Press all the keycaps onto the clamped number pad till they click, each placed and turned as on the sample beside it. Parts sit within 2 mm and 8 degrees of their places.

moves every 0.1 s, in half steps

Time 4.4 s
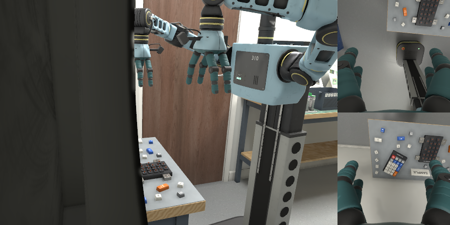C516 R474539491500600500541500409112t519434631i519566631m481566631r481434631e509496559 L526528418500600500459500591112t519566631i519434631m481434631r481566631e602487412

R503500503 L501498503
R519498511 L521498507
R549500523 L550498515
R580498538 L584498525
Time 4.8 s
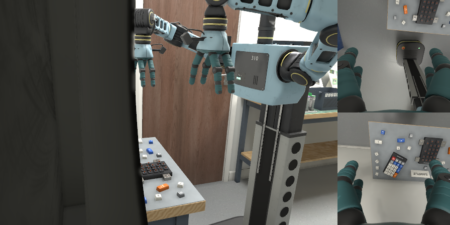C516 R478539493500600500541500409112t519434631i519566631m481566631r481434631e509495562 L530528419500600500459500591112t519566631i519434631m481434631r481566631e604487411

R607498550 L611498534
R620496557 L627498538
R626498557 L630498539e595540478
R619500554 L623498536e588542484
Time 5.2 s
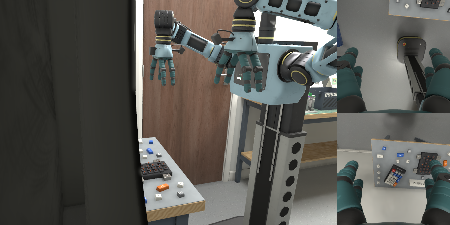C516 R497538501499600499541500409112t519434631i519566631m481566631r481434631e508493576 L550527425499600500459500591112t519566631i519434631m481434631r481566631e620493406

R609500551 L612500532
R582500539 L583500525
R548500525 L549500517
hold
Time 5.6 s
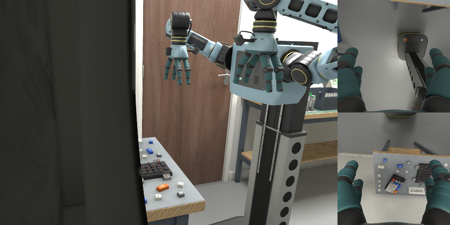C516 R509539507499600500541500409112t519434631i519566631m481566631r481434631e509492583 L563528429499600500459500591112t519566631i519434631m481434631r481566631e630499405

hold
hold
hold
hold
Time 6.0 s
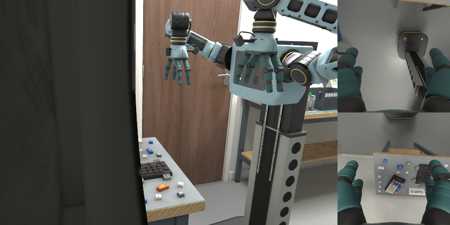C516 R509539507500600500541500409112t519434631i519566631m481566631r481434631e509492584 L562528429500600500459500591112t519566631i519434631m481434631r481566631e630499405

hold
R503498503 L505498504
R505496504 L505496504
hold
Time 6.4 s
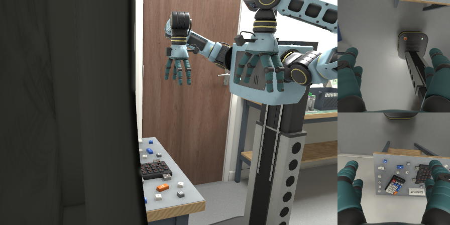C516 R510538507500600500541500409112t519434631i519566631m481566631r481434631e509492584 L563527429500600500459500591112t519566631i519434631m481434631r481566631e630499405

hold
hold
R501500503
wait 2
B502503500
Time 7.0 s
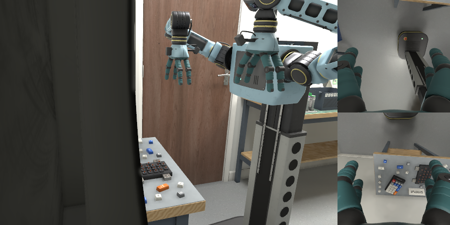C516 R510538507500600500541500409112t519434631i519566631m481566631r481434631e509492584 L563527429500600500459500591112t519566631i519434631m481434631r481566631e630499405

B507511498
B513521497
B518530496
L501504490 B523538495
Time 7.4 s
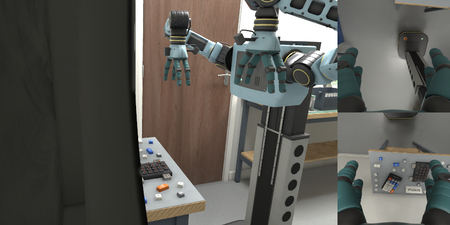C516 R508538498500600500540500408112t519434631i519566631m481566631r481434631e508492576 L561527419500600500460500592112t519566631i519434631m481434631r481566631e628499396

B528546494
B532552493
B534556492
B536559491
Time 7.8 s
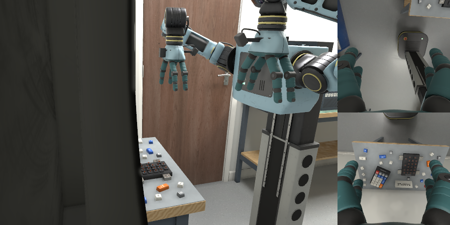C516 R504538475500600500538500407112t519434631i519566631m481566631r481434631e506492554 L555527395500600500462500592112t519566631i519434631m481434631r481566631e623499372

B537560491
B537560492
B536559492
B534556492
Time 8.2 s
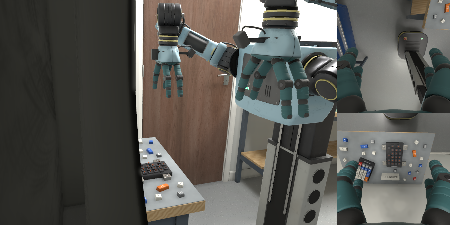C516 R499538448500600500536500407112t519434631i519566631m481566631r481434631e502492528 L548527367500600500464500593112t519566631i519434631m481434631r481566631e615499343

B531551493
B527545494
B523538495
B518530496
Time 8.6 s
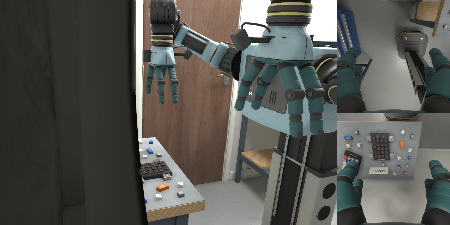C516 R495538429500600500534500406112t519434631i519566631m481566631r481434631e500492508 L543527347500600500466500594112t519566631i519434631m481434631r481566631e609499321

B513520497
B507510498
hold
hold
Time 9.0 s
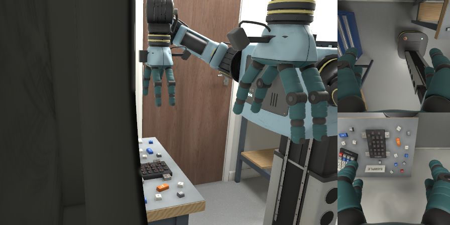C516 R494538426500600500534500406112t519434631i519566631m481566631r481434631e498492502 L541527344500600500466500594112t519566631i519434631m481434631r481566631e606499314

hold
hold
hold
hold
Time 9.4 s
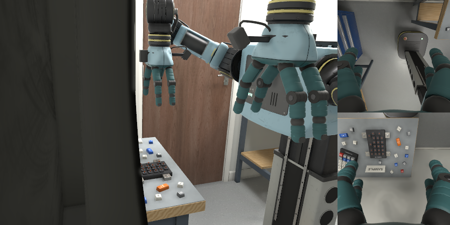C516 R494538426500600500534500406112t519434631i519566631m481566631r481434631e498492502 L541527343500600500466500594112t519566631i519434631m481434631r481566631e606499315

hold
hold
R495510526502478494500
R487522544506454487500
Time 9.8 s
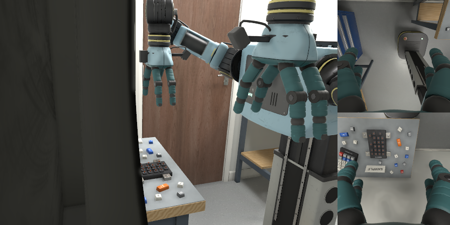C516 R494539427501600501539500408112t519434631i519566631m481566631r481434631e498492502 L541527344500600500466500594112t519566631i519434631m481434631r481566631e606499315

R477534566510428482500
R471542577514414479500
R469546584520404479500
R467550588524398481500e495530520
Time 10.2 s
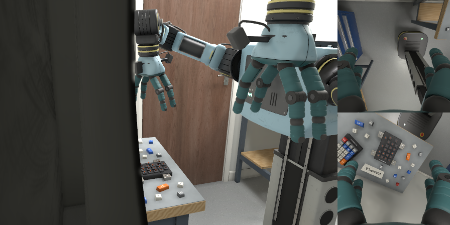C516 R489546440510599512577500437112t519434631i519566631m481566631r481434631e497498508 L541527344500600500466500594112t519566631i519434631m481434631r481566631e606499315

R467552588529394485500e502508513
R467552584529394489500e507488511
R468550580530396493500e511476510
R469546576530400498500e513474511
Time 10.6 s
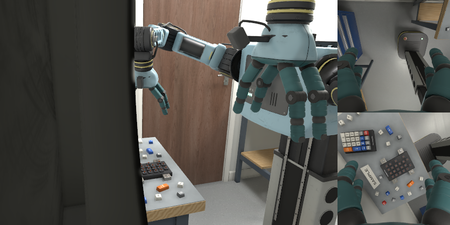C516 R483555453503595531600499491112t519434631i519566631m481566631r481434631e498499511 L541527344500600500466500594112t519566631i519434631m481434631r481566631e606499315

R474542567529410502500e511484517
R478536556524422504500e509494518
R487524538516448503500
R495512521509472503500
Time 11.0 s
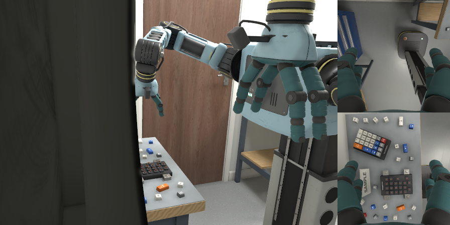C516 R479560462487590541595499531112t519434631i519566631m481566631r481434631e499497514 L541527344500600500466500594112t519566631i519434631m481434631r481566631e606499315

R499504508
hold
hold
hold
hold
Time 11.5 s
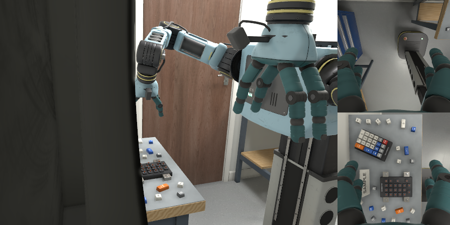C516 R479560462486590541594500533112t519434631i519566631m481566631r481434631e499497514 L541527344500600500466500594112t519566631i519434631m481434631r481566631e606499315

hold
R499500502
hold
hold
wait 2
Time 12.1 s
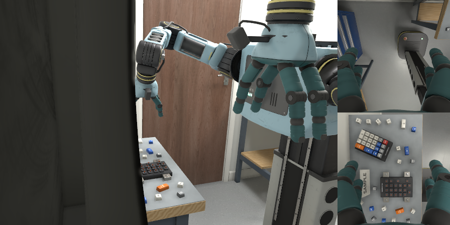C516 R478561462486590541594500533112t519434631i519566631m481566631r481434631e499497514 L541527344500600500466500594112t519566631i519434631m481434631r481566631e606499315

R499504510498498499500t500512500i500488500m500488500r500512500
R494508517498496499500
R491512526498494499500t500511500i500489500m500489500r500511500
R489516530498494499500t500510499i500490499m500490499r500510499
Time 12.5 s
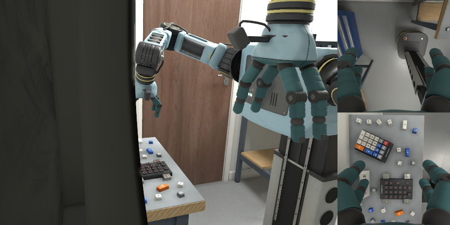C516 R477562465485590540593500536091t519447631i519554632m481554632r481446632e500498516 L541527344500600500466500594112t519566631i519434631m481434631r481566631e606499315

R486518535498492499500t500511500i500489500m500489500r500510500
R485520537498492499500t500511500i500489500m500489500r500511500
R484520541496492499500t500512500i500488500m500489500r500511500
R483522543496492499500t500512500i500489500m500489500r500511500
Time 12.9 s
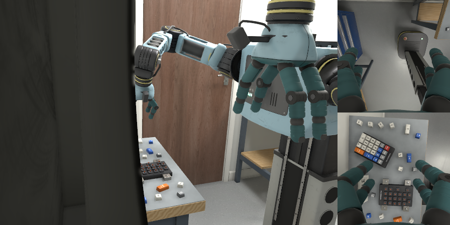C516 R474565471484591538592500540065t519461631i519541631m481542631r481458631e502500522 L541527344500600500466500594112t519566631i519434631m481434631r481566631e606499315

R482522545496490499500t500512500i500489500m500489500r500511500
R482524547498490499500t500512500i500489500m500489500r500511500
R481526548498490499500t500512500i500488500m500488500r500512500
R479526548496490499500t500505500i500488500m500488500r500512500
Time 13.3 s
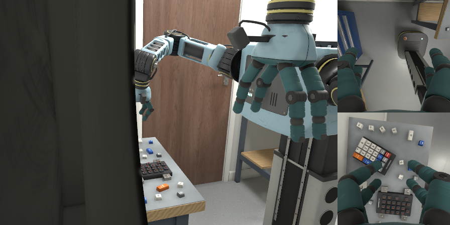C516 R471570478483592536590499545037t519475631i519529632m481529632r481471632e505504529 L541527344500600500466500594112t519566631i519434631m481434631r481566631e606499315

R478526550496488499500t500505500i500494500m500494500r500506500
R478526552496488499500t500503500i500494500m500494500r500506500
R478528552498488499500t500505499i500495499m500495499r500505499
R478528552498488499500t500509497i500486496m500486496r500514496
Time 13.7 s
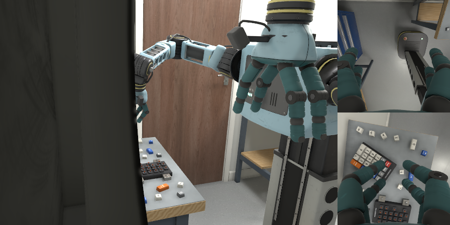C516 R467574486482593533586499551025t519480631i519521631m481521631r481478631e509508535 L541527344500600500466500594112t519566631i519434631m481434631r481566631e606499315

R478528552496488499500t500500499i500499500m500499500r500502500
R478528552496490499500t500498501
R478526552496490499500
R478526550498490499500t500498501
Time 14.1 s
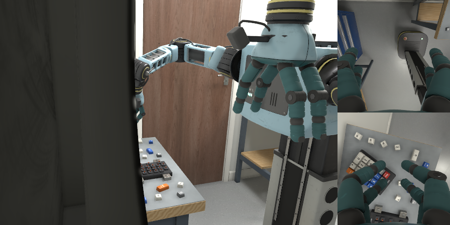C516 R463579494481594529583499556025t519479631i519520631m481521631r481480631e513512541 L541527344500600500466500594112t519566631i519434631m481434631r481566631e606499315

R479526548498488499500i500501500m500501500
R479526548498490499500r500499500
R482524547496490499500
R482524545496490499500
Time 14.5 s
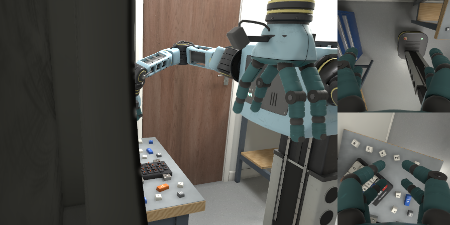C516 R459583502480594527579499561026t519479631i519521631m481521631r481479631e517515544 L541527344500600500466500594112t519566631i519434631m481434631r481566631e606499315

R484522541496490499500
R484520539498492499500
R483518536498492499500
R486516533498492499500
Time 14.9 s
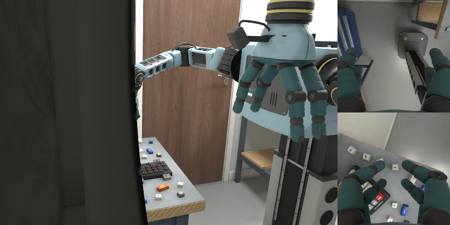C516 R456587508480595524576499565026t519479631i519521631m481521631r481479631e520517547 L541527344500600500466500594112t519566631i519434631m481434631r481566631e606499315

R488516530
R489518526498494499500
R494538517
R497560509
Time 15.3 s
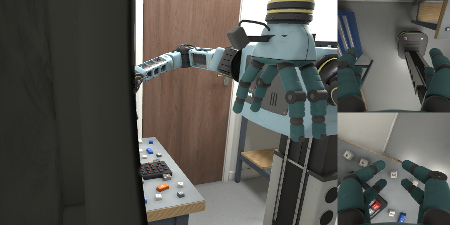C516 R454591512480595523574500567026t519479631i519521631m481521631r481479631e521518548 L541527344500600500466500594112t519566631i519434631m481434631r481566631e606499315

R501568503
R502560501
R503538499
hold
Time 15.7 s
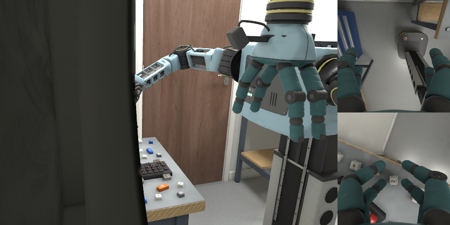C516 R454601512480595523574499567026t519479631i519521631m481521631r481479631e519519546 L541527344500600500466500594112t519566631i519434631m481434631r481566631e606499315

hold
hold
hold
R502498501
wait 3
R503498499
hold
hold
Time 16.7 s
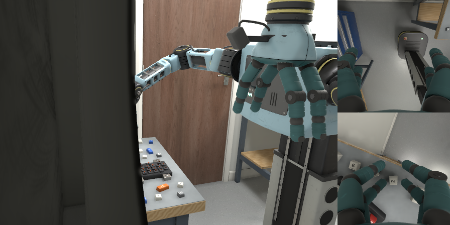C516 R454601512480595523574500567026t519479631i519521631m481521631r481479631e519519546 L541527344500600500466500594112t519566631i519434631m481434631r481566631e606499315

R503510499t500505500i500495500m500495500r500506500
R503520499
R503520499t500505500i500495500m500495500
Rt500505500i500495500m500495500r500504500
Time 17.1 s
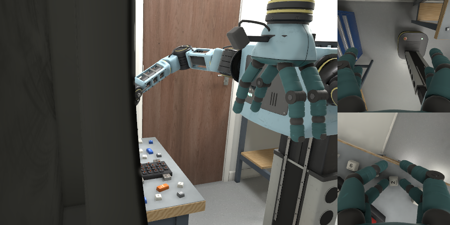C516 R454603512480595523574500567017t519484631i519517631m481517631r481484631e518519545 L541527344500600500466500594112t519566631i519434631m481434631r481566631e606499315

Rt500502499i500497499m500497499r500503499
Rt500502500i500497500m500497500r500502500
Ri500498499m500498499r500503499
R502496501t500501500
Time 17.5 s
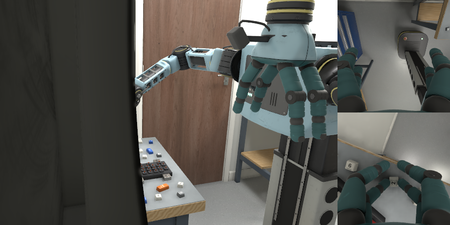C516 R454604512480595523574500567010t519486631i519513631m481514631r481486631e518520545 L541527344500600500466500594112t519566631i519434631m481434631r481566631e606499315

R502486501
R506474496502502501500i500500501m500498500r500501500
R520456473502506501500
R539446444500512500500
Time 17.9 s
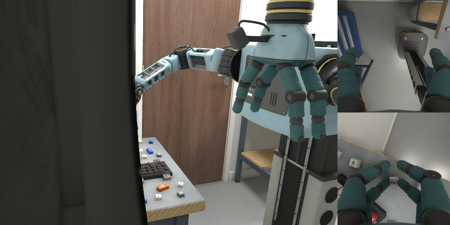C516 R455600510480595524575500566010t519487631i519513631m481514631r481486631e519519546 L541527344500600500466500594112t519566631i519434631m481434631r481566631e606499315

R557456414500516500500r500502499
R571474393500520500500m500498500
R578492381500522500500m500497500r500503500
R581498376500522500500r500503500
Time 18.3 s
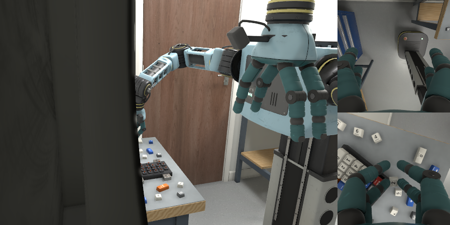C516 R466595493482595526582500557010t519487631i519513631m481514632r481486631e514518542 L541527344500600500466500594112t519566631i519434631m481434631r481566631e606499315

R583500377498522499500
R585500377499522497500m500497499r500503499
R585500377499522497500e432494409
R586502375499524497500e432496392
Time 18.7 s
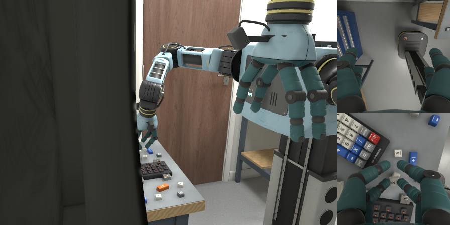C516 R480595473485595528589500547010t519487631i519513631m481514632r481486632e504517530 L541527344500600500466500594112t519566631i519434631m481434631r481566631e606499315

R584502375498524499500r500504499
R583502378498522499500m500496498r500504498
R569500399498518499500
R554500425499514497500
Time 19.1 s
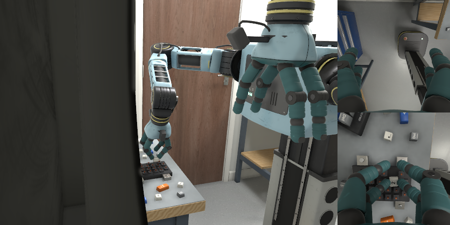C516 R492595454488595529593500536010t519487631i519513631m481514631r481486631e495517512 L541527344500600500466500594112t519566631i519434631m481434631r481566631e606499315

R532500456
R517500481
hold
Rm500496498
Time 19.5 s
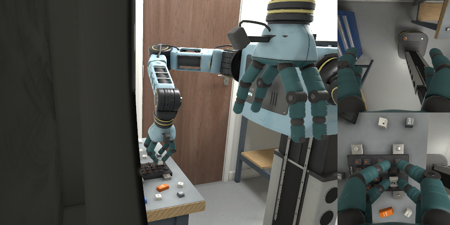C516 R495595451490595529594500533010t519487631i519513631m481514631r481486631e493518506 L541527344500600500466500594112t519566631i519434631m481434631r481566631e606499315

hold
Rr500504498
Rr500505499
hold
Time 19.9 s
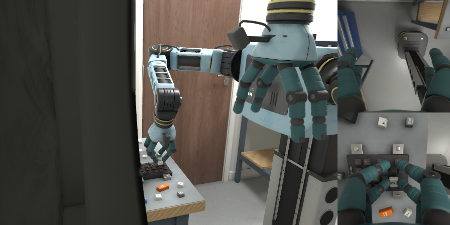C516 R495595450490595529594499533010t519487631i519513631m481514631r481486631e493518507 L541527344500600500466500594112t519566631i519434631m481434631r481566631e606499315

R501502503r500505499
Rm500495499
hold
Rr500505498
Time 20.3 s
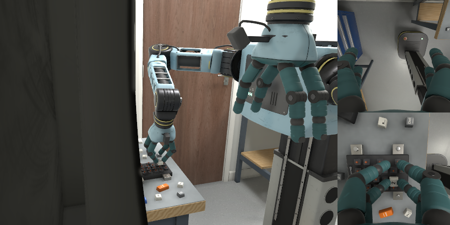C516 R495596451490595529594499533010t519487631i519513631m481514631r481487631e493518507 L541527344500600500466500594112t519566631i519434631m481434631r481566631e606499315

hold
hold
hold
R499510502
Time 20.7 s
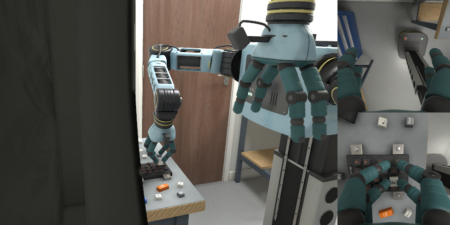C516 R495596451490595529594499533010t519487631i519513631m481514631r481487631e493518507 L541527344500600500466500594112t519566631i519434631m481434631r481566631e606499315

R499520502499500502500m500494498
R499520502
R502512501
hold
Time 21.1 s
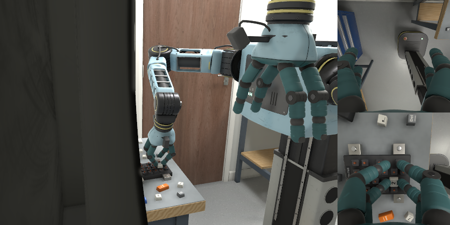C516 R495599451490595529594500533010t519487631i519513631m481514631r481487631e493520506 L541527344500600500466500594112t519566631i519434631m481434631r481566631e606499315

hold
hold
hold
Rt500494501i500507500m500500498r500498499
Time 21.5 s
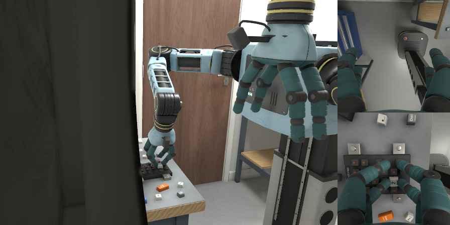C516 R495599451490595529594500533010t519487631i519513631m481514631r481487631e493520506 L541527344500600500466500594112t519566631i519434631m481434631r481566631e606499315

Rt500492501i500508500m500503498r500495499
Rt500493500m500505498r500494498
Rm500505499r500495499
Rm500505501r500496501
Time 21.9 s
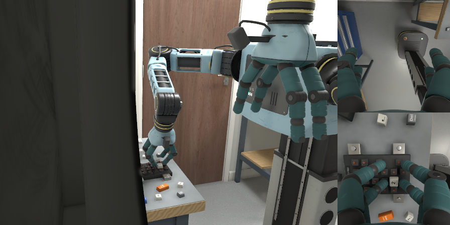C516 R495599451490595529594500533025t519479631i519520631m481518629r481481630e493520506 L541527344500600500466500594112t519566631i519434631m481434631r481566631e606499315

hold
R501496503
R503486503
R507476505501500498500
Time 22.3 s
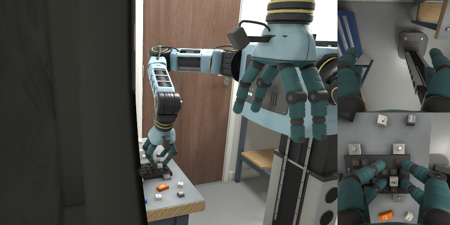C516 R495597451490595529594500533025t519479631i519521631m481520631r481479631e493519506 L541527344500600500466500594112t519566631i519434631m481434631r481566631e606499315

R521476512503500492500
R534482518505500485500
R532496518505500485500
R521506512
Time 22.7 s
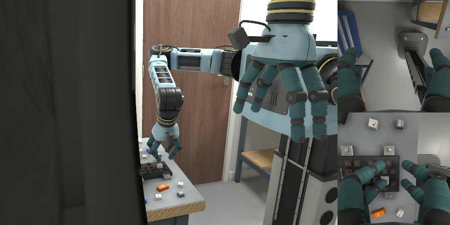C516 R499595453496595531594493533025t519479631i519521631m481520631r481479631e493519508 L541527344500600500466500594112t519566631i519434631m481434631r481566631e606499315

R509522505
R503532503e495508490
R501530503
hold
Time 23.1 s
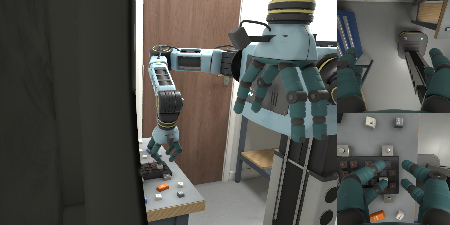C516 R499597453496595531594494533025t519479631i519521631m481520631r481482629e493519507 L541527344500600500466500594112t519566631i519434631m481434631r481566631e606499315

Rr500497502
Rr500496504
Rr500495504
R508518503r500494505
R508506503r500493506
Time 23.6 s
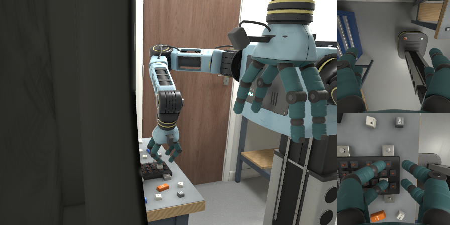C516 R499598453495595530594495533025t519479631i519521631m481520631r481482628e493519508 L541527344500600500466500594112t519566631i519434631m481434631r481566631e606499315

R508488503r500492506
R512478485505496498500r500492506
R516482455504490501500
R525492417501484504500r500498501
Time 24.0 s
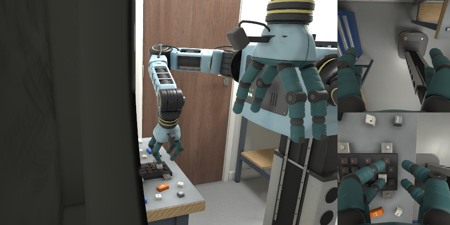C516 R500595451495595531594493534025t519479631i519521631m481520631r481475634e493518505 L541527344500600500466500594112t519566631i519434631m481434631r481566631e606499315

R534506389498478506500r500503498
R541516370495476507500r500504497
R544522361495474507500
R540524372495476507500
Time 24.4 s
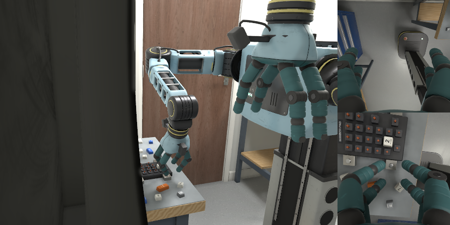C516 R506597431488595530589496546025t519479631i519521631m481520631r481478632e492521485 L541527344500600500466500594112t519566631i519434631m481434631r481566631e606499315

R533526399494480506500r500501499
R522522436
R513514469495494502500
hold
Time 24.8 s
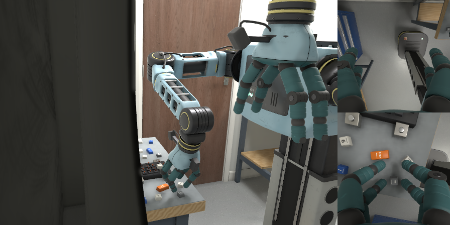C516 R510601417484595527585499553025t519479631i519521631m481520631r481479631e494524471 L541527343500600500466500594112t519566631i519434631m481434631r481566631e606499315

hold
hold
hold
R501510503t500504500i500494499m500496500r500505500
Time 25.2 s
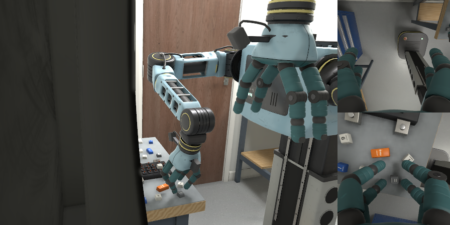C516 R510601417483595526584500554025t519479631i519521631m481520631r481479631e495524471 L541527344500600500466500594112t519566631i519434631m481434631r481566631e606499315

R502520505
R502520505t500504500i500494500
Rt500504500i500496500m500496500r500505500
R501504503t500504500m500496500
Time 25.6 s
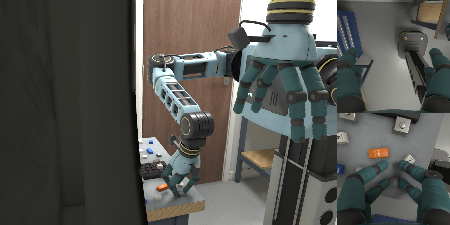C516 R510604417483595526584500554014t519485631i519514631m481516631r481485631e495526471 L541527344500600500466500594112t519566631i519434631m481434631r481566631e606499315

Rt500501500m500498500
Rt500501500i500498500m500498500
R501498503i500497499r500502499
R501488503
R499478504500496500500
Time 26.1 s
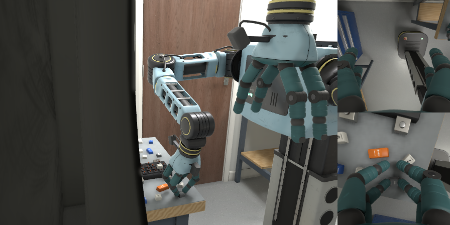C516 R510604417483595526584500554009t519486631i519512630m481515631r481486631e495526471 L541527344500600500466500594112t519566631i519434631m481434631r481566631e606499315

R486472510500474500500
R472474520500444500500
R456480529500412500500e489458551
R446484534500390500500e487452568
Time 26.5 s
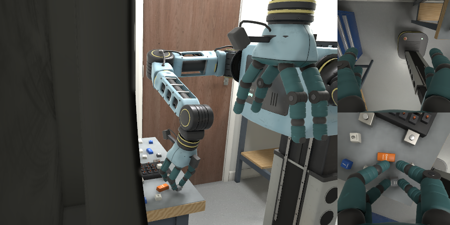C516 R507600419478595521568500573009t519486631i519511630m481515631r481487631e493521475 L541527344500600500466500594112t519566631i519434631m481434631r481566631e606499315

R443488537502380501500
R443490535500376500500
R445488536500374500500
R450488535500374500500e505466608
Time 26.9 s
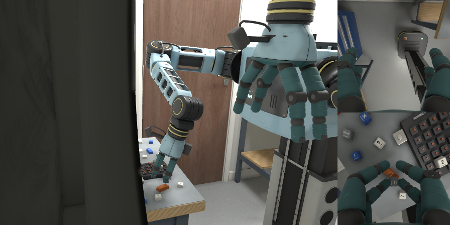C516 R497598424470595502506500600009t519486631i519511630m481515631r481487631e492514490 L541527344500600500466500594112t519566631i519434631m481434631r481566631e606500315

R451490536500372500500e512468610
R453490537500372500500e519470608
R457494538500372500500e525480600
R456494540499374502500e528492597
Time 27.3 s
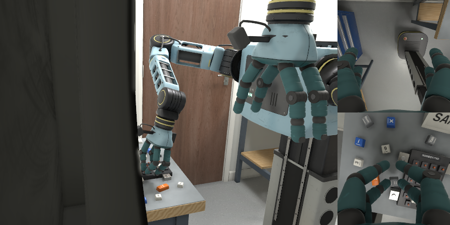C516 R489596429477595482438500579008t519486631i519511630m481515631r481487631e494510507 L541527344500600500466500594112t519566631i519434631m481434631r481566631e606499315

R458496541497374501500e530512591
R460496543497374501500e528520578
R461496546498372499500
R463496546500376500500
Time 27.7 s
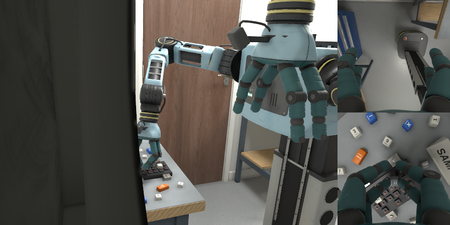C516 R482596436494595470402500520008t519486631i519511630m481515631r481487631e499512521 L541527344500600500466500594112t519566631i519434631m481434631r481566631e606500315

R470498538500396500500
R477498528498422499500
R488498517498452499500
hold
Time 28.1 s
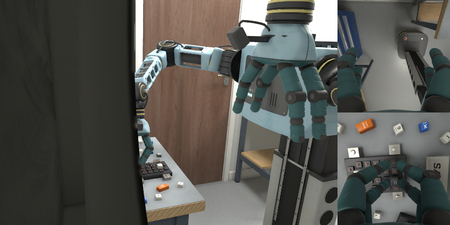C516 R478596441510595470405501470008t519486631i519511630m481515631r481487631e500514523 L541527344500600500466500594112t519566631i519434631m481434631r481566631e606500315

hold
hold
hold
R502510501501500503500
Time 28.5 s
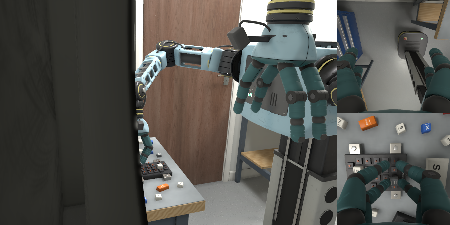C516 R478596441511595471406501467008t519486631i519511630m481515631r481487631e500515523 L541527344500600500466500594112t519566631i519434631m481434631r481566631e606500315

R503520499
R503520499
hold
hold
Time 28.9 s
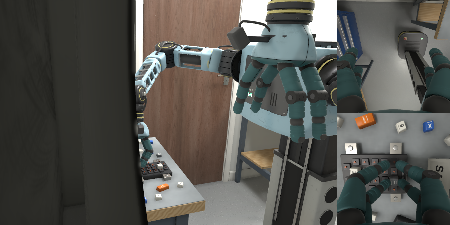C516 R478598441510595471406500467008t519486631i519511630m481515631r481487631e499516522 L541527344500600500466500594112t519566631i519434631m481434631r481566631e606499315

hold
hold
Ri500501501r500501500
Rt500497500i500505501m500502500r500497500
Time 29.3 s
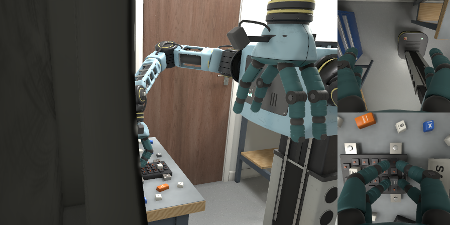C516 R478598441510595471406500467009t519486631i519511630m481515631r481486631e499516522 L541527344500600500466500594112t519566631i519434631m481434631r481566631e606499315

Rt500494500i500509501m500505500r500494500
Rt500493500i500509500m500506500r500493500
hold
hold
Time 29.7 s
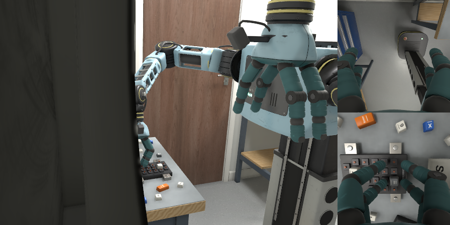C516 R478598441510595471406500467025t519479631i519520631m481520631r481480631e499516522 L541527344500600500466500594112t519566631i519434631m481434631r481566631e606499315

R500492500
R498480499
R487474495499500504500
R472478490496500511500
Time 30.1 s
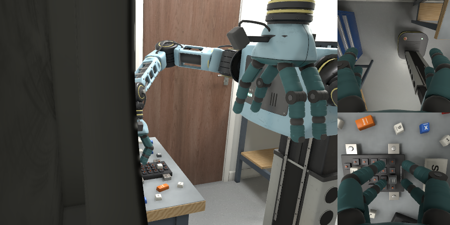C516 R477596440509595471406499467026t519479631i519521631m481521631r481479631e499515522 L541527344500600500466500594112t519566631i519434631m481434631r481566631e606499315

R467488486495500515500
R476500490
R489514496
R498530499e494506487
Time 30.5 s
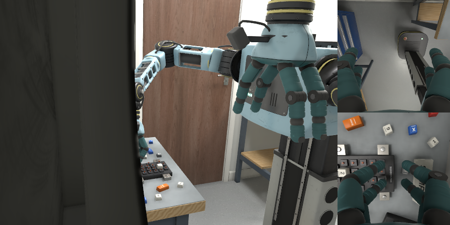C516 R473596439504595469406493467026t519479631i519521631m481521631r481479631e499515521 L541527344500600500466500594112t519566631i519434631m481434631r481566631e606499315

R501532503
R501524503r500499501
hold
Rr500496503
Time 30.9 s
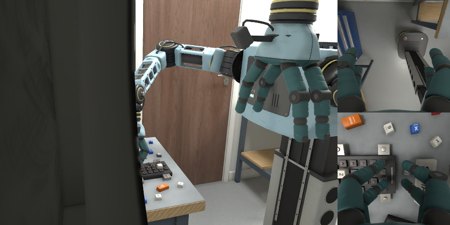C516 R473597439504595470406493467026t519479631i519521631m481521631r481483628e498515520 L542527344500600500466500594112t519566631i519434631m481434631r481566631e606500315

Rr500495504
Rr500494505
R497516503r500493505
R497500503r500493505
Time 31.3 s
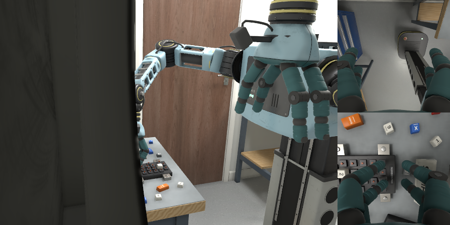C516 R473597439504595470406493467026t519479631i519521631m481521631r481482629e498515520 L542527344500600500466500594112t519566631i519434631m481434631r481566631e606500315

R501484498497496501500r500492505
R514482471496486499500r500492505
R532488439499470496500r500493503
R552498406503454492500r500499500
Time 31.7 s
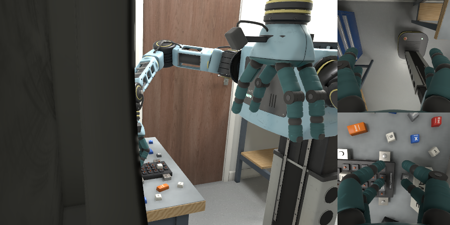C516 R475595433508595470409495458026t519479631i519521631m481521631r481474634e497514518 L541527344500600500466500594112t519566631i519434631m481434631r481566631e606500315

R563510386503446491500r500503498
R558526395503450492500r500504497e470524386
R545536418502462494500r500503498e480526404
R527530454501478496500r500502499
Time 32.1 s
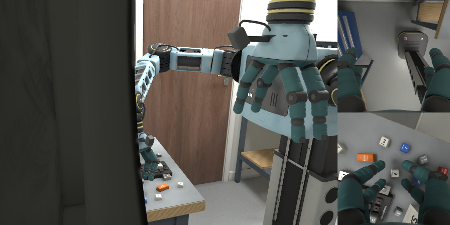C516 R484600417520595477424500436026t519479631i519521631m481521631r481478631e492517500 L541527343500600500466500594112t519566631i519434631m481434631r481566631e606499315

hold
hold
hold
R501500503
hold
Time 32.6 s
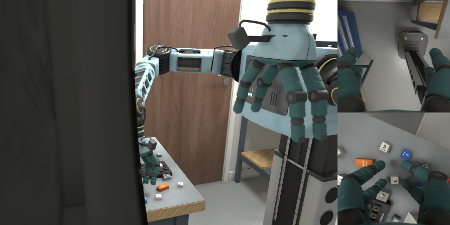C516 R485601416521595477425501434026t519479631i519521631m481521631r481479631e492519497 L541527344500600500466500594112t519566631i519434631m481434631r481566631e606499315

R500506500t500504500i500496501m500495500r500506500
R497516501499500502500
R497522501t500504500i500496500m500495500r500506500
Rt500504500i500495500m500495500r500505500
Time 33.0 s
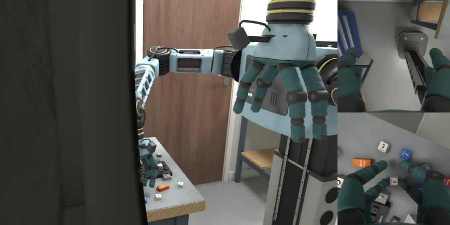C516 R485603415520595477425500434019t519483631i519518631m481517631r481484631e492520496 L541527344500600500466500594112t519566631i519434631m481434631r481566631e606499315

Rt500502500i500498500m500499500r500501500
Ri500497499m500497499r500503499
Rt500501500i500497499m500497499r500504499
hold
R501494503r500503499
R501482503
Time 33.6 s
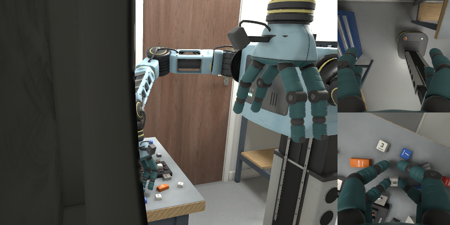C516 R484604415520595477425500434011t519485631i519513630m481515631r481487631e492520496 L541527344500600500466500594112t519566631i519434631m481434631r481566631e606499315

R503468516500504500500
R505454540500514500500
R506454568500526500500
R508466594500534500500
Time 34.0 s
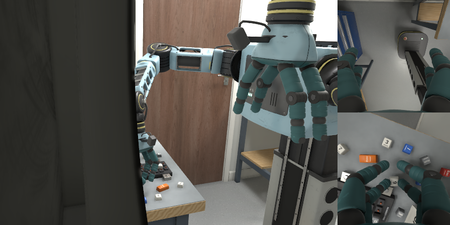C516 R485598420518595476421500439011t519486631i519513630m481515631r481487631e492517503 L541527343500600500466500594112t519566631i519434631m481434631r481566631e606499315

R511480608500540500500e533478611
R510492616501542498500e543484614
R511496603501540498500e544490598
R510500582501532498500e540496580
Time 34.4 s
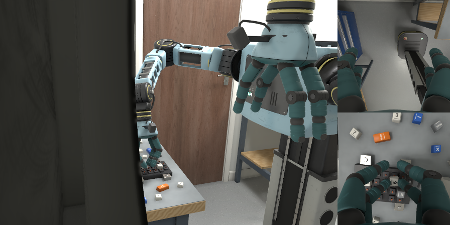C516 R486595437512595472409499458011t519486631i519513630m481515631r481487631e499513521 L541527344500600500466500594112t519566631i519434631m481434631r481566631e606499315

R509502554501520498500e528500552
hold
hold
R502500505
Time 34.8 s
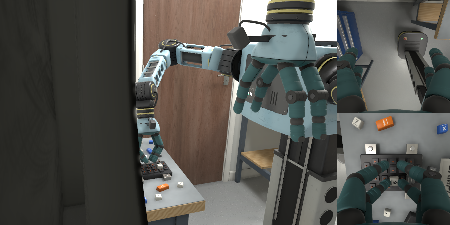C516 R486595444510595471406500466011t519485631i519513630m481515631r481487631e502514528 L541527344500600500466500594112t519566631i519434631m481434631r481566631e606499315

R501500503500502500500
hold
hold
hold
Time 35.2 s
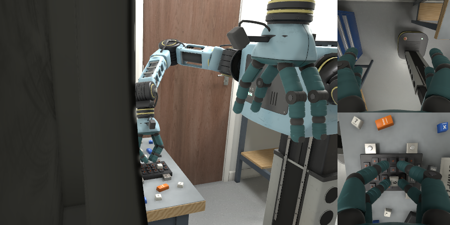C516 R486596444510595471406500467011t519485631i519513630m481515631r481487631e502514528 L541527344500600500466500594112t519566631i519434631m481434631r481566631e606499315

R504510501
R506520500
R506520502
hold
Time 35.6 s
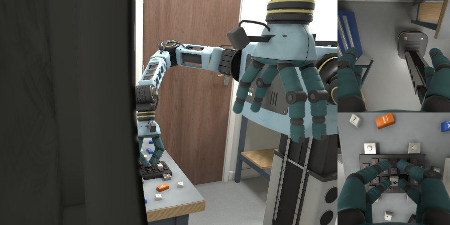C516 R487598444510595471406500467011t519485631i519513630m481515631r481487631e502514527 L541527344500600500466500594112t519566631i519434631m481434631r481566631e606499315

hold
hold
hold
hold
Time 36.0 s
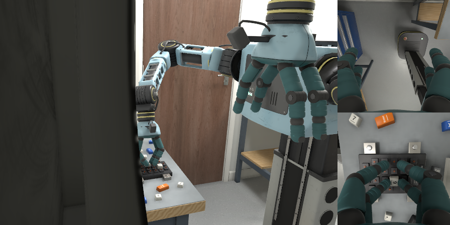C516 R487598444510595471406500467011t519485631i519513630m481515631r481487631e502515527 L541527344500600500466500594112t519566631i519434631m481434631r481566631e606499315

Rm500498499r500501499
Rt500497500i500504501m500502500r500498500
Rt500494500i500507501m500505500r500494500
Rt500494500i500508500m500506500r500493500
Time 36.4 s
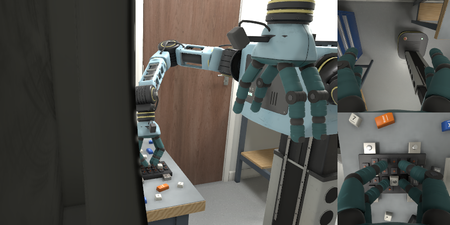C516 R487598444510595471406500467019t519482631i519517631m481517631r481484631e502515527 L541527344500600500466500594112t519566631i519434631m481434631r481566631e606499315

Ri500506500
hold
R500492500
R498480499
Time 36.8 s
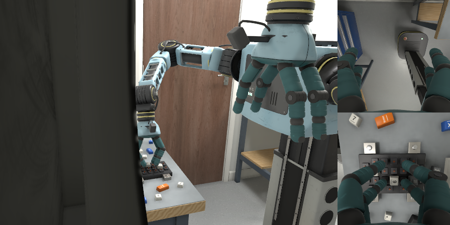C516 R487598444510595471406500467026t519479631i519521631m481521631r481479631e502515527 L541527344500600500466500594112t519566631i519434631m481434631r481566631e606499315

R487474494499500504500
R473478486496500511500
R467488484495500515500
R476500490
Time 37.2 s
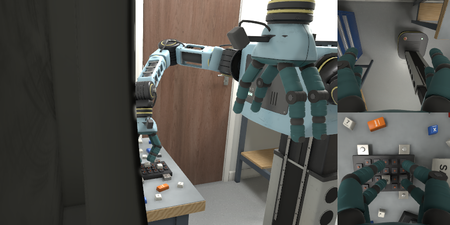C516 R483595442505595469406494467026t519479631i519521631m481521631r481479631e502514527 L541527344500600500466500594112t519566631i519434631m481434631r481566631e606499315

R489514496
R498530499
R502532501
hold
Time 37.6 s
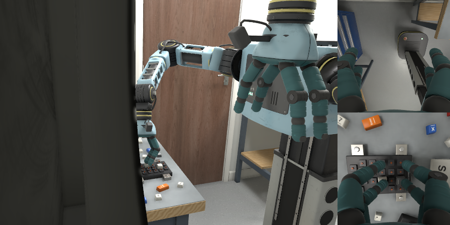C516 R482597442503595469406493467026t519479631i519521631m481521631r481482629e501514526 L542527344500600500466500594112t519566631i519434631m481434631r481566631e606499315

R499522502r500497502
Rr500495503
Rr500494504
hold
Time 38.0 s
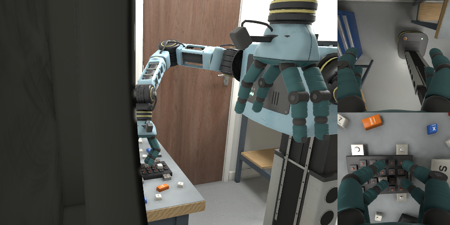C516 R482597442503595469406493467026t519479631i519521631m481521631r481482628e501515525 L542527344500600500466500594112t519566631i519434631m481434631r481566631e606499314

R497516503r500493505
R497500503r500493506
R494482498497504501500m500499501r500492506e504488506
R485480471496526501500r500491505e493486485
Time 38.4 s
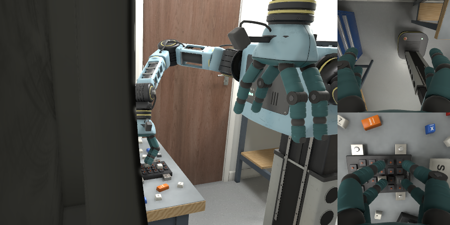C516 R481596442503595469405493468026t519479631i519521631m481521631r481478633e501514526 L541527344500600500466500594112t519566631i519434631m481434631r481566631e606499315

R470486441492554497500m500500501e477486452
R456498408491584497500m500500499r500500499
R446506388489604496500m500500499r500504497
R442512376486614497500
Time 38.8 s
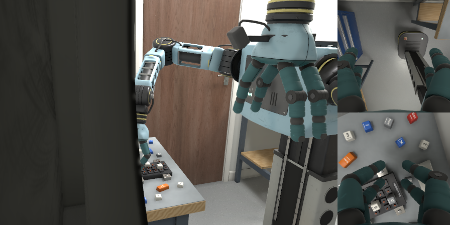C516 R474596427491594467401495514026t519479631i519521631m481521631r481477632e496512515 L541527344500600500466500594112t519566631i519434631m481434631r481566631e606499315

R438514373484620499500r500503498
R438514375482620502500
R442514380483618505500e487526354
R454514401487600508500e499524370
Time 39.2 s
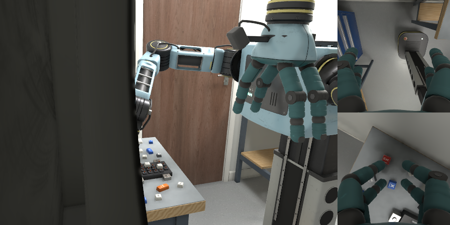C516 R463599407471592473431499572026t519479631i519521631m481521631r481479631e492515493 L541527344500600500466500594112t519566631i519434631m481434631r481566631e606499315

R469514426489576507500e505524394
R481508457494544506500
R491504482496522505500
hold
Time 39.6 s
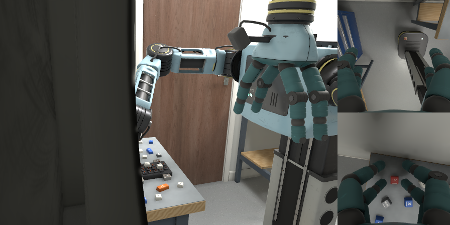C516 R459600399462590479452500588026t519479631i519521631m481521631r481479631e492518480 L541527343500600500466500594112t519566631i519434631m481434631r481566631e606499315

hold
hold
hold
R501510503t500504500i500496500m500496500r500505500
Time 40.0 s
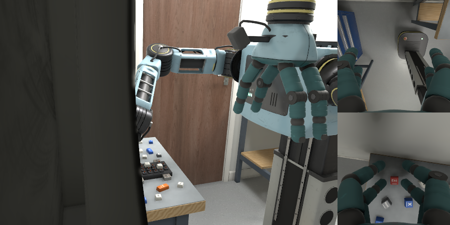C516 R459600399461590479452500588026t519479631i519521631m481521631r481479631e492518479 L541527344500600500466500594112t519566631i519434631m481434631r481566631e606499315

R499520504500502500500
R498520506t500504500i500496500
Rt500505500i500496500m500496500r500505500
Ri500496500m500496500
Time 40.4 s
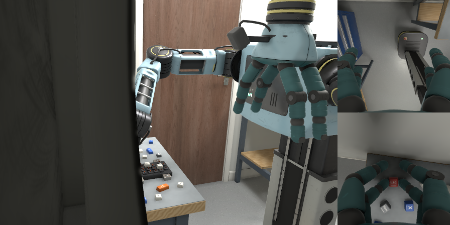C516 R459603400461590480453500588015t519485631i519516631m481516631r481485631e492520479 L541527344500600500466500594112t519566631i519434631m481434631r481566631e606499315

Rt500501500i500498500m500499500r500502500
Rt500501500i500497500m500498500r500503500
Rr500503499
R501488503
R504476508500502500500
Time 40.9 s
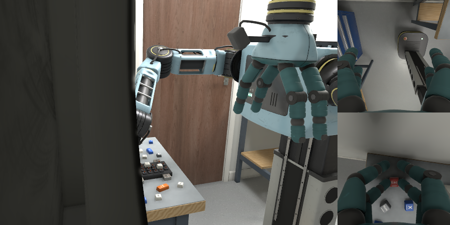C516 R459603400461590480453500588010t519486631i519513631m481515631r481487631e492520479 L541527344500600500466500594112t519566631i519434631m481434631r481566631e606499315

R517468531500504500500m500498499
R533468564500508500500
R550470600500512500500
R561472623500514500500t500501500
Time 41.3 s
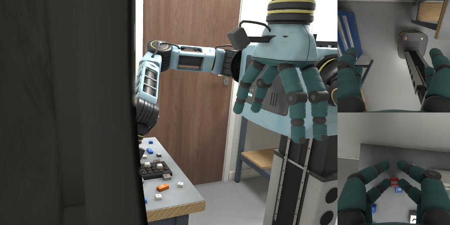C516 R464597410460590481457500590010t519487631i519513631m481515631r481487631e492515487 L541527344500600500466500594112t519566631i519434631m481434631r481566631e606499315

R567478636500516500500
R568486634501516498500
R559494611501514498500m500498500r500500501e518484589
R545498583
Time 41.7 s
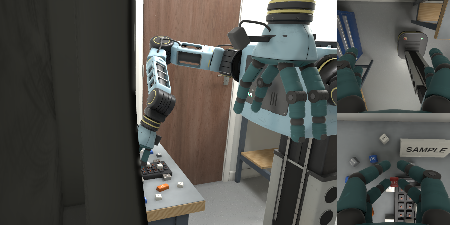C516 R474595430459590484465501594009t519487631i519513631m481515631r481486631e494511506 L541527344500600500466500594112t519566631i519434631m481434631r481566631e606499315

R527498550503506499500
R512500525503504499500m500497500
Rr500502499
R501500503
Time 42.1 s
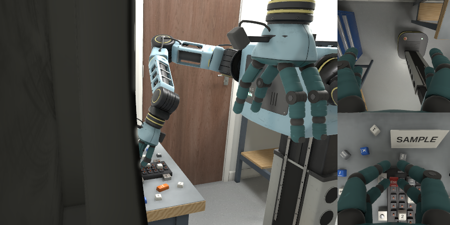C516 R476595435459590485467500594009t519487631i519513631m481514631r481486632e495510511 L541527344500600500466500594112t519566631i519434631m481434631r481566631e606499315

Rm500498500
hold
Rm500497500r500502499
hold
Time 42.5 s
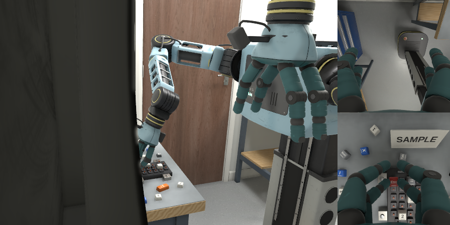C516 R476595435459590486467500594009t519487631i519513631m481514632r481486631e495510510 L541527344500600500466500594112t519566631i519434631m481434631r481566631e606499315

hold
R503510503m500497499r500503499
R503520503
R505520504m500497498
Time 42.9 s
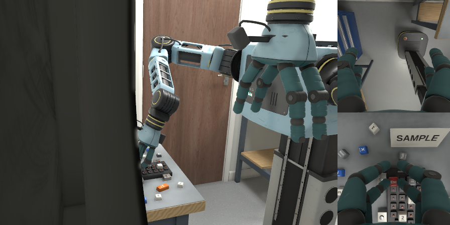C516 R476597435459590486467500594009t519487631i519513631m481513632r481486631e495511510 L541527344500600500466500594112t519566631i519434631m481434631r481566631e606499315

R504512501
hold
Rr500504498
Rm500498499
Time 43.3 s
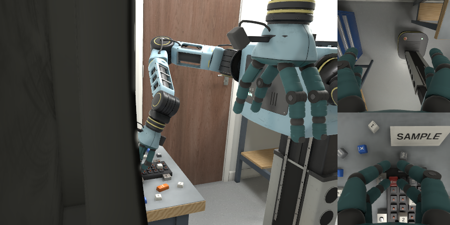C516 R476598435459590486467500594009t519487631i519513631m481513631r481486631e494512510 L541527344500600500466500594112t519566631i519434631m481434631r481566631e606499315

hold
hold
Rt500492500i500508500m500507499r500495499
Rm500508499r500493499
Rt500493500m500509499r500492499
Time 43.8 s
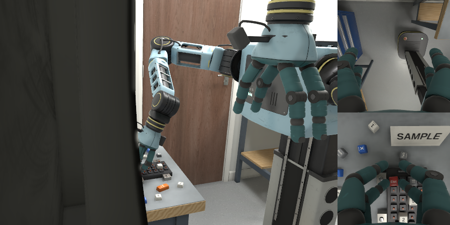C516 R477598435459590486467500594019t519482631i519517631m481517630r481484630e494512510 L541527344500600500466500594112t519566631i519434631m481434631r481566631e606499315

Rm500505500r500495500
Rm500502501r500498501
Rm500500501
R500492500r500500501
R501480498
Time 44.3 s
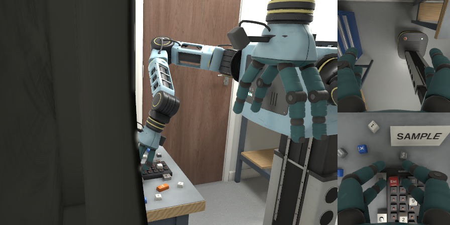C516 R476598435459590486467500594025t519479631i519521631m481521631r481479631e494512510 L541527344500600500466500594112t519566631i519434631m481434631r481566631e606499315

R503474491496500499500
R509478475489500496500
R511488470485500495500
R509500475487500495500
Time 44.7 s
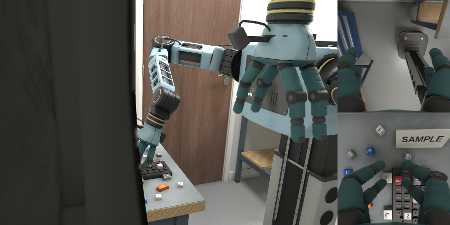C516 R477594431460590482467504594025t519479631i519521631m481521631r481479631e495511510 L541527344500600500466500594112t519566631i519434631m481434631r481566631e606499315

R506512489
R503528497
R502532501
R503526503
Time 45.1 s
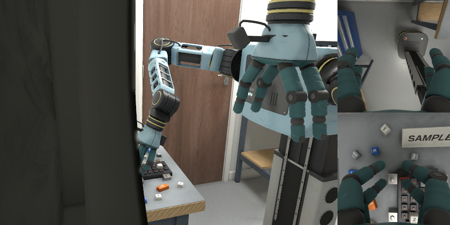C516 R478596430461590479467507594025t519479631i519521631m481521630r481479631e494513509 L541527344500600500466500594112t519566631i519434631m481434631r481566631e606499315

hold
Rm500501502
Rm500502503
Rm500502504
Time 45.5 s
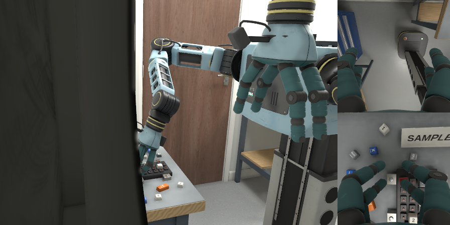C516 R478597430461590480466506594025t519479631i519521631m481519629r481479631e494513509 L541527344500600500466500594112t519566631i519434631m481434631r481566631e606499315

R504518499m500503504
R504502499
R503484497496504499500m500503504
R496482482499520497500m500503504e495488473
R489486460502540494500
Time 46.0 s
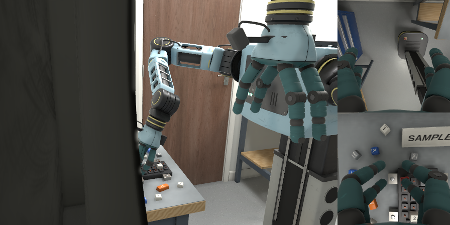C516 R477595429461590481469507595025t519479631i519521631m481522632r481479631e494512508 L541527344500600500466500594112t519566631i519434631m481434631r481566631e606499315

R483496435505562491500m500500499
R478508416506578487500m500499498
R478518405507588486500m500498498
R479522404505588485500m500499499
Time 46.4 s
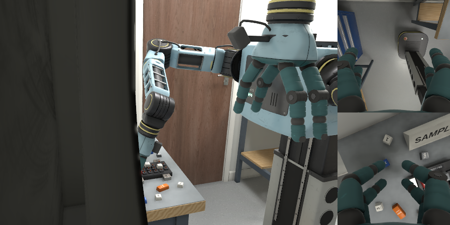C516 R474596417463593500508503600026t519479631i519521631m481522632r481479631e492515488 L541527344500600500466500594112t519566631i519434631m481434631r481566631e606499315

R486526419503576486500
R493524442501558490500
R497518467499534496500
hold
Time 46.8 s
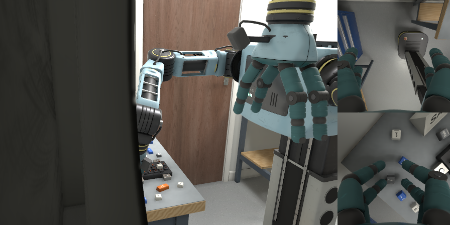C516 R472600406473595514544499590026t519479631i519521631m481521631r481479631e495522470 L541527343500600500466500594112t519566631i519434631m481434631r481566631e606499315

hold
hold
R501500503
R501500503500500500500
hold
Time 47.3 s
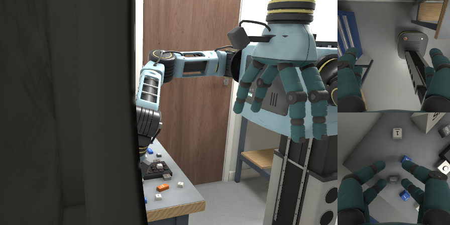C516 R472601406473595514546500589026t519479631i519521631m481521631r481479631e495522470 L541527344500600500466500594112t519566631i519434631m481434631r481566631e606499315

hold
R501510503500502500500t500505500i500496500m500495500r500505500
R499520502
R500520500t500505500i500496500m500495500
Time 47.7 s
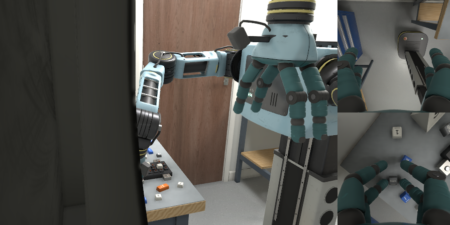C516 R472603406473595515546499589019t519483631i519518631m481517631r481483631e495523469 L541527344500600500466500594112t519566631i519434631m481434631r481566631e606499315

Rt500504500i500496500m500495500r500505500
R501504503t500501500i500499500m500499500r500501500
Rt500501499i500498499m500497499r500502499
Rt500501500i500497500m500498500r500502500
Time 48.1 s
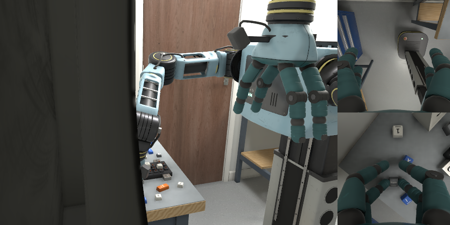C516 R471604405473595515546500589014t519486631i519515630m481515631r481485631e495524469 L541527344500600500466500594112t519566631i519434631m481434631r481566631e606499315

R501496503i500498500m500497499
R501486503t500501500i500499500r500502500
R502476507500498500500
R507464530500480500500r500502499
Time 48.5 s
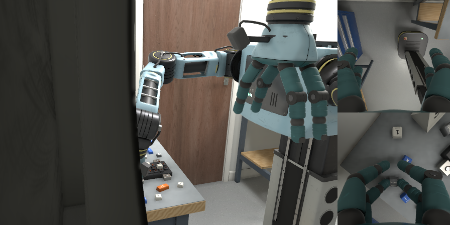C516 R472602406473595515546499589011t519487631i519514630m481514631r481485631e495523469 L541527344500600500466500594112t519566631i519434631m481434631r481566631e606499315

R516458558500458500500
R523458591500434500500
R531464612500420500500e486450643
R535476624501412498500e500454659
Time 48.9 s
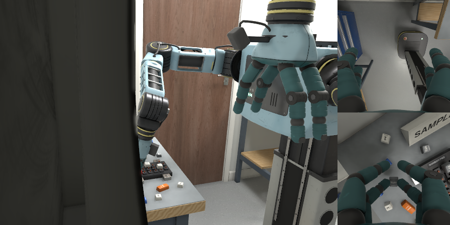C516 R475595419469595503512500599011t519487630i519514630m481514631r481486631e492516486 L541527344500600500466500594112t519566631i519434631m481434631r481566631e606499315

R538488621501410498500
R537500602501424498500
R529506576501442498500
R518508545501466498500
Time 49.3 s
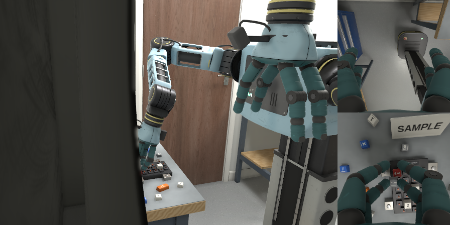C516 R480595435470595490471500596011t519487630i519514630m481514631r481486631e494512509 L541527344500600500466500594112t519566631i519434631m481434631r481566631e606500315

R509504522
hold
hold
hold
hold
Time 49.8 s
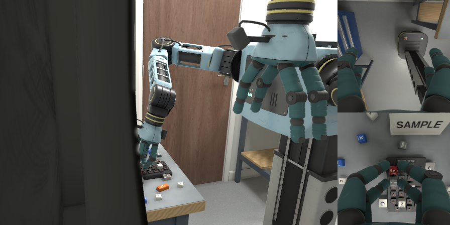C516 R480595436471595489467500594011t519487630i519514630m481514631r481486631e495512512 L541527344500600500466500594112t519566631i519434631m481434631r481566631e606499315

R500512500
R500522500
hold
R501512503
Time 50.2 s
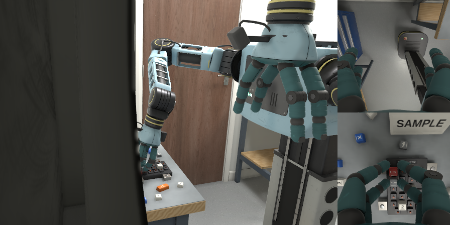C516 R480598436471595490467500594011t519487630i519514630m481514631r481486631e495513511 L541527344500600500466500594112t519566631i519434631m481434631r481566631e606499315

hold
hold
hold
hold
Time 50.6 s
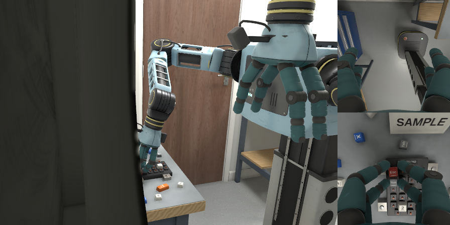C516 R480598436471595489467500594011t519487630i519514630m481513631r481485631e495514512 L541527344500600500466500594112t519566631i519434631m481434631r481566631e606499315

hold
Rm500499500r500501500
Rt500497500i500503500m500503500r500498500
Rt500493500i500506500m500506500r500495500
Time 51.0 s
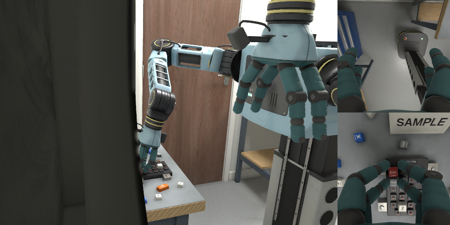C516 R480598436471595490467500594012t519486630i519514630m481514631r481485631e495514512 L541527344500600500466500594112t519566631i519434631m481434631r481566631e606499315

Rt500493501i500507501m500507500r500494500
hold
hold
R501492503t500499500
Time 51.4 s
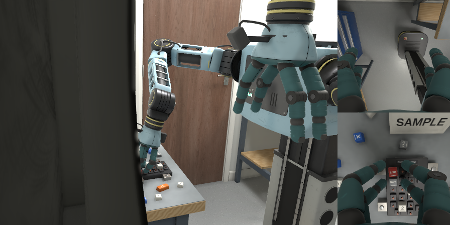C516 R480598436471595490467500594025t519480631i519520631m481520631r481479631e495514512 L541527344500600500466500594112t519566631i519434631m481434631r481566631e606499315

R501480504
R495474513506500502500
R489478530513500505500
R486488533515500505500
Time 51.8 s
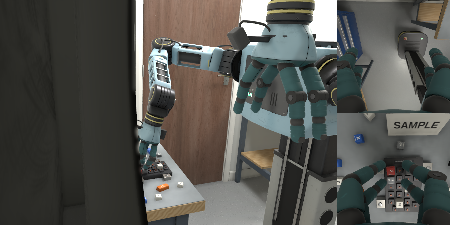C516 R479595438470595492467498594026t519479631i519521631m481521631r481479631e495512513 L541527344500600500466500594112t519566631i519434631m481434631r481566631e606499315

R491500526511500504500
R495514513
R501530504
R501532503
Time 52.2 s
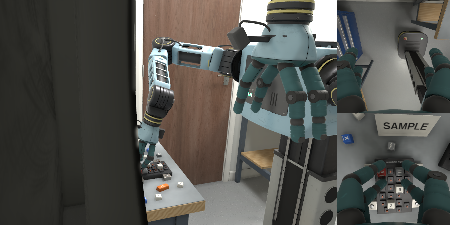C516 R478597441469595496467493594026t519479631i519521631m481521631r481480631e495512513 L541527344500600500466500594112t519566631i519434631m481434631r481566631e606499315

R501526503
hold
Rr500495503
R501518509r500493504
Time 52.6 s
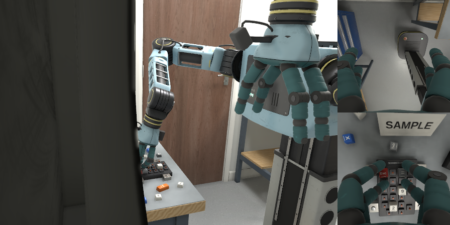C516 R478597440469595496467494594026t519479631i519521631m481521631r481484628e495513512 L542527343500600500466500594112t519566631i519434631m481434631r481566631e606499315

Rr500492505
R501514509r500491506
R501498509
R497482508502500505500r500490506e501484496
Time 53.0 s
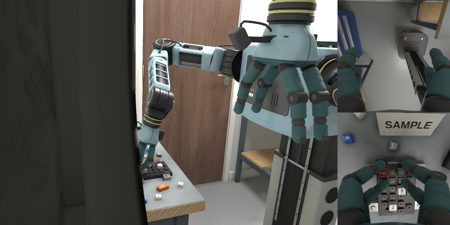C516 R478597441469595496467494594026t519479631i519521631m481521631r481482629e495513513 L541527344500600500466500594112t519566631i519434631m481434631r481566631e606499315

R483480500495504521500r500490505
R465482492486510542500r500491503
R447488482476516562500r500499500
R438496478470520574500r500504498
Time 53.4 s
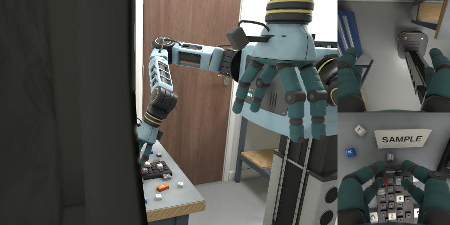C516 R473594440453588492473494596026t519479631i519521631m481521631r481473634e495512513 L541527344500600500466500594112t519566631i519434631m481434631r481566631e606499315

R444516478472518569500r500506497
R458536481476514555500
R477536488486508533500
R491524495
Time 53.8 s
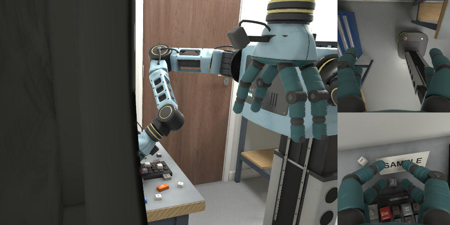C516 R464598436427567488483499598026t519479631i519521631m481521631r481479631e493521507 L541527344500600500466500594112t519566631i519434631m481434631r481566631e606499315

R500508500497500508500
hold
hold
hold
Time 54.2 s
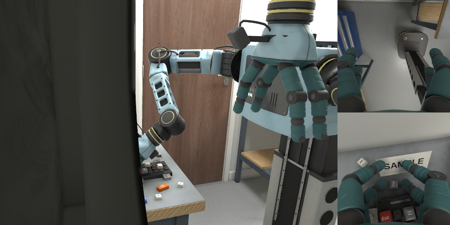C516 R464599436425564487483500598026t519479631i519521631m481521631r481479631e493522507 L541527344500600500466500594112t519566631i519434631m481434631r481566631e606499315

R499512502500502500500t500505500i500494500m500495500r500505500
R501522504
R501520504t500505500i500494500r500505500
Rt500505500i500496500m500495500r500505500
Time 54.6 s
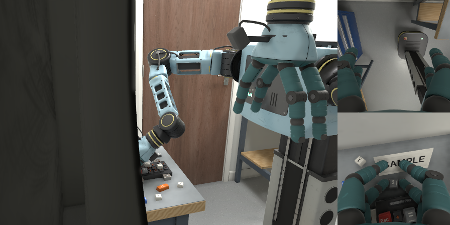C516 R463602436425564488484500599016t519484631i519516631m481517631r481483631e493524506 L541527344500600500466500594112t519566631i519434631m481434631r481566631e606499315

Rt500502499i500497499m500498499r500503499
Rt500502500i500498500m500497500r500502500
R502500501t500502499i500497499m500498499r500502499
R502498501
R502488501
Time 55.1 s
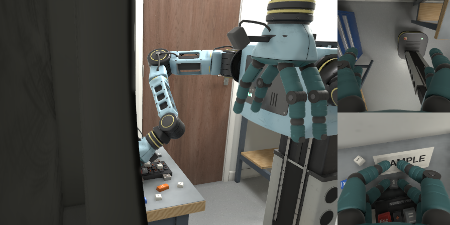C516 R463602436425564488484500599009t519487630i519512631m481514631r481486631e493524506 L541527344500600500466500594112t519566631i519434631m481434631r481566631e606499315

R503476503500506500500
R509460505500528500500i500499500e495490477
R517452506500554500500e490494450
R527456507499584502500
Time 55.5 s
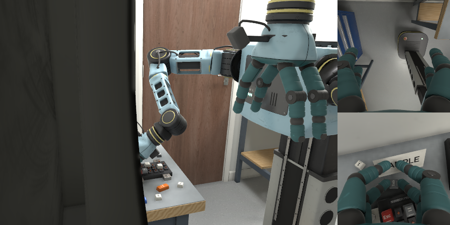C516 R464597437424565497496500600007t519488630i519511630m481514630r481486631e493522503 L541527344500600500466500594112t519566631i519434631m481434631r481566631e606499315

R535468510500604500500r500502500e492522389
R541482510500616500500e498510372
R545490511502620501500e506494367
R545494511502620501500e513480377
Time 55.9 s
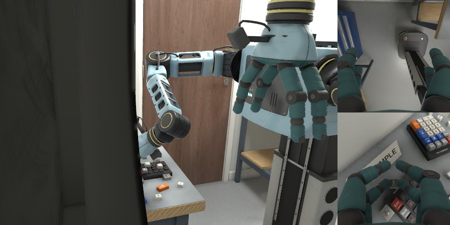C516 R470593440435565540553500585007t519488630i519511630m481514630r481486631e492524485 L541527344500600500466500594112t519566631i519434631m481434631r481566631e606499315

R543494511502618501500e518474394
R537500509500598500500e517484421
R527504507500574500500e514490441
R516504503500544500500
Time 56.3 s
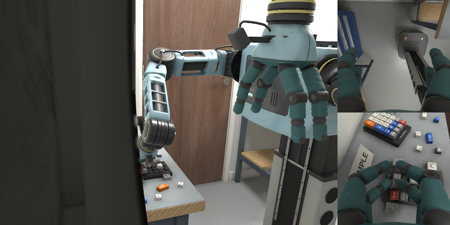C516 R477593442468564569591500542007t519488630i519511630m481514630r481487631e494521471 L541527343500600500466500594112t519566631i519434631m481434631r481566631e606499315

R508502503500522500500
hold
R503500503
hold
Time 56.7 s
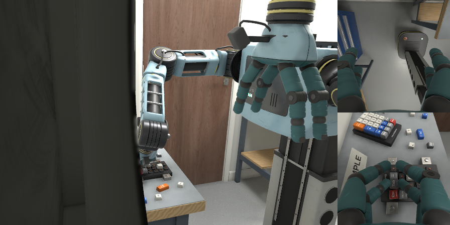C516 R478594442474564572594500533007t519488630i519511630m481514630r481487631e495521469 L541527344500600500466500594112t519566631i519434631m481434631r481566631e606500315

hold
hold
R499512502
R499522502
R499522502
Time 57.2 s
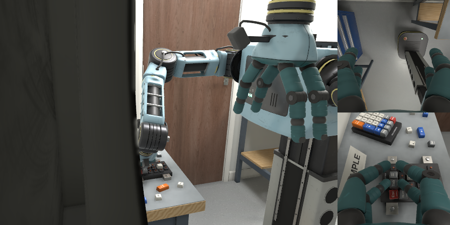C516 R478596442475564572594500533007t519488630i519511630m481514630r481487631e495522469 L541527344500600500466500594112t519566631i519434631m481434631r481566631e606500315

hold
hold
Rm500499500
hold
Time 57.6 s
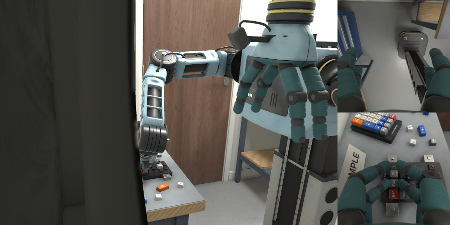C516 R477597442475564572594500533007t519488630i519511630m481514630r481487631e495523468 L541527344500600500466500594112t519566631i519434631m481434631r481566631e606500315

hold
Rt500499500i500501500r500501499
Rt500496501i500505501m500503501r500497500
Rt500492501i500509501m500506501r500494500
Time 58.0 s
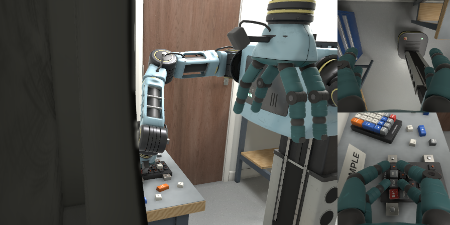C516 R477597442474564572594500533011t519486631i519513631m481515631r481485631e495523468 L541527344500600500466500594112t519566631i519434631m481434631r481566631e606500315

Rt500492501i500509501m500507501r500493501
Ri500507500r500495500
Rm500503500r500497500
hold
hold
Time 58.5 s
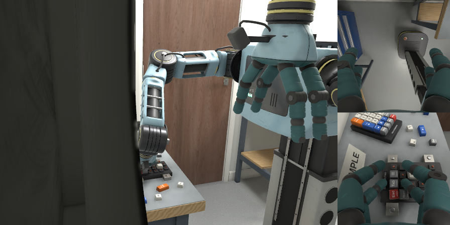C516 R477597442474564572594500533026t519479631i519521631m481521631r481479631e495523468 L541527344500600500466500594112t519566631i519434631m481434631r481566631e606500315

R499492502
R497480501
R489474496498500506500
R476478490495500513500
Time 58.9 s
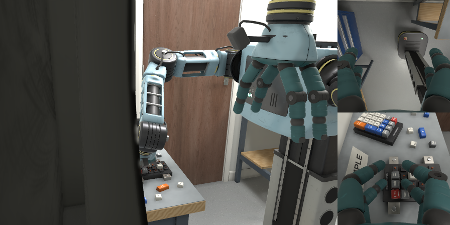C516 R476594441474564572594501534026t519479631i519521631m481521631r481479631e495521469 L541527344500600500466500594112t519566631i519434631m481434631r481566631e606500315

R472490488495502515500
R480500491
R491514497498500506500
R497528501
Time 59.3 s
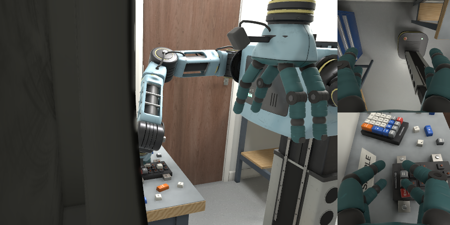C516 R473595440470564571594507533026t519479631i519521631m481521631r481479631e496521467 L541527344500600500466500594112t519566631i519434631m481434631r481566631e606500315

R501532503
R501526503
hold
Rm500504502
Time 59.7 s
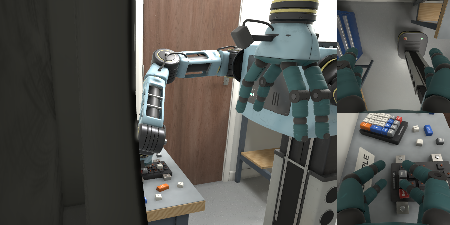C516 R474596440470563571594507533026t519479631i519521631m481518629r481479631e496523466 L542527344500600500466500594112t519566631i519434631m481434631r481566631e606499315

R496522499m500505503
hold
R498518499m500506504
R498500499
R496482494493500502500m500507504
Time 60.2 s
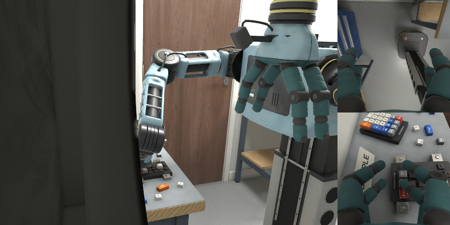C516 R473595440470564571594506533026t519479631i519521631m481518630r481479631e496523466 L542527344500600500466500594112t519566631i519434631m481434631r481566631e606500315

R490482473479494493500
R484484448462486482500m500506502
R481494419441478469500m500499499
R477504403432472459500
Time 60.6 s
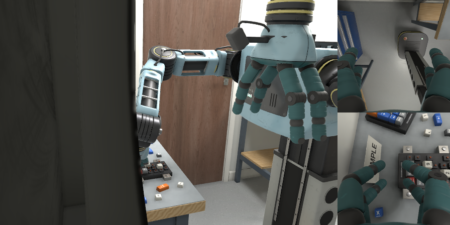C516 R471594432473577558592504538026t519479631i519521631m481525633r481479631e495519470 L541527343500600500466500594112t519566631i519434631m481434631r481566631e606500315

R475526409437474461500m500497498
R476544428451480470500m500498499
R485542457470488483500
R494526481484494492500
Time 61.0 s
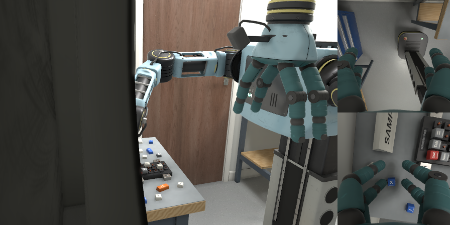C516 R467600418484594530588499548026t519479631i519521631m481522631r481479631e494523472 L541527344500600500466500594112t519566631i519434631m481434631r481566631e606500315

hold
hold
hold
hold
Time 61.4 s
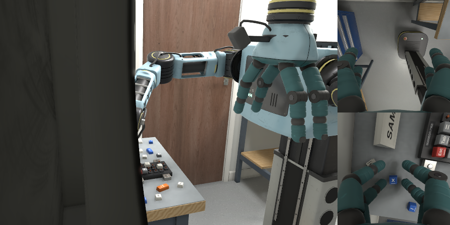C516 R467601418485595527587500549026t519479631i519521631m481521631r481479631e494524473 L541527344500600500466500594112t519566631i519434631m481434631r481566631e606500315

R500510500t500506500i500495500m500495500r500505500
R502520501
R501520503t500506500i500495500m500495500r500505500
Rt500504500i500495500m500495500r500505500
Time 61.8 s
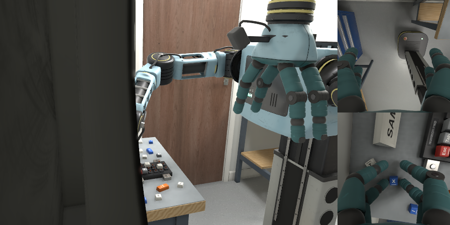C516 R467603417485595527587500549016t519484631i519517631m481517631r481483631e494525472 L541527344500600500466500594112t519566631i519434631m481434631r481566631e606500315

Rt500502499i500497499m500497499r500503499
R501500503t500501500i500497500m500497500r500502500
Rt500502499i500498499m500497499r500502499
R501498503
R501488503m500498499
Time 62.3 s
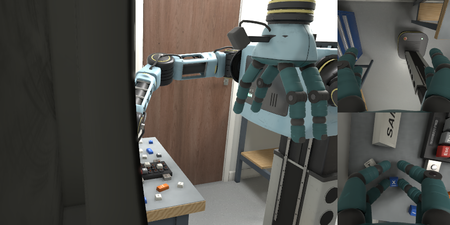C516 R467604417485595527587500549009t519488630i519513630m481514631r481486631e494525472 L541527344500600500466500594112t519566631i519434631m481434631r481566631e606500315

R502476505500496500500t500501500
R507464522500474500500
R513458543500446500500
R517458565500416500500
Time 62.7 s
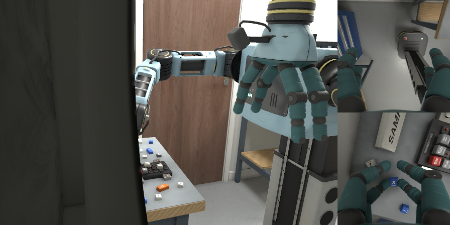C516 R468598421480595524577500564008t519489630i519513630m481514631r481486631e493522477 L541527343500600500466500594112t519566631i519434631m481434631r481566631e606500315

R525464581501398498500t500498500i500501501m500499500r500501500
R529476586501386498500t500498501e501454632
R533486588501382498500r500502501e512466636
R536494587501380498500m500498500e525476642
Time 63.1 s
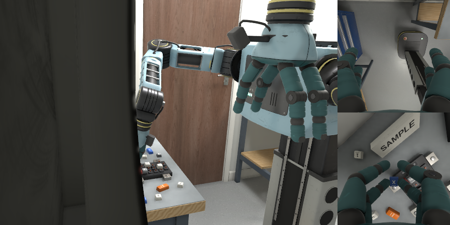C516 R472594434469595507524500597011t519487631i519514631m481514631r481486631e492514498 L541527344500600500466500594112t519566631i519434631m481434631r481566631e606499315

R537500583501384498500e535488635
R531504568501404498500
R525508551501428498500m500497500r500502499
R515506531501458498500
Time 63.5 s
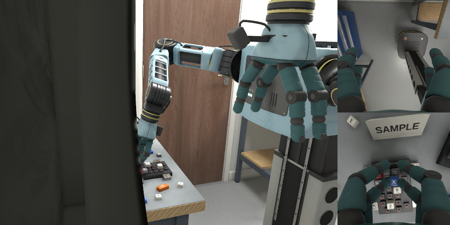C516 R477595444470595491472500596011t519487631i519514631m481514632r481486632e497513518 L541527344500600500466500594112t519566631i519434631m481434631r481566631e606500315

Rr500503499
hold
R502500501m500497499r500503498
hold
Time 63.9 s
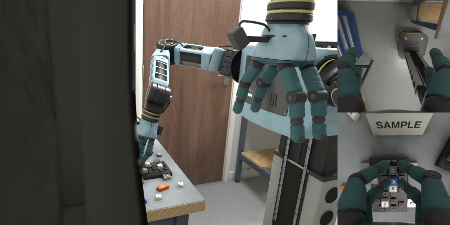C516 R477595445471595490467500594011t519487631i519514631m481514632r481486631e499513521 L541527344500600500466500594112t519566631i519434631m481434631r481566631e606500315

hold
Rr500503499
hold
R502502501m500496498
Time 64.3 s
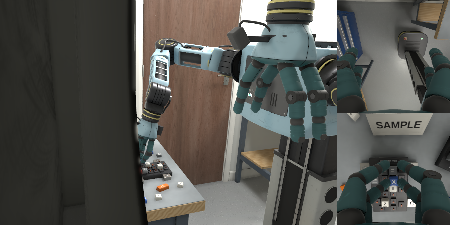C516 R477595445471595490467500594011t519487631i519514631m481514632r481486631e499513521 L541527344500600500466500594112t519566631i519434631m481434631r481566631e606500315

R502512501
R504522499
R504520501r500504499
hold
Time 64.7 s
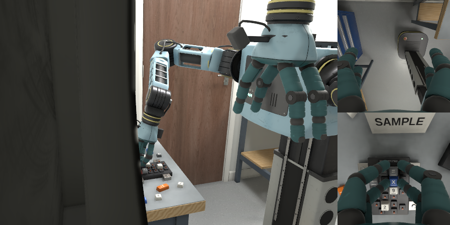C516 R477598445471595490467500594011t519487631i519514631m481513631r481486631e498514520 L541527344500600500466500594112t519566631i519434631m481434631r481566631e606500315

hold
hold
Rt500499500i500501500m500498499
Rt500492500i500507500m500506499r500496499
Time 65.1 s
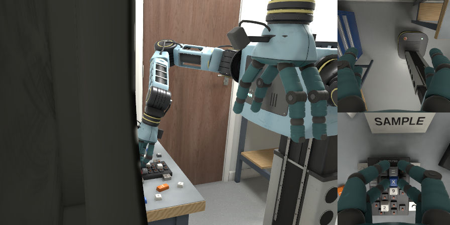C516 R477598445471595490467500594012t519486631i519514631m481513631r481486631e498514520 L541527344500600500466500594112t519566631i519434631m481434631r481566631e606500315

Rm500507499r500494499
Ri500506500m500508499r500493499
Rm500505500r500495500
Rm500502501
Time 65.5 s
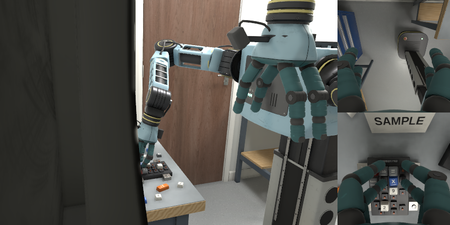C516 R477599445471595490467500594026t519479631i519521631m481521631r481479631e498514520 L541527344500600500466500594112t519566631i519434631m481434631r481566631e606500315

hold
R503492499
R501478496
R505474487496500499500
R506478470487500495500
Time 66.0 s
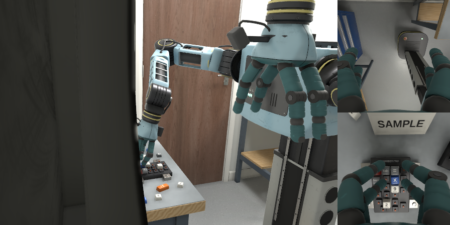C516 R478596444472595489467501594026t519479631i519521631m481521631r481479631e498513520 L541527344500600500466500594112t519566631i519434631m481434631r481566631e606500315

R509490469485500495500
R506500477
R503514491
R503530499
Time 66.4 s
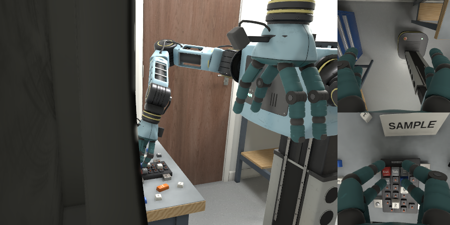C516 R478596440474595484467507594026t519479631i519521631m481521631r481479631e498514520 L541527344500600500466500594112t519566631i519434631m481434631r481566631e606500315

R502532501
R504526501
R504522501498500499500
Rm500502503
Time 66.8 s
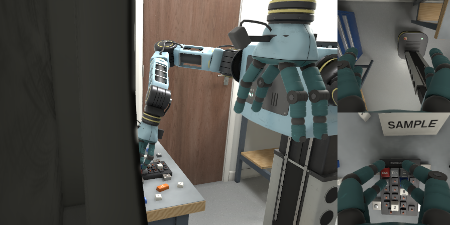C516 R478597440473595484467506594026t519479631i519521631m481520629r481479630e497515519 L541527344500600500466500594112t519566631i519434631m481434631r481566631e606499315

Rr500500501
hold
R504516501m500503504
R504496501
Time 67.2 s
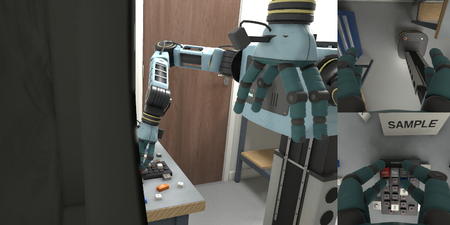C516 R478597440474595484467506594026t519479631i519521631m481520630r481479631e497515519 L541527344500600500466500594112t519566631i519434631m481434631r481566631e606499315

R508480503m500503504e506488508
R521478507
R534482512
R531496513m500499499
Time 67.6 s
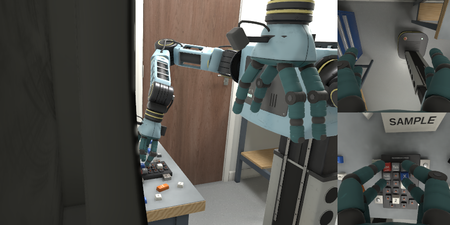C516 R481594441473595483467508594026t519479631i519521631m481523633r481479631e499513521 L541527344500600500466500594112t519566631i519434631m481434631r481566631e606500315

R520512509
R507530505m500498498
R502540501
R502532501m500500499
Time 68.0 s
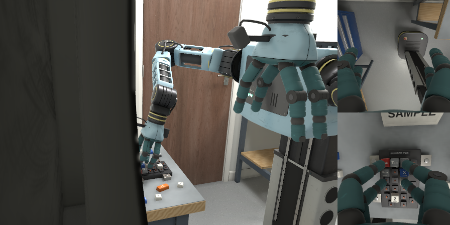C516 R483597442473595484467507594026t519479631i519521631m481520630r481479631e499515521 L541527344500600500466500594112t519566631i519434631m481434631r481566631e606500315

hold
Rm500501502
Rm500502504
R504522499
Rm500503505
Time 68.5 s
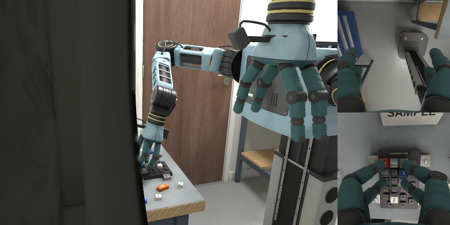C516 R483597442473595485467506594026t519479631i519521631m481520628r481479631e498515520 L541527344500600500466500594112t519566631i519434631m481434631r481566631e606500315

R504508499m500503506
R503488499
R487476483494490506500
R463472462490472516500m500503504e497486490
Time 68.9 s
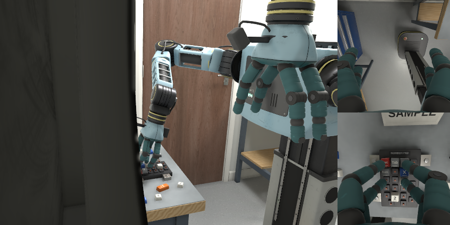C516 R482596441474595484466506594026t519479631i519521631m481521633r481479631e498514521 L541527344500600500466500594112t519566631i519434631m481434631r481566631e606500315

R434470435488450530500m500501501
R413474415483432536500m500499498
R400480404477422541500m500498497
R393486399473418541500e486510468
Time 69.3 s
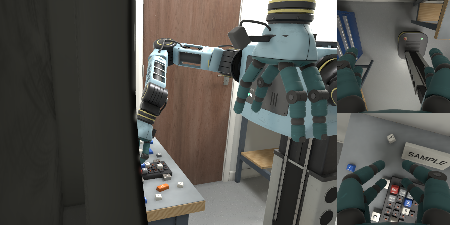C516 R470592428466588467437505577026t519479631i519521631m481522633r481479631e497513516 L541527344500600500466500594112t519566631i519434631m481434631r481566631e606499315

R401512413472426537500e484518461
R422548433475440529500
R449560459481460519500
R475544481
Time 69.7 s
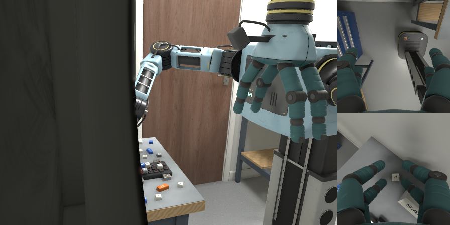C516 R456597415469577444413501549026t519479631i519521631m481521631r481479631e494517509 L541527344500600500466500594112t519566631i519434631m481434631r481566631e606499315

hold
R500504500497498503500
hold
hold
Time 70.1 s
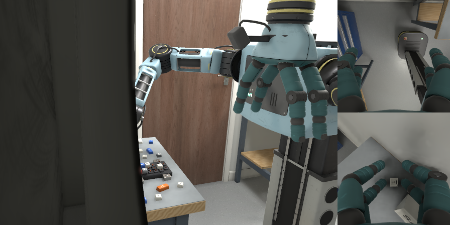C516 R455599414469574441411500546026t519479631i519521631m481521631r481479631e494519509 L541527344500600500466500594112t519566631i519434631m481434631r481566631e606499315

hold
R500510500t500506500i500495500m500494500r500506500
R498520499500498500500
R500520500t500506500i500495500r500506500
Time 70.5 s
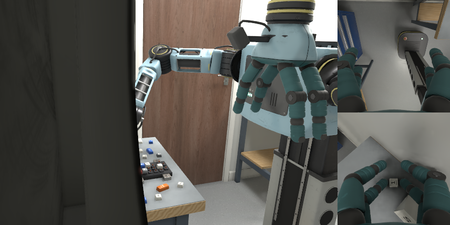C516 R454601414469574440411500546019t519483632i519518631m481517631r481482632e494520508 L541527344500600500466500594112t519566631i519434631m481434631r481566631e606499315

Rt500504500i500495500m500496500r500504500
Rt500503499i500497499m500497499r500504499
Rt500502500i500497500m500498500r500502500
hold
Rm500498500
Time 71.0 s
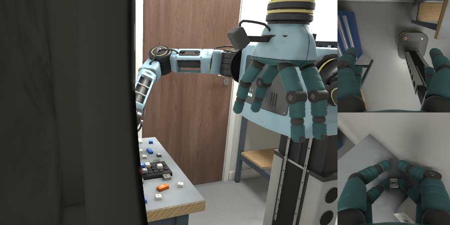C516 R454602414470574440411500545010t519487631i519513631m481515632r481486632e493521508 L541527344500600500466500594112t519566631i519434631m481434631r481566631e606499315

R502488501r500502499
R505474504500504500500
R519450511500526500500m500497499
R534434523500552500500r500502499
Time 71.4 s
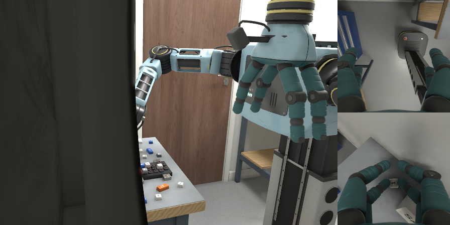C516 R456598415467575443414500551009t519487631i519513631m481514632r481486631e494520510 L541527344500600500466500594112t519566631i519434631m481434631r481566631e606499315

R550442534500582500500e510522531
R557462543499600502500r500503499e501532496
R565484546499612504500m500497499e490538461
R569494545499616504500e484540431
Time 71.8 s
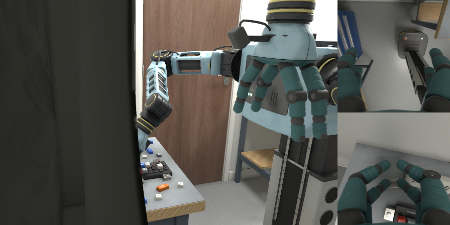C516 R465592422442575469453500588009t519487631i519513631m481514631r481486631e495524512 L541527344500600500466500594112t519566631i519434631m481434631r481566631e606499315

R573500547499618504500
R576502550501618503500r500503499
R578502550502618501500m500496499e488522388
R578502550502618501500e491496385
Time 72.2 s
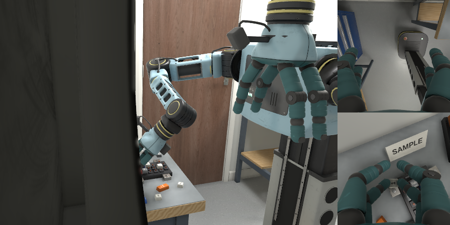C516 R476593431435575510516501599009t519487631i519513631m481514631r481486631e493531499 L541527344500600500466500594112t519566631i519434631m481434631r481566631e606499315

R578502548504618501500m500496498r500504499e494474390
R578500548504618501500e500468403
R578500548504618499500e504462417
R577500548503614499500e505458438
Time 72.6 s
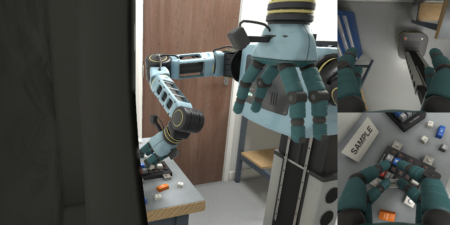C516 R489593439454575548573501568009t519487631i519513631m481513631r481486631e492526483 L541527343500600500466500594112t519566631i519434631m481434631r481566631e606499315

R564504541503596499500e504462459
R548506532503574499500e504470472
R529506519503546499500
Rm500496499r500505499
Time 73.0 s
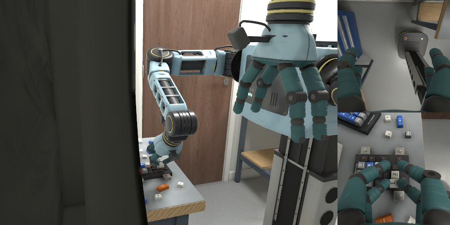C516 R497594444476574563594500535009t519487631i519513631m481513631r481486631e493521477 L541527344500600500466500594112t519566631i519434631m481434631r481566631e606499315

hold
hold
hold
Rr500504498
R501502503
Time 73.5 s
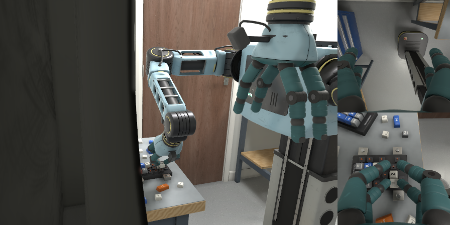C516 R497594444478574563594500533009t519487631i519513631m481514631r481487632e493521477 L541527344500600500466500594112t519566631i519434631m481434631r481566631e606499315

R501512503m500495499
R501522504e501500492
R501520504
Rr500505498
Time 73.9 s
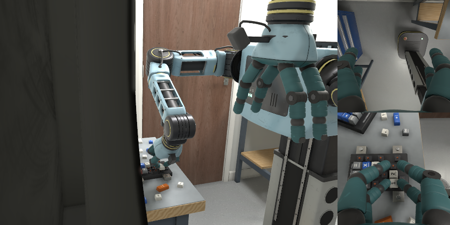C516 R497597445478574564594500533009t519487631i519513631m481513631r481487631e493521476 L541527344500600500466500594112t519566631i519434631m481434631r481566631e606500315

hold
hold
hold
hold
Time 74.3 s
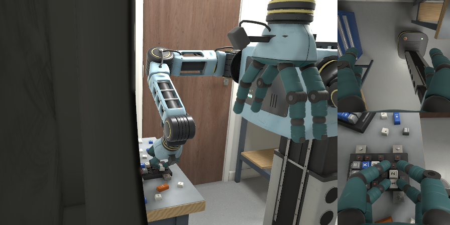C516 R497597445478574563594500533009t519487631i519513631m481512631r481487631e493521476 L541527344500600500466500594112t519566631i519434631m481434631r481566631e606500315

hold
Rt500492500i500508500m500506499r500495499
Rm500508499r500494499e500492494
R501500503m500509499r500493499
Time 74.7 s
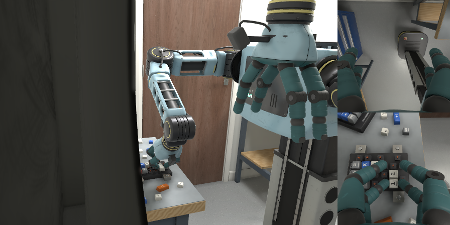C516 R497597445478574563594500533022t519481632i519518631m481517630r481483630e493521476 L541527344500600500466500594112t519566631i519434631m481434631r481566631e606500315

Ri500504500m500506500r500495500
Rr500497501
Rm500501501r500498501
R501492503e501490496
R503480503e501478496
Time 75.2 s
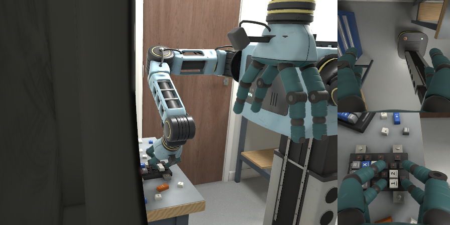C516 R497597445478574563594500533026t519479632i519521631m481521631r481479631e493520475 L541527344500600500466500594112t519566631i519434631m481434631r481566631e606499315

R515474505499500496500e501478498
R533478509502500488500e503480499
R537490511505500485500e503486492
R526502509e504486489
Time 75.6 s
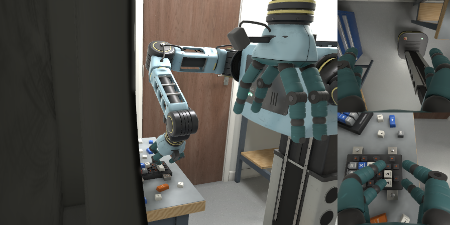C516 R501594445481574564594495533026t519479632i519521631m481521631r481479631e493516475 L541528344500600500466500594112t519566631i519434631m481434631r481566631e606500315

R513512506e505492487
R505528504
R503532503
R504526501
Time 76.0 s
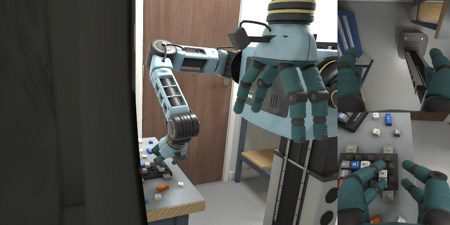C516 R502596446482574565594494533026t519479632i519521631m481521631r481480630e494515473 L541527344500600500466500594112t519566631i519434631m481434631r481566631e606500315

hold
R504522501r500498503
hold
hold
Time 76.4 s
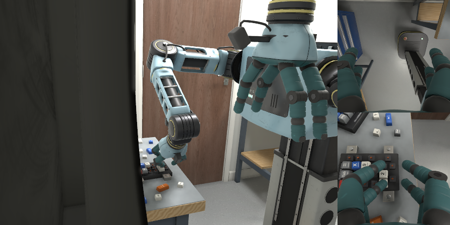C516 R502596446481574565595495532026t519479632i519521631m481521631r481481629e494515473 L541527344500600500466500594112t519566631i519434631m481434631r481566631e606500315

R506498502r500497505
R501480503499498491500r500496505
R476478509491500488500
R446482515482502490500r500497502
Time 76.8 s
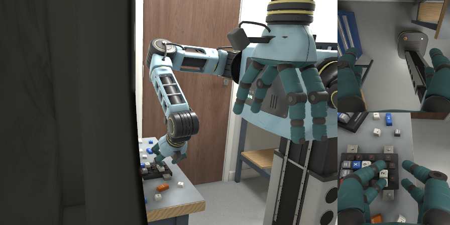C516 R501594446483575564594493533026t519479632i519521631m481521631r481478633e494514475 L541528343500600500466500594112t519566631i519434631m481434631r481566631e606500315

R426490523474502489500r500500499
R417496526470502489500r500501498
R413500525470502489500
R416502522472502490500r500501499
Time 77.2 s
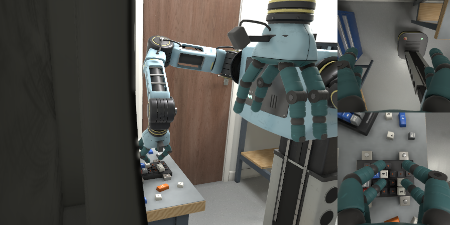C516 R488593449490585552594492532026t519479632i519521631m481521631r481478632e492512488 L541527344500600500466500594112t519566631i519434631m481434631r481566631e606500315

R440508515479500495500
R468514508488500498500
R492528504
R499538502
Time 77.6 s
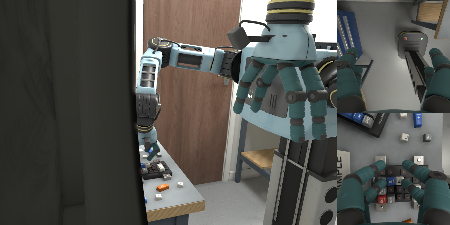C516 R481596450493590544594492533026t519479632i519521631m481521631r481479632e492513495 L541527344500600500466500594112t519566631i519434631m481434631r481566631e606500315

R501534503
hold
Rr500497502
hold
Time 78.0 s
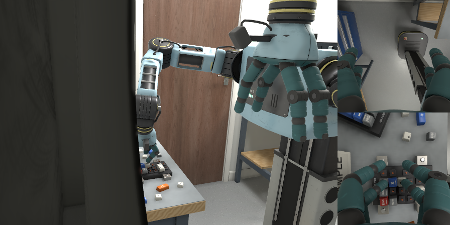C516 R480597450491590543595495532026t519479632i519521631m481521631r481481629e492513495 L542527344500600500466500594112t519566631i519434631m481434631r481566631e606500315

Rr500496504
hold
R508512503r500495505
R508490503r500494505
R522480493501506496500
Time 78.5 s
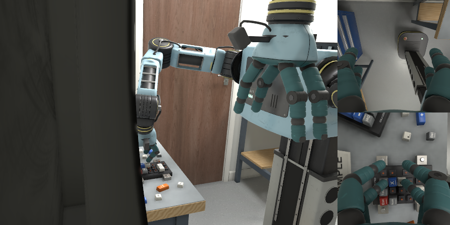C516 R480596450491590542594494532026t519479632i519521631m481521631r481481630e492513495 L541527344500600500466500594112t519566631i519434631m481434631r481566631e606500315

R546482476497520497500r500494504
R579488456491538501500r500498501
R606496439488552504500r500502499
R622506430485560505500r500503498e499512449
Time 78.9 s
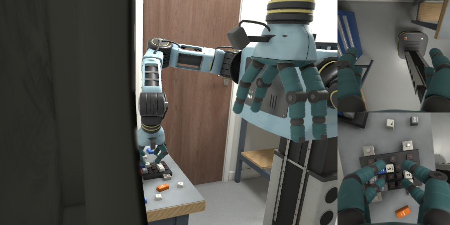C516 R490594444498592540599495517026t519479632i519521631m481521631r481476633e492513492 L541527344500600500466500594112t519566631i519434631m481434631r481566631e606500315

R628518424485564507500r500503498e500514445
R618528429485558505500
R596536444488548504500
R566532464490532503500
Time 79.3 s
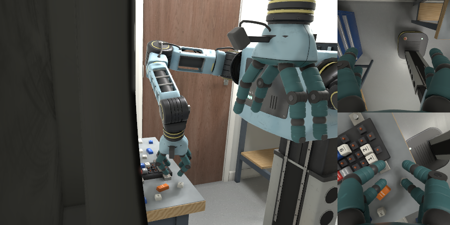C516 R509598432505594533599500484026t519479632i519521631m481521631r481479631e492516483 L541527343500600500466500594112t519566631i519434631m481434631r481566631e606500315

hold
R517510495
R504502499
hold
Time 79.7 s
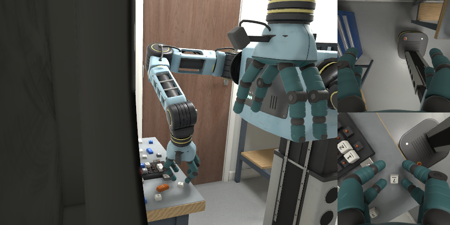C516 R514601430507595530597500477026t519479632i519521631m481521631r481479631e492518481 L541527344500600500466500594112t519566631i519434631m481434631r481566631e606500315

hold
R503512503t500506500i500495500m500495500r500506500
R504522506500502500500
R504522506t500506500i500495500m500495500
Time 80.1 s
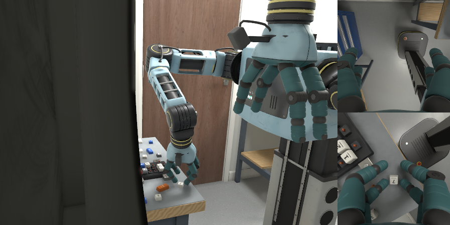C516 R514603430507595530597500476017t519484632i519518631m481517631r481484631e492518481 L541527344500600500466500594112t519566631i519434631m481434631r481566631e606500315

Rt500504500i500495500m500495500r500504500
Rt500503499i500497499m500497499r500503499
Rt500501500i500497500m500497500r500502500
hold
R501498503
R499488502m500498500r500502500
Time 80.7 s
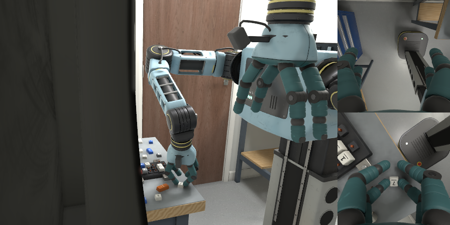C516 R514604430507595530597500476010t519487631i519513631m481514631r481486632e492519481 L541527344500600500466500594112t519566631i519434631m481434631r481566631e606500315

R497476503500504500500m500497500
R481464512500524500500m500497499
R464458524500550500500r500503499
R441462535500578500500
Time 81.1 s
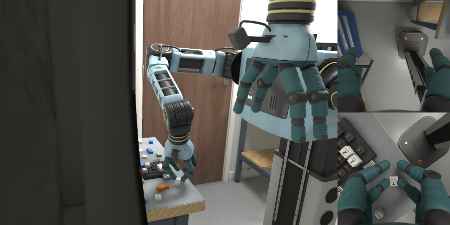C516 R512599431511595529594500466010t519487631i519513631m481514632r481486632e492517485 L541527343500600500466500594112t519566631i519434631m481434631r481566631e606500315

R427468540500598500500m500497499
R419478544500608500500
R417486543500608500500
R431496535500590500500r500504498
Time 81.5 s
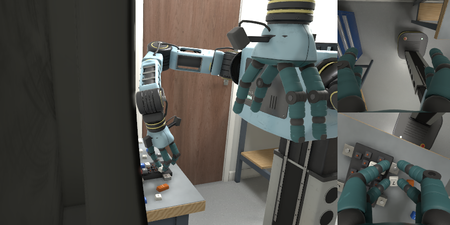C516 R499595437525595518560500420010t519487632i519513631m481514631r481486632e492516499 L541527344500600500466500594112t519566631i519434631m481434631r481566631e606501315

R448504527500568500500
R471506515502540501500
R487504508
Rm500496499
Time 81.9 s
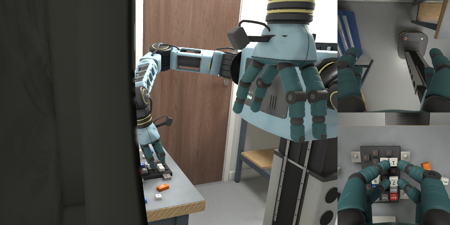C516 R493595440529595510533500406010t519487632i519513631m481514632r481486631e493517505 L541527344500600500466500594112t519566631i519434631m481434631r481566631e606501315

Rm500496498
Rr500504499
hold
hold
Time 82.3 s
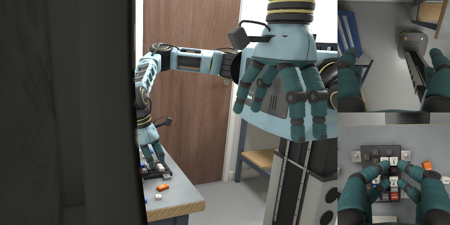C516 R492596440529595510533500406010t519487632i519513631m481514631r481486631e493517505 L541527344500600500466500594112t519566631i519434631m481434631r481566631e606501315

Rm500496499
R501502503r500505498
R503512503m500495499
R503520503
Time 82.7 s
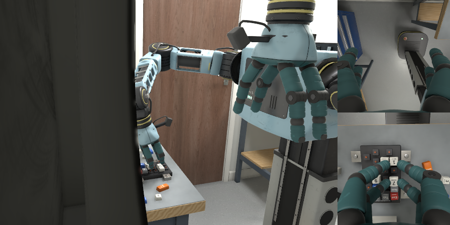C516 R492596440529595511533500406010t519487632i519513631m481514631r481487631e493517505 L541527344500600500466500594112t519566631i519434631m481434631r481566631e606500315

R504520501
Rm500495498
hold
Rm500495498r500504499
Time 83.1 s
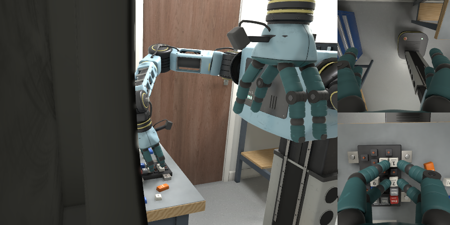C516 R493598440529595511533500406010t519487632i519513631m481513631r481487631e493518504 L541527344500600500466500594112t519566631i519434631m481434631r481566631e606500315

hold
hold
hold
Rt500492500i500508500m500504499r500495500
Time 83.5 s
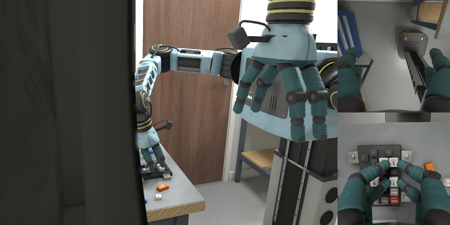C516 R493598440529595511533500406010t519487632i519513631m481513631r481487631e493518504 L541527344500600500466500594112t519566631i519434631m481434631r481566631e606500315

Rm500506499r500493500
Rm500507499r500492500
hold
Rm500503501
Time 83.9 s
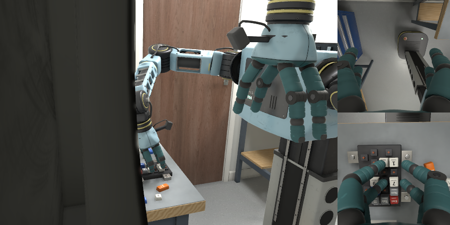C516 R493599440529595511533500406025t519479632i519520631m481519630r481480631e493518504 L541527344500600500466500594112t519566631i519434631m481434631r481566631e606500315

Rm500502501
R501492503
R501480504
R497474516504500501500e503480510
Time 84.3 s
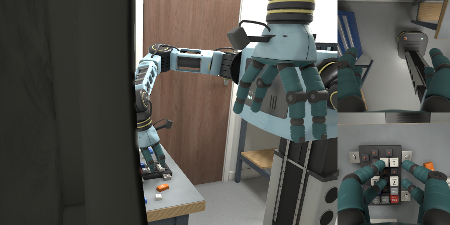C516 R493597441529595511533500406026t519479632i519521631m481521631r481479631e493518505 L541527344500600500466500594112t519566631i519434631m481434631r481566631e606501315

R493478532511500504500
R493488538515500505500
R495500528
R499514515
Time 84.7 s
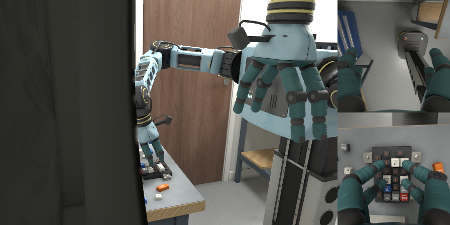C516 R491595445527595517533507406026t519479632i519521631m481521631r481479631e493515506 L541527344500600500466500594112t519566631i519434631m481434631r481566631e606500315

R501530504
R501532503
R501526503
Rm500503502
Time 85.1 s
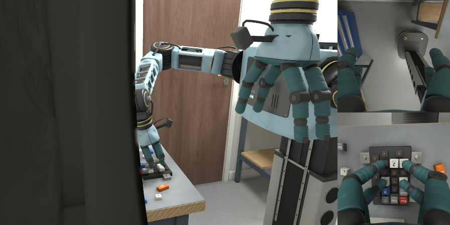C516 R492597445526595516533507406026t519479632i519521631m481517628r481479631e493516505 L542527343500600500466500594112t519566631i519434631m481434631r481566631e606500315

hold
Rm500506505
Rm500507505
R497516508m500508506
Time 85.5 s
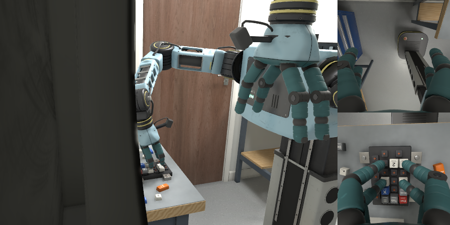C516 R492597445526595515533506406026t519479632i519521631m481517628r481479631e493516505 L542527344500600500466500594112t519566631i519434631m481434631r481566631e606500315

R497498508m500509506
R495480507m500510506
R480478502m500510505
R469482491
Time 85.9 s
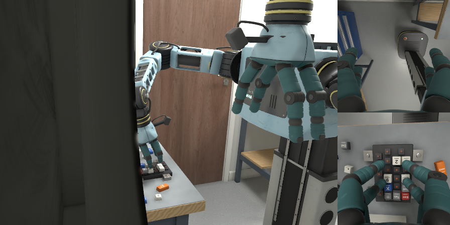C516 R489595445527595516533507406026t519479632i519521631m481525634r481479631e493515506 L540527344500600500466500594112t519566631i519434631m481434631r481566631e606500315

R474494491m500499499
R487508495m500496497
R496526499m500495497
R499538502
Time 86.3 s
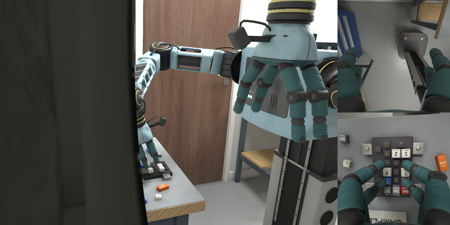C516 R487596444527595517533507406026t519479632i519521631m481521631r481479631e493516503 L541527344500600500466500594112t519566631i519434631m481434631r481566631e606500315

R501534503
hold
hold
Rm500504504
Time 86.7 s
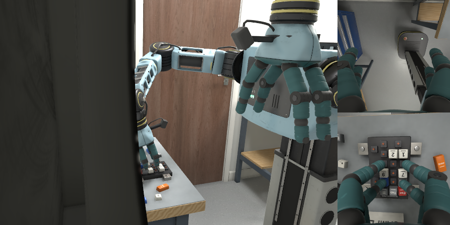C516 R488598443526595515534506406026t519479632i519521631m481517628r481479631e493517503 L542527343500600500466500594112t519566631i519434631m481434631r481566631e606500315

Rm500505504
Rm500506505
R495512509m500507505r500500501
R495490509
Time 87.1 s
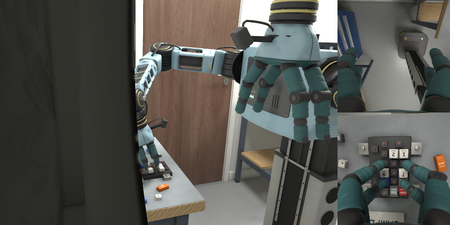C516 R487597443526595515534506406026t519479632i519521631m481519629r481479631e493517503 L542527344500600500466500594112t519566631i519434631m481434631r481566631e606500315

R488480523505508498500m500507506
R473482546503518497500m500506505
R460486573501530498500m500503502
R447492598498540499500m500498498
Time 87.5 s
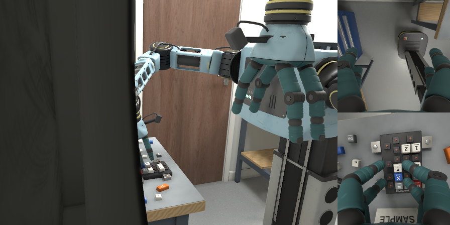C516 R482595451529595513523506403026t519479632i519521631m481525634r481479632e494516509 L541527344500600500466500594112t519566631i519434631m481434631r481566631e606500315

R440498612496546499500m500496497
R433500621496548499500m500496497e535502582
R428502621496550501500e534500571
R426502620497548501500e532504560
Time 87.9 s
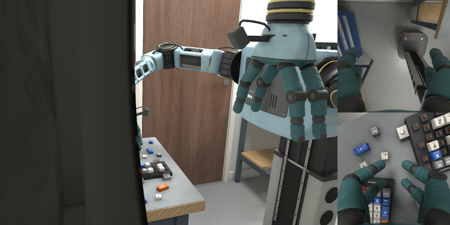C516 R471595470531595502496503400026t519479632i519521631m481521631r481479632e499517523 L541527344500600500466500594112t519566631i519434631m481434631r481566631e606500315

R429502619497548501500e529508550
R431500620497548501500
R428500621497550503500
R428500621497550503500
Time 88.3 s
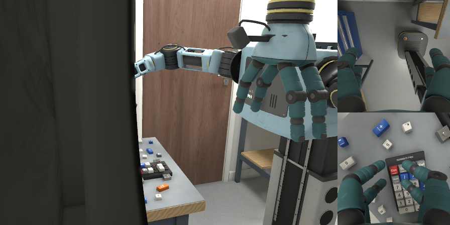C516 R459595489530595491469501405026t519479632i519521631m481521631r481479632e504518531 L541527344500600500466500594112t519566631i519434631m481434631r481566631e606500315

R435514609497544503500
R449534586499534502500
R468542556501522503500
R484532528501512503500
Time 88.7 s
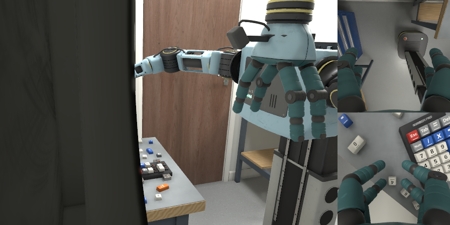C516 R450600503528595484451500413026t519479632i519521631m481521631r481479632e505521532 L541527344500600500466500594112t519566631i519434631m481434631r481566631e606500315

hold
hold
hold
hold
R502498501
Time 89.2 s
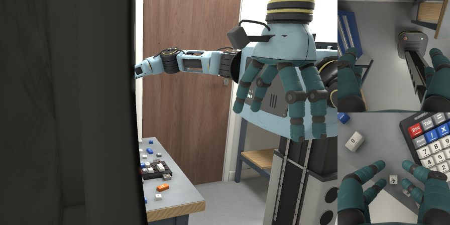C516 R450601503526595484450500413026t519479632i519521631m481521631r481479632e504522531 L541527344500600500466500594112t519566631i519434631m481434631r481566631e606500315

hold
hold
R503498499
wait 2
R503510499t500506500i500495500m500495500r500506500
R504520499
R504520499t500506500i500495500m500495500r500506500
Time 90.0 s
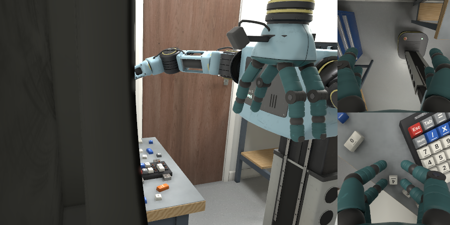C516 R450602503527595484450500413019t519483632i519518631m481518631r481482632e504523531 L541527344500600500466500594112t519566631i519434631m481434631r481566631e606500315

Rt500504500i500495500m500495500r500505500
Rt500503499i500497499m500497499r500504499
Ri500497500m500497500r500502500
hold
R502496501r500501499
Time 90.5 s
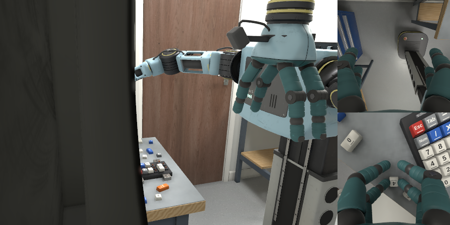C516 R450604503526595484450500413010t519487631i519513631m481515631r481486632e504523531 L541527344500600500466500594112t519566631i519434631m481434631r481566631e606500315

R502486501r500502499
R506474496m500498500
R523454472500490500500m500497499
R545440444500478500500
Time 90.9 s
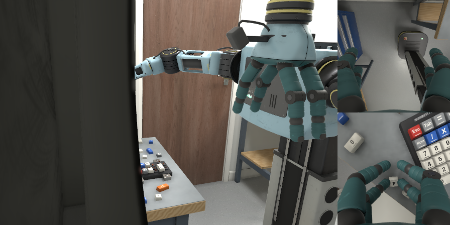C516 R451601502526595485451500413009t519487631i519513631m481514632r481486631e505522532 L541527344500600500466500594112t519566631i519434631m481434631r481566631e606500315

R569450412500464500500r500503499
R586470392501456498500m500497499e499478497
R593488380501452498500
R596496377499450497500
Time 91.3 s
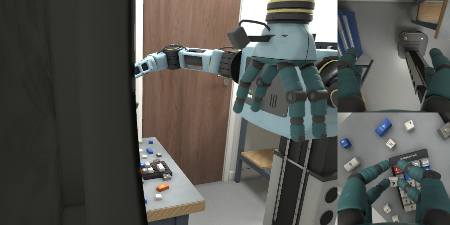C516 R463594486529595492471500404009t519487631i519513631m481514631r481486631e506518533 L541527344500600500466500594112t519566631i519434631m481434631r481566631e606500315

R596498377498450499500m500497499
R598498377499450497500r500504499
R598498375498450499500
R598498375499450497500m500496499e457488422
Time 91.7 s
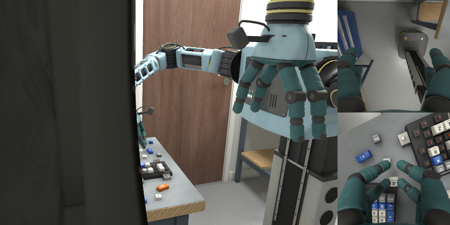C516 R478594467530595500499501400009t519487631i519513631m481514631r481486631e502517527 L541527344500600500466500594112t519566631i519434631m481434631r481566631e606500315

R597498375498450499500
R593500380499452497500
R577504400498460499500
R560508426498470499500r500504499
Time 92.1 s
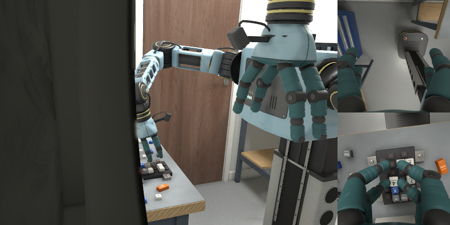C516 R493594447530595509526501403009t519487631i519513631m481514631r481486631e495515512 L541527344500600500466500594112t519566631i519434631m481434631r481566631e606500315

R536508457498482499500
R519504481m500496498
hold
hold
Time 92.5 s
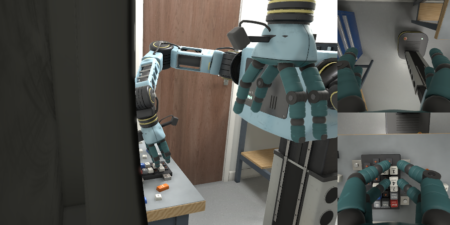C516 R497595442529595511533500406009t519487631i519513631m481513631r481486631e493516507 L541527344500600500466500594112t519566631i519434631m481434631r481566631e606501315

R502500501r500505498
hold
R502506501m500495499
R501518503
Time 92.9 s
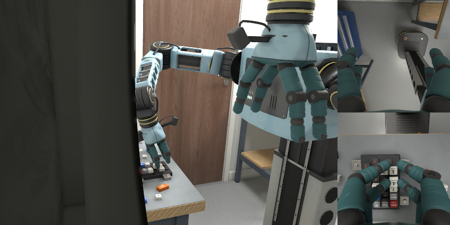C516 R497595442529595510533500406009t519487631i519513631m481514631r481487631e493516507 L541527344500600500466500594112t519566631i519434631m481434631r481566631e606501315

R501522503
Rm500495498
hold
hold
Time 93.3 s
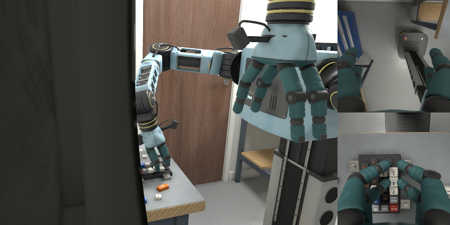C516 R497598442529595510533500406009t519487631i519513631m481513631r481487631e493517506 L541527344500600500466500594112t519566631i519434631m481434631r481566631e606501315

Rm500495498
R501500503
hold
hold
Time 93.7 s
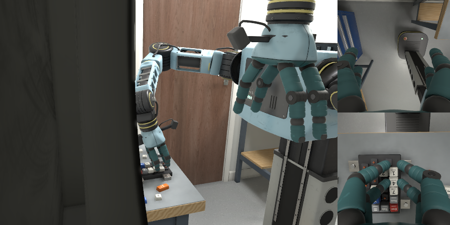C516 R497598442529595510533500406009t519487631i519513631m481513631r481487631e493517506 L541527344500600500466500594112t519566631i519434631m481434631r481566631e606501315

Rr500505498
R501502503
hold
hold
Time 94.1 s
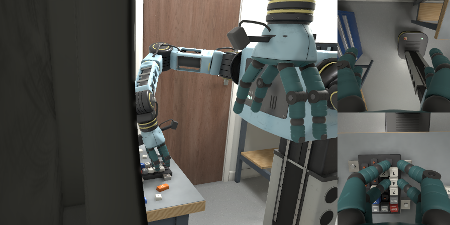C516 R497599442529595510533500406009t519487631i519513631m481513631r481487631e493517506 L541527344500600500466500594112t519566631i519434631m481434631r481566631e606501315

hold
hold
Rt500493501i500507500m500501499r500499499
Rt500491501i500508500m500504499r500496499
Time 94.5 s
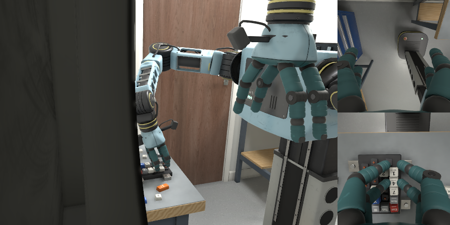C516 R497599442529595510533500406011t519486631i519514631m481514631r481486631e493517506 L541527344500600500466500594112t519566631i519434631m481434631r481566631e606501315

Rt500493500m500505499r500494499
Rm500506499r500494499
R501498503m500505501r500495501
hold
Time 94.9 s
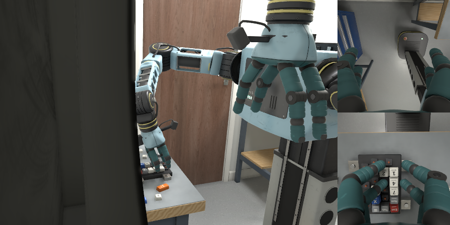C516 R497599442529595510533500406025t519479631i519520631m481519630r481480630e493517506 L541527344500600500466500594112t519566631i519434631m481434631r481566631e606501315

R501496503
R501486503
R499476508
R497474522508500503500
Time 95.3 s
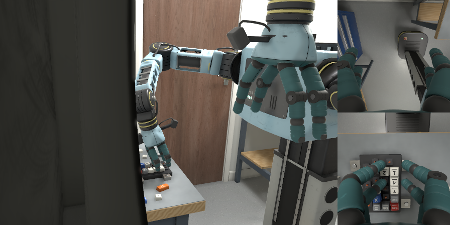C516 R497597442529595510533500406025t519479631i519521631m481521631r481479631e493516507 L541527344500600500466500594112t519566631i519434631m481434631r481566631e606501315

R494482536515500505500
R494496534
R497506520509500503500
R499522508
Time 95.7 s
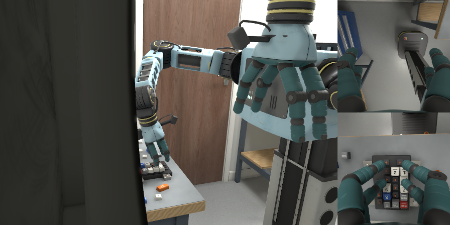C516 R496595447527595516533507406025t519479631i519521631m481521631r481479631e494515508 L541527344500600500466500594112t519566631i519434631m481434631r481566631e606501315

R501532503
R501530503
hold
hold
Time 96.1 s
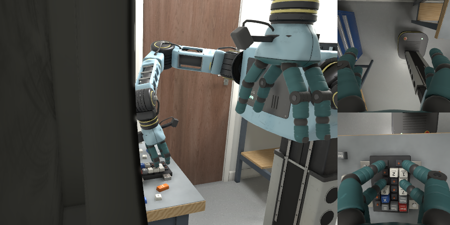C516 R496597446526595516533507406025t519479631i519521631m481517628r481479631e494516507 L542527343500600500466500594112t519566631i519434631m481434631r481566631e606500315

Rm500505504
Rm500506504
Rm500507505
R497508508
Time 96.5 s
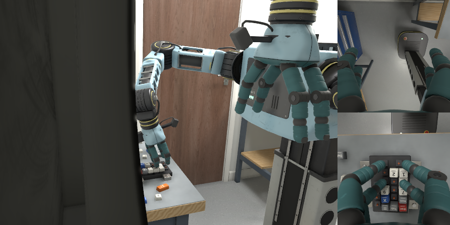C516 R496598446526595515534506406025t519479631i519521631m481518628r481479631e494516508 L542527344500600500466500594112t519566631i519434631m481434631r481566631e606500315

R497488508m500508506
R484480522505490498500m500508506
R461482546503472497500m500507504
R435488572501448498500m500504502
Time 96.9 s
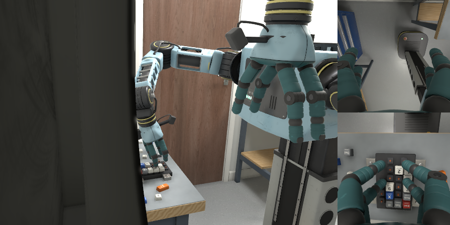C516 R493595449526595518538507408025t519479631i519521631m481525634r481479631e494515509 L540527344500600500466500594112t519566631i519434631m481434631r481566631e606500315

R413494599499428497500m500497498e513492541
R399500615499416497500m500496497e516496546
R388500622499410497500m500496497e518492545
R383502622499408497500
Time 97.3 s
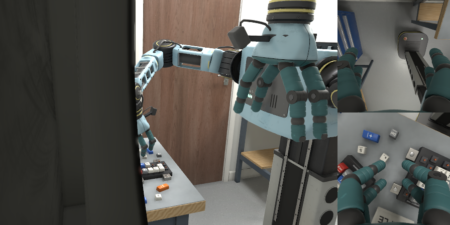C516 R478595466518595526573504432025t519479631i519521631m481522632r481479631e497514517 L541527344500600500466500594112t519566631i519434631m481434631r481566631e606500315

R382500620499408497500m500499499
R383500618499408497500
R381500617501408498500
R381500617501408498500
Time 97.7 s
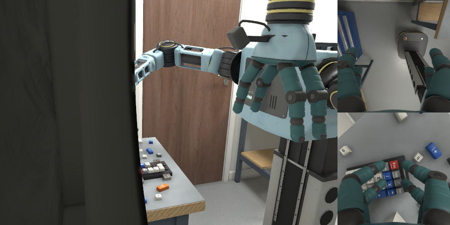C516 R458595485506595530597501477025t519479631i519521631m481521631r481479631e500515524 L541527344500600500466500594112t519566631i519434631m481434631r481566631e606500315

R379500617501408498500
R392512604501416498500e506508513
R414532582502432501500
R445540555501454503500
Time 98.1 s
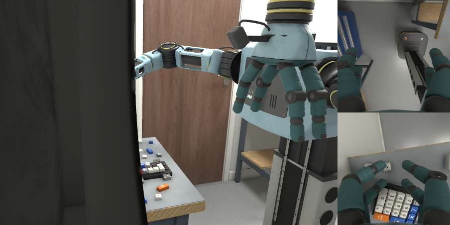C516 R439597502494595529597499524025t519479631i519521631m481521631r481479631e501516526 L541527344500600500466500594112t519566631i519434631m481434631r481566631e606500315

R471530528
hold
R497502503501496503500
hold
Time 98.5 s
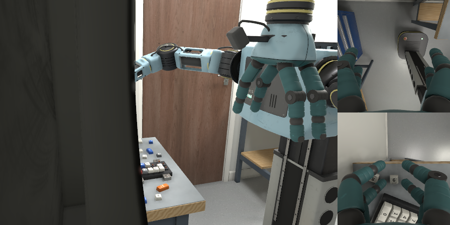C516 R435601506490595529594499534025t519479631i519521631m481521631r481479631e501518526 L541527344500600500466500594112t519566631i519434631m481434631r481566631e606500315

hold
R502510501t500504500i500495500m500496500r500505500
R504520501
R504520501t500504500i500495500m500496500r500505500
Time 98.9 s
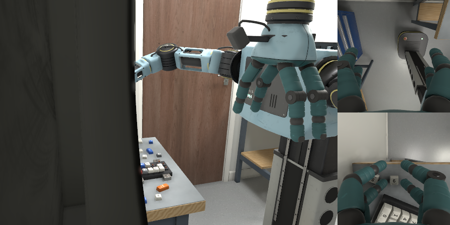C516 R435602506490595529594499534020t519482631i519518631m481519631r481482631e501519526 L541527344500600500466500594112t519566631i519434631m481434631r481566631e606500315

R504512501t500504500i500495500m500496500r500505500
Rt500504500m500496500r500504500
Rt500501500i500498499m500499500r500502499
Rt500501500i500497499m500498500r500503499
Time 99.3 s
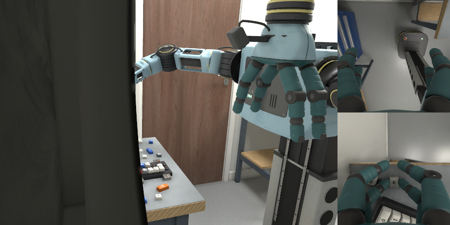C516 R435604506490595529594500534011t519486631i519514631m481515631r481486631e501519525 L541527344500600500466500594112t519566631i519434631m481434631r481566631e606500315

R502496501i500497499m500498499r500503499
R502488501t500501500
R506474496500496500500
R523454476500480500500e517488525
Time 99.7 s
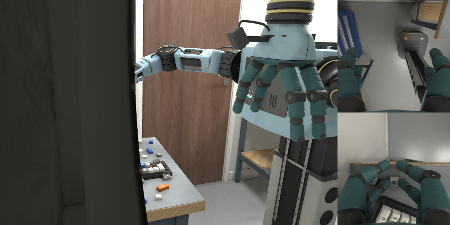C516 R435603506490595529594500535008t519486631i519511630m481515631r481487631e501519526 L541527344500600500466500594112t519566631i519434631m481434631r481566631e606500315

R545440450500458500500m500498500e527486539
R571450423500438500500e530490542
R586468405500422500500e526490535
R596488394500414500500e519492524
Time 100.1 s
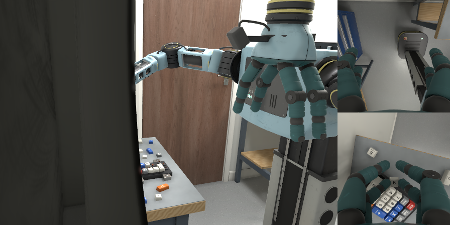C516 R444595495481595525580500560008t519487631i519511630m481515631r481487631e506517533 L541527344500600500466500594112t519566631i519434631m481434631r481566631e606500315

R600498389499410497500
R603500386499410497500
R605500386499410497500
R607500387499410497500
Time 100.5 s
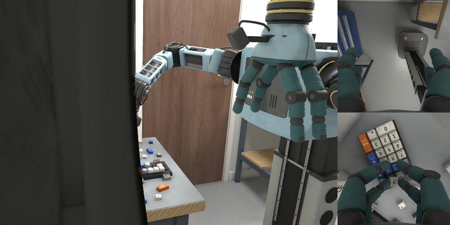C516 R460594477471595513541500591008t519487631i519511630m481515631r481487631e507516534 L541527344500600500466500594112t519566631i519434631m481434631r481566631e606500315

R608500385499410497500
R610500384499410497500e475490464
R607500387499412497500e470490458
R592504407498426499500e472490454
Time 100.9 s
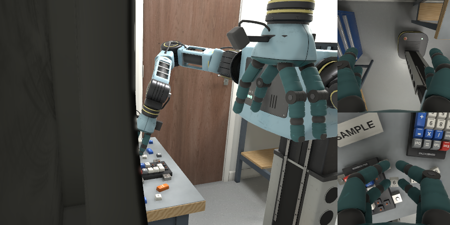C516 R477594458469595498492499600008t519487631i519511630m481515631r481487631e504515530 L541527344500600500466500594112t519566631i519434631m481434631r481566631e606500315

R571508431498444499500
R544508460499466497500
hold
hold
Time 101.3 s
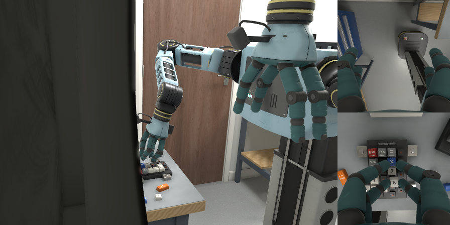C516 R486595449471595491467499594008t519487631i519511630m481515631r481487631e501514525 L541527344500600500466500594112t519566631i519434631m481434631r481566631e606500315

hold
hold
R501512498
R501522498
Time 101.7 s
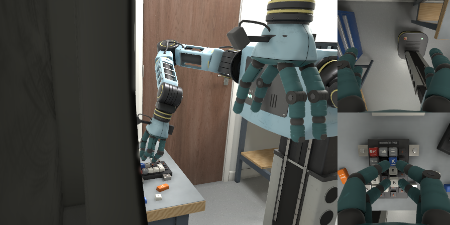C516 R486596448471595490467500594008t519487631i519511630m481515631r481487631e501514525 L541527344500600500466500594112t519566631i519434631m481434631r481566631e606500315

R501522498
hold
R500504500497500501500
R502500501
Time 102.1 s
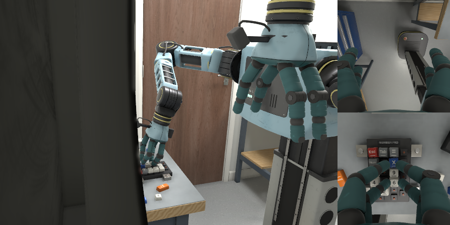C516 R486599448471595490467500594008t519487631i519511630m481515631r481487631e500516524 L541527344500600500466500594112t519566631i519434631m481434631r481566631e606500315

hold
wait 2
Ri500501500m500499499r500501499
Rt500497500i500505501m500502500r500498500
Rt500493500i500509501m500505500r500494500
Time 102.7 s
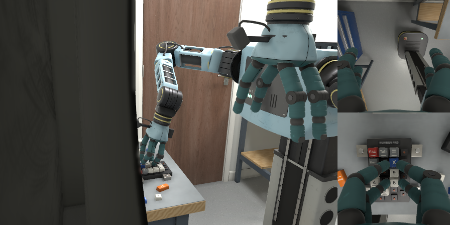C516 R486599448471595489467500594012t519485631i519513631m481516631r481486631e500516524 L541527344500600500466500594112t519566631i519434631m481434631r481566631e606500315

Rt500493500i500509500m500505500r500493500
Ri500507500m500504500
hold
R501492503
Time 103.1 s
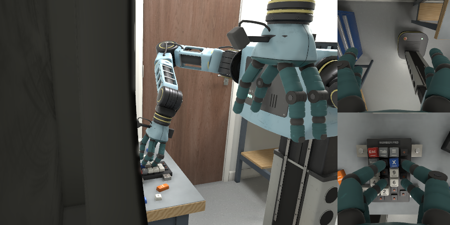C516 R486599448471595489467500594025t519479631i519521631m481520631r481480631e500516524 L541527344500600500466500594112t519566631i519434631m481434631r481566631e606500315

R501480504
R495474515506500502500
R489478532513500505500
R487488538515500505500
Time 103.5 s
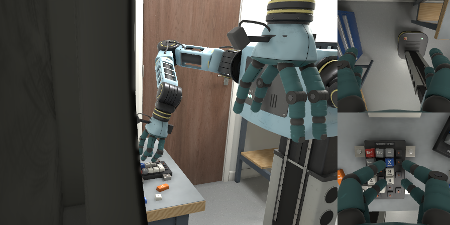C516 R485595451470595493466496594026t519479631i519521631m481521631r481479631e501514525 L541527344500600500466500594112t519566631i519434631m481434631r481566631e606500315

R490500528511500504500
R495514515
R501530504
R501532503
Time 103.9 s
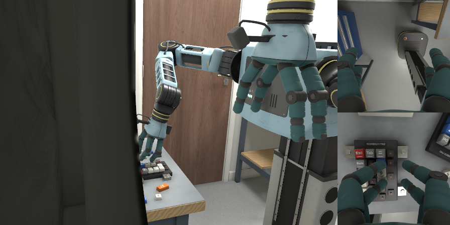C516 R484597453468595496467493594026t519479631i519521631m481521631r481482629e501515526 L541527344500600500466500594112t519566631i519434631m481434631r481566631e606500315

Rr500498501
R502522505r500496503
Rr500494504
Rr500492505
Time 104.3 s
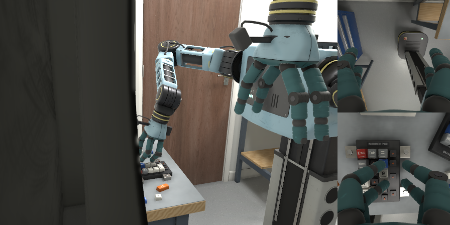C516 R484598452469595495467494594026t519479631i519521631m481521631r481485627e501515526 L542527343500600500466500594112t519566631i519434631m481434631r481566631e606500315

Rr500491506
R500516511t500493500i500506500m500507500r500482506
R501498509t500490500i500509500m500510500r500476506
R500482513r500473505
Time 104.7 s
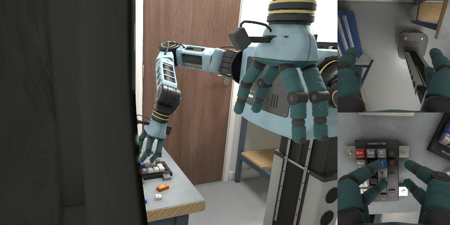C516 R484597453469595496467494594039t519472631i519527631m481527631r481480630e501515526 L541527344500600500466500594112t519566631i519434631m481434631r481566631e606500315

R500480532501498503500r500473504
R497484556497496501500r500476502e548514568
R497496588496492501500r500498499e580530598
R496506609494492498500r500509498e606544615
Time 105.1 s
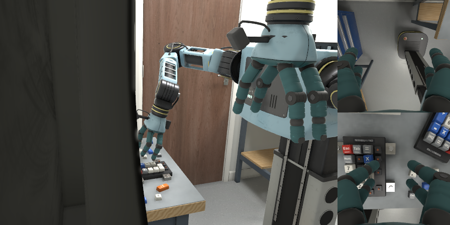C516 R483595463469595493464495593045t519469631i519530631m481530631r481458633e508517536 L541527344500600500466500594112t519566631i519434631m481434631r481566631e606500315

R494514621492490497500r500512498
R491520622492492497500r500509499
R492528601494492498500
R495532575496494499500
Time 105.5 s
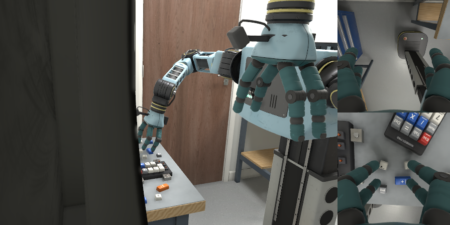C516 R481599481471595487459500591045t519469631i519530631m481531631r481468631e529524552 L541527344500600500466500594112t519566631i519434631m481434631r481566631e606500315

R500524542
hold
R502504507
hold
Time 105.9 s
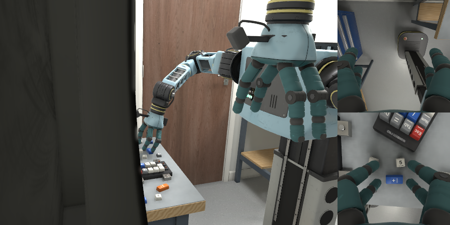C516 R481601485472595487458500591045t519469631i519530631m481531631r481469631e534525554 L541527344500600500466500594112t519566631i519434631m481434631r481566631e606500315

hold
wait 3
R501498498
R501498496
hold
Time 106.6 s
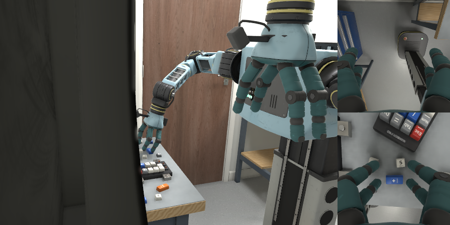C516 R481601484472595487458500591045t519469631i519530631m481531631r481469631e534525554 L541527344500600500466500594112t519566631i519434631m481434631r481566631e606500315

hold
hold
R501510503t500505500i500495500m500495500r500505500
R502520505
R502520505t500505500m500495500r500506500
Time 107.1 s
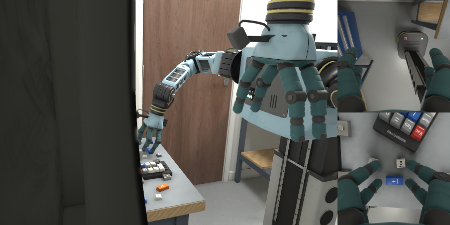C516 R481602484472595487458500591039t519473631i519527631m481528631r481472632e533525554 L541527344500600500466500594112t519566631i519434631m481434631r481566631e606500315

Rt500505500i500495500m500495500r500506500
R501504503t500502500i500497500r500504499
Rt500501500i500497500r500503499
Rt500501500m500497499r500503499
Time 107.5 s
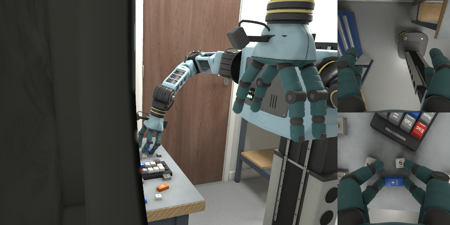C516 R481604485472595487459500591031t519476631i519523631m481524631r481476631e533525554 L541527344500600500466500594112t519566631i519434631m481434631r481566631e606500315

R502496501
R502488501
R501476498500504500500
R501472485500526500500
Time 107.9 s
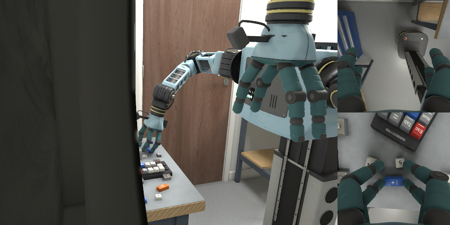C516 R481602485472595487459500591029t519477631i519522631m481524631r481476631e533525554 L541527344500600500466500594112t519566631i519434631m481434631r481566631e606500315

R500474468500552500500m500499500r500501500
R502478452500580500500
R503482442500598500500m500498500r500502500
R506484434500608500500
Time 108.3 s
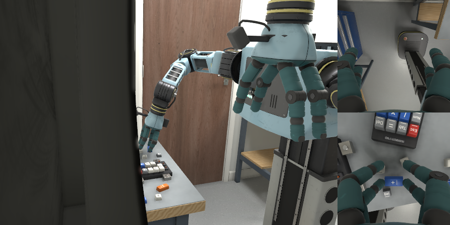C516 R481599479469595498495500600029t519477631i519522631m481524631r481476631e522523548 L541527344500600500466500594112t519566631i519434631m481434631r481566631e606500315

R507484432500614500500
R511484432499614502500r500503500
R512482430501616503500m500497500
R514484429501614503500
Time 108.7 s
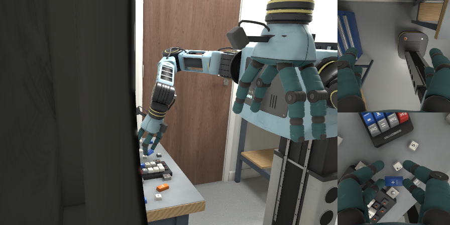C516 R482596468474595517556500583029t519477631i519522631m481524631r481476632e505521532 L541527344500600500466500594112t519566631i519434631m481434631r481566631e606500315

R516486429500612500500e436494391 Le500498500
R514494441500592500500r500503499
R511502457500570500500m500497500
R509504475500540500500r500504499
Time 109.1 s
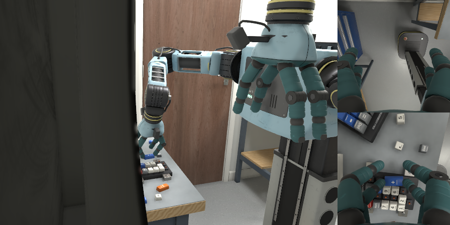C516 R485595458487595529591500541029t519477631i519522631m481524632r481477631e496521516 L541527344500600500466500594112t519566631i519434631m481434631r481566631e606500315

Rm500496499
R503502499497506501500
hold
R501500503m500496499r500504499
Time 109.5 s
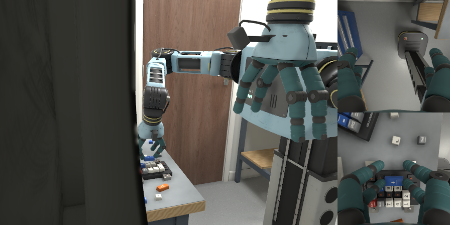C516 R485596457490595529594500533029t519477631i519522631m481523632r481477631e495522514 L541527344500600500466500594112t519566631i519434631m481434631r481566631e606500315

R501498503500500500500
R501504503
R499516502m500495498
R499520502
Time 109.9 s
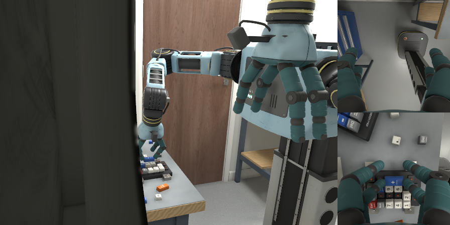C516 R485597457490595529594500533029t519477631i519522631m481523631r481477631e495522514 L541527344500600500466500594112t519566631i519434631m481434631r481566631e606500315

R499516502
Rr500505498
R502502501
hold
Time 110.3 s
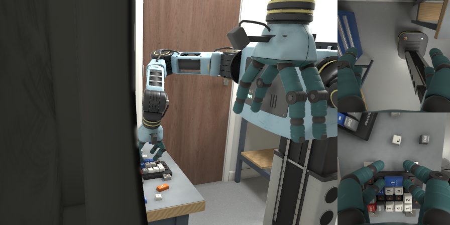C516 R485598457490595529594500533029t519477631i519522631m481523631r481477631e495523514 L541527344500600500466500594112t519566631i519434631m481434631r481566631e606500315

hold
hold
Rt500492500i500508500m500504499r500496499
Rm500506499r500494499
Rm500507500r500494500
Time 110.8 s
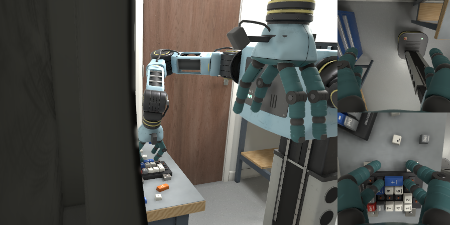C516 R485598457490595529594500533041t519471631i519528631m481527630r481473630e495523514 L541527344500600500466500594112t519566631i519434631m481434631r481566631e606500315

Rr500495500
Rr500497501
hold
R503492503
R505478504
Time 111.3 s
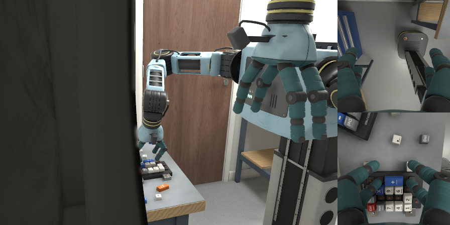C516 R485598457490595529594500533045t519469631i519530631m481530631r481470631e495523514 L541527344500600500466500594112t519566631i519434631m481434631r481566631e606500315

R520472509501500496500
R544478520505500487500
R551490524505500485500
R538500519505500487500
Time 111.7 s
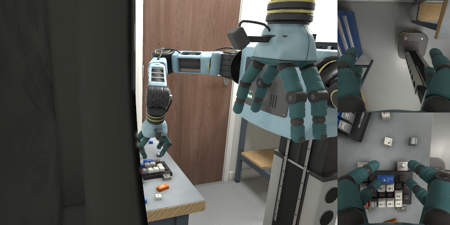C516 R490595459494595531594495533045t519469631i519530631m481530631r481469631e496522516 L541527344500600500466500594112t519566631i519434631m481434631r481566631e606500315

R519514511
R507528505
R502532501
R502526501
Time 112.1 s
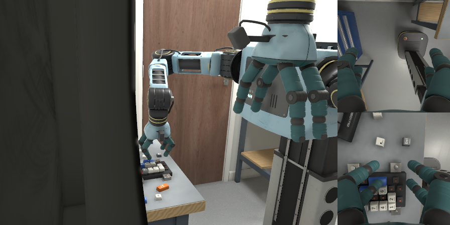C516 R492597460496595531594493533045t519469631i519530631m481530631r481471630e496523516 L541527344500600500466500594112t519566631i519434631m481434631r481566631e606500315

hold
Rr500497502
Rr500496503
R506518502r500496504
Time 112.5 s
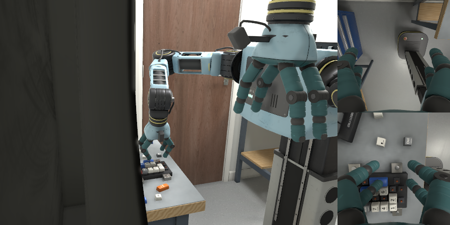C516 R492597460495595530594495532045t519469631i519530631m481530631r481472628e496523517 L541527344500600500466500594112t519566631i519434631m481434631r481566631e606500315

R506514502t500505500i500495500m500495500r500502503
R506498502
R506482506504498495500t500505500
R507480530503500499500t500505500i500495500m500496500
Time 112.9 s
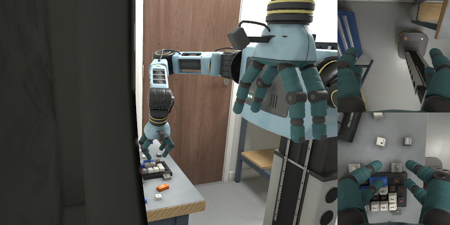C516 R492597460496595531594494533036t519474631i519526631m481526631r481472631e496523517 L541527344500600500466500594112t519566631i519434631m481434631r481566631e606500315

R507484558501502503500t500505500i500495500m500496500r500504500e524486553
R509502590499506508500m500496500r500505500e544492581
R509520607497506509500t500501500m500498500r500503500e559500593
R508532598497506508500t500501500i500498500m500498500r500503500
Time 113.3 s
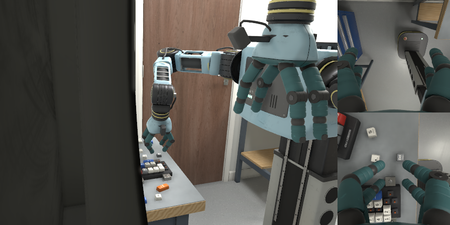C516 R493596472493595530595497531027t519478631i519522631m481522631r481477631e502522528 L541527344500600500466500594112t519566631i519434631m481434631r481566631e606500315

R508536575498504506500t500501500i500498500m500498500
R504526544t500502500r500502500
Rt500500501i500501500m500499500
Rt500499500i500501500
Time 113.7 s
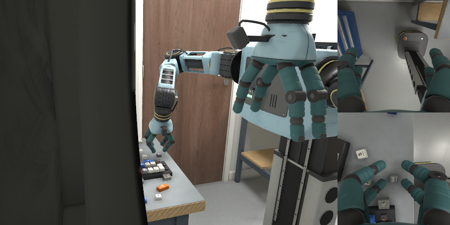C516 R493601482491595529596500529024t519480631i519520631m481521631r481479631e509523537 L541527344500600500466500594112t519566631i519434631m481434631r481566631e606500315

Rt500499500
hold
hold
R501512503t500505500i500495500m500496500r500505500
R501522503
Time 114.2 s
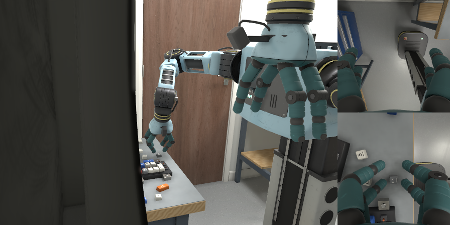C516 R493601482491595530596500529025t519480631i519521631m481520631r481480631e509523537 L541527344500600500466500594112t519566631i519434631m481434631r481566631e606500315

R501522503t500505500r500505500
Rt500505500i500495500m500496500r500505500
Rm500496500
R504500501t500501500i500498500m500499500r500502500
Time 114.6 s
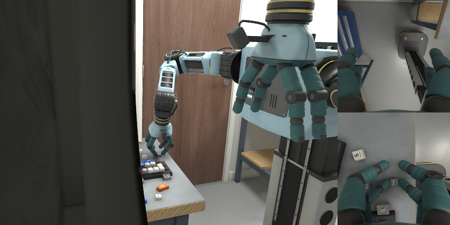C516 R493604482491595530596500529012t519486631i519515631m481515631r481486631e508524536 L541527344500600500466500594112t519566631i519434631m481434631r481566631e606500315

Rt500502499i500498499m500498499r500502499
R502498501t500501500i500499500m500498500r500501500
R502488501
R499476497m500497500r500501500
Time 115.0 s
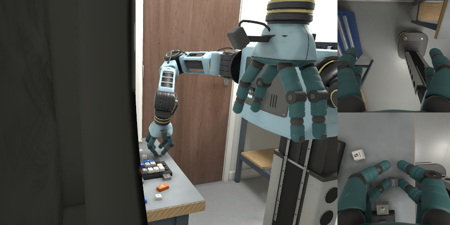C516 R493604482491595530596500529010t519487631i519513631m481515631r481486631e509524536 L541527344500600500466500594112t519566631i519434631m481434631r481566631e606500315

R485464476m500497500r500502500
R467458448500498500500
R445458420500496500500m500497500
R432462402r500503499
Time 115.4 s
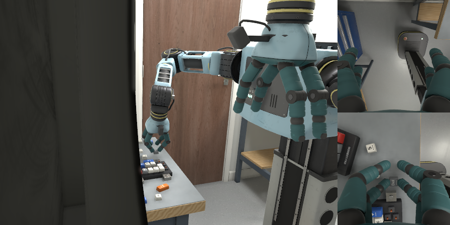C516 R489597475491595530595500530010t519487631i519513631m481514631r481486632e504522531 L541527344500600500466500594112t519566631i519434631m481434631r481566631e606500315

R427474392499494502500e439488396
R429486393e447492390
R442500410499496502500r500503499
R458506432m500497499
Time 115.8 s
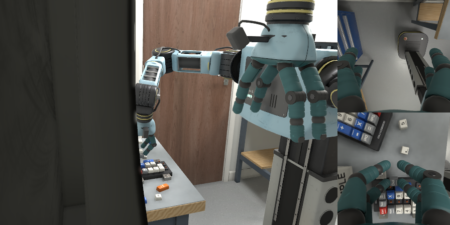C516 R477594458491595530595499532010t519487631i519513631m481514632r481486632e495521514 L541527344500600500466500594112t519566631i519434631m481434631r481566631e606500315

R475508462497498501500r500504499
hold
hold
Rm500496499
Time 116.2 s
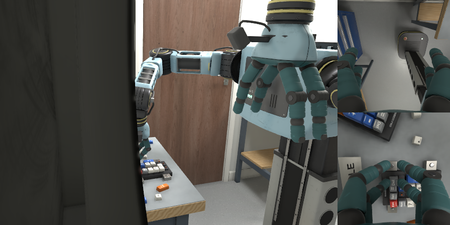C516 R474596453490595529594500533010t519487631i519513631m481514632r481486631e494522509 L541527344500600500466500594112t519566631i519434631m481434631r481566631e606500315

Rm500496498
Rr500504498
hold
hold
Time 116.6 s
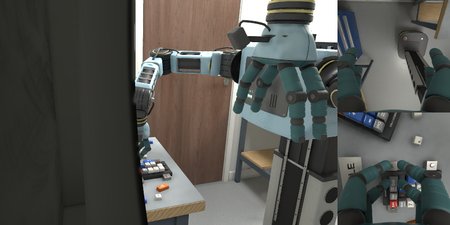C516 R474596453490595529594500533010t519487631i519513631m481514631r481487631e494522509 L541527344500600500466500594112t519566631i519434631m481434631r481566631e606500315

hold
hold
R501510504
R499520504r500504499
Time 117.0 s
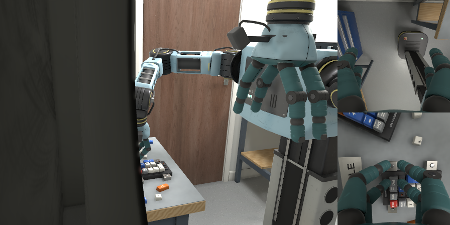C516 R474596453490595529594500533010t519487631i519513631m481514631r481487631e494522509 L541527344500600500466500594112t519566631i519434631m481434631r481566631e606500315

R499520504m500495498
hold
R502504501
hold
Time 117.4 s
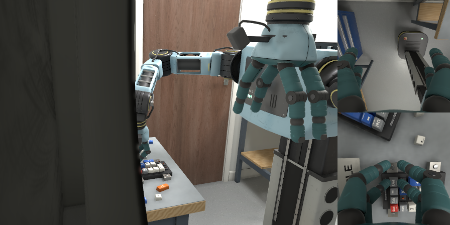C516 R474598453490595529594500533010t519487631i519513631m481513631r481486631e494523509 L541527344500600500466500594112t519566631i519434631m481434631r481566631e606500315

hold
Rr500505498
Rt500491500i500508500m500505499r500496499
Rm500506499r500495499
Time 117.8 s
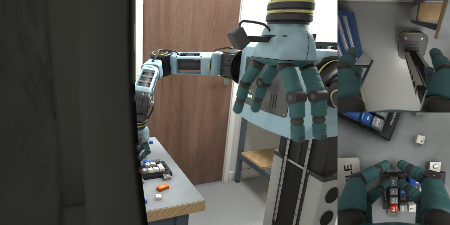C516 R474599453490595529594500533012t519486631i519514631m481514631r481486631e494523509 L541527344500600500466500594112t519566631i519434631m481434631r481566631e606500315

Rt500493500m500507499r500494499
Rm500505500r500495500
Rm500503501
Rr500498501
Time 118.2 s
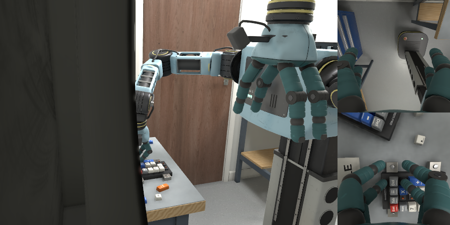C516 R474599453490595529594500533026t519479631i519521631m481521630r481480630e494523509 L541527344500600500466500594112t519566631i519434631m481434631r481566631e606500315

R503492503
R505480504
R514474507501500496500
R529478514504500489500
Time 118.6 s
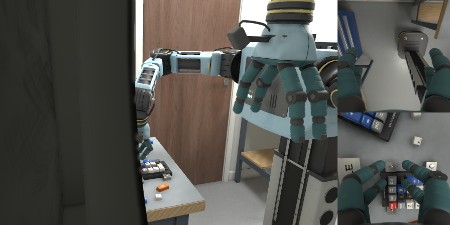C516 R475596454491595529594499533026t519479631i519521631m481521631r481479631e494522510 L541527344500600500466500594112t519566631i519434631m481434631r481566631e606500315

R535488516505500485500
R527500514
R514514509
R505530504
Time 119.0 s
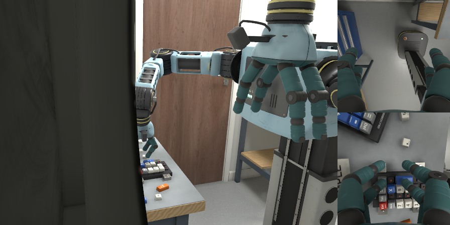C516 R479596456496595531594493533026t519479631i519521631m481521631r481479631e494522511 L541527344500600500466500594112t519566631i519434631m481434631r481566631e606500315

R501532503
R504526501501500498500
Rr500497502
hold
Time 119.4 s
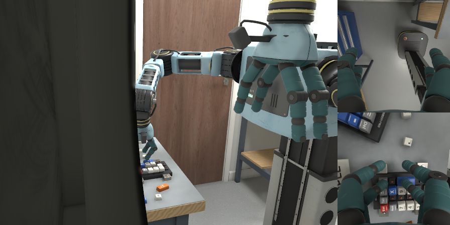C516 R478597456495595530594494532026t519479631i519521631m481521631r481481629e494523511 L541527344500600500466500594112t519566631i519434631m481434631r481566631e606500315

R506520502r500496503
Rr500496504
R506516502t500494500i500506500m500507500r500488504
R506500502t500490500i500510500m500512500r500482504
R506482508503502497500i500509500m500513500r500480504
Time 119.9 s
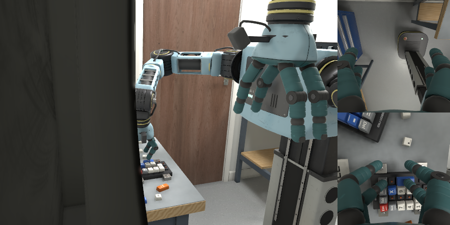C516 R479597456496595530594494532039t519472631i519527631m481528631r481479629e494523511 L541527344500600500466500594112t519566631i519434631m481434631r481566631e606500315

R503478535503524499500t500495500m500506500r500478504
R497484569502550501500m500501500r500481502
R497496605501578503500r500499499
R498506628501596503500r500507499e546500594
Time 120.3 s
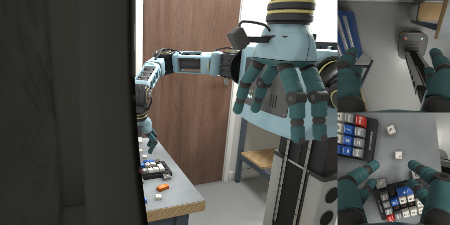C516 R478595466504595531600494504045t519469631i519531631m481532631r481461632e497523518 L541527343500600500466500594112t519566631i519434631m481434631r481566631e606500315

R498512639502606505500m500499500r500509499e555498598
R496514640503608503500r500506499
R494514638505610504500
R495514636505610504500
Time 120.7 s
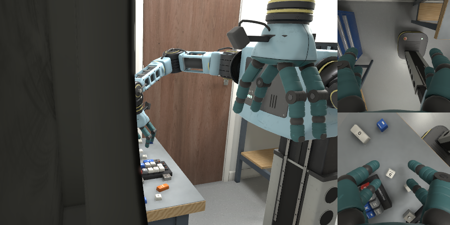C516 R477597489520595524584496445045t519469631i519531631m481531631r481469631e507523535 L541527344500600500466500594112t519566631i519434631m481434631r481566631e606500315

R496514634505610504500
R493514629505608504500
R492514607506590502500
R493514580504566501500
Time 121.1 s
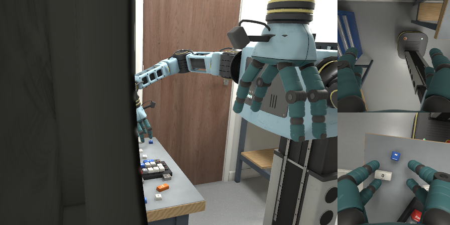C516 R476600509529595512540499408045t519469631i519531631m481531631r481469631e518524545 L541527344500600500466500594112t519566631i519434631m481434631r481566631e606500315

R497510545504538501500
hold
hold
hold
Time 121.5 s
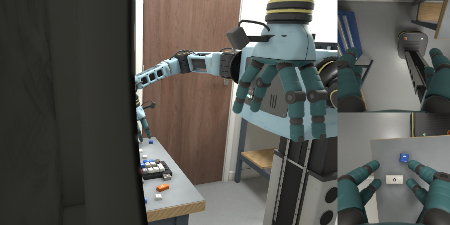C516 R476601513530595509529500404045t519469631i519531631m481531631r481469631e520524547 L541527344500600500466500594112t519566631i519434631m481434631r481566631e606500315

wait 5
R503498499
hold
hold
hold
R503512499500502500500t500505500i500495500m500495500r500505500
R503520499
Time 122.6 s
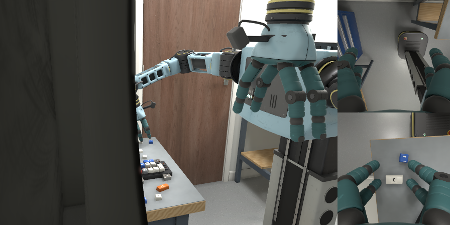C516 R476601513530595509529500404044t519470631i519530631m481530631r481470631e520524547 L541527344500600500466500594112t519566631i519434631m481434631r481566631e606500315

R503520499t500505500i500495500m500495500r500505500
R503512499t500505500i500495500m500495500r500505500
R503504499t500502499i500497499m500497499r500503499
Rt500502499i500497499m500497499r500503499
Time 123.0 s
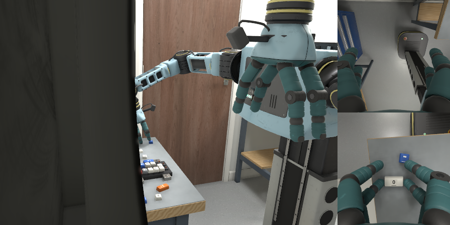C516 R476604512530595509528500404032t519476631i519524631m481525631r481475631e520525547 L541527344500600500466500594112t519566631i519434631m481434631r481566631e606500315

Rt500502500m500497500r500503500
R502496501t500502500i500498500m500498500r500502500
R502486501r500502500
R503476497500496500500
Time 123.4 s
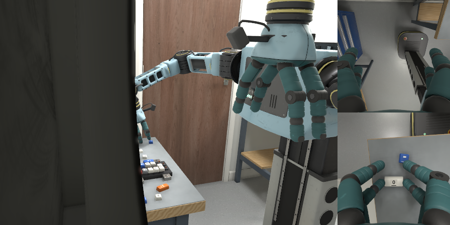C516 R476603512530595509528500404028t519478631i519522630m481524631r481476631e520525547 L541527344500600500466500594112t519566631i519434631m481434631r481566631e606500315

R508474482500474500500t500499500i500500501
R516476465500446500500m500498500r500502500
R525482447500414500500
R529486434500394500500e473496480
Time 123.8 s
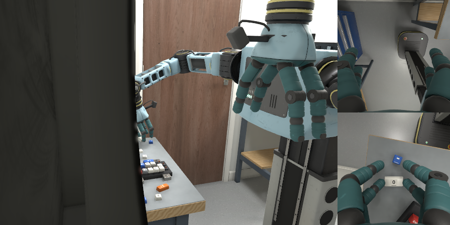C516 R478599507525595518557501418029t519477631i519522631m481524631r481476631e519524546 L541527344500600500466500594112t519566631i519434631m481434631r481566631e606500315

R530488426498382499500m500497500r500503500e470492477
R530488421498378499500
R528488419500378500500
R527490416500378500500
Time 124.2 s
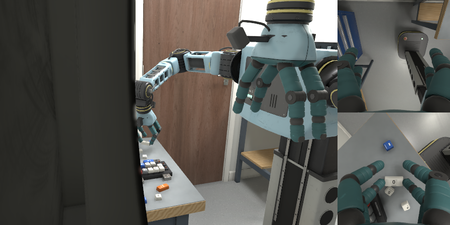C516 R482598494508595530596501473029t519477631i519522631m481524632r481476632e515523542 L541527344500600500466500594112t519566631i519434631m481434631r481566631e606500315

R526490414500378500500m500497499r500503499
R526488412499378497500
R529488411500378500500m500496499r500504499e466492465
R529488411500378500500e467490461
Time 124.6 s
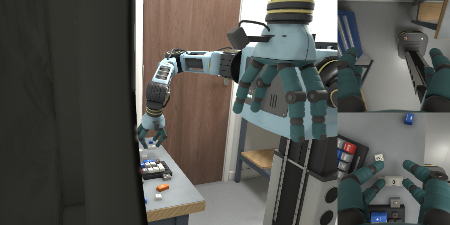C516 R486596480487595529591500541029t519477631i519522631m481523631r481477631e509523537 L541527344500600500466500594112t519566631i519434631m481434631r481566631e606500315

R530490407500376500500e467488461
R531492405499376497500
R532494403499378497500m500496499r500504499
R534494402498378499500
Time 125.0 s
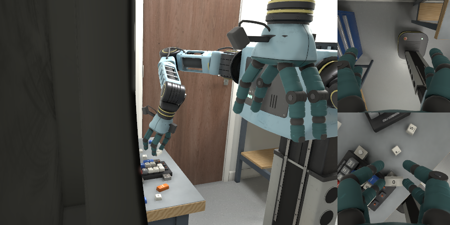C516 R491595464472595514542499591029t519477631i519522631m481523631r481477631e504521530 L541527344500600500466500594112t519566631i519434631m481434631r481566631e606500315

R537496401498378499500m500495499e475492462
R538498403498380499500e477492462
R532502420498400499500r500505499e481490468
R525506441498426499500
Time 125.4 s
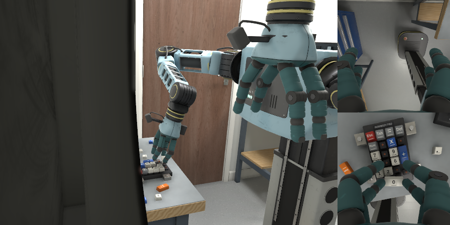C516 R496595448469595495480499598029t519477631i519522631m481523631r481477631e499520523 L541527344500600500466500594112t519566631i519434631m481434631r481566631e606500315

R516506467498456499500
hold
R503502497
Rr500505498
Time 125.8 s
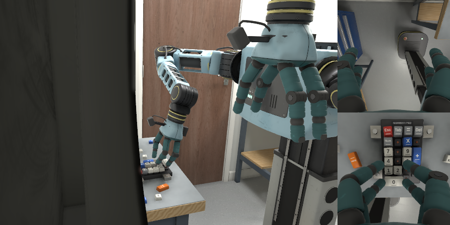C516 R498595445471595490466499594029t519477631i519522631m481523631r481477631e498520521 L541527344500600500466500594112t519566631i519434631m481434631r481566631e606500315

hold
Rm500495498
Rr500505499
Rm500494498
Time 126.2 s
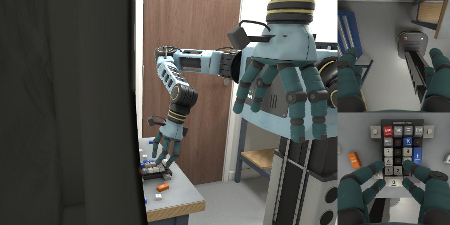C516 R498595445471595490467500594029t519477631i519522631m481523631r481477631e498520522 L541527344500600500466500594112t519566631i519434631m481434631r481566631e606500315

hold
R501500503r500506499
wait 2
R501510503m500494499
R501520503
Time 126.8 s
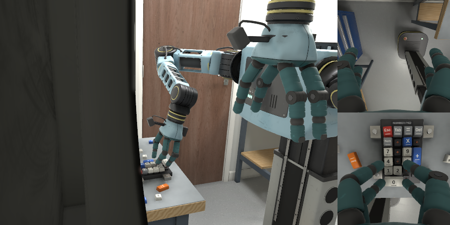C516 R497596445471595490467500594029t519477631i519522631m481523631r481477631e499520522 L541527344500600500466500594112t519566631i519434631m481434631r481566631e606500315

R502522501
Rr500507499
hold
R501500503
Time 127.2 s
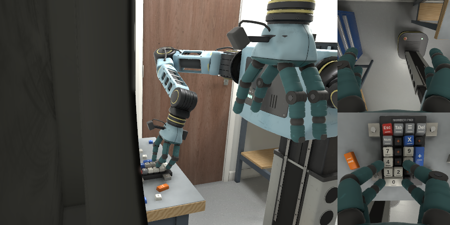C516 R498599445471595490467500594029t519477631i519522631m481522631r481477631e498522521 L541527344500600500466500594112t519566631i519434631m481434631r481566631e606500315

Rr500507498
hold
Rt500492501i500508500m500505500r500498499
Rm500506500r500496499
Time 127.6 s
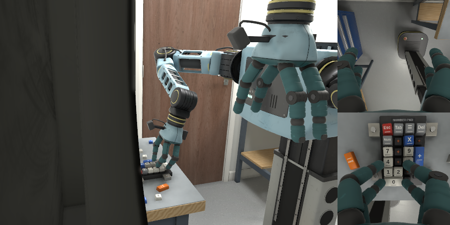C516 R498598445471595490467500594031t519476631i519523631m481522631r481477631e498522521 L541527344500600500466500594112t519566631i519434631m481434631r481566631e606500315

Rt500494500m500508500r500495499
Rr500496499
Rr500496500
hold
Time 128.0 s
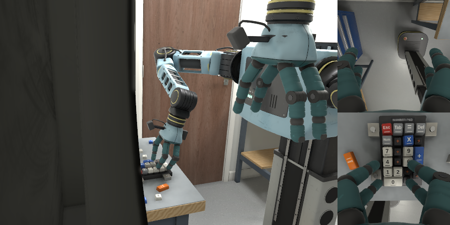C516 R497599445471595490467500594044t519470631i519530631m481530631r481471630e498522521 L541527344500600500466500594112t519566631i519434631m481434631r481566631e606500315

R503492499r500498501
R503478497
R507472481494500498500
R512478460487500495500
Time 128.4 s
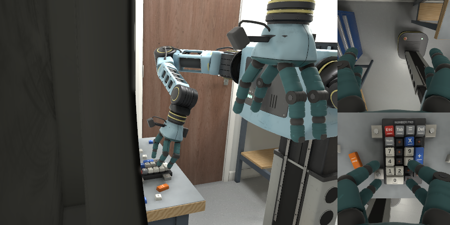C516 R498596443471595489467501594044t519470631i519530631m481530631r481470631e498521521 L541527344500600500466500594112t519566631i519434631m481434631r481566631e606500315

R515490452483500494500
R513500464
R508514484
R503528497
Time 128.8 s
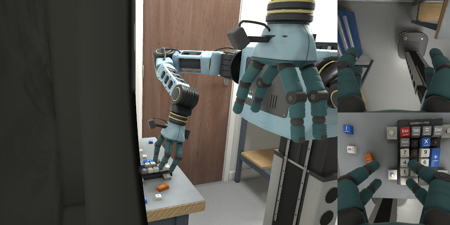C516 R500596437474595483467508594044t519470631i519530631m481530631r481470631e497522518 L541527344500600500466500594112t519566631i519434631m481434631r481566631e606500315

R502532501
R501526503
hold
Rm500502503
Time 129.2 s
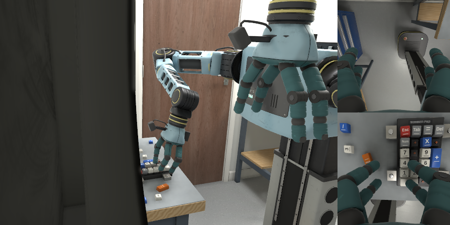C516 R499597438473595485466506594044t519470631i519530631m481529628r481470631e496522517 L541527344500600500466500594112t519566631i519434631m481434631r481566631e606500315

hold
Rm500503504
R504516501t500505500i500495500m500498504r500505500
R502500501m500492503
R501482496494500500500t500505500i500495500r500505500
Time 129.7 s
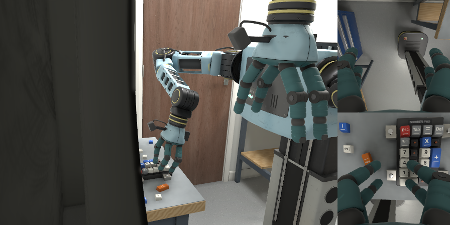C516 R499597438473595485466505594038t519473631i519527631m481528630r481472631e496522517 L541527344500600500466500594112t519566631i519434631m481434631r481566631e606500315

R498482476496490501500t500505500i500494500m500497501r500505500e494488487
R493484453499478504500t500505500m500495500r500505500e487482459
R489492428505464504500t500502499i500496499m500498499r500503499
R485500414508456507500t500502499i500497499m500496499r500503499
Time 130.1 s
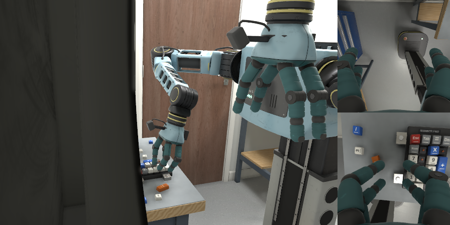C516 R498595431474595483457505590028t519478631i519522631m481523631r481477631e495520512 L541527344500600500466500594112t519566631i519434631m481434631r481566631e606500315

R487522421507460505500i500497499m500498499r500503499
R491542440505468504500r500502500
R495540466
R498524487
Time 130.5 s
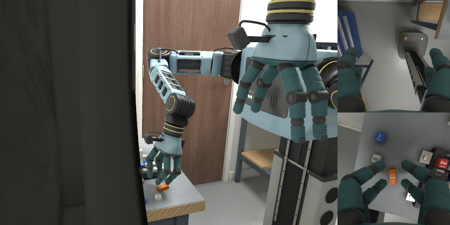C516 R496600420476595482441500580024t519479630i519520630m481521630r481480630e492522500 L541527343500600500466500594112t519566631i519434631m481434631r481566631e606500315

R501508498
hold
R501500503499500502500
hold
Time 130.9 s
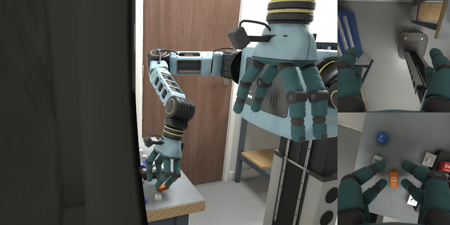C516 R496601419476595481440500580024t519479630i519520630m481521630r481480631e492522499 L541527344500600500466500594112t519566631i519434631m481434631r481566631e606500315

hold
hold
R502510501t500503501i500497501m500492501r500504501
R500520500
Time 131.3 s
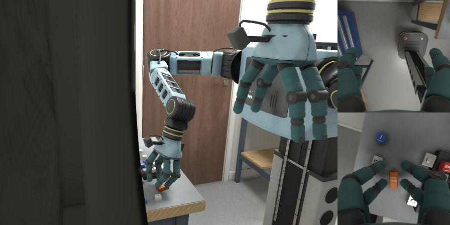C516 R496602419475595481440500580022t519481631i519518631m481518631r481481631e492523499 L541527344500600500466500594112t519566631i519434631m481434631r481566631e606500315

R500520500t500503501i500496501m500497501r500504501
R499512502t500504500i500495500m500497500r500505500
Rt500503500i500498500m500499500r500502500
Ri500497499m500496499r500504498
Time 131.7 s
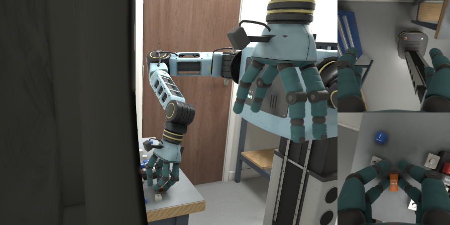C516 R496604419475595481440500580014t519485631i519514631m481514631r481485632e492524499 L541527344500600500466500594112t519566631i519434631m481434631r481566631e606500315

Ri500498499m500496499r500504499
R501498503t500501499m500496499
R501488503
R501476504500506500500i500499500r500503499
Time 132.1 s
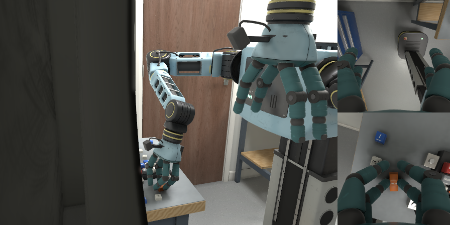C516 R496603419475595481440500580011t519486630i519513630m481514631r481486631e492524499 L541527344500600500466500594112t519566631i519434631m481434631r481566631e606500315

R499468515500528500500
R497466527500554500500
R495470539500584500500
R494472549500602500500e499498496
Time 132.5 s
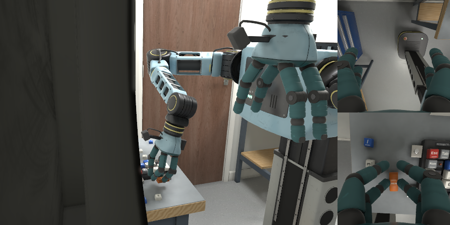C516 R495598424471595490468500595010t519486630i519512630m481514631r481486631e492523500 L541527344500600500466500594112t519566631i519434631m481434631r481566631e606500315

R494476553500614500500e499496491
R495476556502620501500e498500493
R499484557502622501500e499510496
R501490558502622501500e500514500
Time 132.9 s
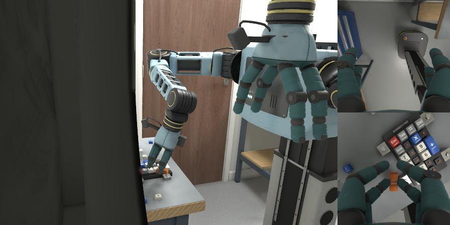C516 R494594433471595510533501594010t519486630i519512630m481514631r481486631e492523499 L541527344500600500466500594112t519566631i519434631m481434631r481566631e606500315

R504496556502620501500
R504500554502620501500
R507500553502620501500
R508500551502622501500
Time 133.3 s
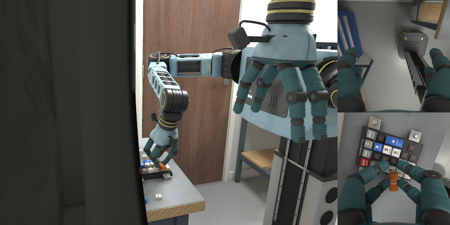C516 R495594442484595526585500552010t519486630i519512630m481514631r481486631e492526501 L541527344500600500466500594112t519566631i519434631m481434631r481566631e606500315

R511500548502620501500
R510500546500620500500
R510500544500620500500e511510542
R508500543501620498500e513506547
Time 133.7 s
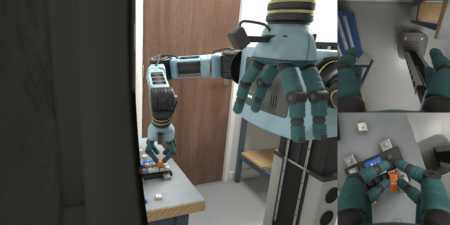C516 R497594449504595530599500487010t519486630i519512630m481514631r481486631e494528507 L541527344500600500466500594112t519566631i519434631m481434631r481566631e606500315

R509500541501620498500
R508500537501620498500
R506500536500620500500
R506500532500616500500
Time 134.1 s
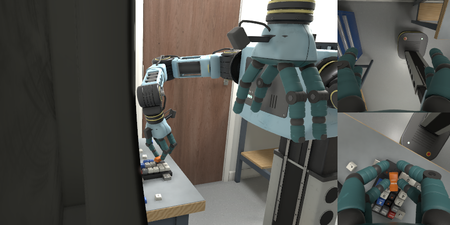C516 R498594455522595521568500427010t519486630i519512630m481514631r481486631e497529517 L541527344500600500466500594112t519566631i519434631m481434631r481566631e606500315

R503502527502596501500
R504508520501572498500
R502506511501542498500
hold
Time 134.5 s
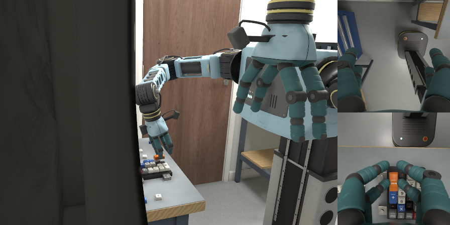C516 R499595458529595511535500406010t519486630i519512630m481514631r481486631e501530525 L541527344500600500466500594112t519566631i519434631m481434631r481566631e606500315

hold
hold
hold
R504512501499500502500
R504522501
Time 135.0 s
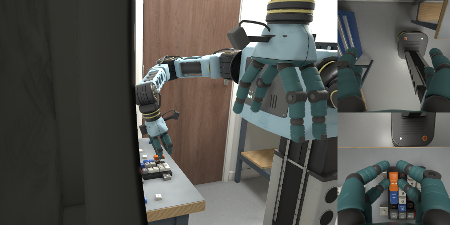C516 R499596458530595510533500406010t519486630i519512630m481514631r481486631e501530525 L541527344500600500466500594112t519566631i519434631m481434631r481566631e606500315

hold
R501512503
hold
hold
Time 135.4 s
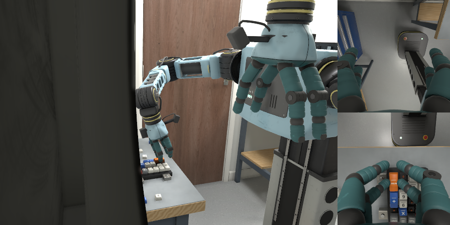C516 R499598458529595510533500406010t519486630i519512630m481514631r481486631e501531525 L541527344500600500466500594112t519566631i519434631m481434631r481566631e606500315

hold
hold
Rt500498500i500502500m500499499r500501499
R502498501t500495501i500506501m500504500r500496500
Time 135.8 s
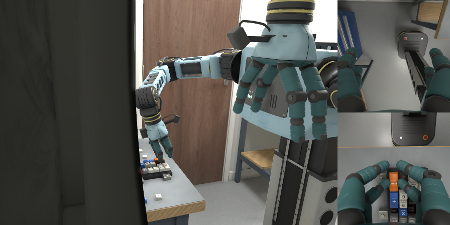C516 R499598458529595510533500406011t519485630i519512630m481514631r481486631e501531525 L541527344500600500466500594112t519566631i519434631m481434631r481566631e606500315

Rt500494501i500508501m500507500r500493500
Rt500495501i500507500m500507500
Ri500505500
hold
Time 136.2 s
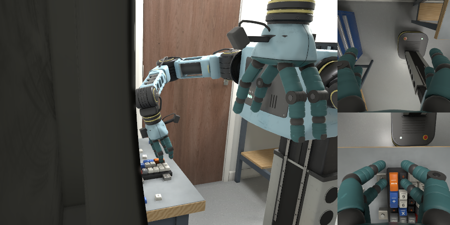C516 R499598458529595510533500406024t519479631i519520631m481520631r481480631e501531525 L541527344500600500466500594112t519566631i519434631m481434631r481566631e606500315

hold
R501498503
R501488503
R499476508502500501500
R497476522508500503500
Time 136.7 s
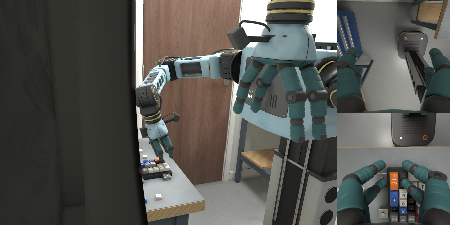C516 R499597458529595510533500406026t519479631i519521631m481521631r481479631e501531526 L541527344500600500466500594112t519566631i519434631m481434631r481566631e606500315

R492482535515500505500
R493496533515500505500
R497506522
R499522508
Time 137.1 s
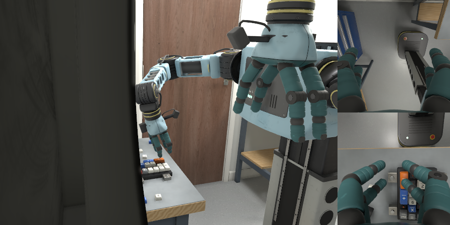C516 R498595463527595517533507406026t519479631i519521631m481521631r481479631e502530527 L541527344500600500466500594112t519566631i519434631m481434631r481566631e606500315

R501532503
R502530501
hold
Rm500503503
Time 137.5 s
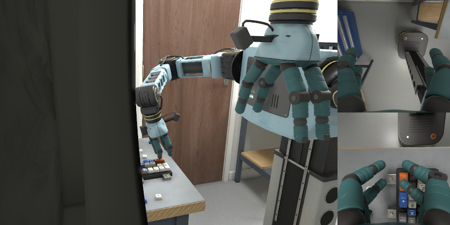C516 R498598462526595516534507406026t519479631i519521631m481517628r481479631e502530526 L542527343500600500466500594112t519566631i519434631m481434631r481566631e606500315

Rm500505504
Rm500507505
Rm500508506
R497506509m500508506
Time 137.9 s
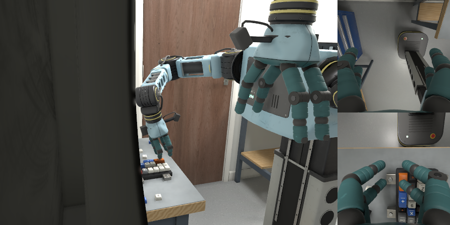C516 R498598462525595516534506406026t519479631i519521631m481517628r481479631e502530527 L542527344500600500466500594112t519566631i519434631m481434631r481566631e606500315

R497488508m500509507e496486499
R496480524503504497500m500510506e506484513
R490482552501506496500
R487492586499510497500m500506502
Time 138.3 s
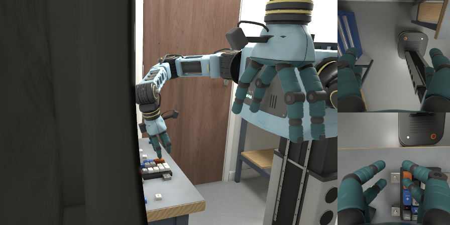C516 R497595465527595516532507406026t519479631i519521631m481525634r481479631e503529529 L540527344500600500466500594112t519566631i519434631m481434631r481566631e606500315

R483504615496512499500m500498498
R479512633496514499500m500495497
R476516642494514498500
R473518643494516498500m500497498
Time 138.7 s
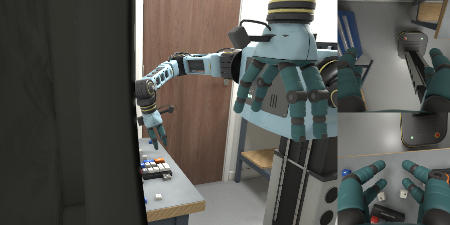C516 R493597485529595511525504403026t519479631i519521631m481522632r481479631e515526543 L541527344500600500466500594112t519566631i519434631m481434631r481566631e606500315

R473520643494516498500
R477518627496514499500
R483518602498510499500
R489514568500506500500
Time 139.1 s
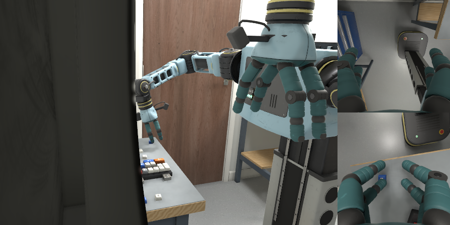C516 R489600506531595505517500402026t519479631i519521631m481521631r481479631e527524551 L541527344500600500466500594112t519566631i519434631m481434631r481566631e606500315

R494508536
hold
hold
hold
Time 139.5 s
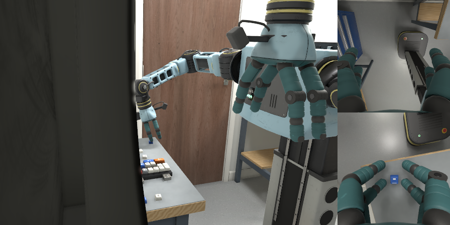C516 R488601511531595505516500401026t519479631i519521631m481521631r481479631e529524552 L541527344500600500466500594112t519566631i519434631m481434631r481566631e606500315

hold
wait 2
R503500497
hold
hold
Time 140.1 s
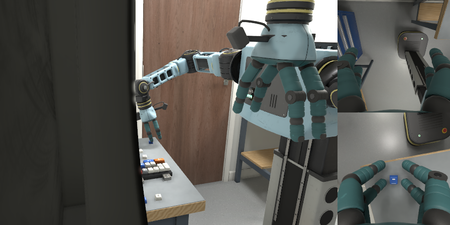C516 R488601510531595505516500401026t519479631i519521631m481521631r481479631e529524552 L541527344500600500466500594112t519566631i519434631m481434631r481566631e606500315

hold
hold
R500510500t500505500i500495500m500495500r500505500
R500518500
R502518501500502500500t500505500i500495500m500495500r500505500
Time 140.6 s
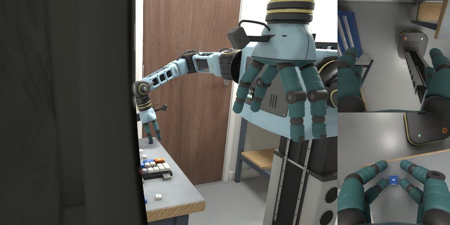C516 R488603510531595505516500401018t519483631i519518631m481517631r481483631e528524552 L541527344500600500466500594112t519566631i519434631m481434631r481566631e606500315

R502510501t500505500i500495500m500495500r500505500
Rt500502499i500497499m500497499r500503499
Rt500502499i500497499m500497499r500503499
R502500501t500502499r500503499
R502498501m500498500
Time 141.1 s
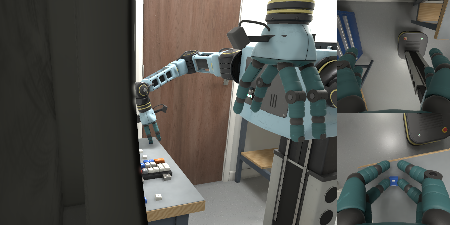C516 R488604510531595505515500401010t519487630i519513630m481514631r481486631e528525552 L541527344500600500466500594112t519566631i519434631m481434631r481566631e606500315

R502488501t500501500
R501478498499494502500
R499472485499472502500m500498499
R498476470500442500500
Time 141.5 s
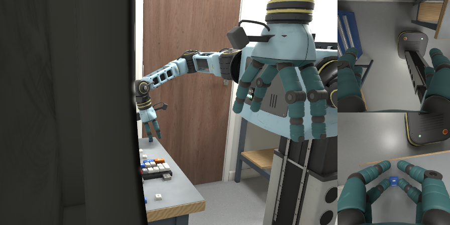C516 R488601509530595507523500403009t519488630i519513630m481514631r481486631e528524552 L541527344500600500466500594112t519566631i519434631m481434631r481566631e606500315

R493482453500410500500
R488490443500390500500
R486492436500378500500e442508461
R486494431500374500500
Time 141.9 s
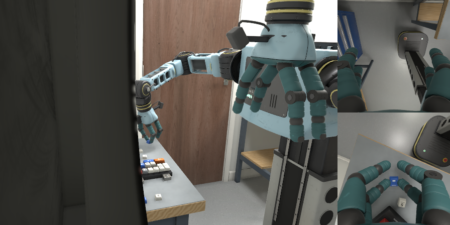C516 R486599501520595523575500434009t519488630i519513630m481514631r481486631e521526547 L541527344500600500466500594112t519566631i519434631m481434631r481566631e606500315

R485492429500372500500
R483492428500372500500
R480492423500372500500
R481492421500372500500e459498460
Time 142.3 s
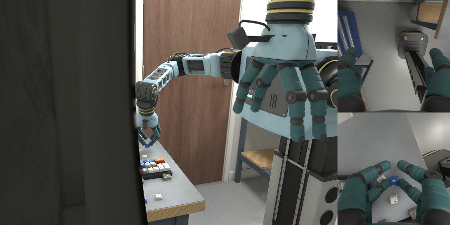C516 R482598489500595531600500501009t519488630i519513630m481514631r481486631e513527541 L541527344500600500466500594112t519566631i519434631m481434631r481566631e606500315

R481490419500372500500e466498465
R482488418500372500500e471496469
R483488414498372499500e476496472
R484488412497372501500e479496474
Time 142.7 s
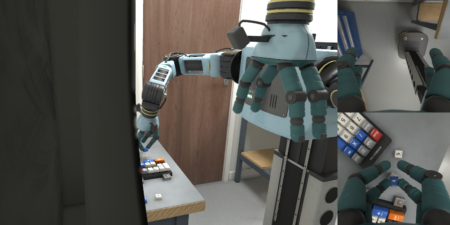C516 R478596475480595523574499567009t519488630i519513630m481514631r481486631e507527535 L541527344500600500466500594112t519566631i519434631m481434631r481566631e606500315

R487488411497372501500e484496480
R489486411497372501500e487494483
R491490410498372499500e487494483
R495494411498376499500e487494483
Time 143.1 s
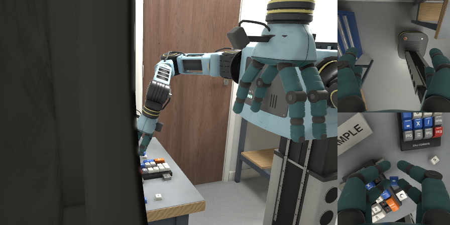C516 R476594459470595504511499599009t519488630i519513630m481514631r481486631e505526531 L541527344500600500466500594112t519566631i519434631m481434631r481566631e606500315

R496502427497396501500e489496483
R498506444497422501500
R500508470497454501500
hold
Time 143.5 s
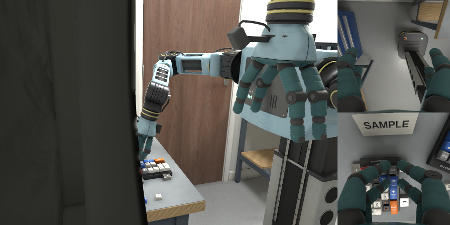C516 R476595450471595491468499595009t519488630i519513630m481514631r481486631e503525529 L541527344500600500466500594112t519566631i519434631m481434631r481566631e606500315

hold
R502500501
hold
hold
R502504501
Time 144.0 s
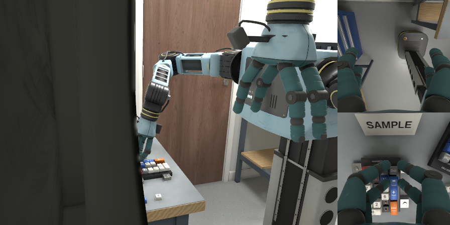C516 R476596450471595490467500594009t519488630i519513630m481514631r481486631e503525529 L541527344500600500466500594112t519566631i519434631m481434631r481566631e606500315

R502508501
hold
hold
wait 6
Rt500499500r500501499
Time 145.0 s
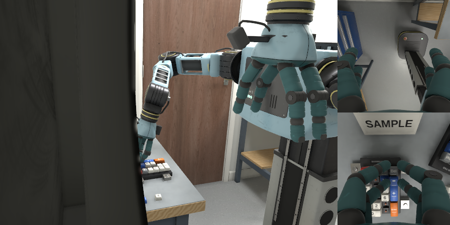C516 R476597450471595490467500594009t519488630i519513630m481514631r481486631e503526529 L541527344500600500466500594112t519566631i519434631m481434631r481566631e606500315

Rt500496501i500503501m500502500r500498500
Rt500493501i500507501m500506500r500494500
Rt500492501i500508501m500507501r500493501
Rm500505500
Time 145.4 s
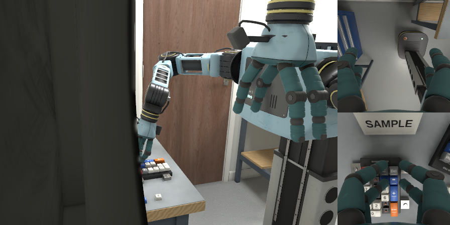C516 R476597450471595490467500594020t519482631i519518631m481518631r481482631e503526529 L541527344500600500466500594112t519566631i519434631m481434631r481566631e606500315

Rr500497500
Rm500501500
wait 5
R498492512504500501500
R493488521508500503500
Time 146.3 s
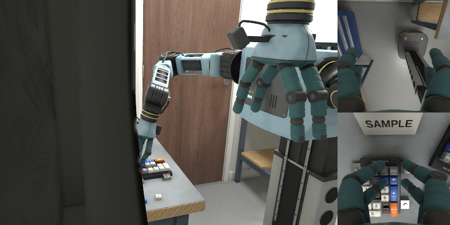C516 R476597450471595490467500594026t519479632i519521631m481521631r481479631e503526529 L541527344500600500466500594112t519566631i519434631m481434631r481566631e606500315

R488486530511500504500
R488490530513500505500
R492496523
R495506513
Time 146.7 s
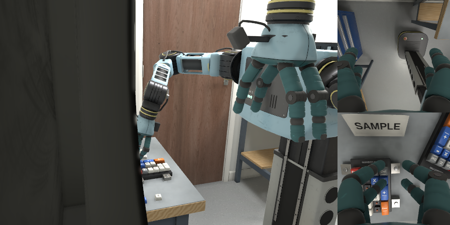C516 R473595454469595496467493594026t519479632i519521631m481521631r481479631e503525530 L541527344500600500466500594112t519566631i519434631m481434631r481566631e606500315

R500522506
R501534503
R502528501
hold
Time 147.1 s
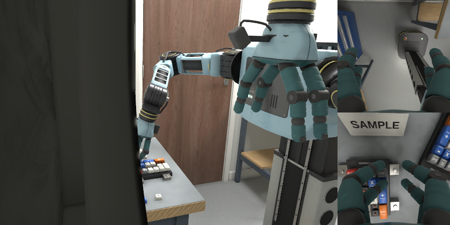C516 R473597454468595496467493594026t519479632i519521631m481521631r481483629e503526529 L542527344500600500466500594112t519566631i519434631m481434631r481566631e606500315

Rr500496503
Rr500494504
R501518509r500492505
Rr500491505
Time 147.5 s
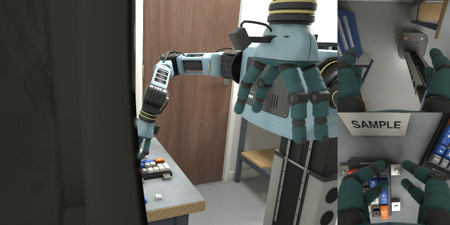C516 R473597454469595496467493594026t519479632i519521631m481521631r481484628e503526529 L542527343500600500466500594112t519566631i519434631m481434631r481566631e606500315

R501508509r500490506
R502488507r500489506
R486480521501502504500r500489506
R463482540499506510500r500489504
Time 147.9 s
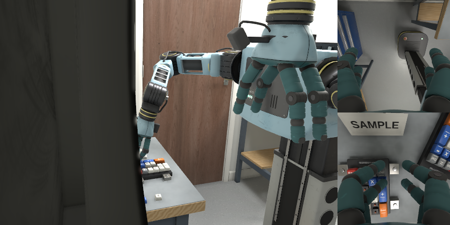C516 R473596455469595496467493594026t519479632i519521631m481521631r481478632e504525530 L541527344500600500466500594112t519566631i519434631m481434631r481566631e606500315

R433488566494512517500
R411492585490516522500r500502499
R396496599489520526500r500506497
R388496607488522528500
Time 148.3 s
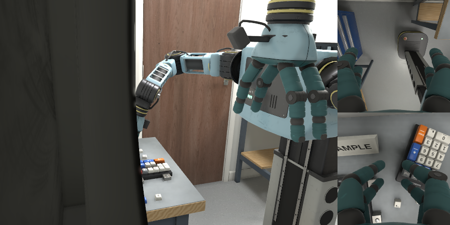C516 R460594467459591495476495597026t519479632i519521631m481521631r481475633e510525538 L541527344500600500466500594112t519566631i519434631m481434631r481566631e606500315

R386498609490522528500
R385498610489522530500e531496528
R386498609491522531500
R386498609493524532500
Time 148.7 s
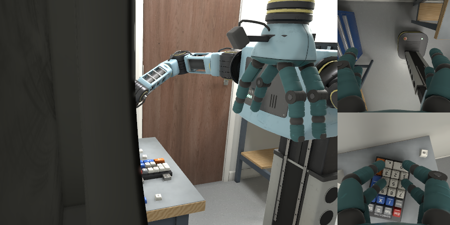C516 R440594484445583496489498599027t519479632i519521631m481521631r481479631e516525544 L541527344500600500466500594112t519566631i519434631m481434631r481566631e606500315

R399510596495522528500
R421530576497518522500
R449540550497512516500
R474530527
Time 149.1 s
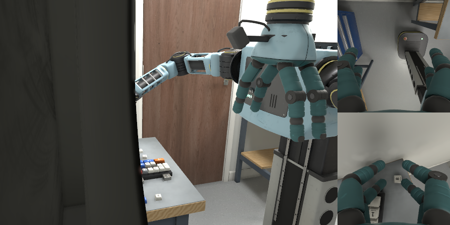C516 R425598498435576500499500600027t519479632i519521631m481521631r481479631e516526543 L541527344500600500466500594112t519566631i519434631m481434631r481566631e606500315

hold
hold
hold
hold
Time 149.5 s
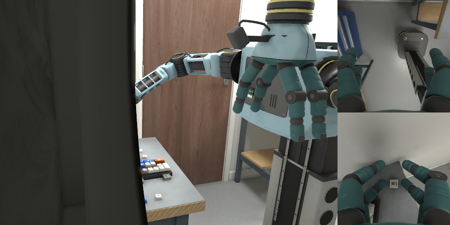C516 R424599499433574500500500600027t519479632i519521631m481521631r481479631e515527543 L541527344500600500466500594112t519566631i519434631m481434631r481566631e606500315

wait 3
R503498499
hold
hold
R503510499t500506500i500495500m500495500r500505500
R504520501500502500500
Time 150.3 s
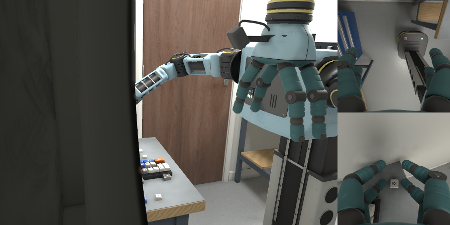C516 R424600499433574500501500600022t519481632i519519631m481519631r481480631e515527543 L541527344500600500466500594112t519566631i519434631m481434631r481566631e606500315

R504520501t500506500i500495500m500495500r500505500
Rt500504500i500495500m500495500r500505500
Rt500503499i500497499m500497499r500503499
Ri500497500m500497500r500503500
Rt500501500
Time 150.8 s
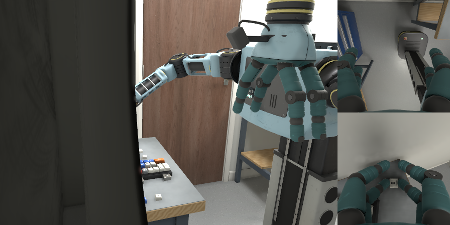C516 R424602499433574501501500600010t519487631i519514631m481514631r481485631e515528542 L541527344500600500466500594112t519566631i519434631m481434631r481566631e606500315

hold
R502488501r500502500
R505474498500502500500
R524452479500514500500
R549440458500528500500m500498499r500503499
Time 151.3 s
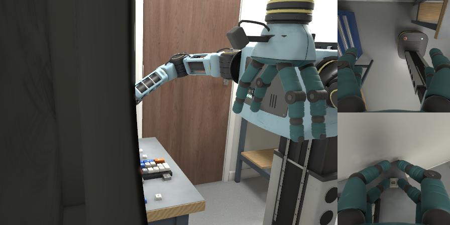C516 R425599499433574502503500600010t519487631i519513631m481514632r481486632e515527543 L541527344500600500466500594112t519566631i519434631m481434631r481566631e606500315

R574450433500542500500m500497499
R592470418500552500500e460500463
R602488408502558501500r500503499
R605496405502562501500
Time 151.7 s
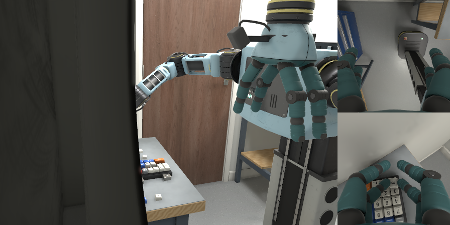C516 R438593487436575518529501596010t519487631i519513631m481514631r481486631e511527539 L541527344500600500466500594112t519566631i519434631m481434631r481566631e606500315

R606498403502562501500m500497499
R608498404502562501500
R609498405501562498500e435528378
R610498403501562498500m500496499r500504499e440512369
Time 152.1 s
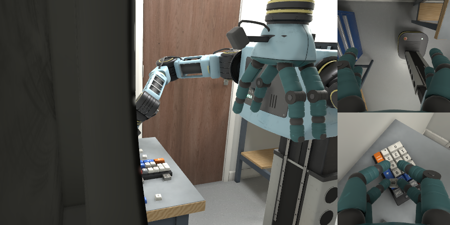C516 R455593472446574539559501581010t519487631i519513631m481514631r481486631e500531523 L541527344500600500466500594112t519566631i519434631m481434631r481566631e606500315

R610498403501562498500e448500359
R609498405503562499500r500504498e458486354
R609498405502562501500e470480348
R606498408502560501500e484480359
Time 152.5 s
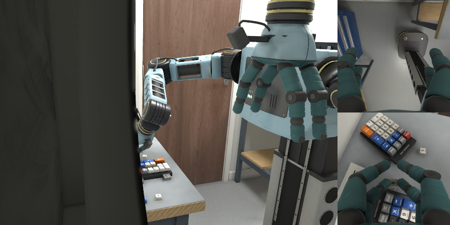C516 R473593457463575555583500556010t519487631i519513631m481514631r481487631e493530500 L541527344500600500466500594112t519566631i519434631m481434631r481566631e606500315

R588502423500550500500e494480384
R567506443501538498500e501486411
R540508470e503488444
R520504486e502496475
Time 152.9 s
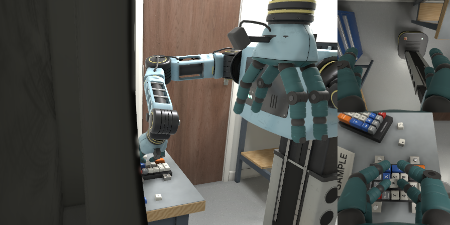C516 R486594446477574563594500535010t519487631i519513631m481514631r481487631e492528484 L541527343500600500466500594112t519566631i519434631m481434631r481566631e606500315

R507502498498504499500m500495498e501498492
Rr500504499
hold
hold
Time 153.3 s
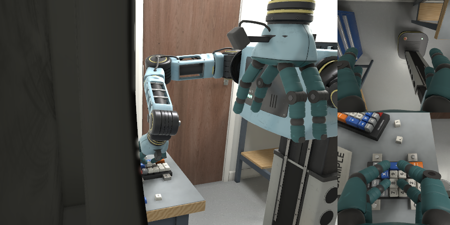C516 R486594446478574563594500533010t519487631i519513631m481513631r481486631e492527483 L541527344500600500466500594112t519566631i519434631m481434631r481566631e606500315

hold
hold
R501498504
Rr500505499
hold
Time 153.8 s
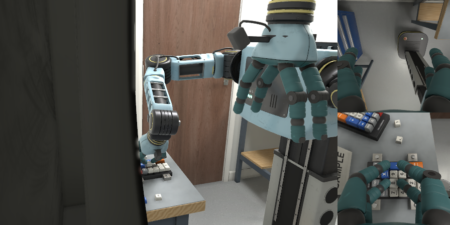C516 R486594446478575563594500533010t519487631i519513631m481513631r481486631e492527483 L541527344500600500466500594112t519566631i519434631m481434631r481566631e606500315

R501500503
hold
hold
R501512503r500505498
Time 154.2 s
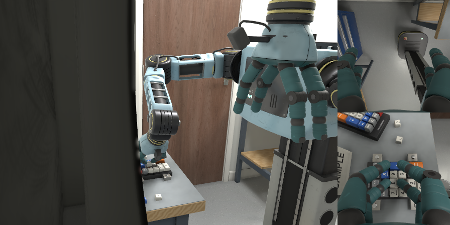C516 R486594446478575563594500533010t519487631i519513631m481513631r481487632e492527483 L541527344500600500466500594112t519566631i519434631m481434631r481566631e606500315

R501520503e501504490
R501520503e501498492
Rr500505498
hold
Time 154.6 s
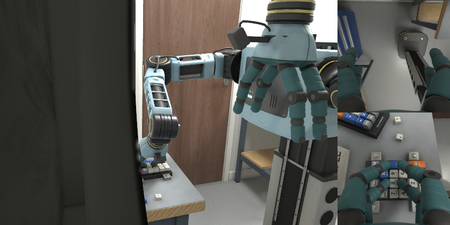C516 R486597446478574563594500533010t519487631i519513631m481513631r481487631e492527482 L541527344500600500466500594112t519566631i519434631m481434631r481566631e606500315

hold
R503500503
Rm500495498
hold
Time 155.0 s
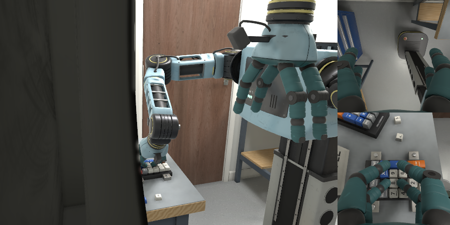C516 R486597446478575563594500533010t519487631i519513631m481513631r481487631e492527482 L541527344500600500466500594112t519566631i519434631m481434631r481566631e606500315

R501500503
Rt500492500i500508500m500504499r500497498
Rm500506499r500496498
Rm500507499r500495498e500490494
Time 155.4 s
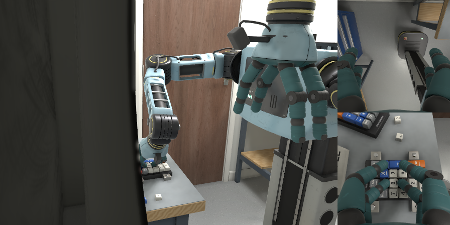C516 R486597446478575563594500533020t519482631i519518631m481515630r481485630e492527482 L541527344500600500466500594112t519566631i519434631m481434631r481566631e606500315

Rm500506500r500495500
Rm500504501r500496501
Rm500502501
R501494503r500498501
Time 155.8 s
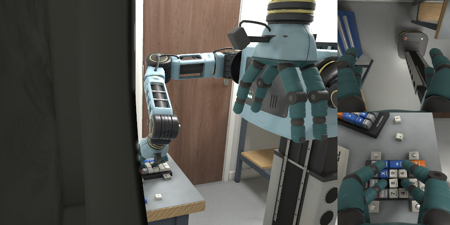C516 R486597446478574563594500533025t519479631i519521631m481521631r481480630e492526481 L541527344500600500466500594112t519566631i519434631m481434631r481566631e606500315

R499482502e499478496
R492476497499500504500e500462489
R475478491496500511500e503452480
R468486489497500516500e505458474
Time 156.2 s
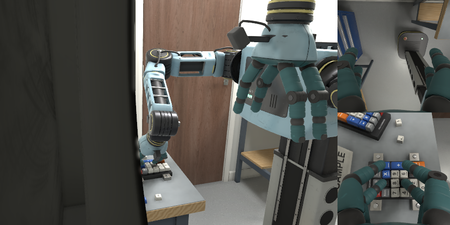C516 R485594445476574562594502533025t519479631i519521631m481521631r481479631e492521480 L541527344500600500466500594112t519566631i519434631m481434631r481566631e606500315

R474498491495500513500e505468480
R487508495e504484482
R497526501
R501532503
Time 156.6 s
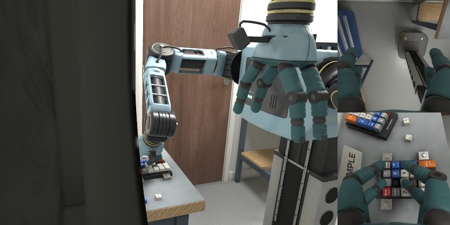C516 R482595444472574561594508533025t519479631i519521631m481521631r481479631e493517477 L541527344500600500466500594112t519566631i519434631m481434631r481566631e606500315

R501526503
R499524502
Rm500503503
Rm500504504
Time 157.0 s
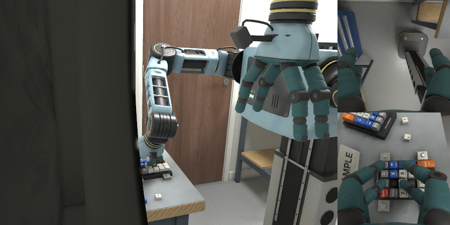C516 R482596444473574562594507533025t519479631i519521631m481518628r481479631e493518477 L542527344500600500466500594112t519566631i519434631m481434631r481566631e606500315

Rm500505504
R496520501m500506505
R496504501
R496486499m500507505
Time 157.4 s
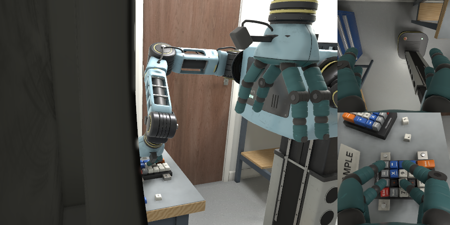C516 R482596444473574561594506534025t519479631i519521631m481519631r481479631e493518477 L542527344500600500466500594112t519566631i519434631m481434631r481566631e606500315

R498482476492502499500m500508504
R503484448483504494500
R511490415472504488500m500501500
R515498391464504483500m500497498
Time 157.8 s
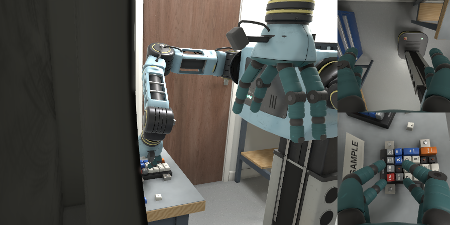C516 R482594434477581554595506531025t519479631i519521631m481525633r481479631e493517475 L541527344500600500466500594112t519566631i519434631m481434631r481566631e606500315

R514512376459506479500
R513526371457506479500m500497498
R509534389462506482500
R509538414469504487500
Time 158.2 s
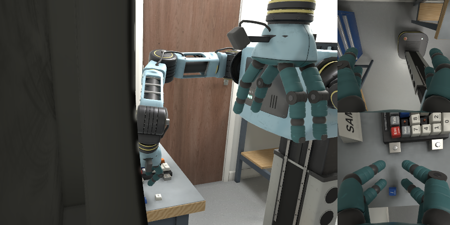C516 R484598414489593536596501527025t519479631i519521631m481521631r481479631e495522468 L541527343500600500466500594112t519566631i519434631m481434631r481566631e606500315

R507528449479502493500
R504516476
R503506492
hold
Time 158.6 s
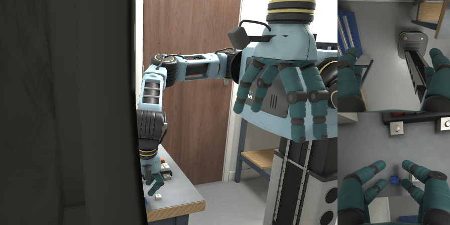C516 R485601409492595530596500526025t519479631i519521631m481521631r481479631e497525465 L541527344500600500466500594112t519566631i519434631m481434631r481566631e606500315

hold
hold
R503510503t500506500i500495500m500495500r500504501
R503520503
R503520503t500506500i500495500m500495500r500505500
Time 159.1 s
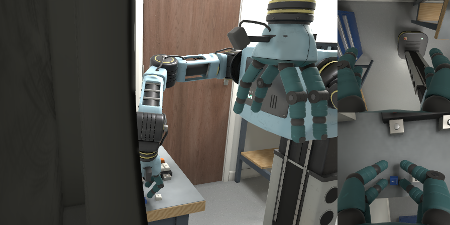C516 R485603409491595530596500526017t519484631i519517631m481517631r481482632e497526465 L541527344500600500466500594112t519566631i519434631m481434631r481566631e606500315

Rt500504500i500495500m500495500r500506500
Rt500503499i500497499m500497499r500504499
Rt500501500i500497500m500498500r500503500
Ri500499500
R501498503m500498500r500502500
R501488503
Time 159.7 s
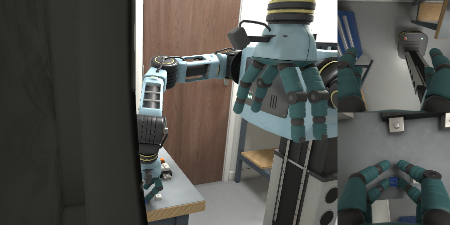C516 R485604409491595530596500526010t519487631i519513631m481514631r481486631e497527465 L541527344500600500466500594112t519566631i519434631m481434631r481566631e606500315

R501476509
R498464535500498500500m500498500r500502499
R495458568501496498500r500503499
R491458605501494498500m500497500
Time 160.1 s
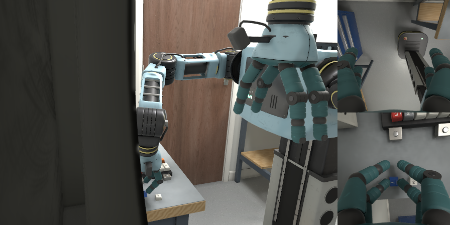C516 R485599413491595530596501527010t519487631i519513631m481514632r481486631e495523470 L541527343500600500466500594112t519566631i519434631m481434631r481566631e606500315

R488464631501494498500m500497499
R486474643500494500500r500503499
R488488644501494498500
R491500622501494498500m500497499e504480605
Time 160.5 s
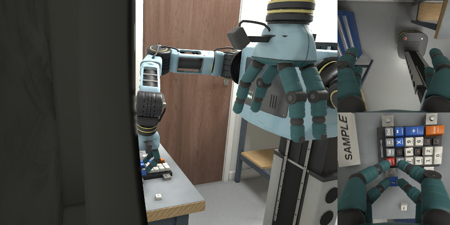C516 R483594434490595528595501531010t519487631i519513631m481514632r481486631e491518491 L541527344500600500466500594112t519566631i519434631m481434631r481566631e606500315

R494508591e507492579
R498508554503496499500e505494540
Rr500504499e502500518
Rm500496498
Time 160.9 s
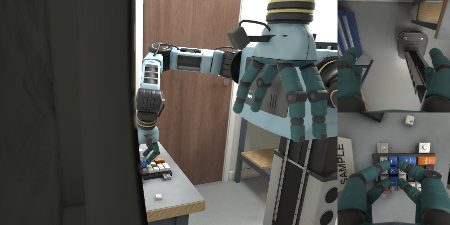C516 R482596446490595529594500533010t519487631i519513631m481514632r481486631e492517502 L541527344500600500466500594112t519566631i519434631m481434631r481566631e606500315

hold
hold
hold
hold
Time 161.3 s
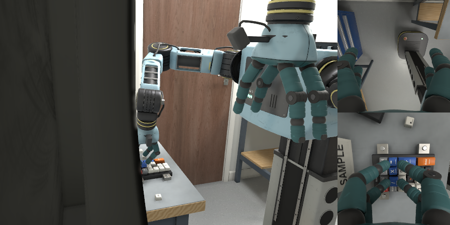C516 R482596446490595529594500533010t519487631i519513631m481513631r481486631e492517502 L541527344500600500466500594112t519566631i519434631m481434631r481566631e606500315

Rr500504498
R499500502
R499504502
R499508504
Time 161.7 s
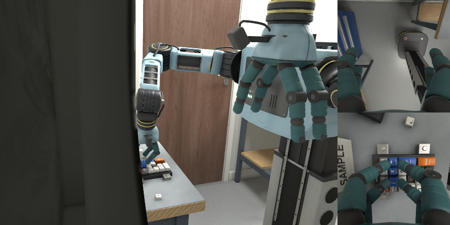C516 R481596446490595529594500533010t519487631i519513631m481514631r481487631e492517502 L541527344500600500466500594112t519566631i519434631m481434631r481566631e606500315

R499508504m500496499r500504499
hold
Rr500505499
Rm500495499
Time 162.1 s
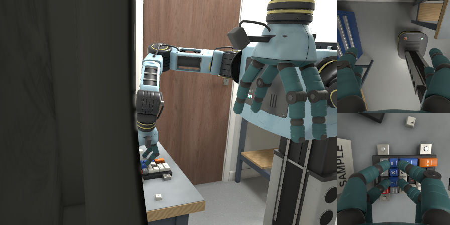C516 R481597446490595529594500533010t519487631i519513631m481514631r481487631e492517501 L541527344500600500466500594112t519566631i519434631m481434631r481566631e606500315

hold
hold
R502500501m500495498
hold
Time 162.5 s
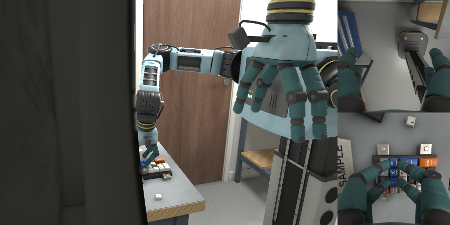C516 R481597446490595529594500533010t519487631i519513631m481513632r481487631e492517501 L541527344500600500466500594112t519566631i519434631m481434631r481566631e606500315

hold
hold
R502498501t500499500m500496498r500504498
Rt500492500i500508500m500504498r500496498
Rm500506498r500494498
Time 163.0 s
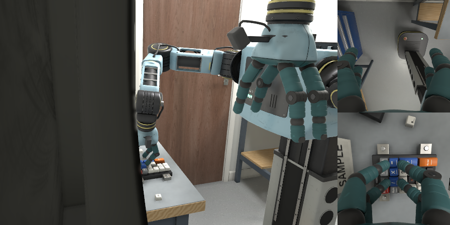C516 R481597446490595529594500533013t519485631i519514631m481514631r481486631e492517501 L541527344500600500466500594112t519566631i519434631m481434631r481566631e606500315

Rm500506499r500493499
Ri500503500m500505501
Rr500497501
hold
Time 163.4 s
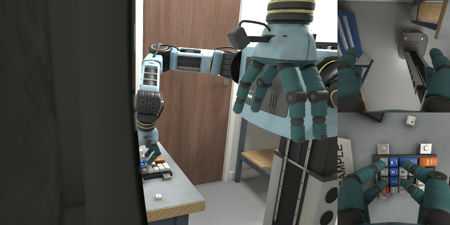C516 R481597446490595529594500533026t519479631i519521631m481521631r481479631e492517501 L541527344500600500466500594112t519566631i519434631m481434631r481566631e606500315

Rr500499501
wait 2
R511494506501500496500
R521488512503500492500
R528486516504500489500
R530490517504500489500
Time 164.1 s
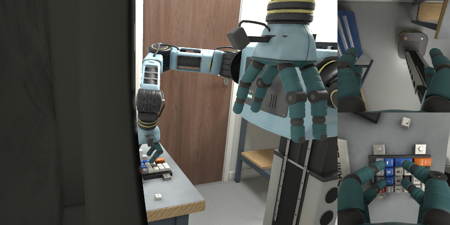C516 R484595447493595530594496533026t519479631i519521631m481521631r481479631e492517502 L541527344500600500466500594112t519566631i519434631m481434631r481566631e606500315

R521498512503500491500
R513506506
R505522504
R503532503
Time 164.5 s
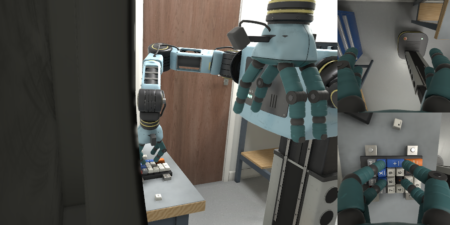C516 R486596448497595532594492533026t519479631i519521631m481521631r481479631e492518503 L541527344500600500466500594112t519566631i519434631m481434631r481566631e606500315

R501530503
hold
Rr500497503
hold
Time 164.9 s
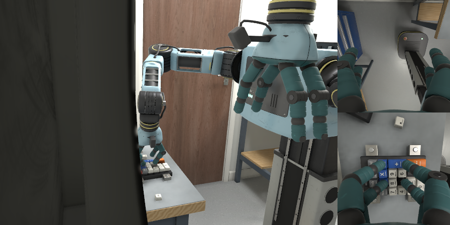C516 R486597448495595530594494533026t519479631i519521631m481521631r481482628e492518503 L541527344500600500466500594112t519566631i519434631m481434631r481566631e606500315

Rr500496504
Rr500495505
R508508503r500494505
R508488503r500493506
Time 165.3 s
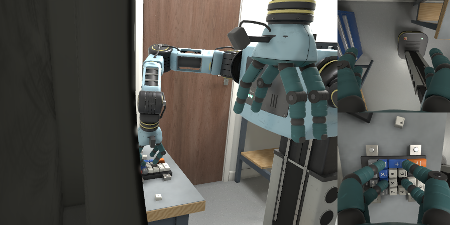C516 R486597448495595530594494533026t519479631i519521631m481521631r481482629e492518503 L541527344500600500466500594112t519566631i519434631m481434631r481566631e606500315

R505480517503502497500r500493505
R496482541503508499500r500493504
R490488571501516503500r500498501
R486494595500522506500r500502498
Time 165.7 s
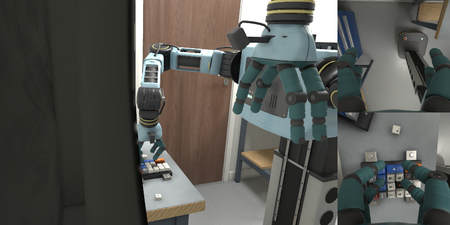C516 R485595453497595531595493530026t519479631i519521631m481521631r481475634e494517508 L541527343500600500466500594112t519566631i519434631m481434631r481566631e606500315

R483504609499526508500r500504497
R480518612499528508500
R482530602499524508500
R487534580500520506500e531508557
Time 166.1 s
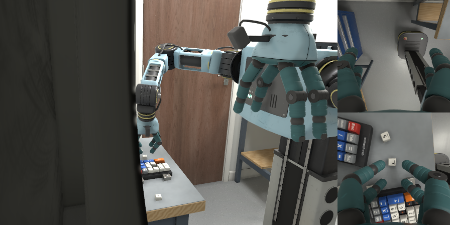C516 R482597470497595530599498515026t519479631i519521631m481521631r481479631e500518524 L541527344500600500466500594112t519566631i519434631m481434631r481566631e606500315

R492530554501512504500
R496518528
hold
hold
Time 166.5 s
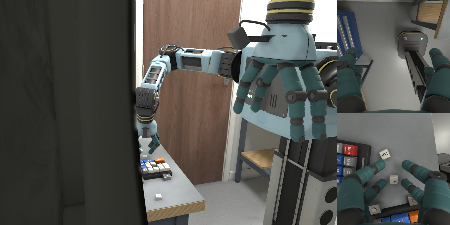C516 R481601477497595530600500510026t519479631i519521631m481521631r481479631e502519528 L541527344500600500466500594112t519566631i519434631m481434631r481566631e606500315

hold
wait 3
R503500499
hold
hold
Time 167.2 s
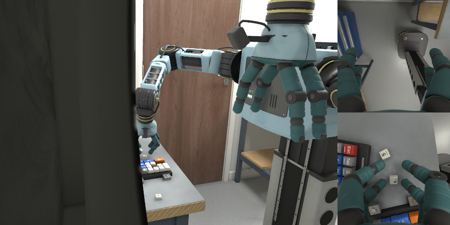C516 R481601477497595531600500510026t519479631i519521631m481521631r481479631e502519528 L541527344500600500466500594112t519566631i519434631m481434631r481566631e606500315

hold
R502510501t500506500i500495500m500496500r500505500
R501520503500498500500
R501520503t500506500i500495500m500496500
Rt500504500i500495500m500496500r500505500
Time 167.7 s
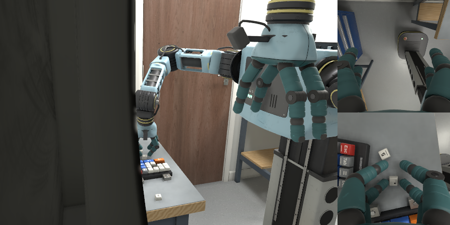C516 R481603477497595531599500511016t519484631i519517631m481517631r481483631e502520527 L541527344500600500466500594112t519566631i519434631m481434631r481566631e606500315

Rt500501500i500499500m500498500r500501500
Rt500503499i500497499m500498499r500503499
Rt500501500i500498500m500497500r500502500
R502498501t500502499i500497499m500498499r500502499
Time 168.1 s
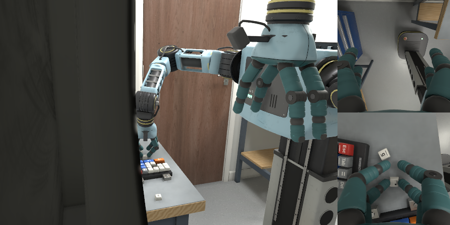C516 R481604477497595531599500511010t519487631i519513631m481515631r481486631e502520527 L541527344500600500466500594112t519566631i519434631m481434631r481566631e606500315

R500488500
R504474495500498500500t500499500i500500501m500498500r500501500
R524452474500492500500i500501501m500498501
R548440447500482500500
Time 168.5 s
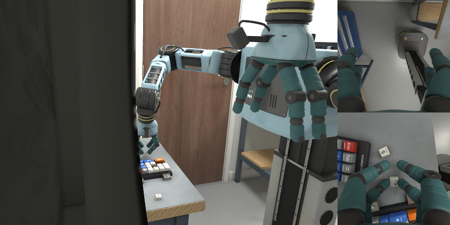C516 R482599475496595530599500513010t519487631i519513631m481514631r481486631e502519528 L541527344500600500466500594112t519566631i519434631m481434631r481566631e606500315

R573450417500474500500m500497500r500502500
R585472401500468500500e461486419
R580496409500472500500r500503500e461490417
R562508431500476500500e470496428
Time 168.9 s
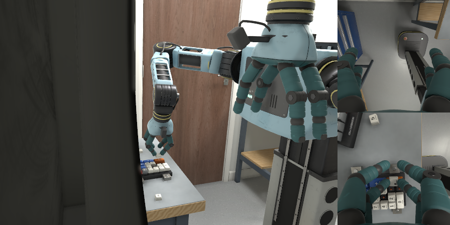C516 R495594460490595530596501529010t519487631i519513631m481514632r481486632e497516517 L541527344500600500466500594112t519566631i519434631m481434631r481566631e606500315

R539508461e484506456
Re493506478
R508502496m500497499r500503499
hold
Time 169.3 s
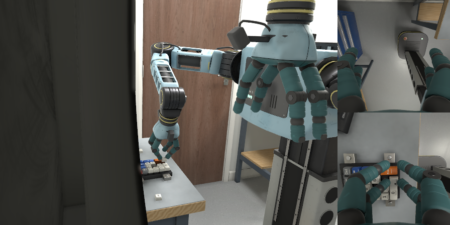C516 R498595457489595529594500533010t519487631i519513631m481514632r481486632e495517512 L541527344500600500466500594112t519566631i519434631m481434631r481566631e606500315

Rr500504499
hold
R502506501500502500500
R501516503500506500500r500504498
R501520503
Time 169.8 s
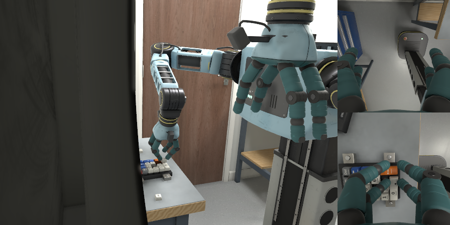C516 R498596456490595529595500532010t519487631i519513631m481514632r481487632e495517511 L541527344500600500466500594112t519566631i519434631m481434631r481566631e606500315

Rm500496499
R501508503500502500500
R502502501
hold
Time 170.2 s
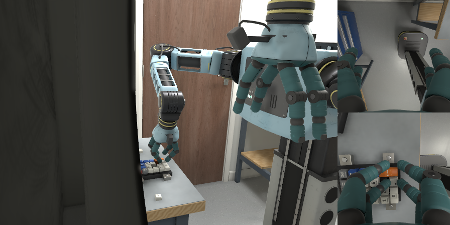C516 R498598457491595530595500530010t519487631i519513631m481513631r481487631e494518511 L541527344500600500466500594112t519566631i519434631m481434631r481566631e606500315

Rm500497499
hold
Rt500494500i500506500m500504499r500497499
Rt500492500i500508500m500507499r500494499
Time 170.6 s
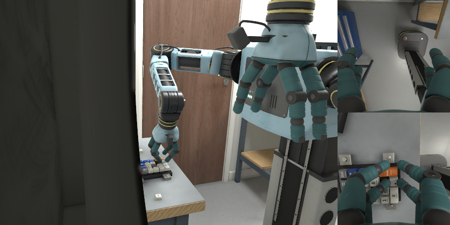C516 R498598456491595530595500530012t519486631i519514631m481513631r481486631e494518511 L541527344500600500466500594112t519566631i519434631m481434631r481566631e606500315

Rm500509499r500493499
Rr500494500
Rt500499500m500503500
Rm500501501
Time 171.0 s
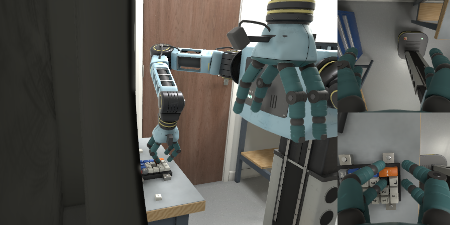C516 R498598456491595530595500530026t519479631i519521631m481521630r481479630e494518511 L541527344500600500466500594112t519566631i519434631m481434631r481566631e606500315

R501496503
R499486502r500500501
R494476500
R480476497497500508500
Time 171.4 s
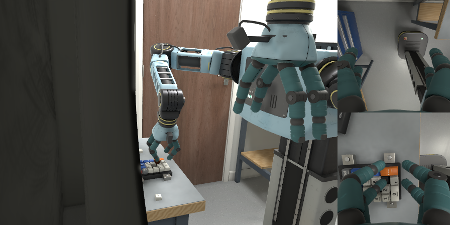C516 R497596456490595530595500530026t519479631i519521631m481522631r481479631e495518511 L541527344500600500466500594112t519566631i519434631m481434631r481566631e606500315

R468484495495500515500
R470494496495500515500
R482506498
R494520500
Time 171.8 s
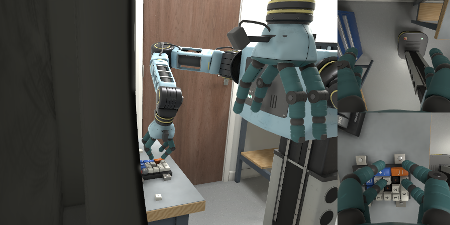C516 R493596455484595527595507530026t519479631i519521631m481521631r481479631e495517512 L541527344500600500466500594112t519566631i519434631m481434631r481566631e606500315

R499534502
R501530503
hold
hold
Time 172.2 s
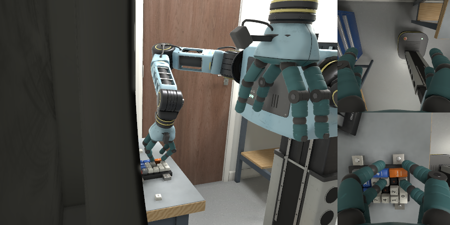C516 R493597456484595527595507530026t519479631i519521631m481518628r481479631e495518512 L542527344500600500466500594112t519566631i519434631m481434631r481566631e606500315

hold
R496498501m500505504
R496482494m500505505
R499478472502502501500m500506505
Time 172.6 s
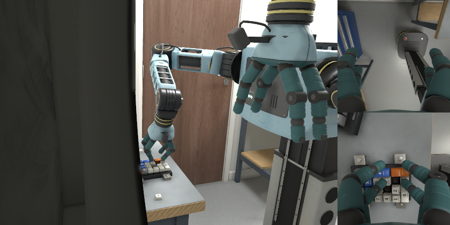C516 R492596455485595527595507530026t519479631i519521631m481522632r481479631e495518512 L541527344500600500466500594112t519566631i519434631m481434631r481566631e606500315

R505482444e484488435
R509490414503504497500m500499499
R510498391501504496500
R510508379502504494500
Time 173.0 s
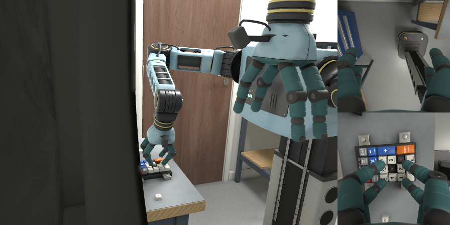C516 R493595441487595529596505528026t519479631i519521631m481522632r481479631e492517499 L541527344500600500466500594112t519566631i519434631m481434631r481566631e606500315

R508516374500504494500m500499499
R508522374
R508524380499502496500
R510522400499502496500
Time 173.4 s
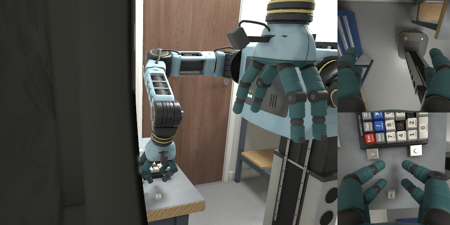C516 R495598421491595531596501527026t519479631i519521631m481521631r481479631e492521479 L541527344500600500466500594112t519566631i519434631m481434631r481566631e606500315

R509522427
R504516457
hold
hold
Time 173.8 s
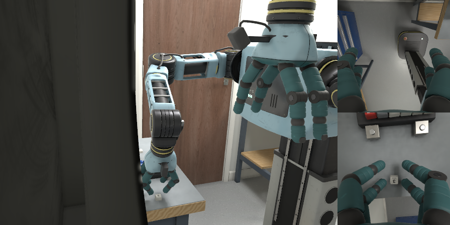C516 R495601413492595531597500526026t519479631i519521631m481521631r481479631e495525469 L541527344500600500466500594112t519566631i519434631m481434631r481566631e606500315

hold
hold
hold
hold
hold
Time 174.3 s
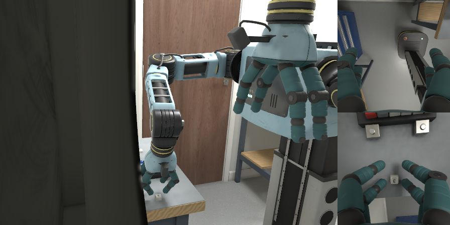C516 R495601413492595530597500526026t519479631i519521631m481521631r481479631e495525469 L541527344500600500466500594112t519566631i519434631m481434631r481566631e606500315

R501500504
hold
hold
hold
R503510503t500505500i500494500m500495500r500506500
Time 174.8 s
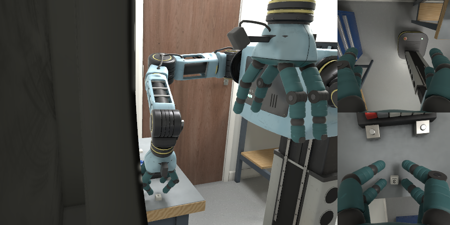C516 R495601413492595530597500526026t519479631i519521631m481521631r481479631e495525469 L541527344500600500466500594112t519566631i519434631m481434631r481566631e606500315

R503518503
R503518503t500505500i500494500m500495500r500506500
Rt500505500i500496500m500495500r500504500
Rt500502500i500497499m500497499r500503499
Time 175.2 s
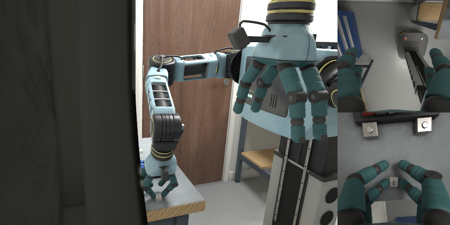C516 R495604413492595530596500526013t519485631i519515631m481515631r481486631e495526469 L541527344500600500466500594112t519566631i519434631m481434631r481566631e606500315

R501500503t500502500i500498500m500497500r500502500
Ri500497499m500497499r500504499
R501498503i500497499
R501488503i500500501m500499500r500501500
R502476507498506499500i500501500m500498500
R504466531498530499500
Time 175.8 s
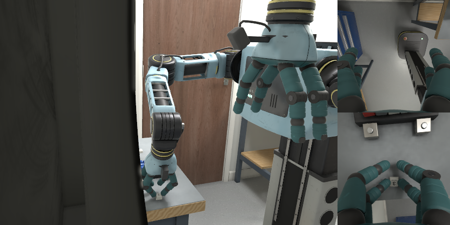C516 R496602413492595530597500526010t519487631i519512631m481515631r481486631e495525469 L541527344500600500466500594112t519566631i519434631m481434631r481566631e606500315

R504462561500558500500
R506460591500590500500r500501499
R506462610500610500500m500498499
R509472620501624498500r500502499
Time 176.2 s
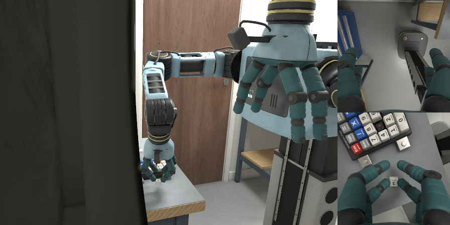C516 R496596425504595530599500485010t519487631i519513631m481514631r481486631e492523483 L541527344500600500466500594112t519566631i519434631m481434631r481566631e606500315

R508484622501628498500m500497499e501494642
R509494620501630498500e514494647
R507500613501626498500
R506504593501606496500r500503499
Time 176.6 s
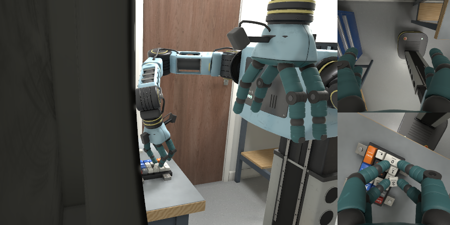C516 R498594444522596519564500423010t519487631i519513631m481513631r481486631e493522507 L541527344500600500466500594112t519566631i519434631m481434631r481566631e606500315

R505508570501580496500
R503508541503546497500
R502504520503522499500
hold
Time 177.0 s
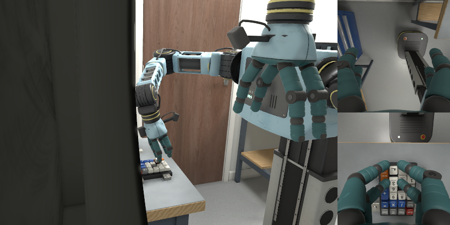C516 R498595452529595510534500406010t519487631i519513631m481513631r481486631e497522519 L541527344500600500466500594112t519566631i519434631m481434631r481566631e606500315

R501500503r500504499
hold
Rm500497499
hold
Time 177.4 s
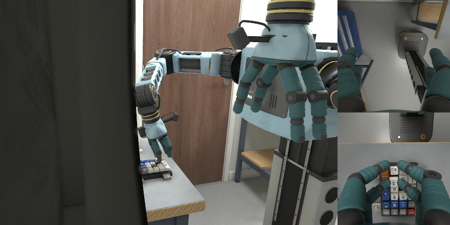C516 R498595453529595510533500406010t519487631i519513631m481514631r481487631e497523519 L541527344500600500466500594112t519566631i519434631m481434631r481566631e606500315

R502502501
R502506501
R504508501
Rr500504499
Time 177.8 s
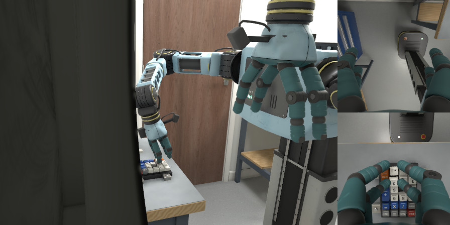C516 R498596453529595510533500406010t519487631i519513631m481514631r481487631e497523519 L541527344500600500466500594112t519566631i519434631m481434631r481566631e606500315

Rm500496499
hold
hold
Rt500492500i500508500m500505499r500495499
Rm500507499r500493499
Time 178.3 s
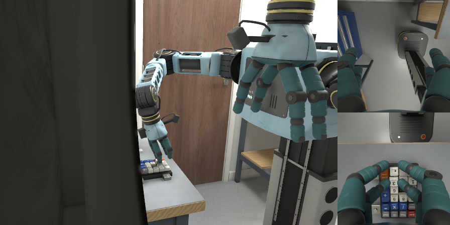C516 R499597453529595510533500406017t519483631i519516631m481515631r481485631e497523519 L541527344500600500466500594112t519566631i519434631m481434631r481566631e606500315

Rm500508499r500492499
Rm500505500r500495500
hold
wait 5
R499494510504500501500
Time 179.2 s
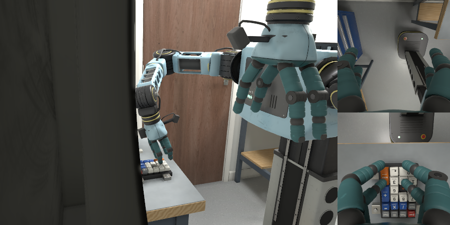C516 R499597453529595510533500406026t519479631i519521631m481521631r481479631e497523519 L541527344500600500466500594112t519566631i519434631m481434631r481566631e606500315

R495488521508500503500
R494486530511500504500
R494490530511500504500
R498498523509500503500
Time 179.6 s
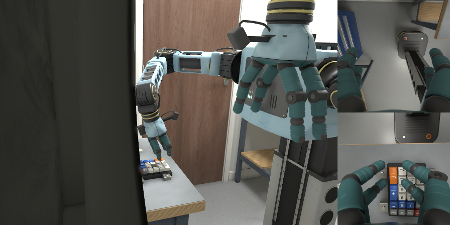C516 R497595457527595516533506406026t519479631i519521631m481521631r481479631e498522520 L541527344500600500466500594112t519566631i519434631m481434631r481566631e606500315

R500508513
R500522506
R501532503
R501528503
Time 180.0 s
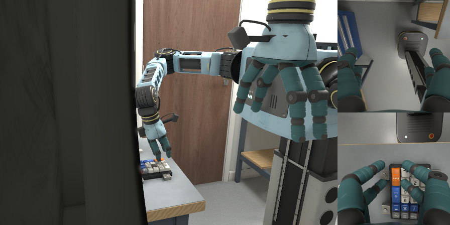C516 R497597457527595517533507406026t519479631i519521631m481519629r481479631e498522520 L541527344500600500466500594112t519566631i519434631m481434631r481566631e606500315

hold
R500520506m500503503
Rm500505504
Rm500506505
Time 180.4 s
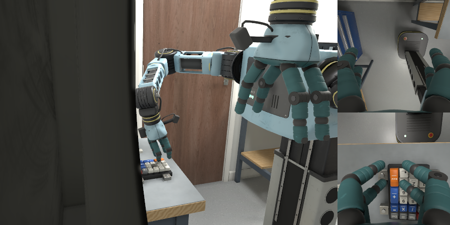C516 R498598457526595516533506406026t519479631i519521631m481517628r481479631e498523520 L542527343500600500466500594112t519566631i519434631m481434631r481566631e606500315

Rm500507505
R497506508m500508506
R497486508
R483476507m500509506
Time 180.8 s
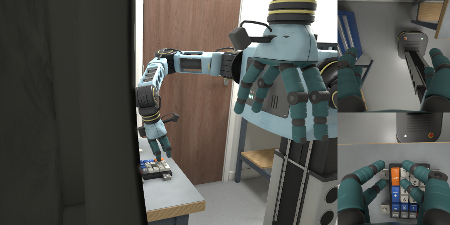C516 R497596458526595516533507406026t519479631i519521631m481521632r481479631e498523521 L541527344500600500466500594112t519566631i519434631m481434631r481566631e606500315

R458478504m500508504
R434484500m500502500
R420492500m500497498
R429500498m500495497
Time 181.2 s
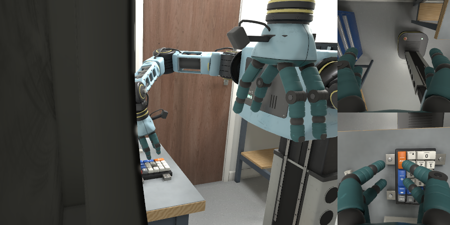C516 R486594458527595517533508406026t519479631i519521631m481524633r481479631e497522518 L541527344500600500466500594112t519566631i519434631m481434631r481566631e606500315

R453508501
R478522501
R495536502
R501538503
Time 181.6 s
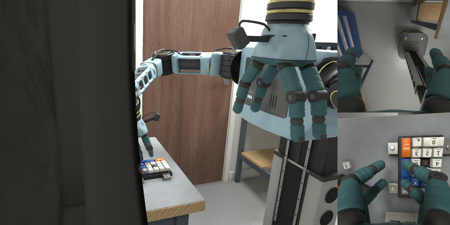C516 R482597457527595517533507406026t519479631i519521631m481519630r481479631e496523516 L541527344500600500466500594112t519566631i519434631m481434631r481566631e606500315

hold
Rm500504502
Rm500506504
R497522509m500508505
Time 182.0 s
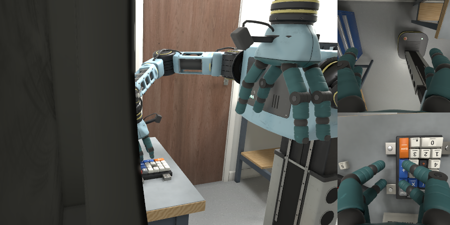C516 R483598457526595516534506406026t519479631i519521631m481516627r481479631e496524516 L542527343500600500466500594112t519566631i519434631m481434631r481566631e606500315

Rm500509505
R497518509m500509506
R497498508m500510506e498490495
R498480512m500511507
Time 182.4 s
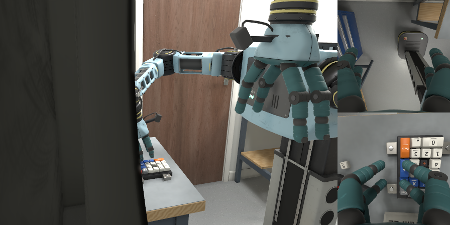C516 R482597457526595516533506406026t519479631i519521631m481519630r481479631e496523516 L542527344500600500466500594112t519566631i519434631m481434631r481566631e606500315

R497480533503496497500m500511506
R497486558499490497500m500509504
R497498588497484497500m500500499
R495510606494480498500m500495497
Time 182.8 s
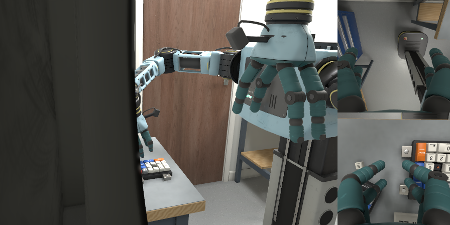C516 R481595467526595516539505408026t519479631i519521631m481527634r481479631e499521522 L541527344500600500466500594112t519566631i519434631m481434631r481566631e606500315

R491520618493478495500m500494496
R489524617493478495500m500496498
R491526599495482496500
R496524573496486499500
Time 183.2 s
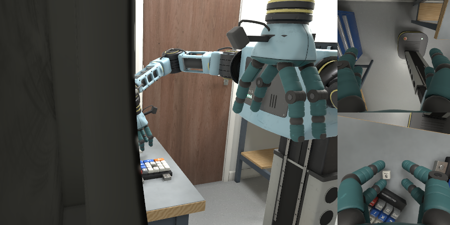C516 R479599485527595515549500413026t519479631i519521631m481522631r481479631e507523534 L541527344500600500466500594112t519566631i519434631m481434631r481566631e606500315

R498516542
R500508519500496500500
hold
R501500503
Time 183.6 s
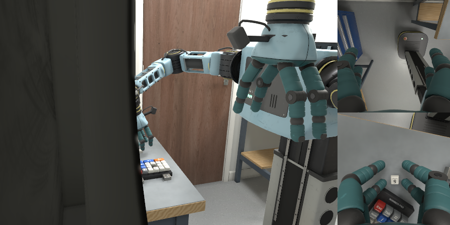C516 R479601488527595516551500414026t519479631i519521631m481521631r481479631e509523537 L541527344500600500466500594112t519566631i519434631m481434631r481566631e606500315

hold
hold
R503510499t500505500i500496500m500495500r500504500
R503520497500502500500
R503520497t500505500i500496500m500494500
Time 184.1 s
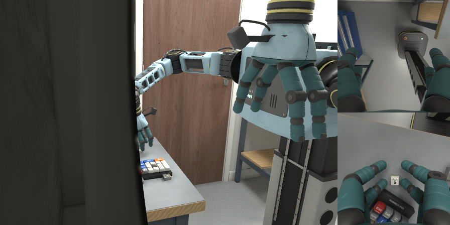C516 R479602488527595516551500414021t519482631i519519631m481519631r481481631e508524536 L541527344500600500466500594112t519566631i519434631m481434631r481566631e606500315

Rt500505500i500496501m500494500r500504501
Ri500496501m500496500r500504501
Rt500501500i500498500m500499500r500502500
Rt500502499i500497499m500497499r500502499
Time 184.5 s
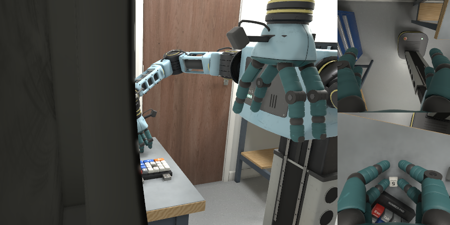C516 R479604488527595516551500414012t519486631i519515632m481514631r481485631e508524536 L541527344500600500466500594112t519566631i519434631m481434631r481566631e606500315

R502498501t500501500i500498500m500499500r500502500
R502488501r500503500
R504476495m500499500
R512466472500504500500
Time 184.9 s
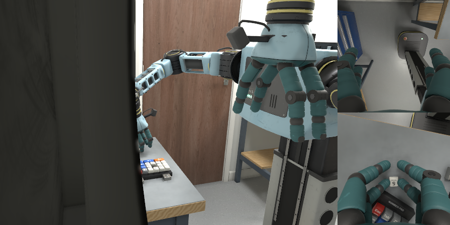C516 R479602488527595516551500414010t519487631i519513631m481514632r481486632e508524536 L541527344500600500466500594112t519566631i519434631m481434631r481566631e606500315

R524462445500508500500m500498499r500503499
R537462413500512500500e470486464
R543464394500514500500m500497499e461486453
R548472381500516500500r500503499e456488438
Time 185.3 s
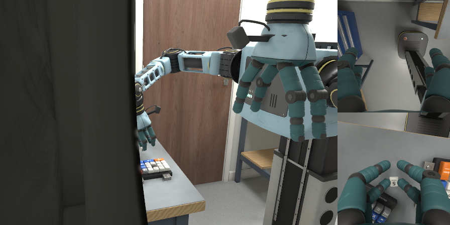C516 R483596476527595514546500411009t519487631i519513631m481514631r481486631e505522532 L541527344500600500466500594112t519566631i519434631m481434631r481566631e606500315

R551484378500516500500
R551492378498516499500m500497499
R550498382498516499500
R541504402498514499500m500496499
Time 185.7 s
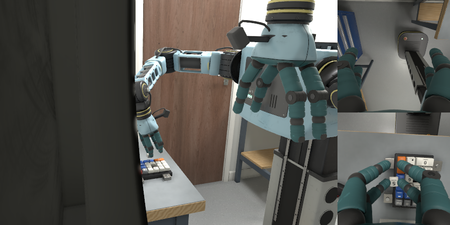C516 R491594456528595512538501408009t519487631i519513631m481514631r481486631e498522520 L541527344500600500466500594112t519566631i519434631m481434631r481566631e606500315

R532508426498512499500
R519508458r500504499
R511504481
hold
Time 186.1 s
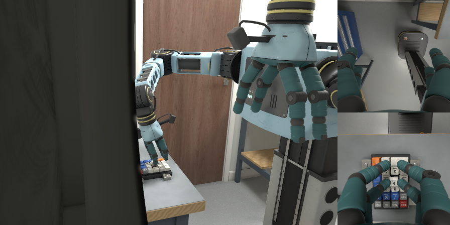C516 R495595447529595511533501406009t519487631i519513631m481514631r481486631e495523513 L541527344500600500466500594112t519566631i519434631m481434631r481566631e606500315

Rm500496498
hold
Rr500504498
hold
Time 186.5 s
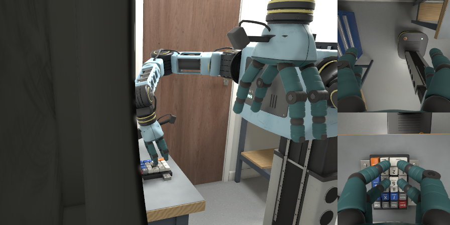C516 R495595446529595510533500406009t519487631i519513631m481513631r481486632e495523513 L541527344500600500466500594112t519566631i519434631m481434631r481566631e606500315

hold
R501504503m500496499
R501510503
hold
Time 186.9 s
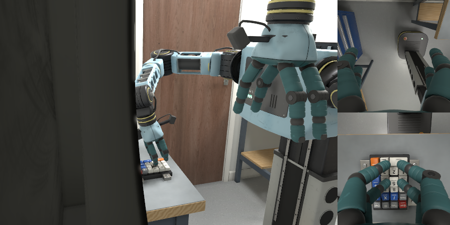C516 R495596446529595510533500406009t519487631i519513631m481514631r481487631e495523513 L541527344500600500466500594112t519566631i519434631m481434631r481566631e606500315

Rm500495499
hold
hold
hold
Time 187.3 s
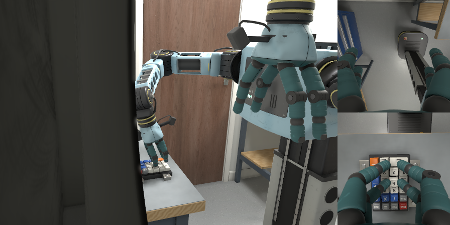C516 R495597446529595510533500406009t519487631i519513631m481513631r481487631e495524513 L541527344500600500466500594112t519566631i519434631m481434631r481566631e606500315

Rt500494500i500506500m500501499r500499499
Rt500492500i500508500m500505499r500495499
Rm500506498r500494499
Rt500496500m500506499r500494500
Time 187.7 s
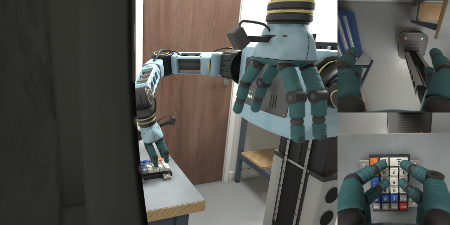C516 R495597446529595510533500406022t519481631i519519632m481517630r481483630e495524513 L541527344500600500466500594112t519566631i519434631m481434631r481566631e606500315

Rm500504501
Rr500498501
hold
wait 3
R499494510504500501500
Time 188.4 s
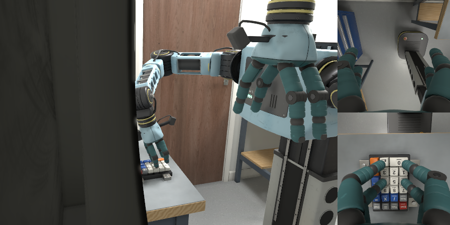C516 R495597447529595510533500406026t519479631i519521632m481521631r481479631e495523513 L541527344500600500466500594112t519566631i519434631m481434631r481566631e606500315

R497488520508500503500
R494486530511500504500
R495490532513500505500
R496498524
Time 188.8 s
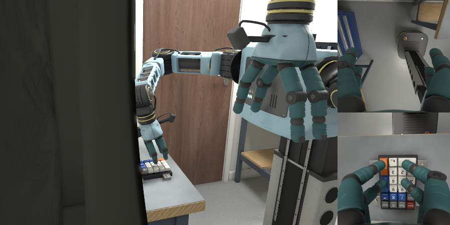C516 R494595451527595516533506406026t519479631i519521632m481521631r481479631e495522514 L541527344500600500466500594112t519566631i519434631m481434631r481566631e606500315

R500506513
R501522504
R501532503
R501528503
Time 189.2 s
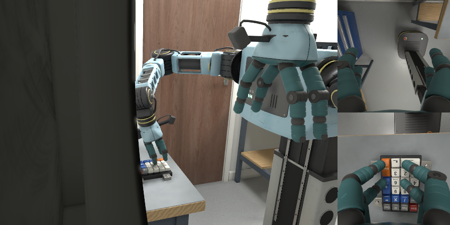C516 R494597451526595517533507406026t519479631i519521632m481518630r481479631e495523514 L542527344500600500466500594112t519566631i519434631m481434631r481566631e606500315

R501524504m500503501
hold
Rm500506503
Rm500507504
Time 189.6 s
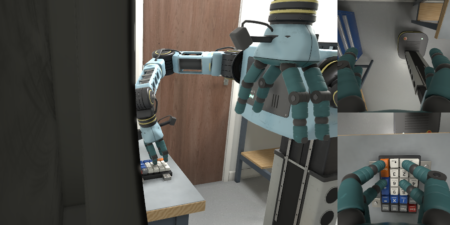C516 R495597451526595516533507406026t519479631i519521632m481517628r481480631e495523514 L542527344500600500466500594112t519566631i519434631m481434631r481566631e606500315

Rr500499500
R498506506t500488500i500512500m500521504r500486500
R498484506t500476500i500524499m500538502r500470499
R500470506t500466500i500534500m500556498r500460499
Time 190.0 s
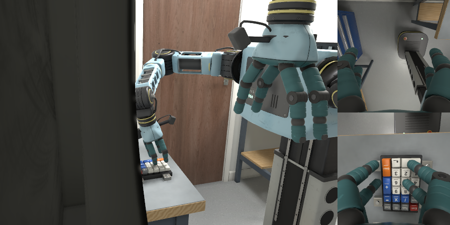C516 R494596452526595516533507406055t519463632i519534632m481533631r481463631e496523515 L541527344500600500466500594112t519566631i519434631m481434631r481566631e606500315

R503468503500500500500t500466500i500536499m500566488r500463499
R508468503498500506500t500477499i500526499m500534493r500477499
R514470503495500509500t500488499m500505500e507480517
R520468505492498512500m500489506r500497500
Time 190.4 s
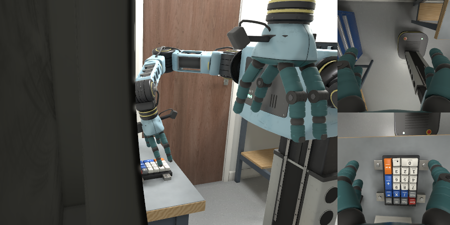C516 R495591452523596515533507406112t519434631i519565631m481576627r481434631e496521517 L541527344500600500466500594112t519566631i519434631m481434631r481566631e606500315

R524466504489498513500m500488506
R532466505487500512500
R540466506487500512500
R547466506490500511500
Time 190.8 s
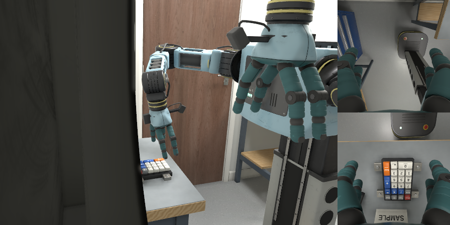C516 R500586452515598508533502406112t519434631i519566631m481567631r481433631e499518522 L541527344500600500466500594112t519566631i519434631m481434631r481566631e606500315

R549470506492500512500
R542476506493500508500
R533482503494500506500
R522488503
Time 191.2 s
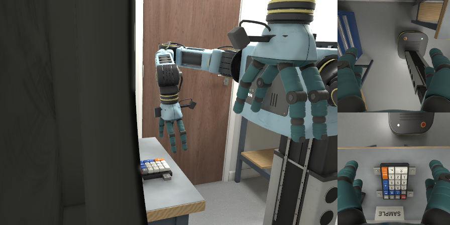C516 R506582453510599504533500406112t519434631i519566631m481567631r481433631e501516526 L541527344500600500466500594112t519566631i519434631m481434631r481566631e606499315

R512494502
hold
hold
hold
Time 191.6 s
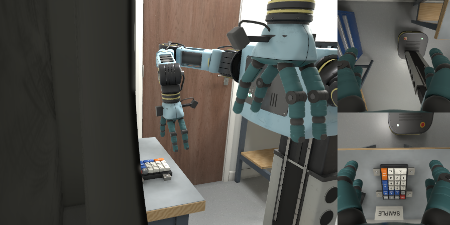C516 R507581453510599503533500406112t519434631i519566631m481567631r481433631e502516527 L541527344500600500466500594112t519566631i519434631m481434631r481566631e606499315

hold
hold
hold
hold
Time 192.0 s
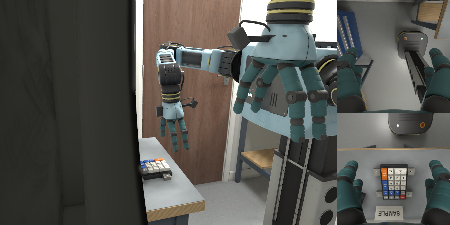C516 R507581453510599503533500406112t519434631i519566631m481567631r481433631e502516527 L541527344500600500466500594112t519566631i519434631m481434631r481566631e606499315

done
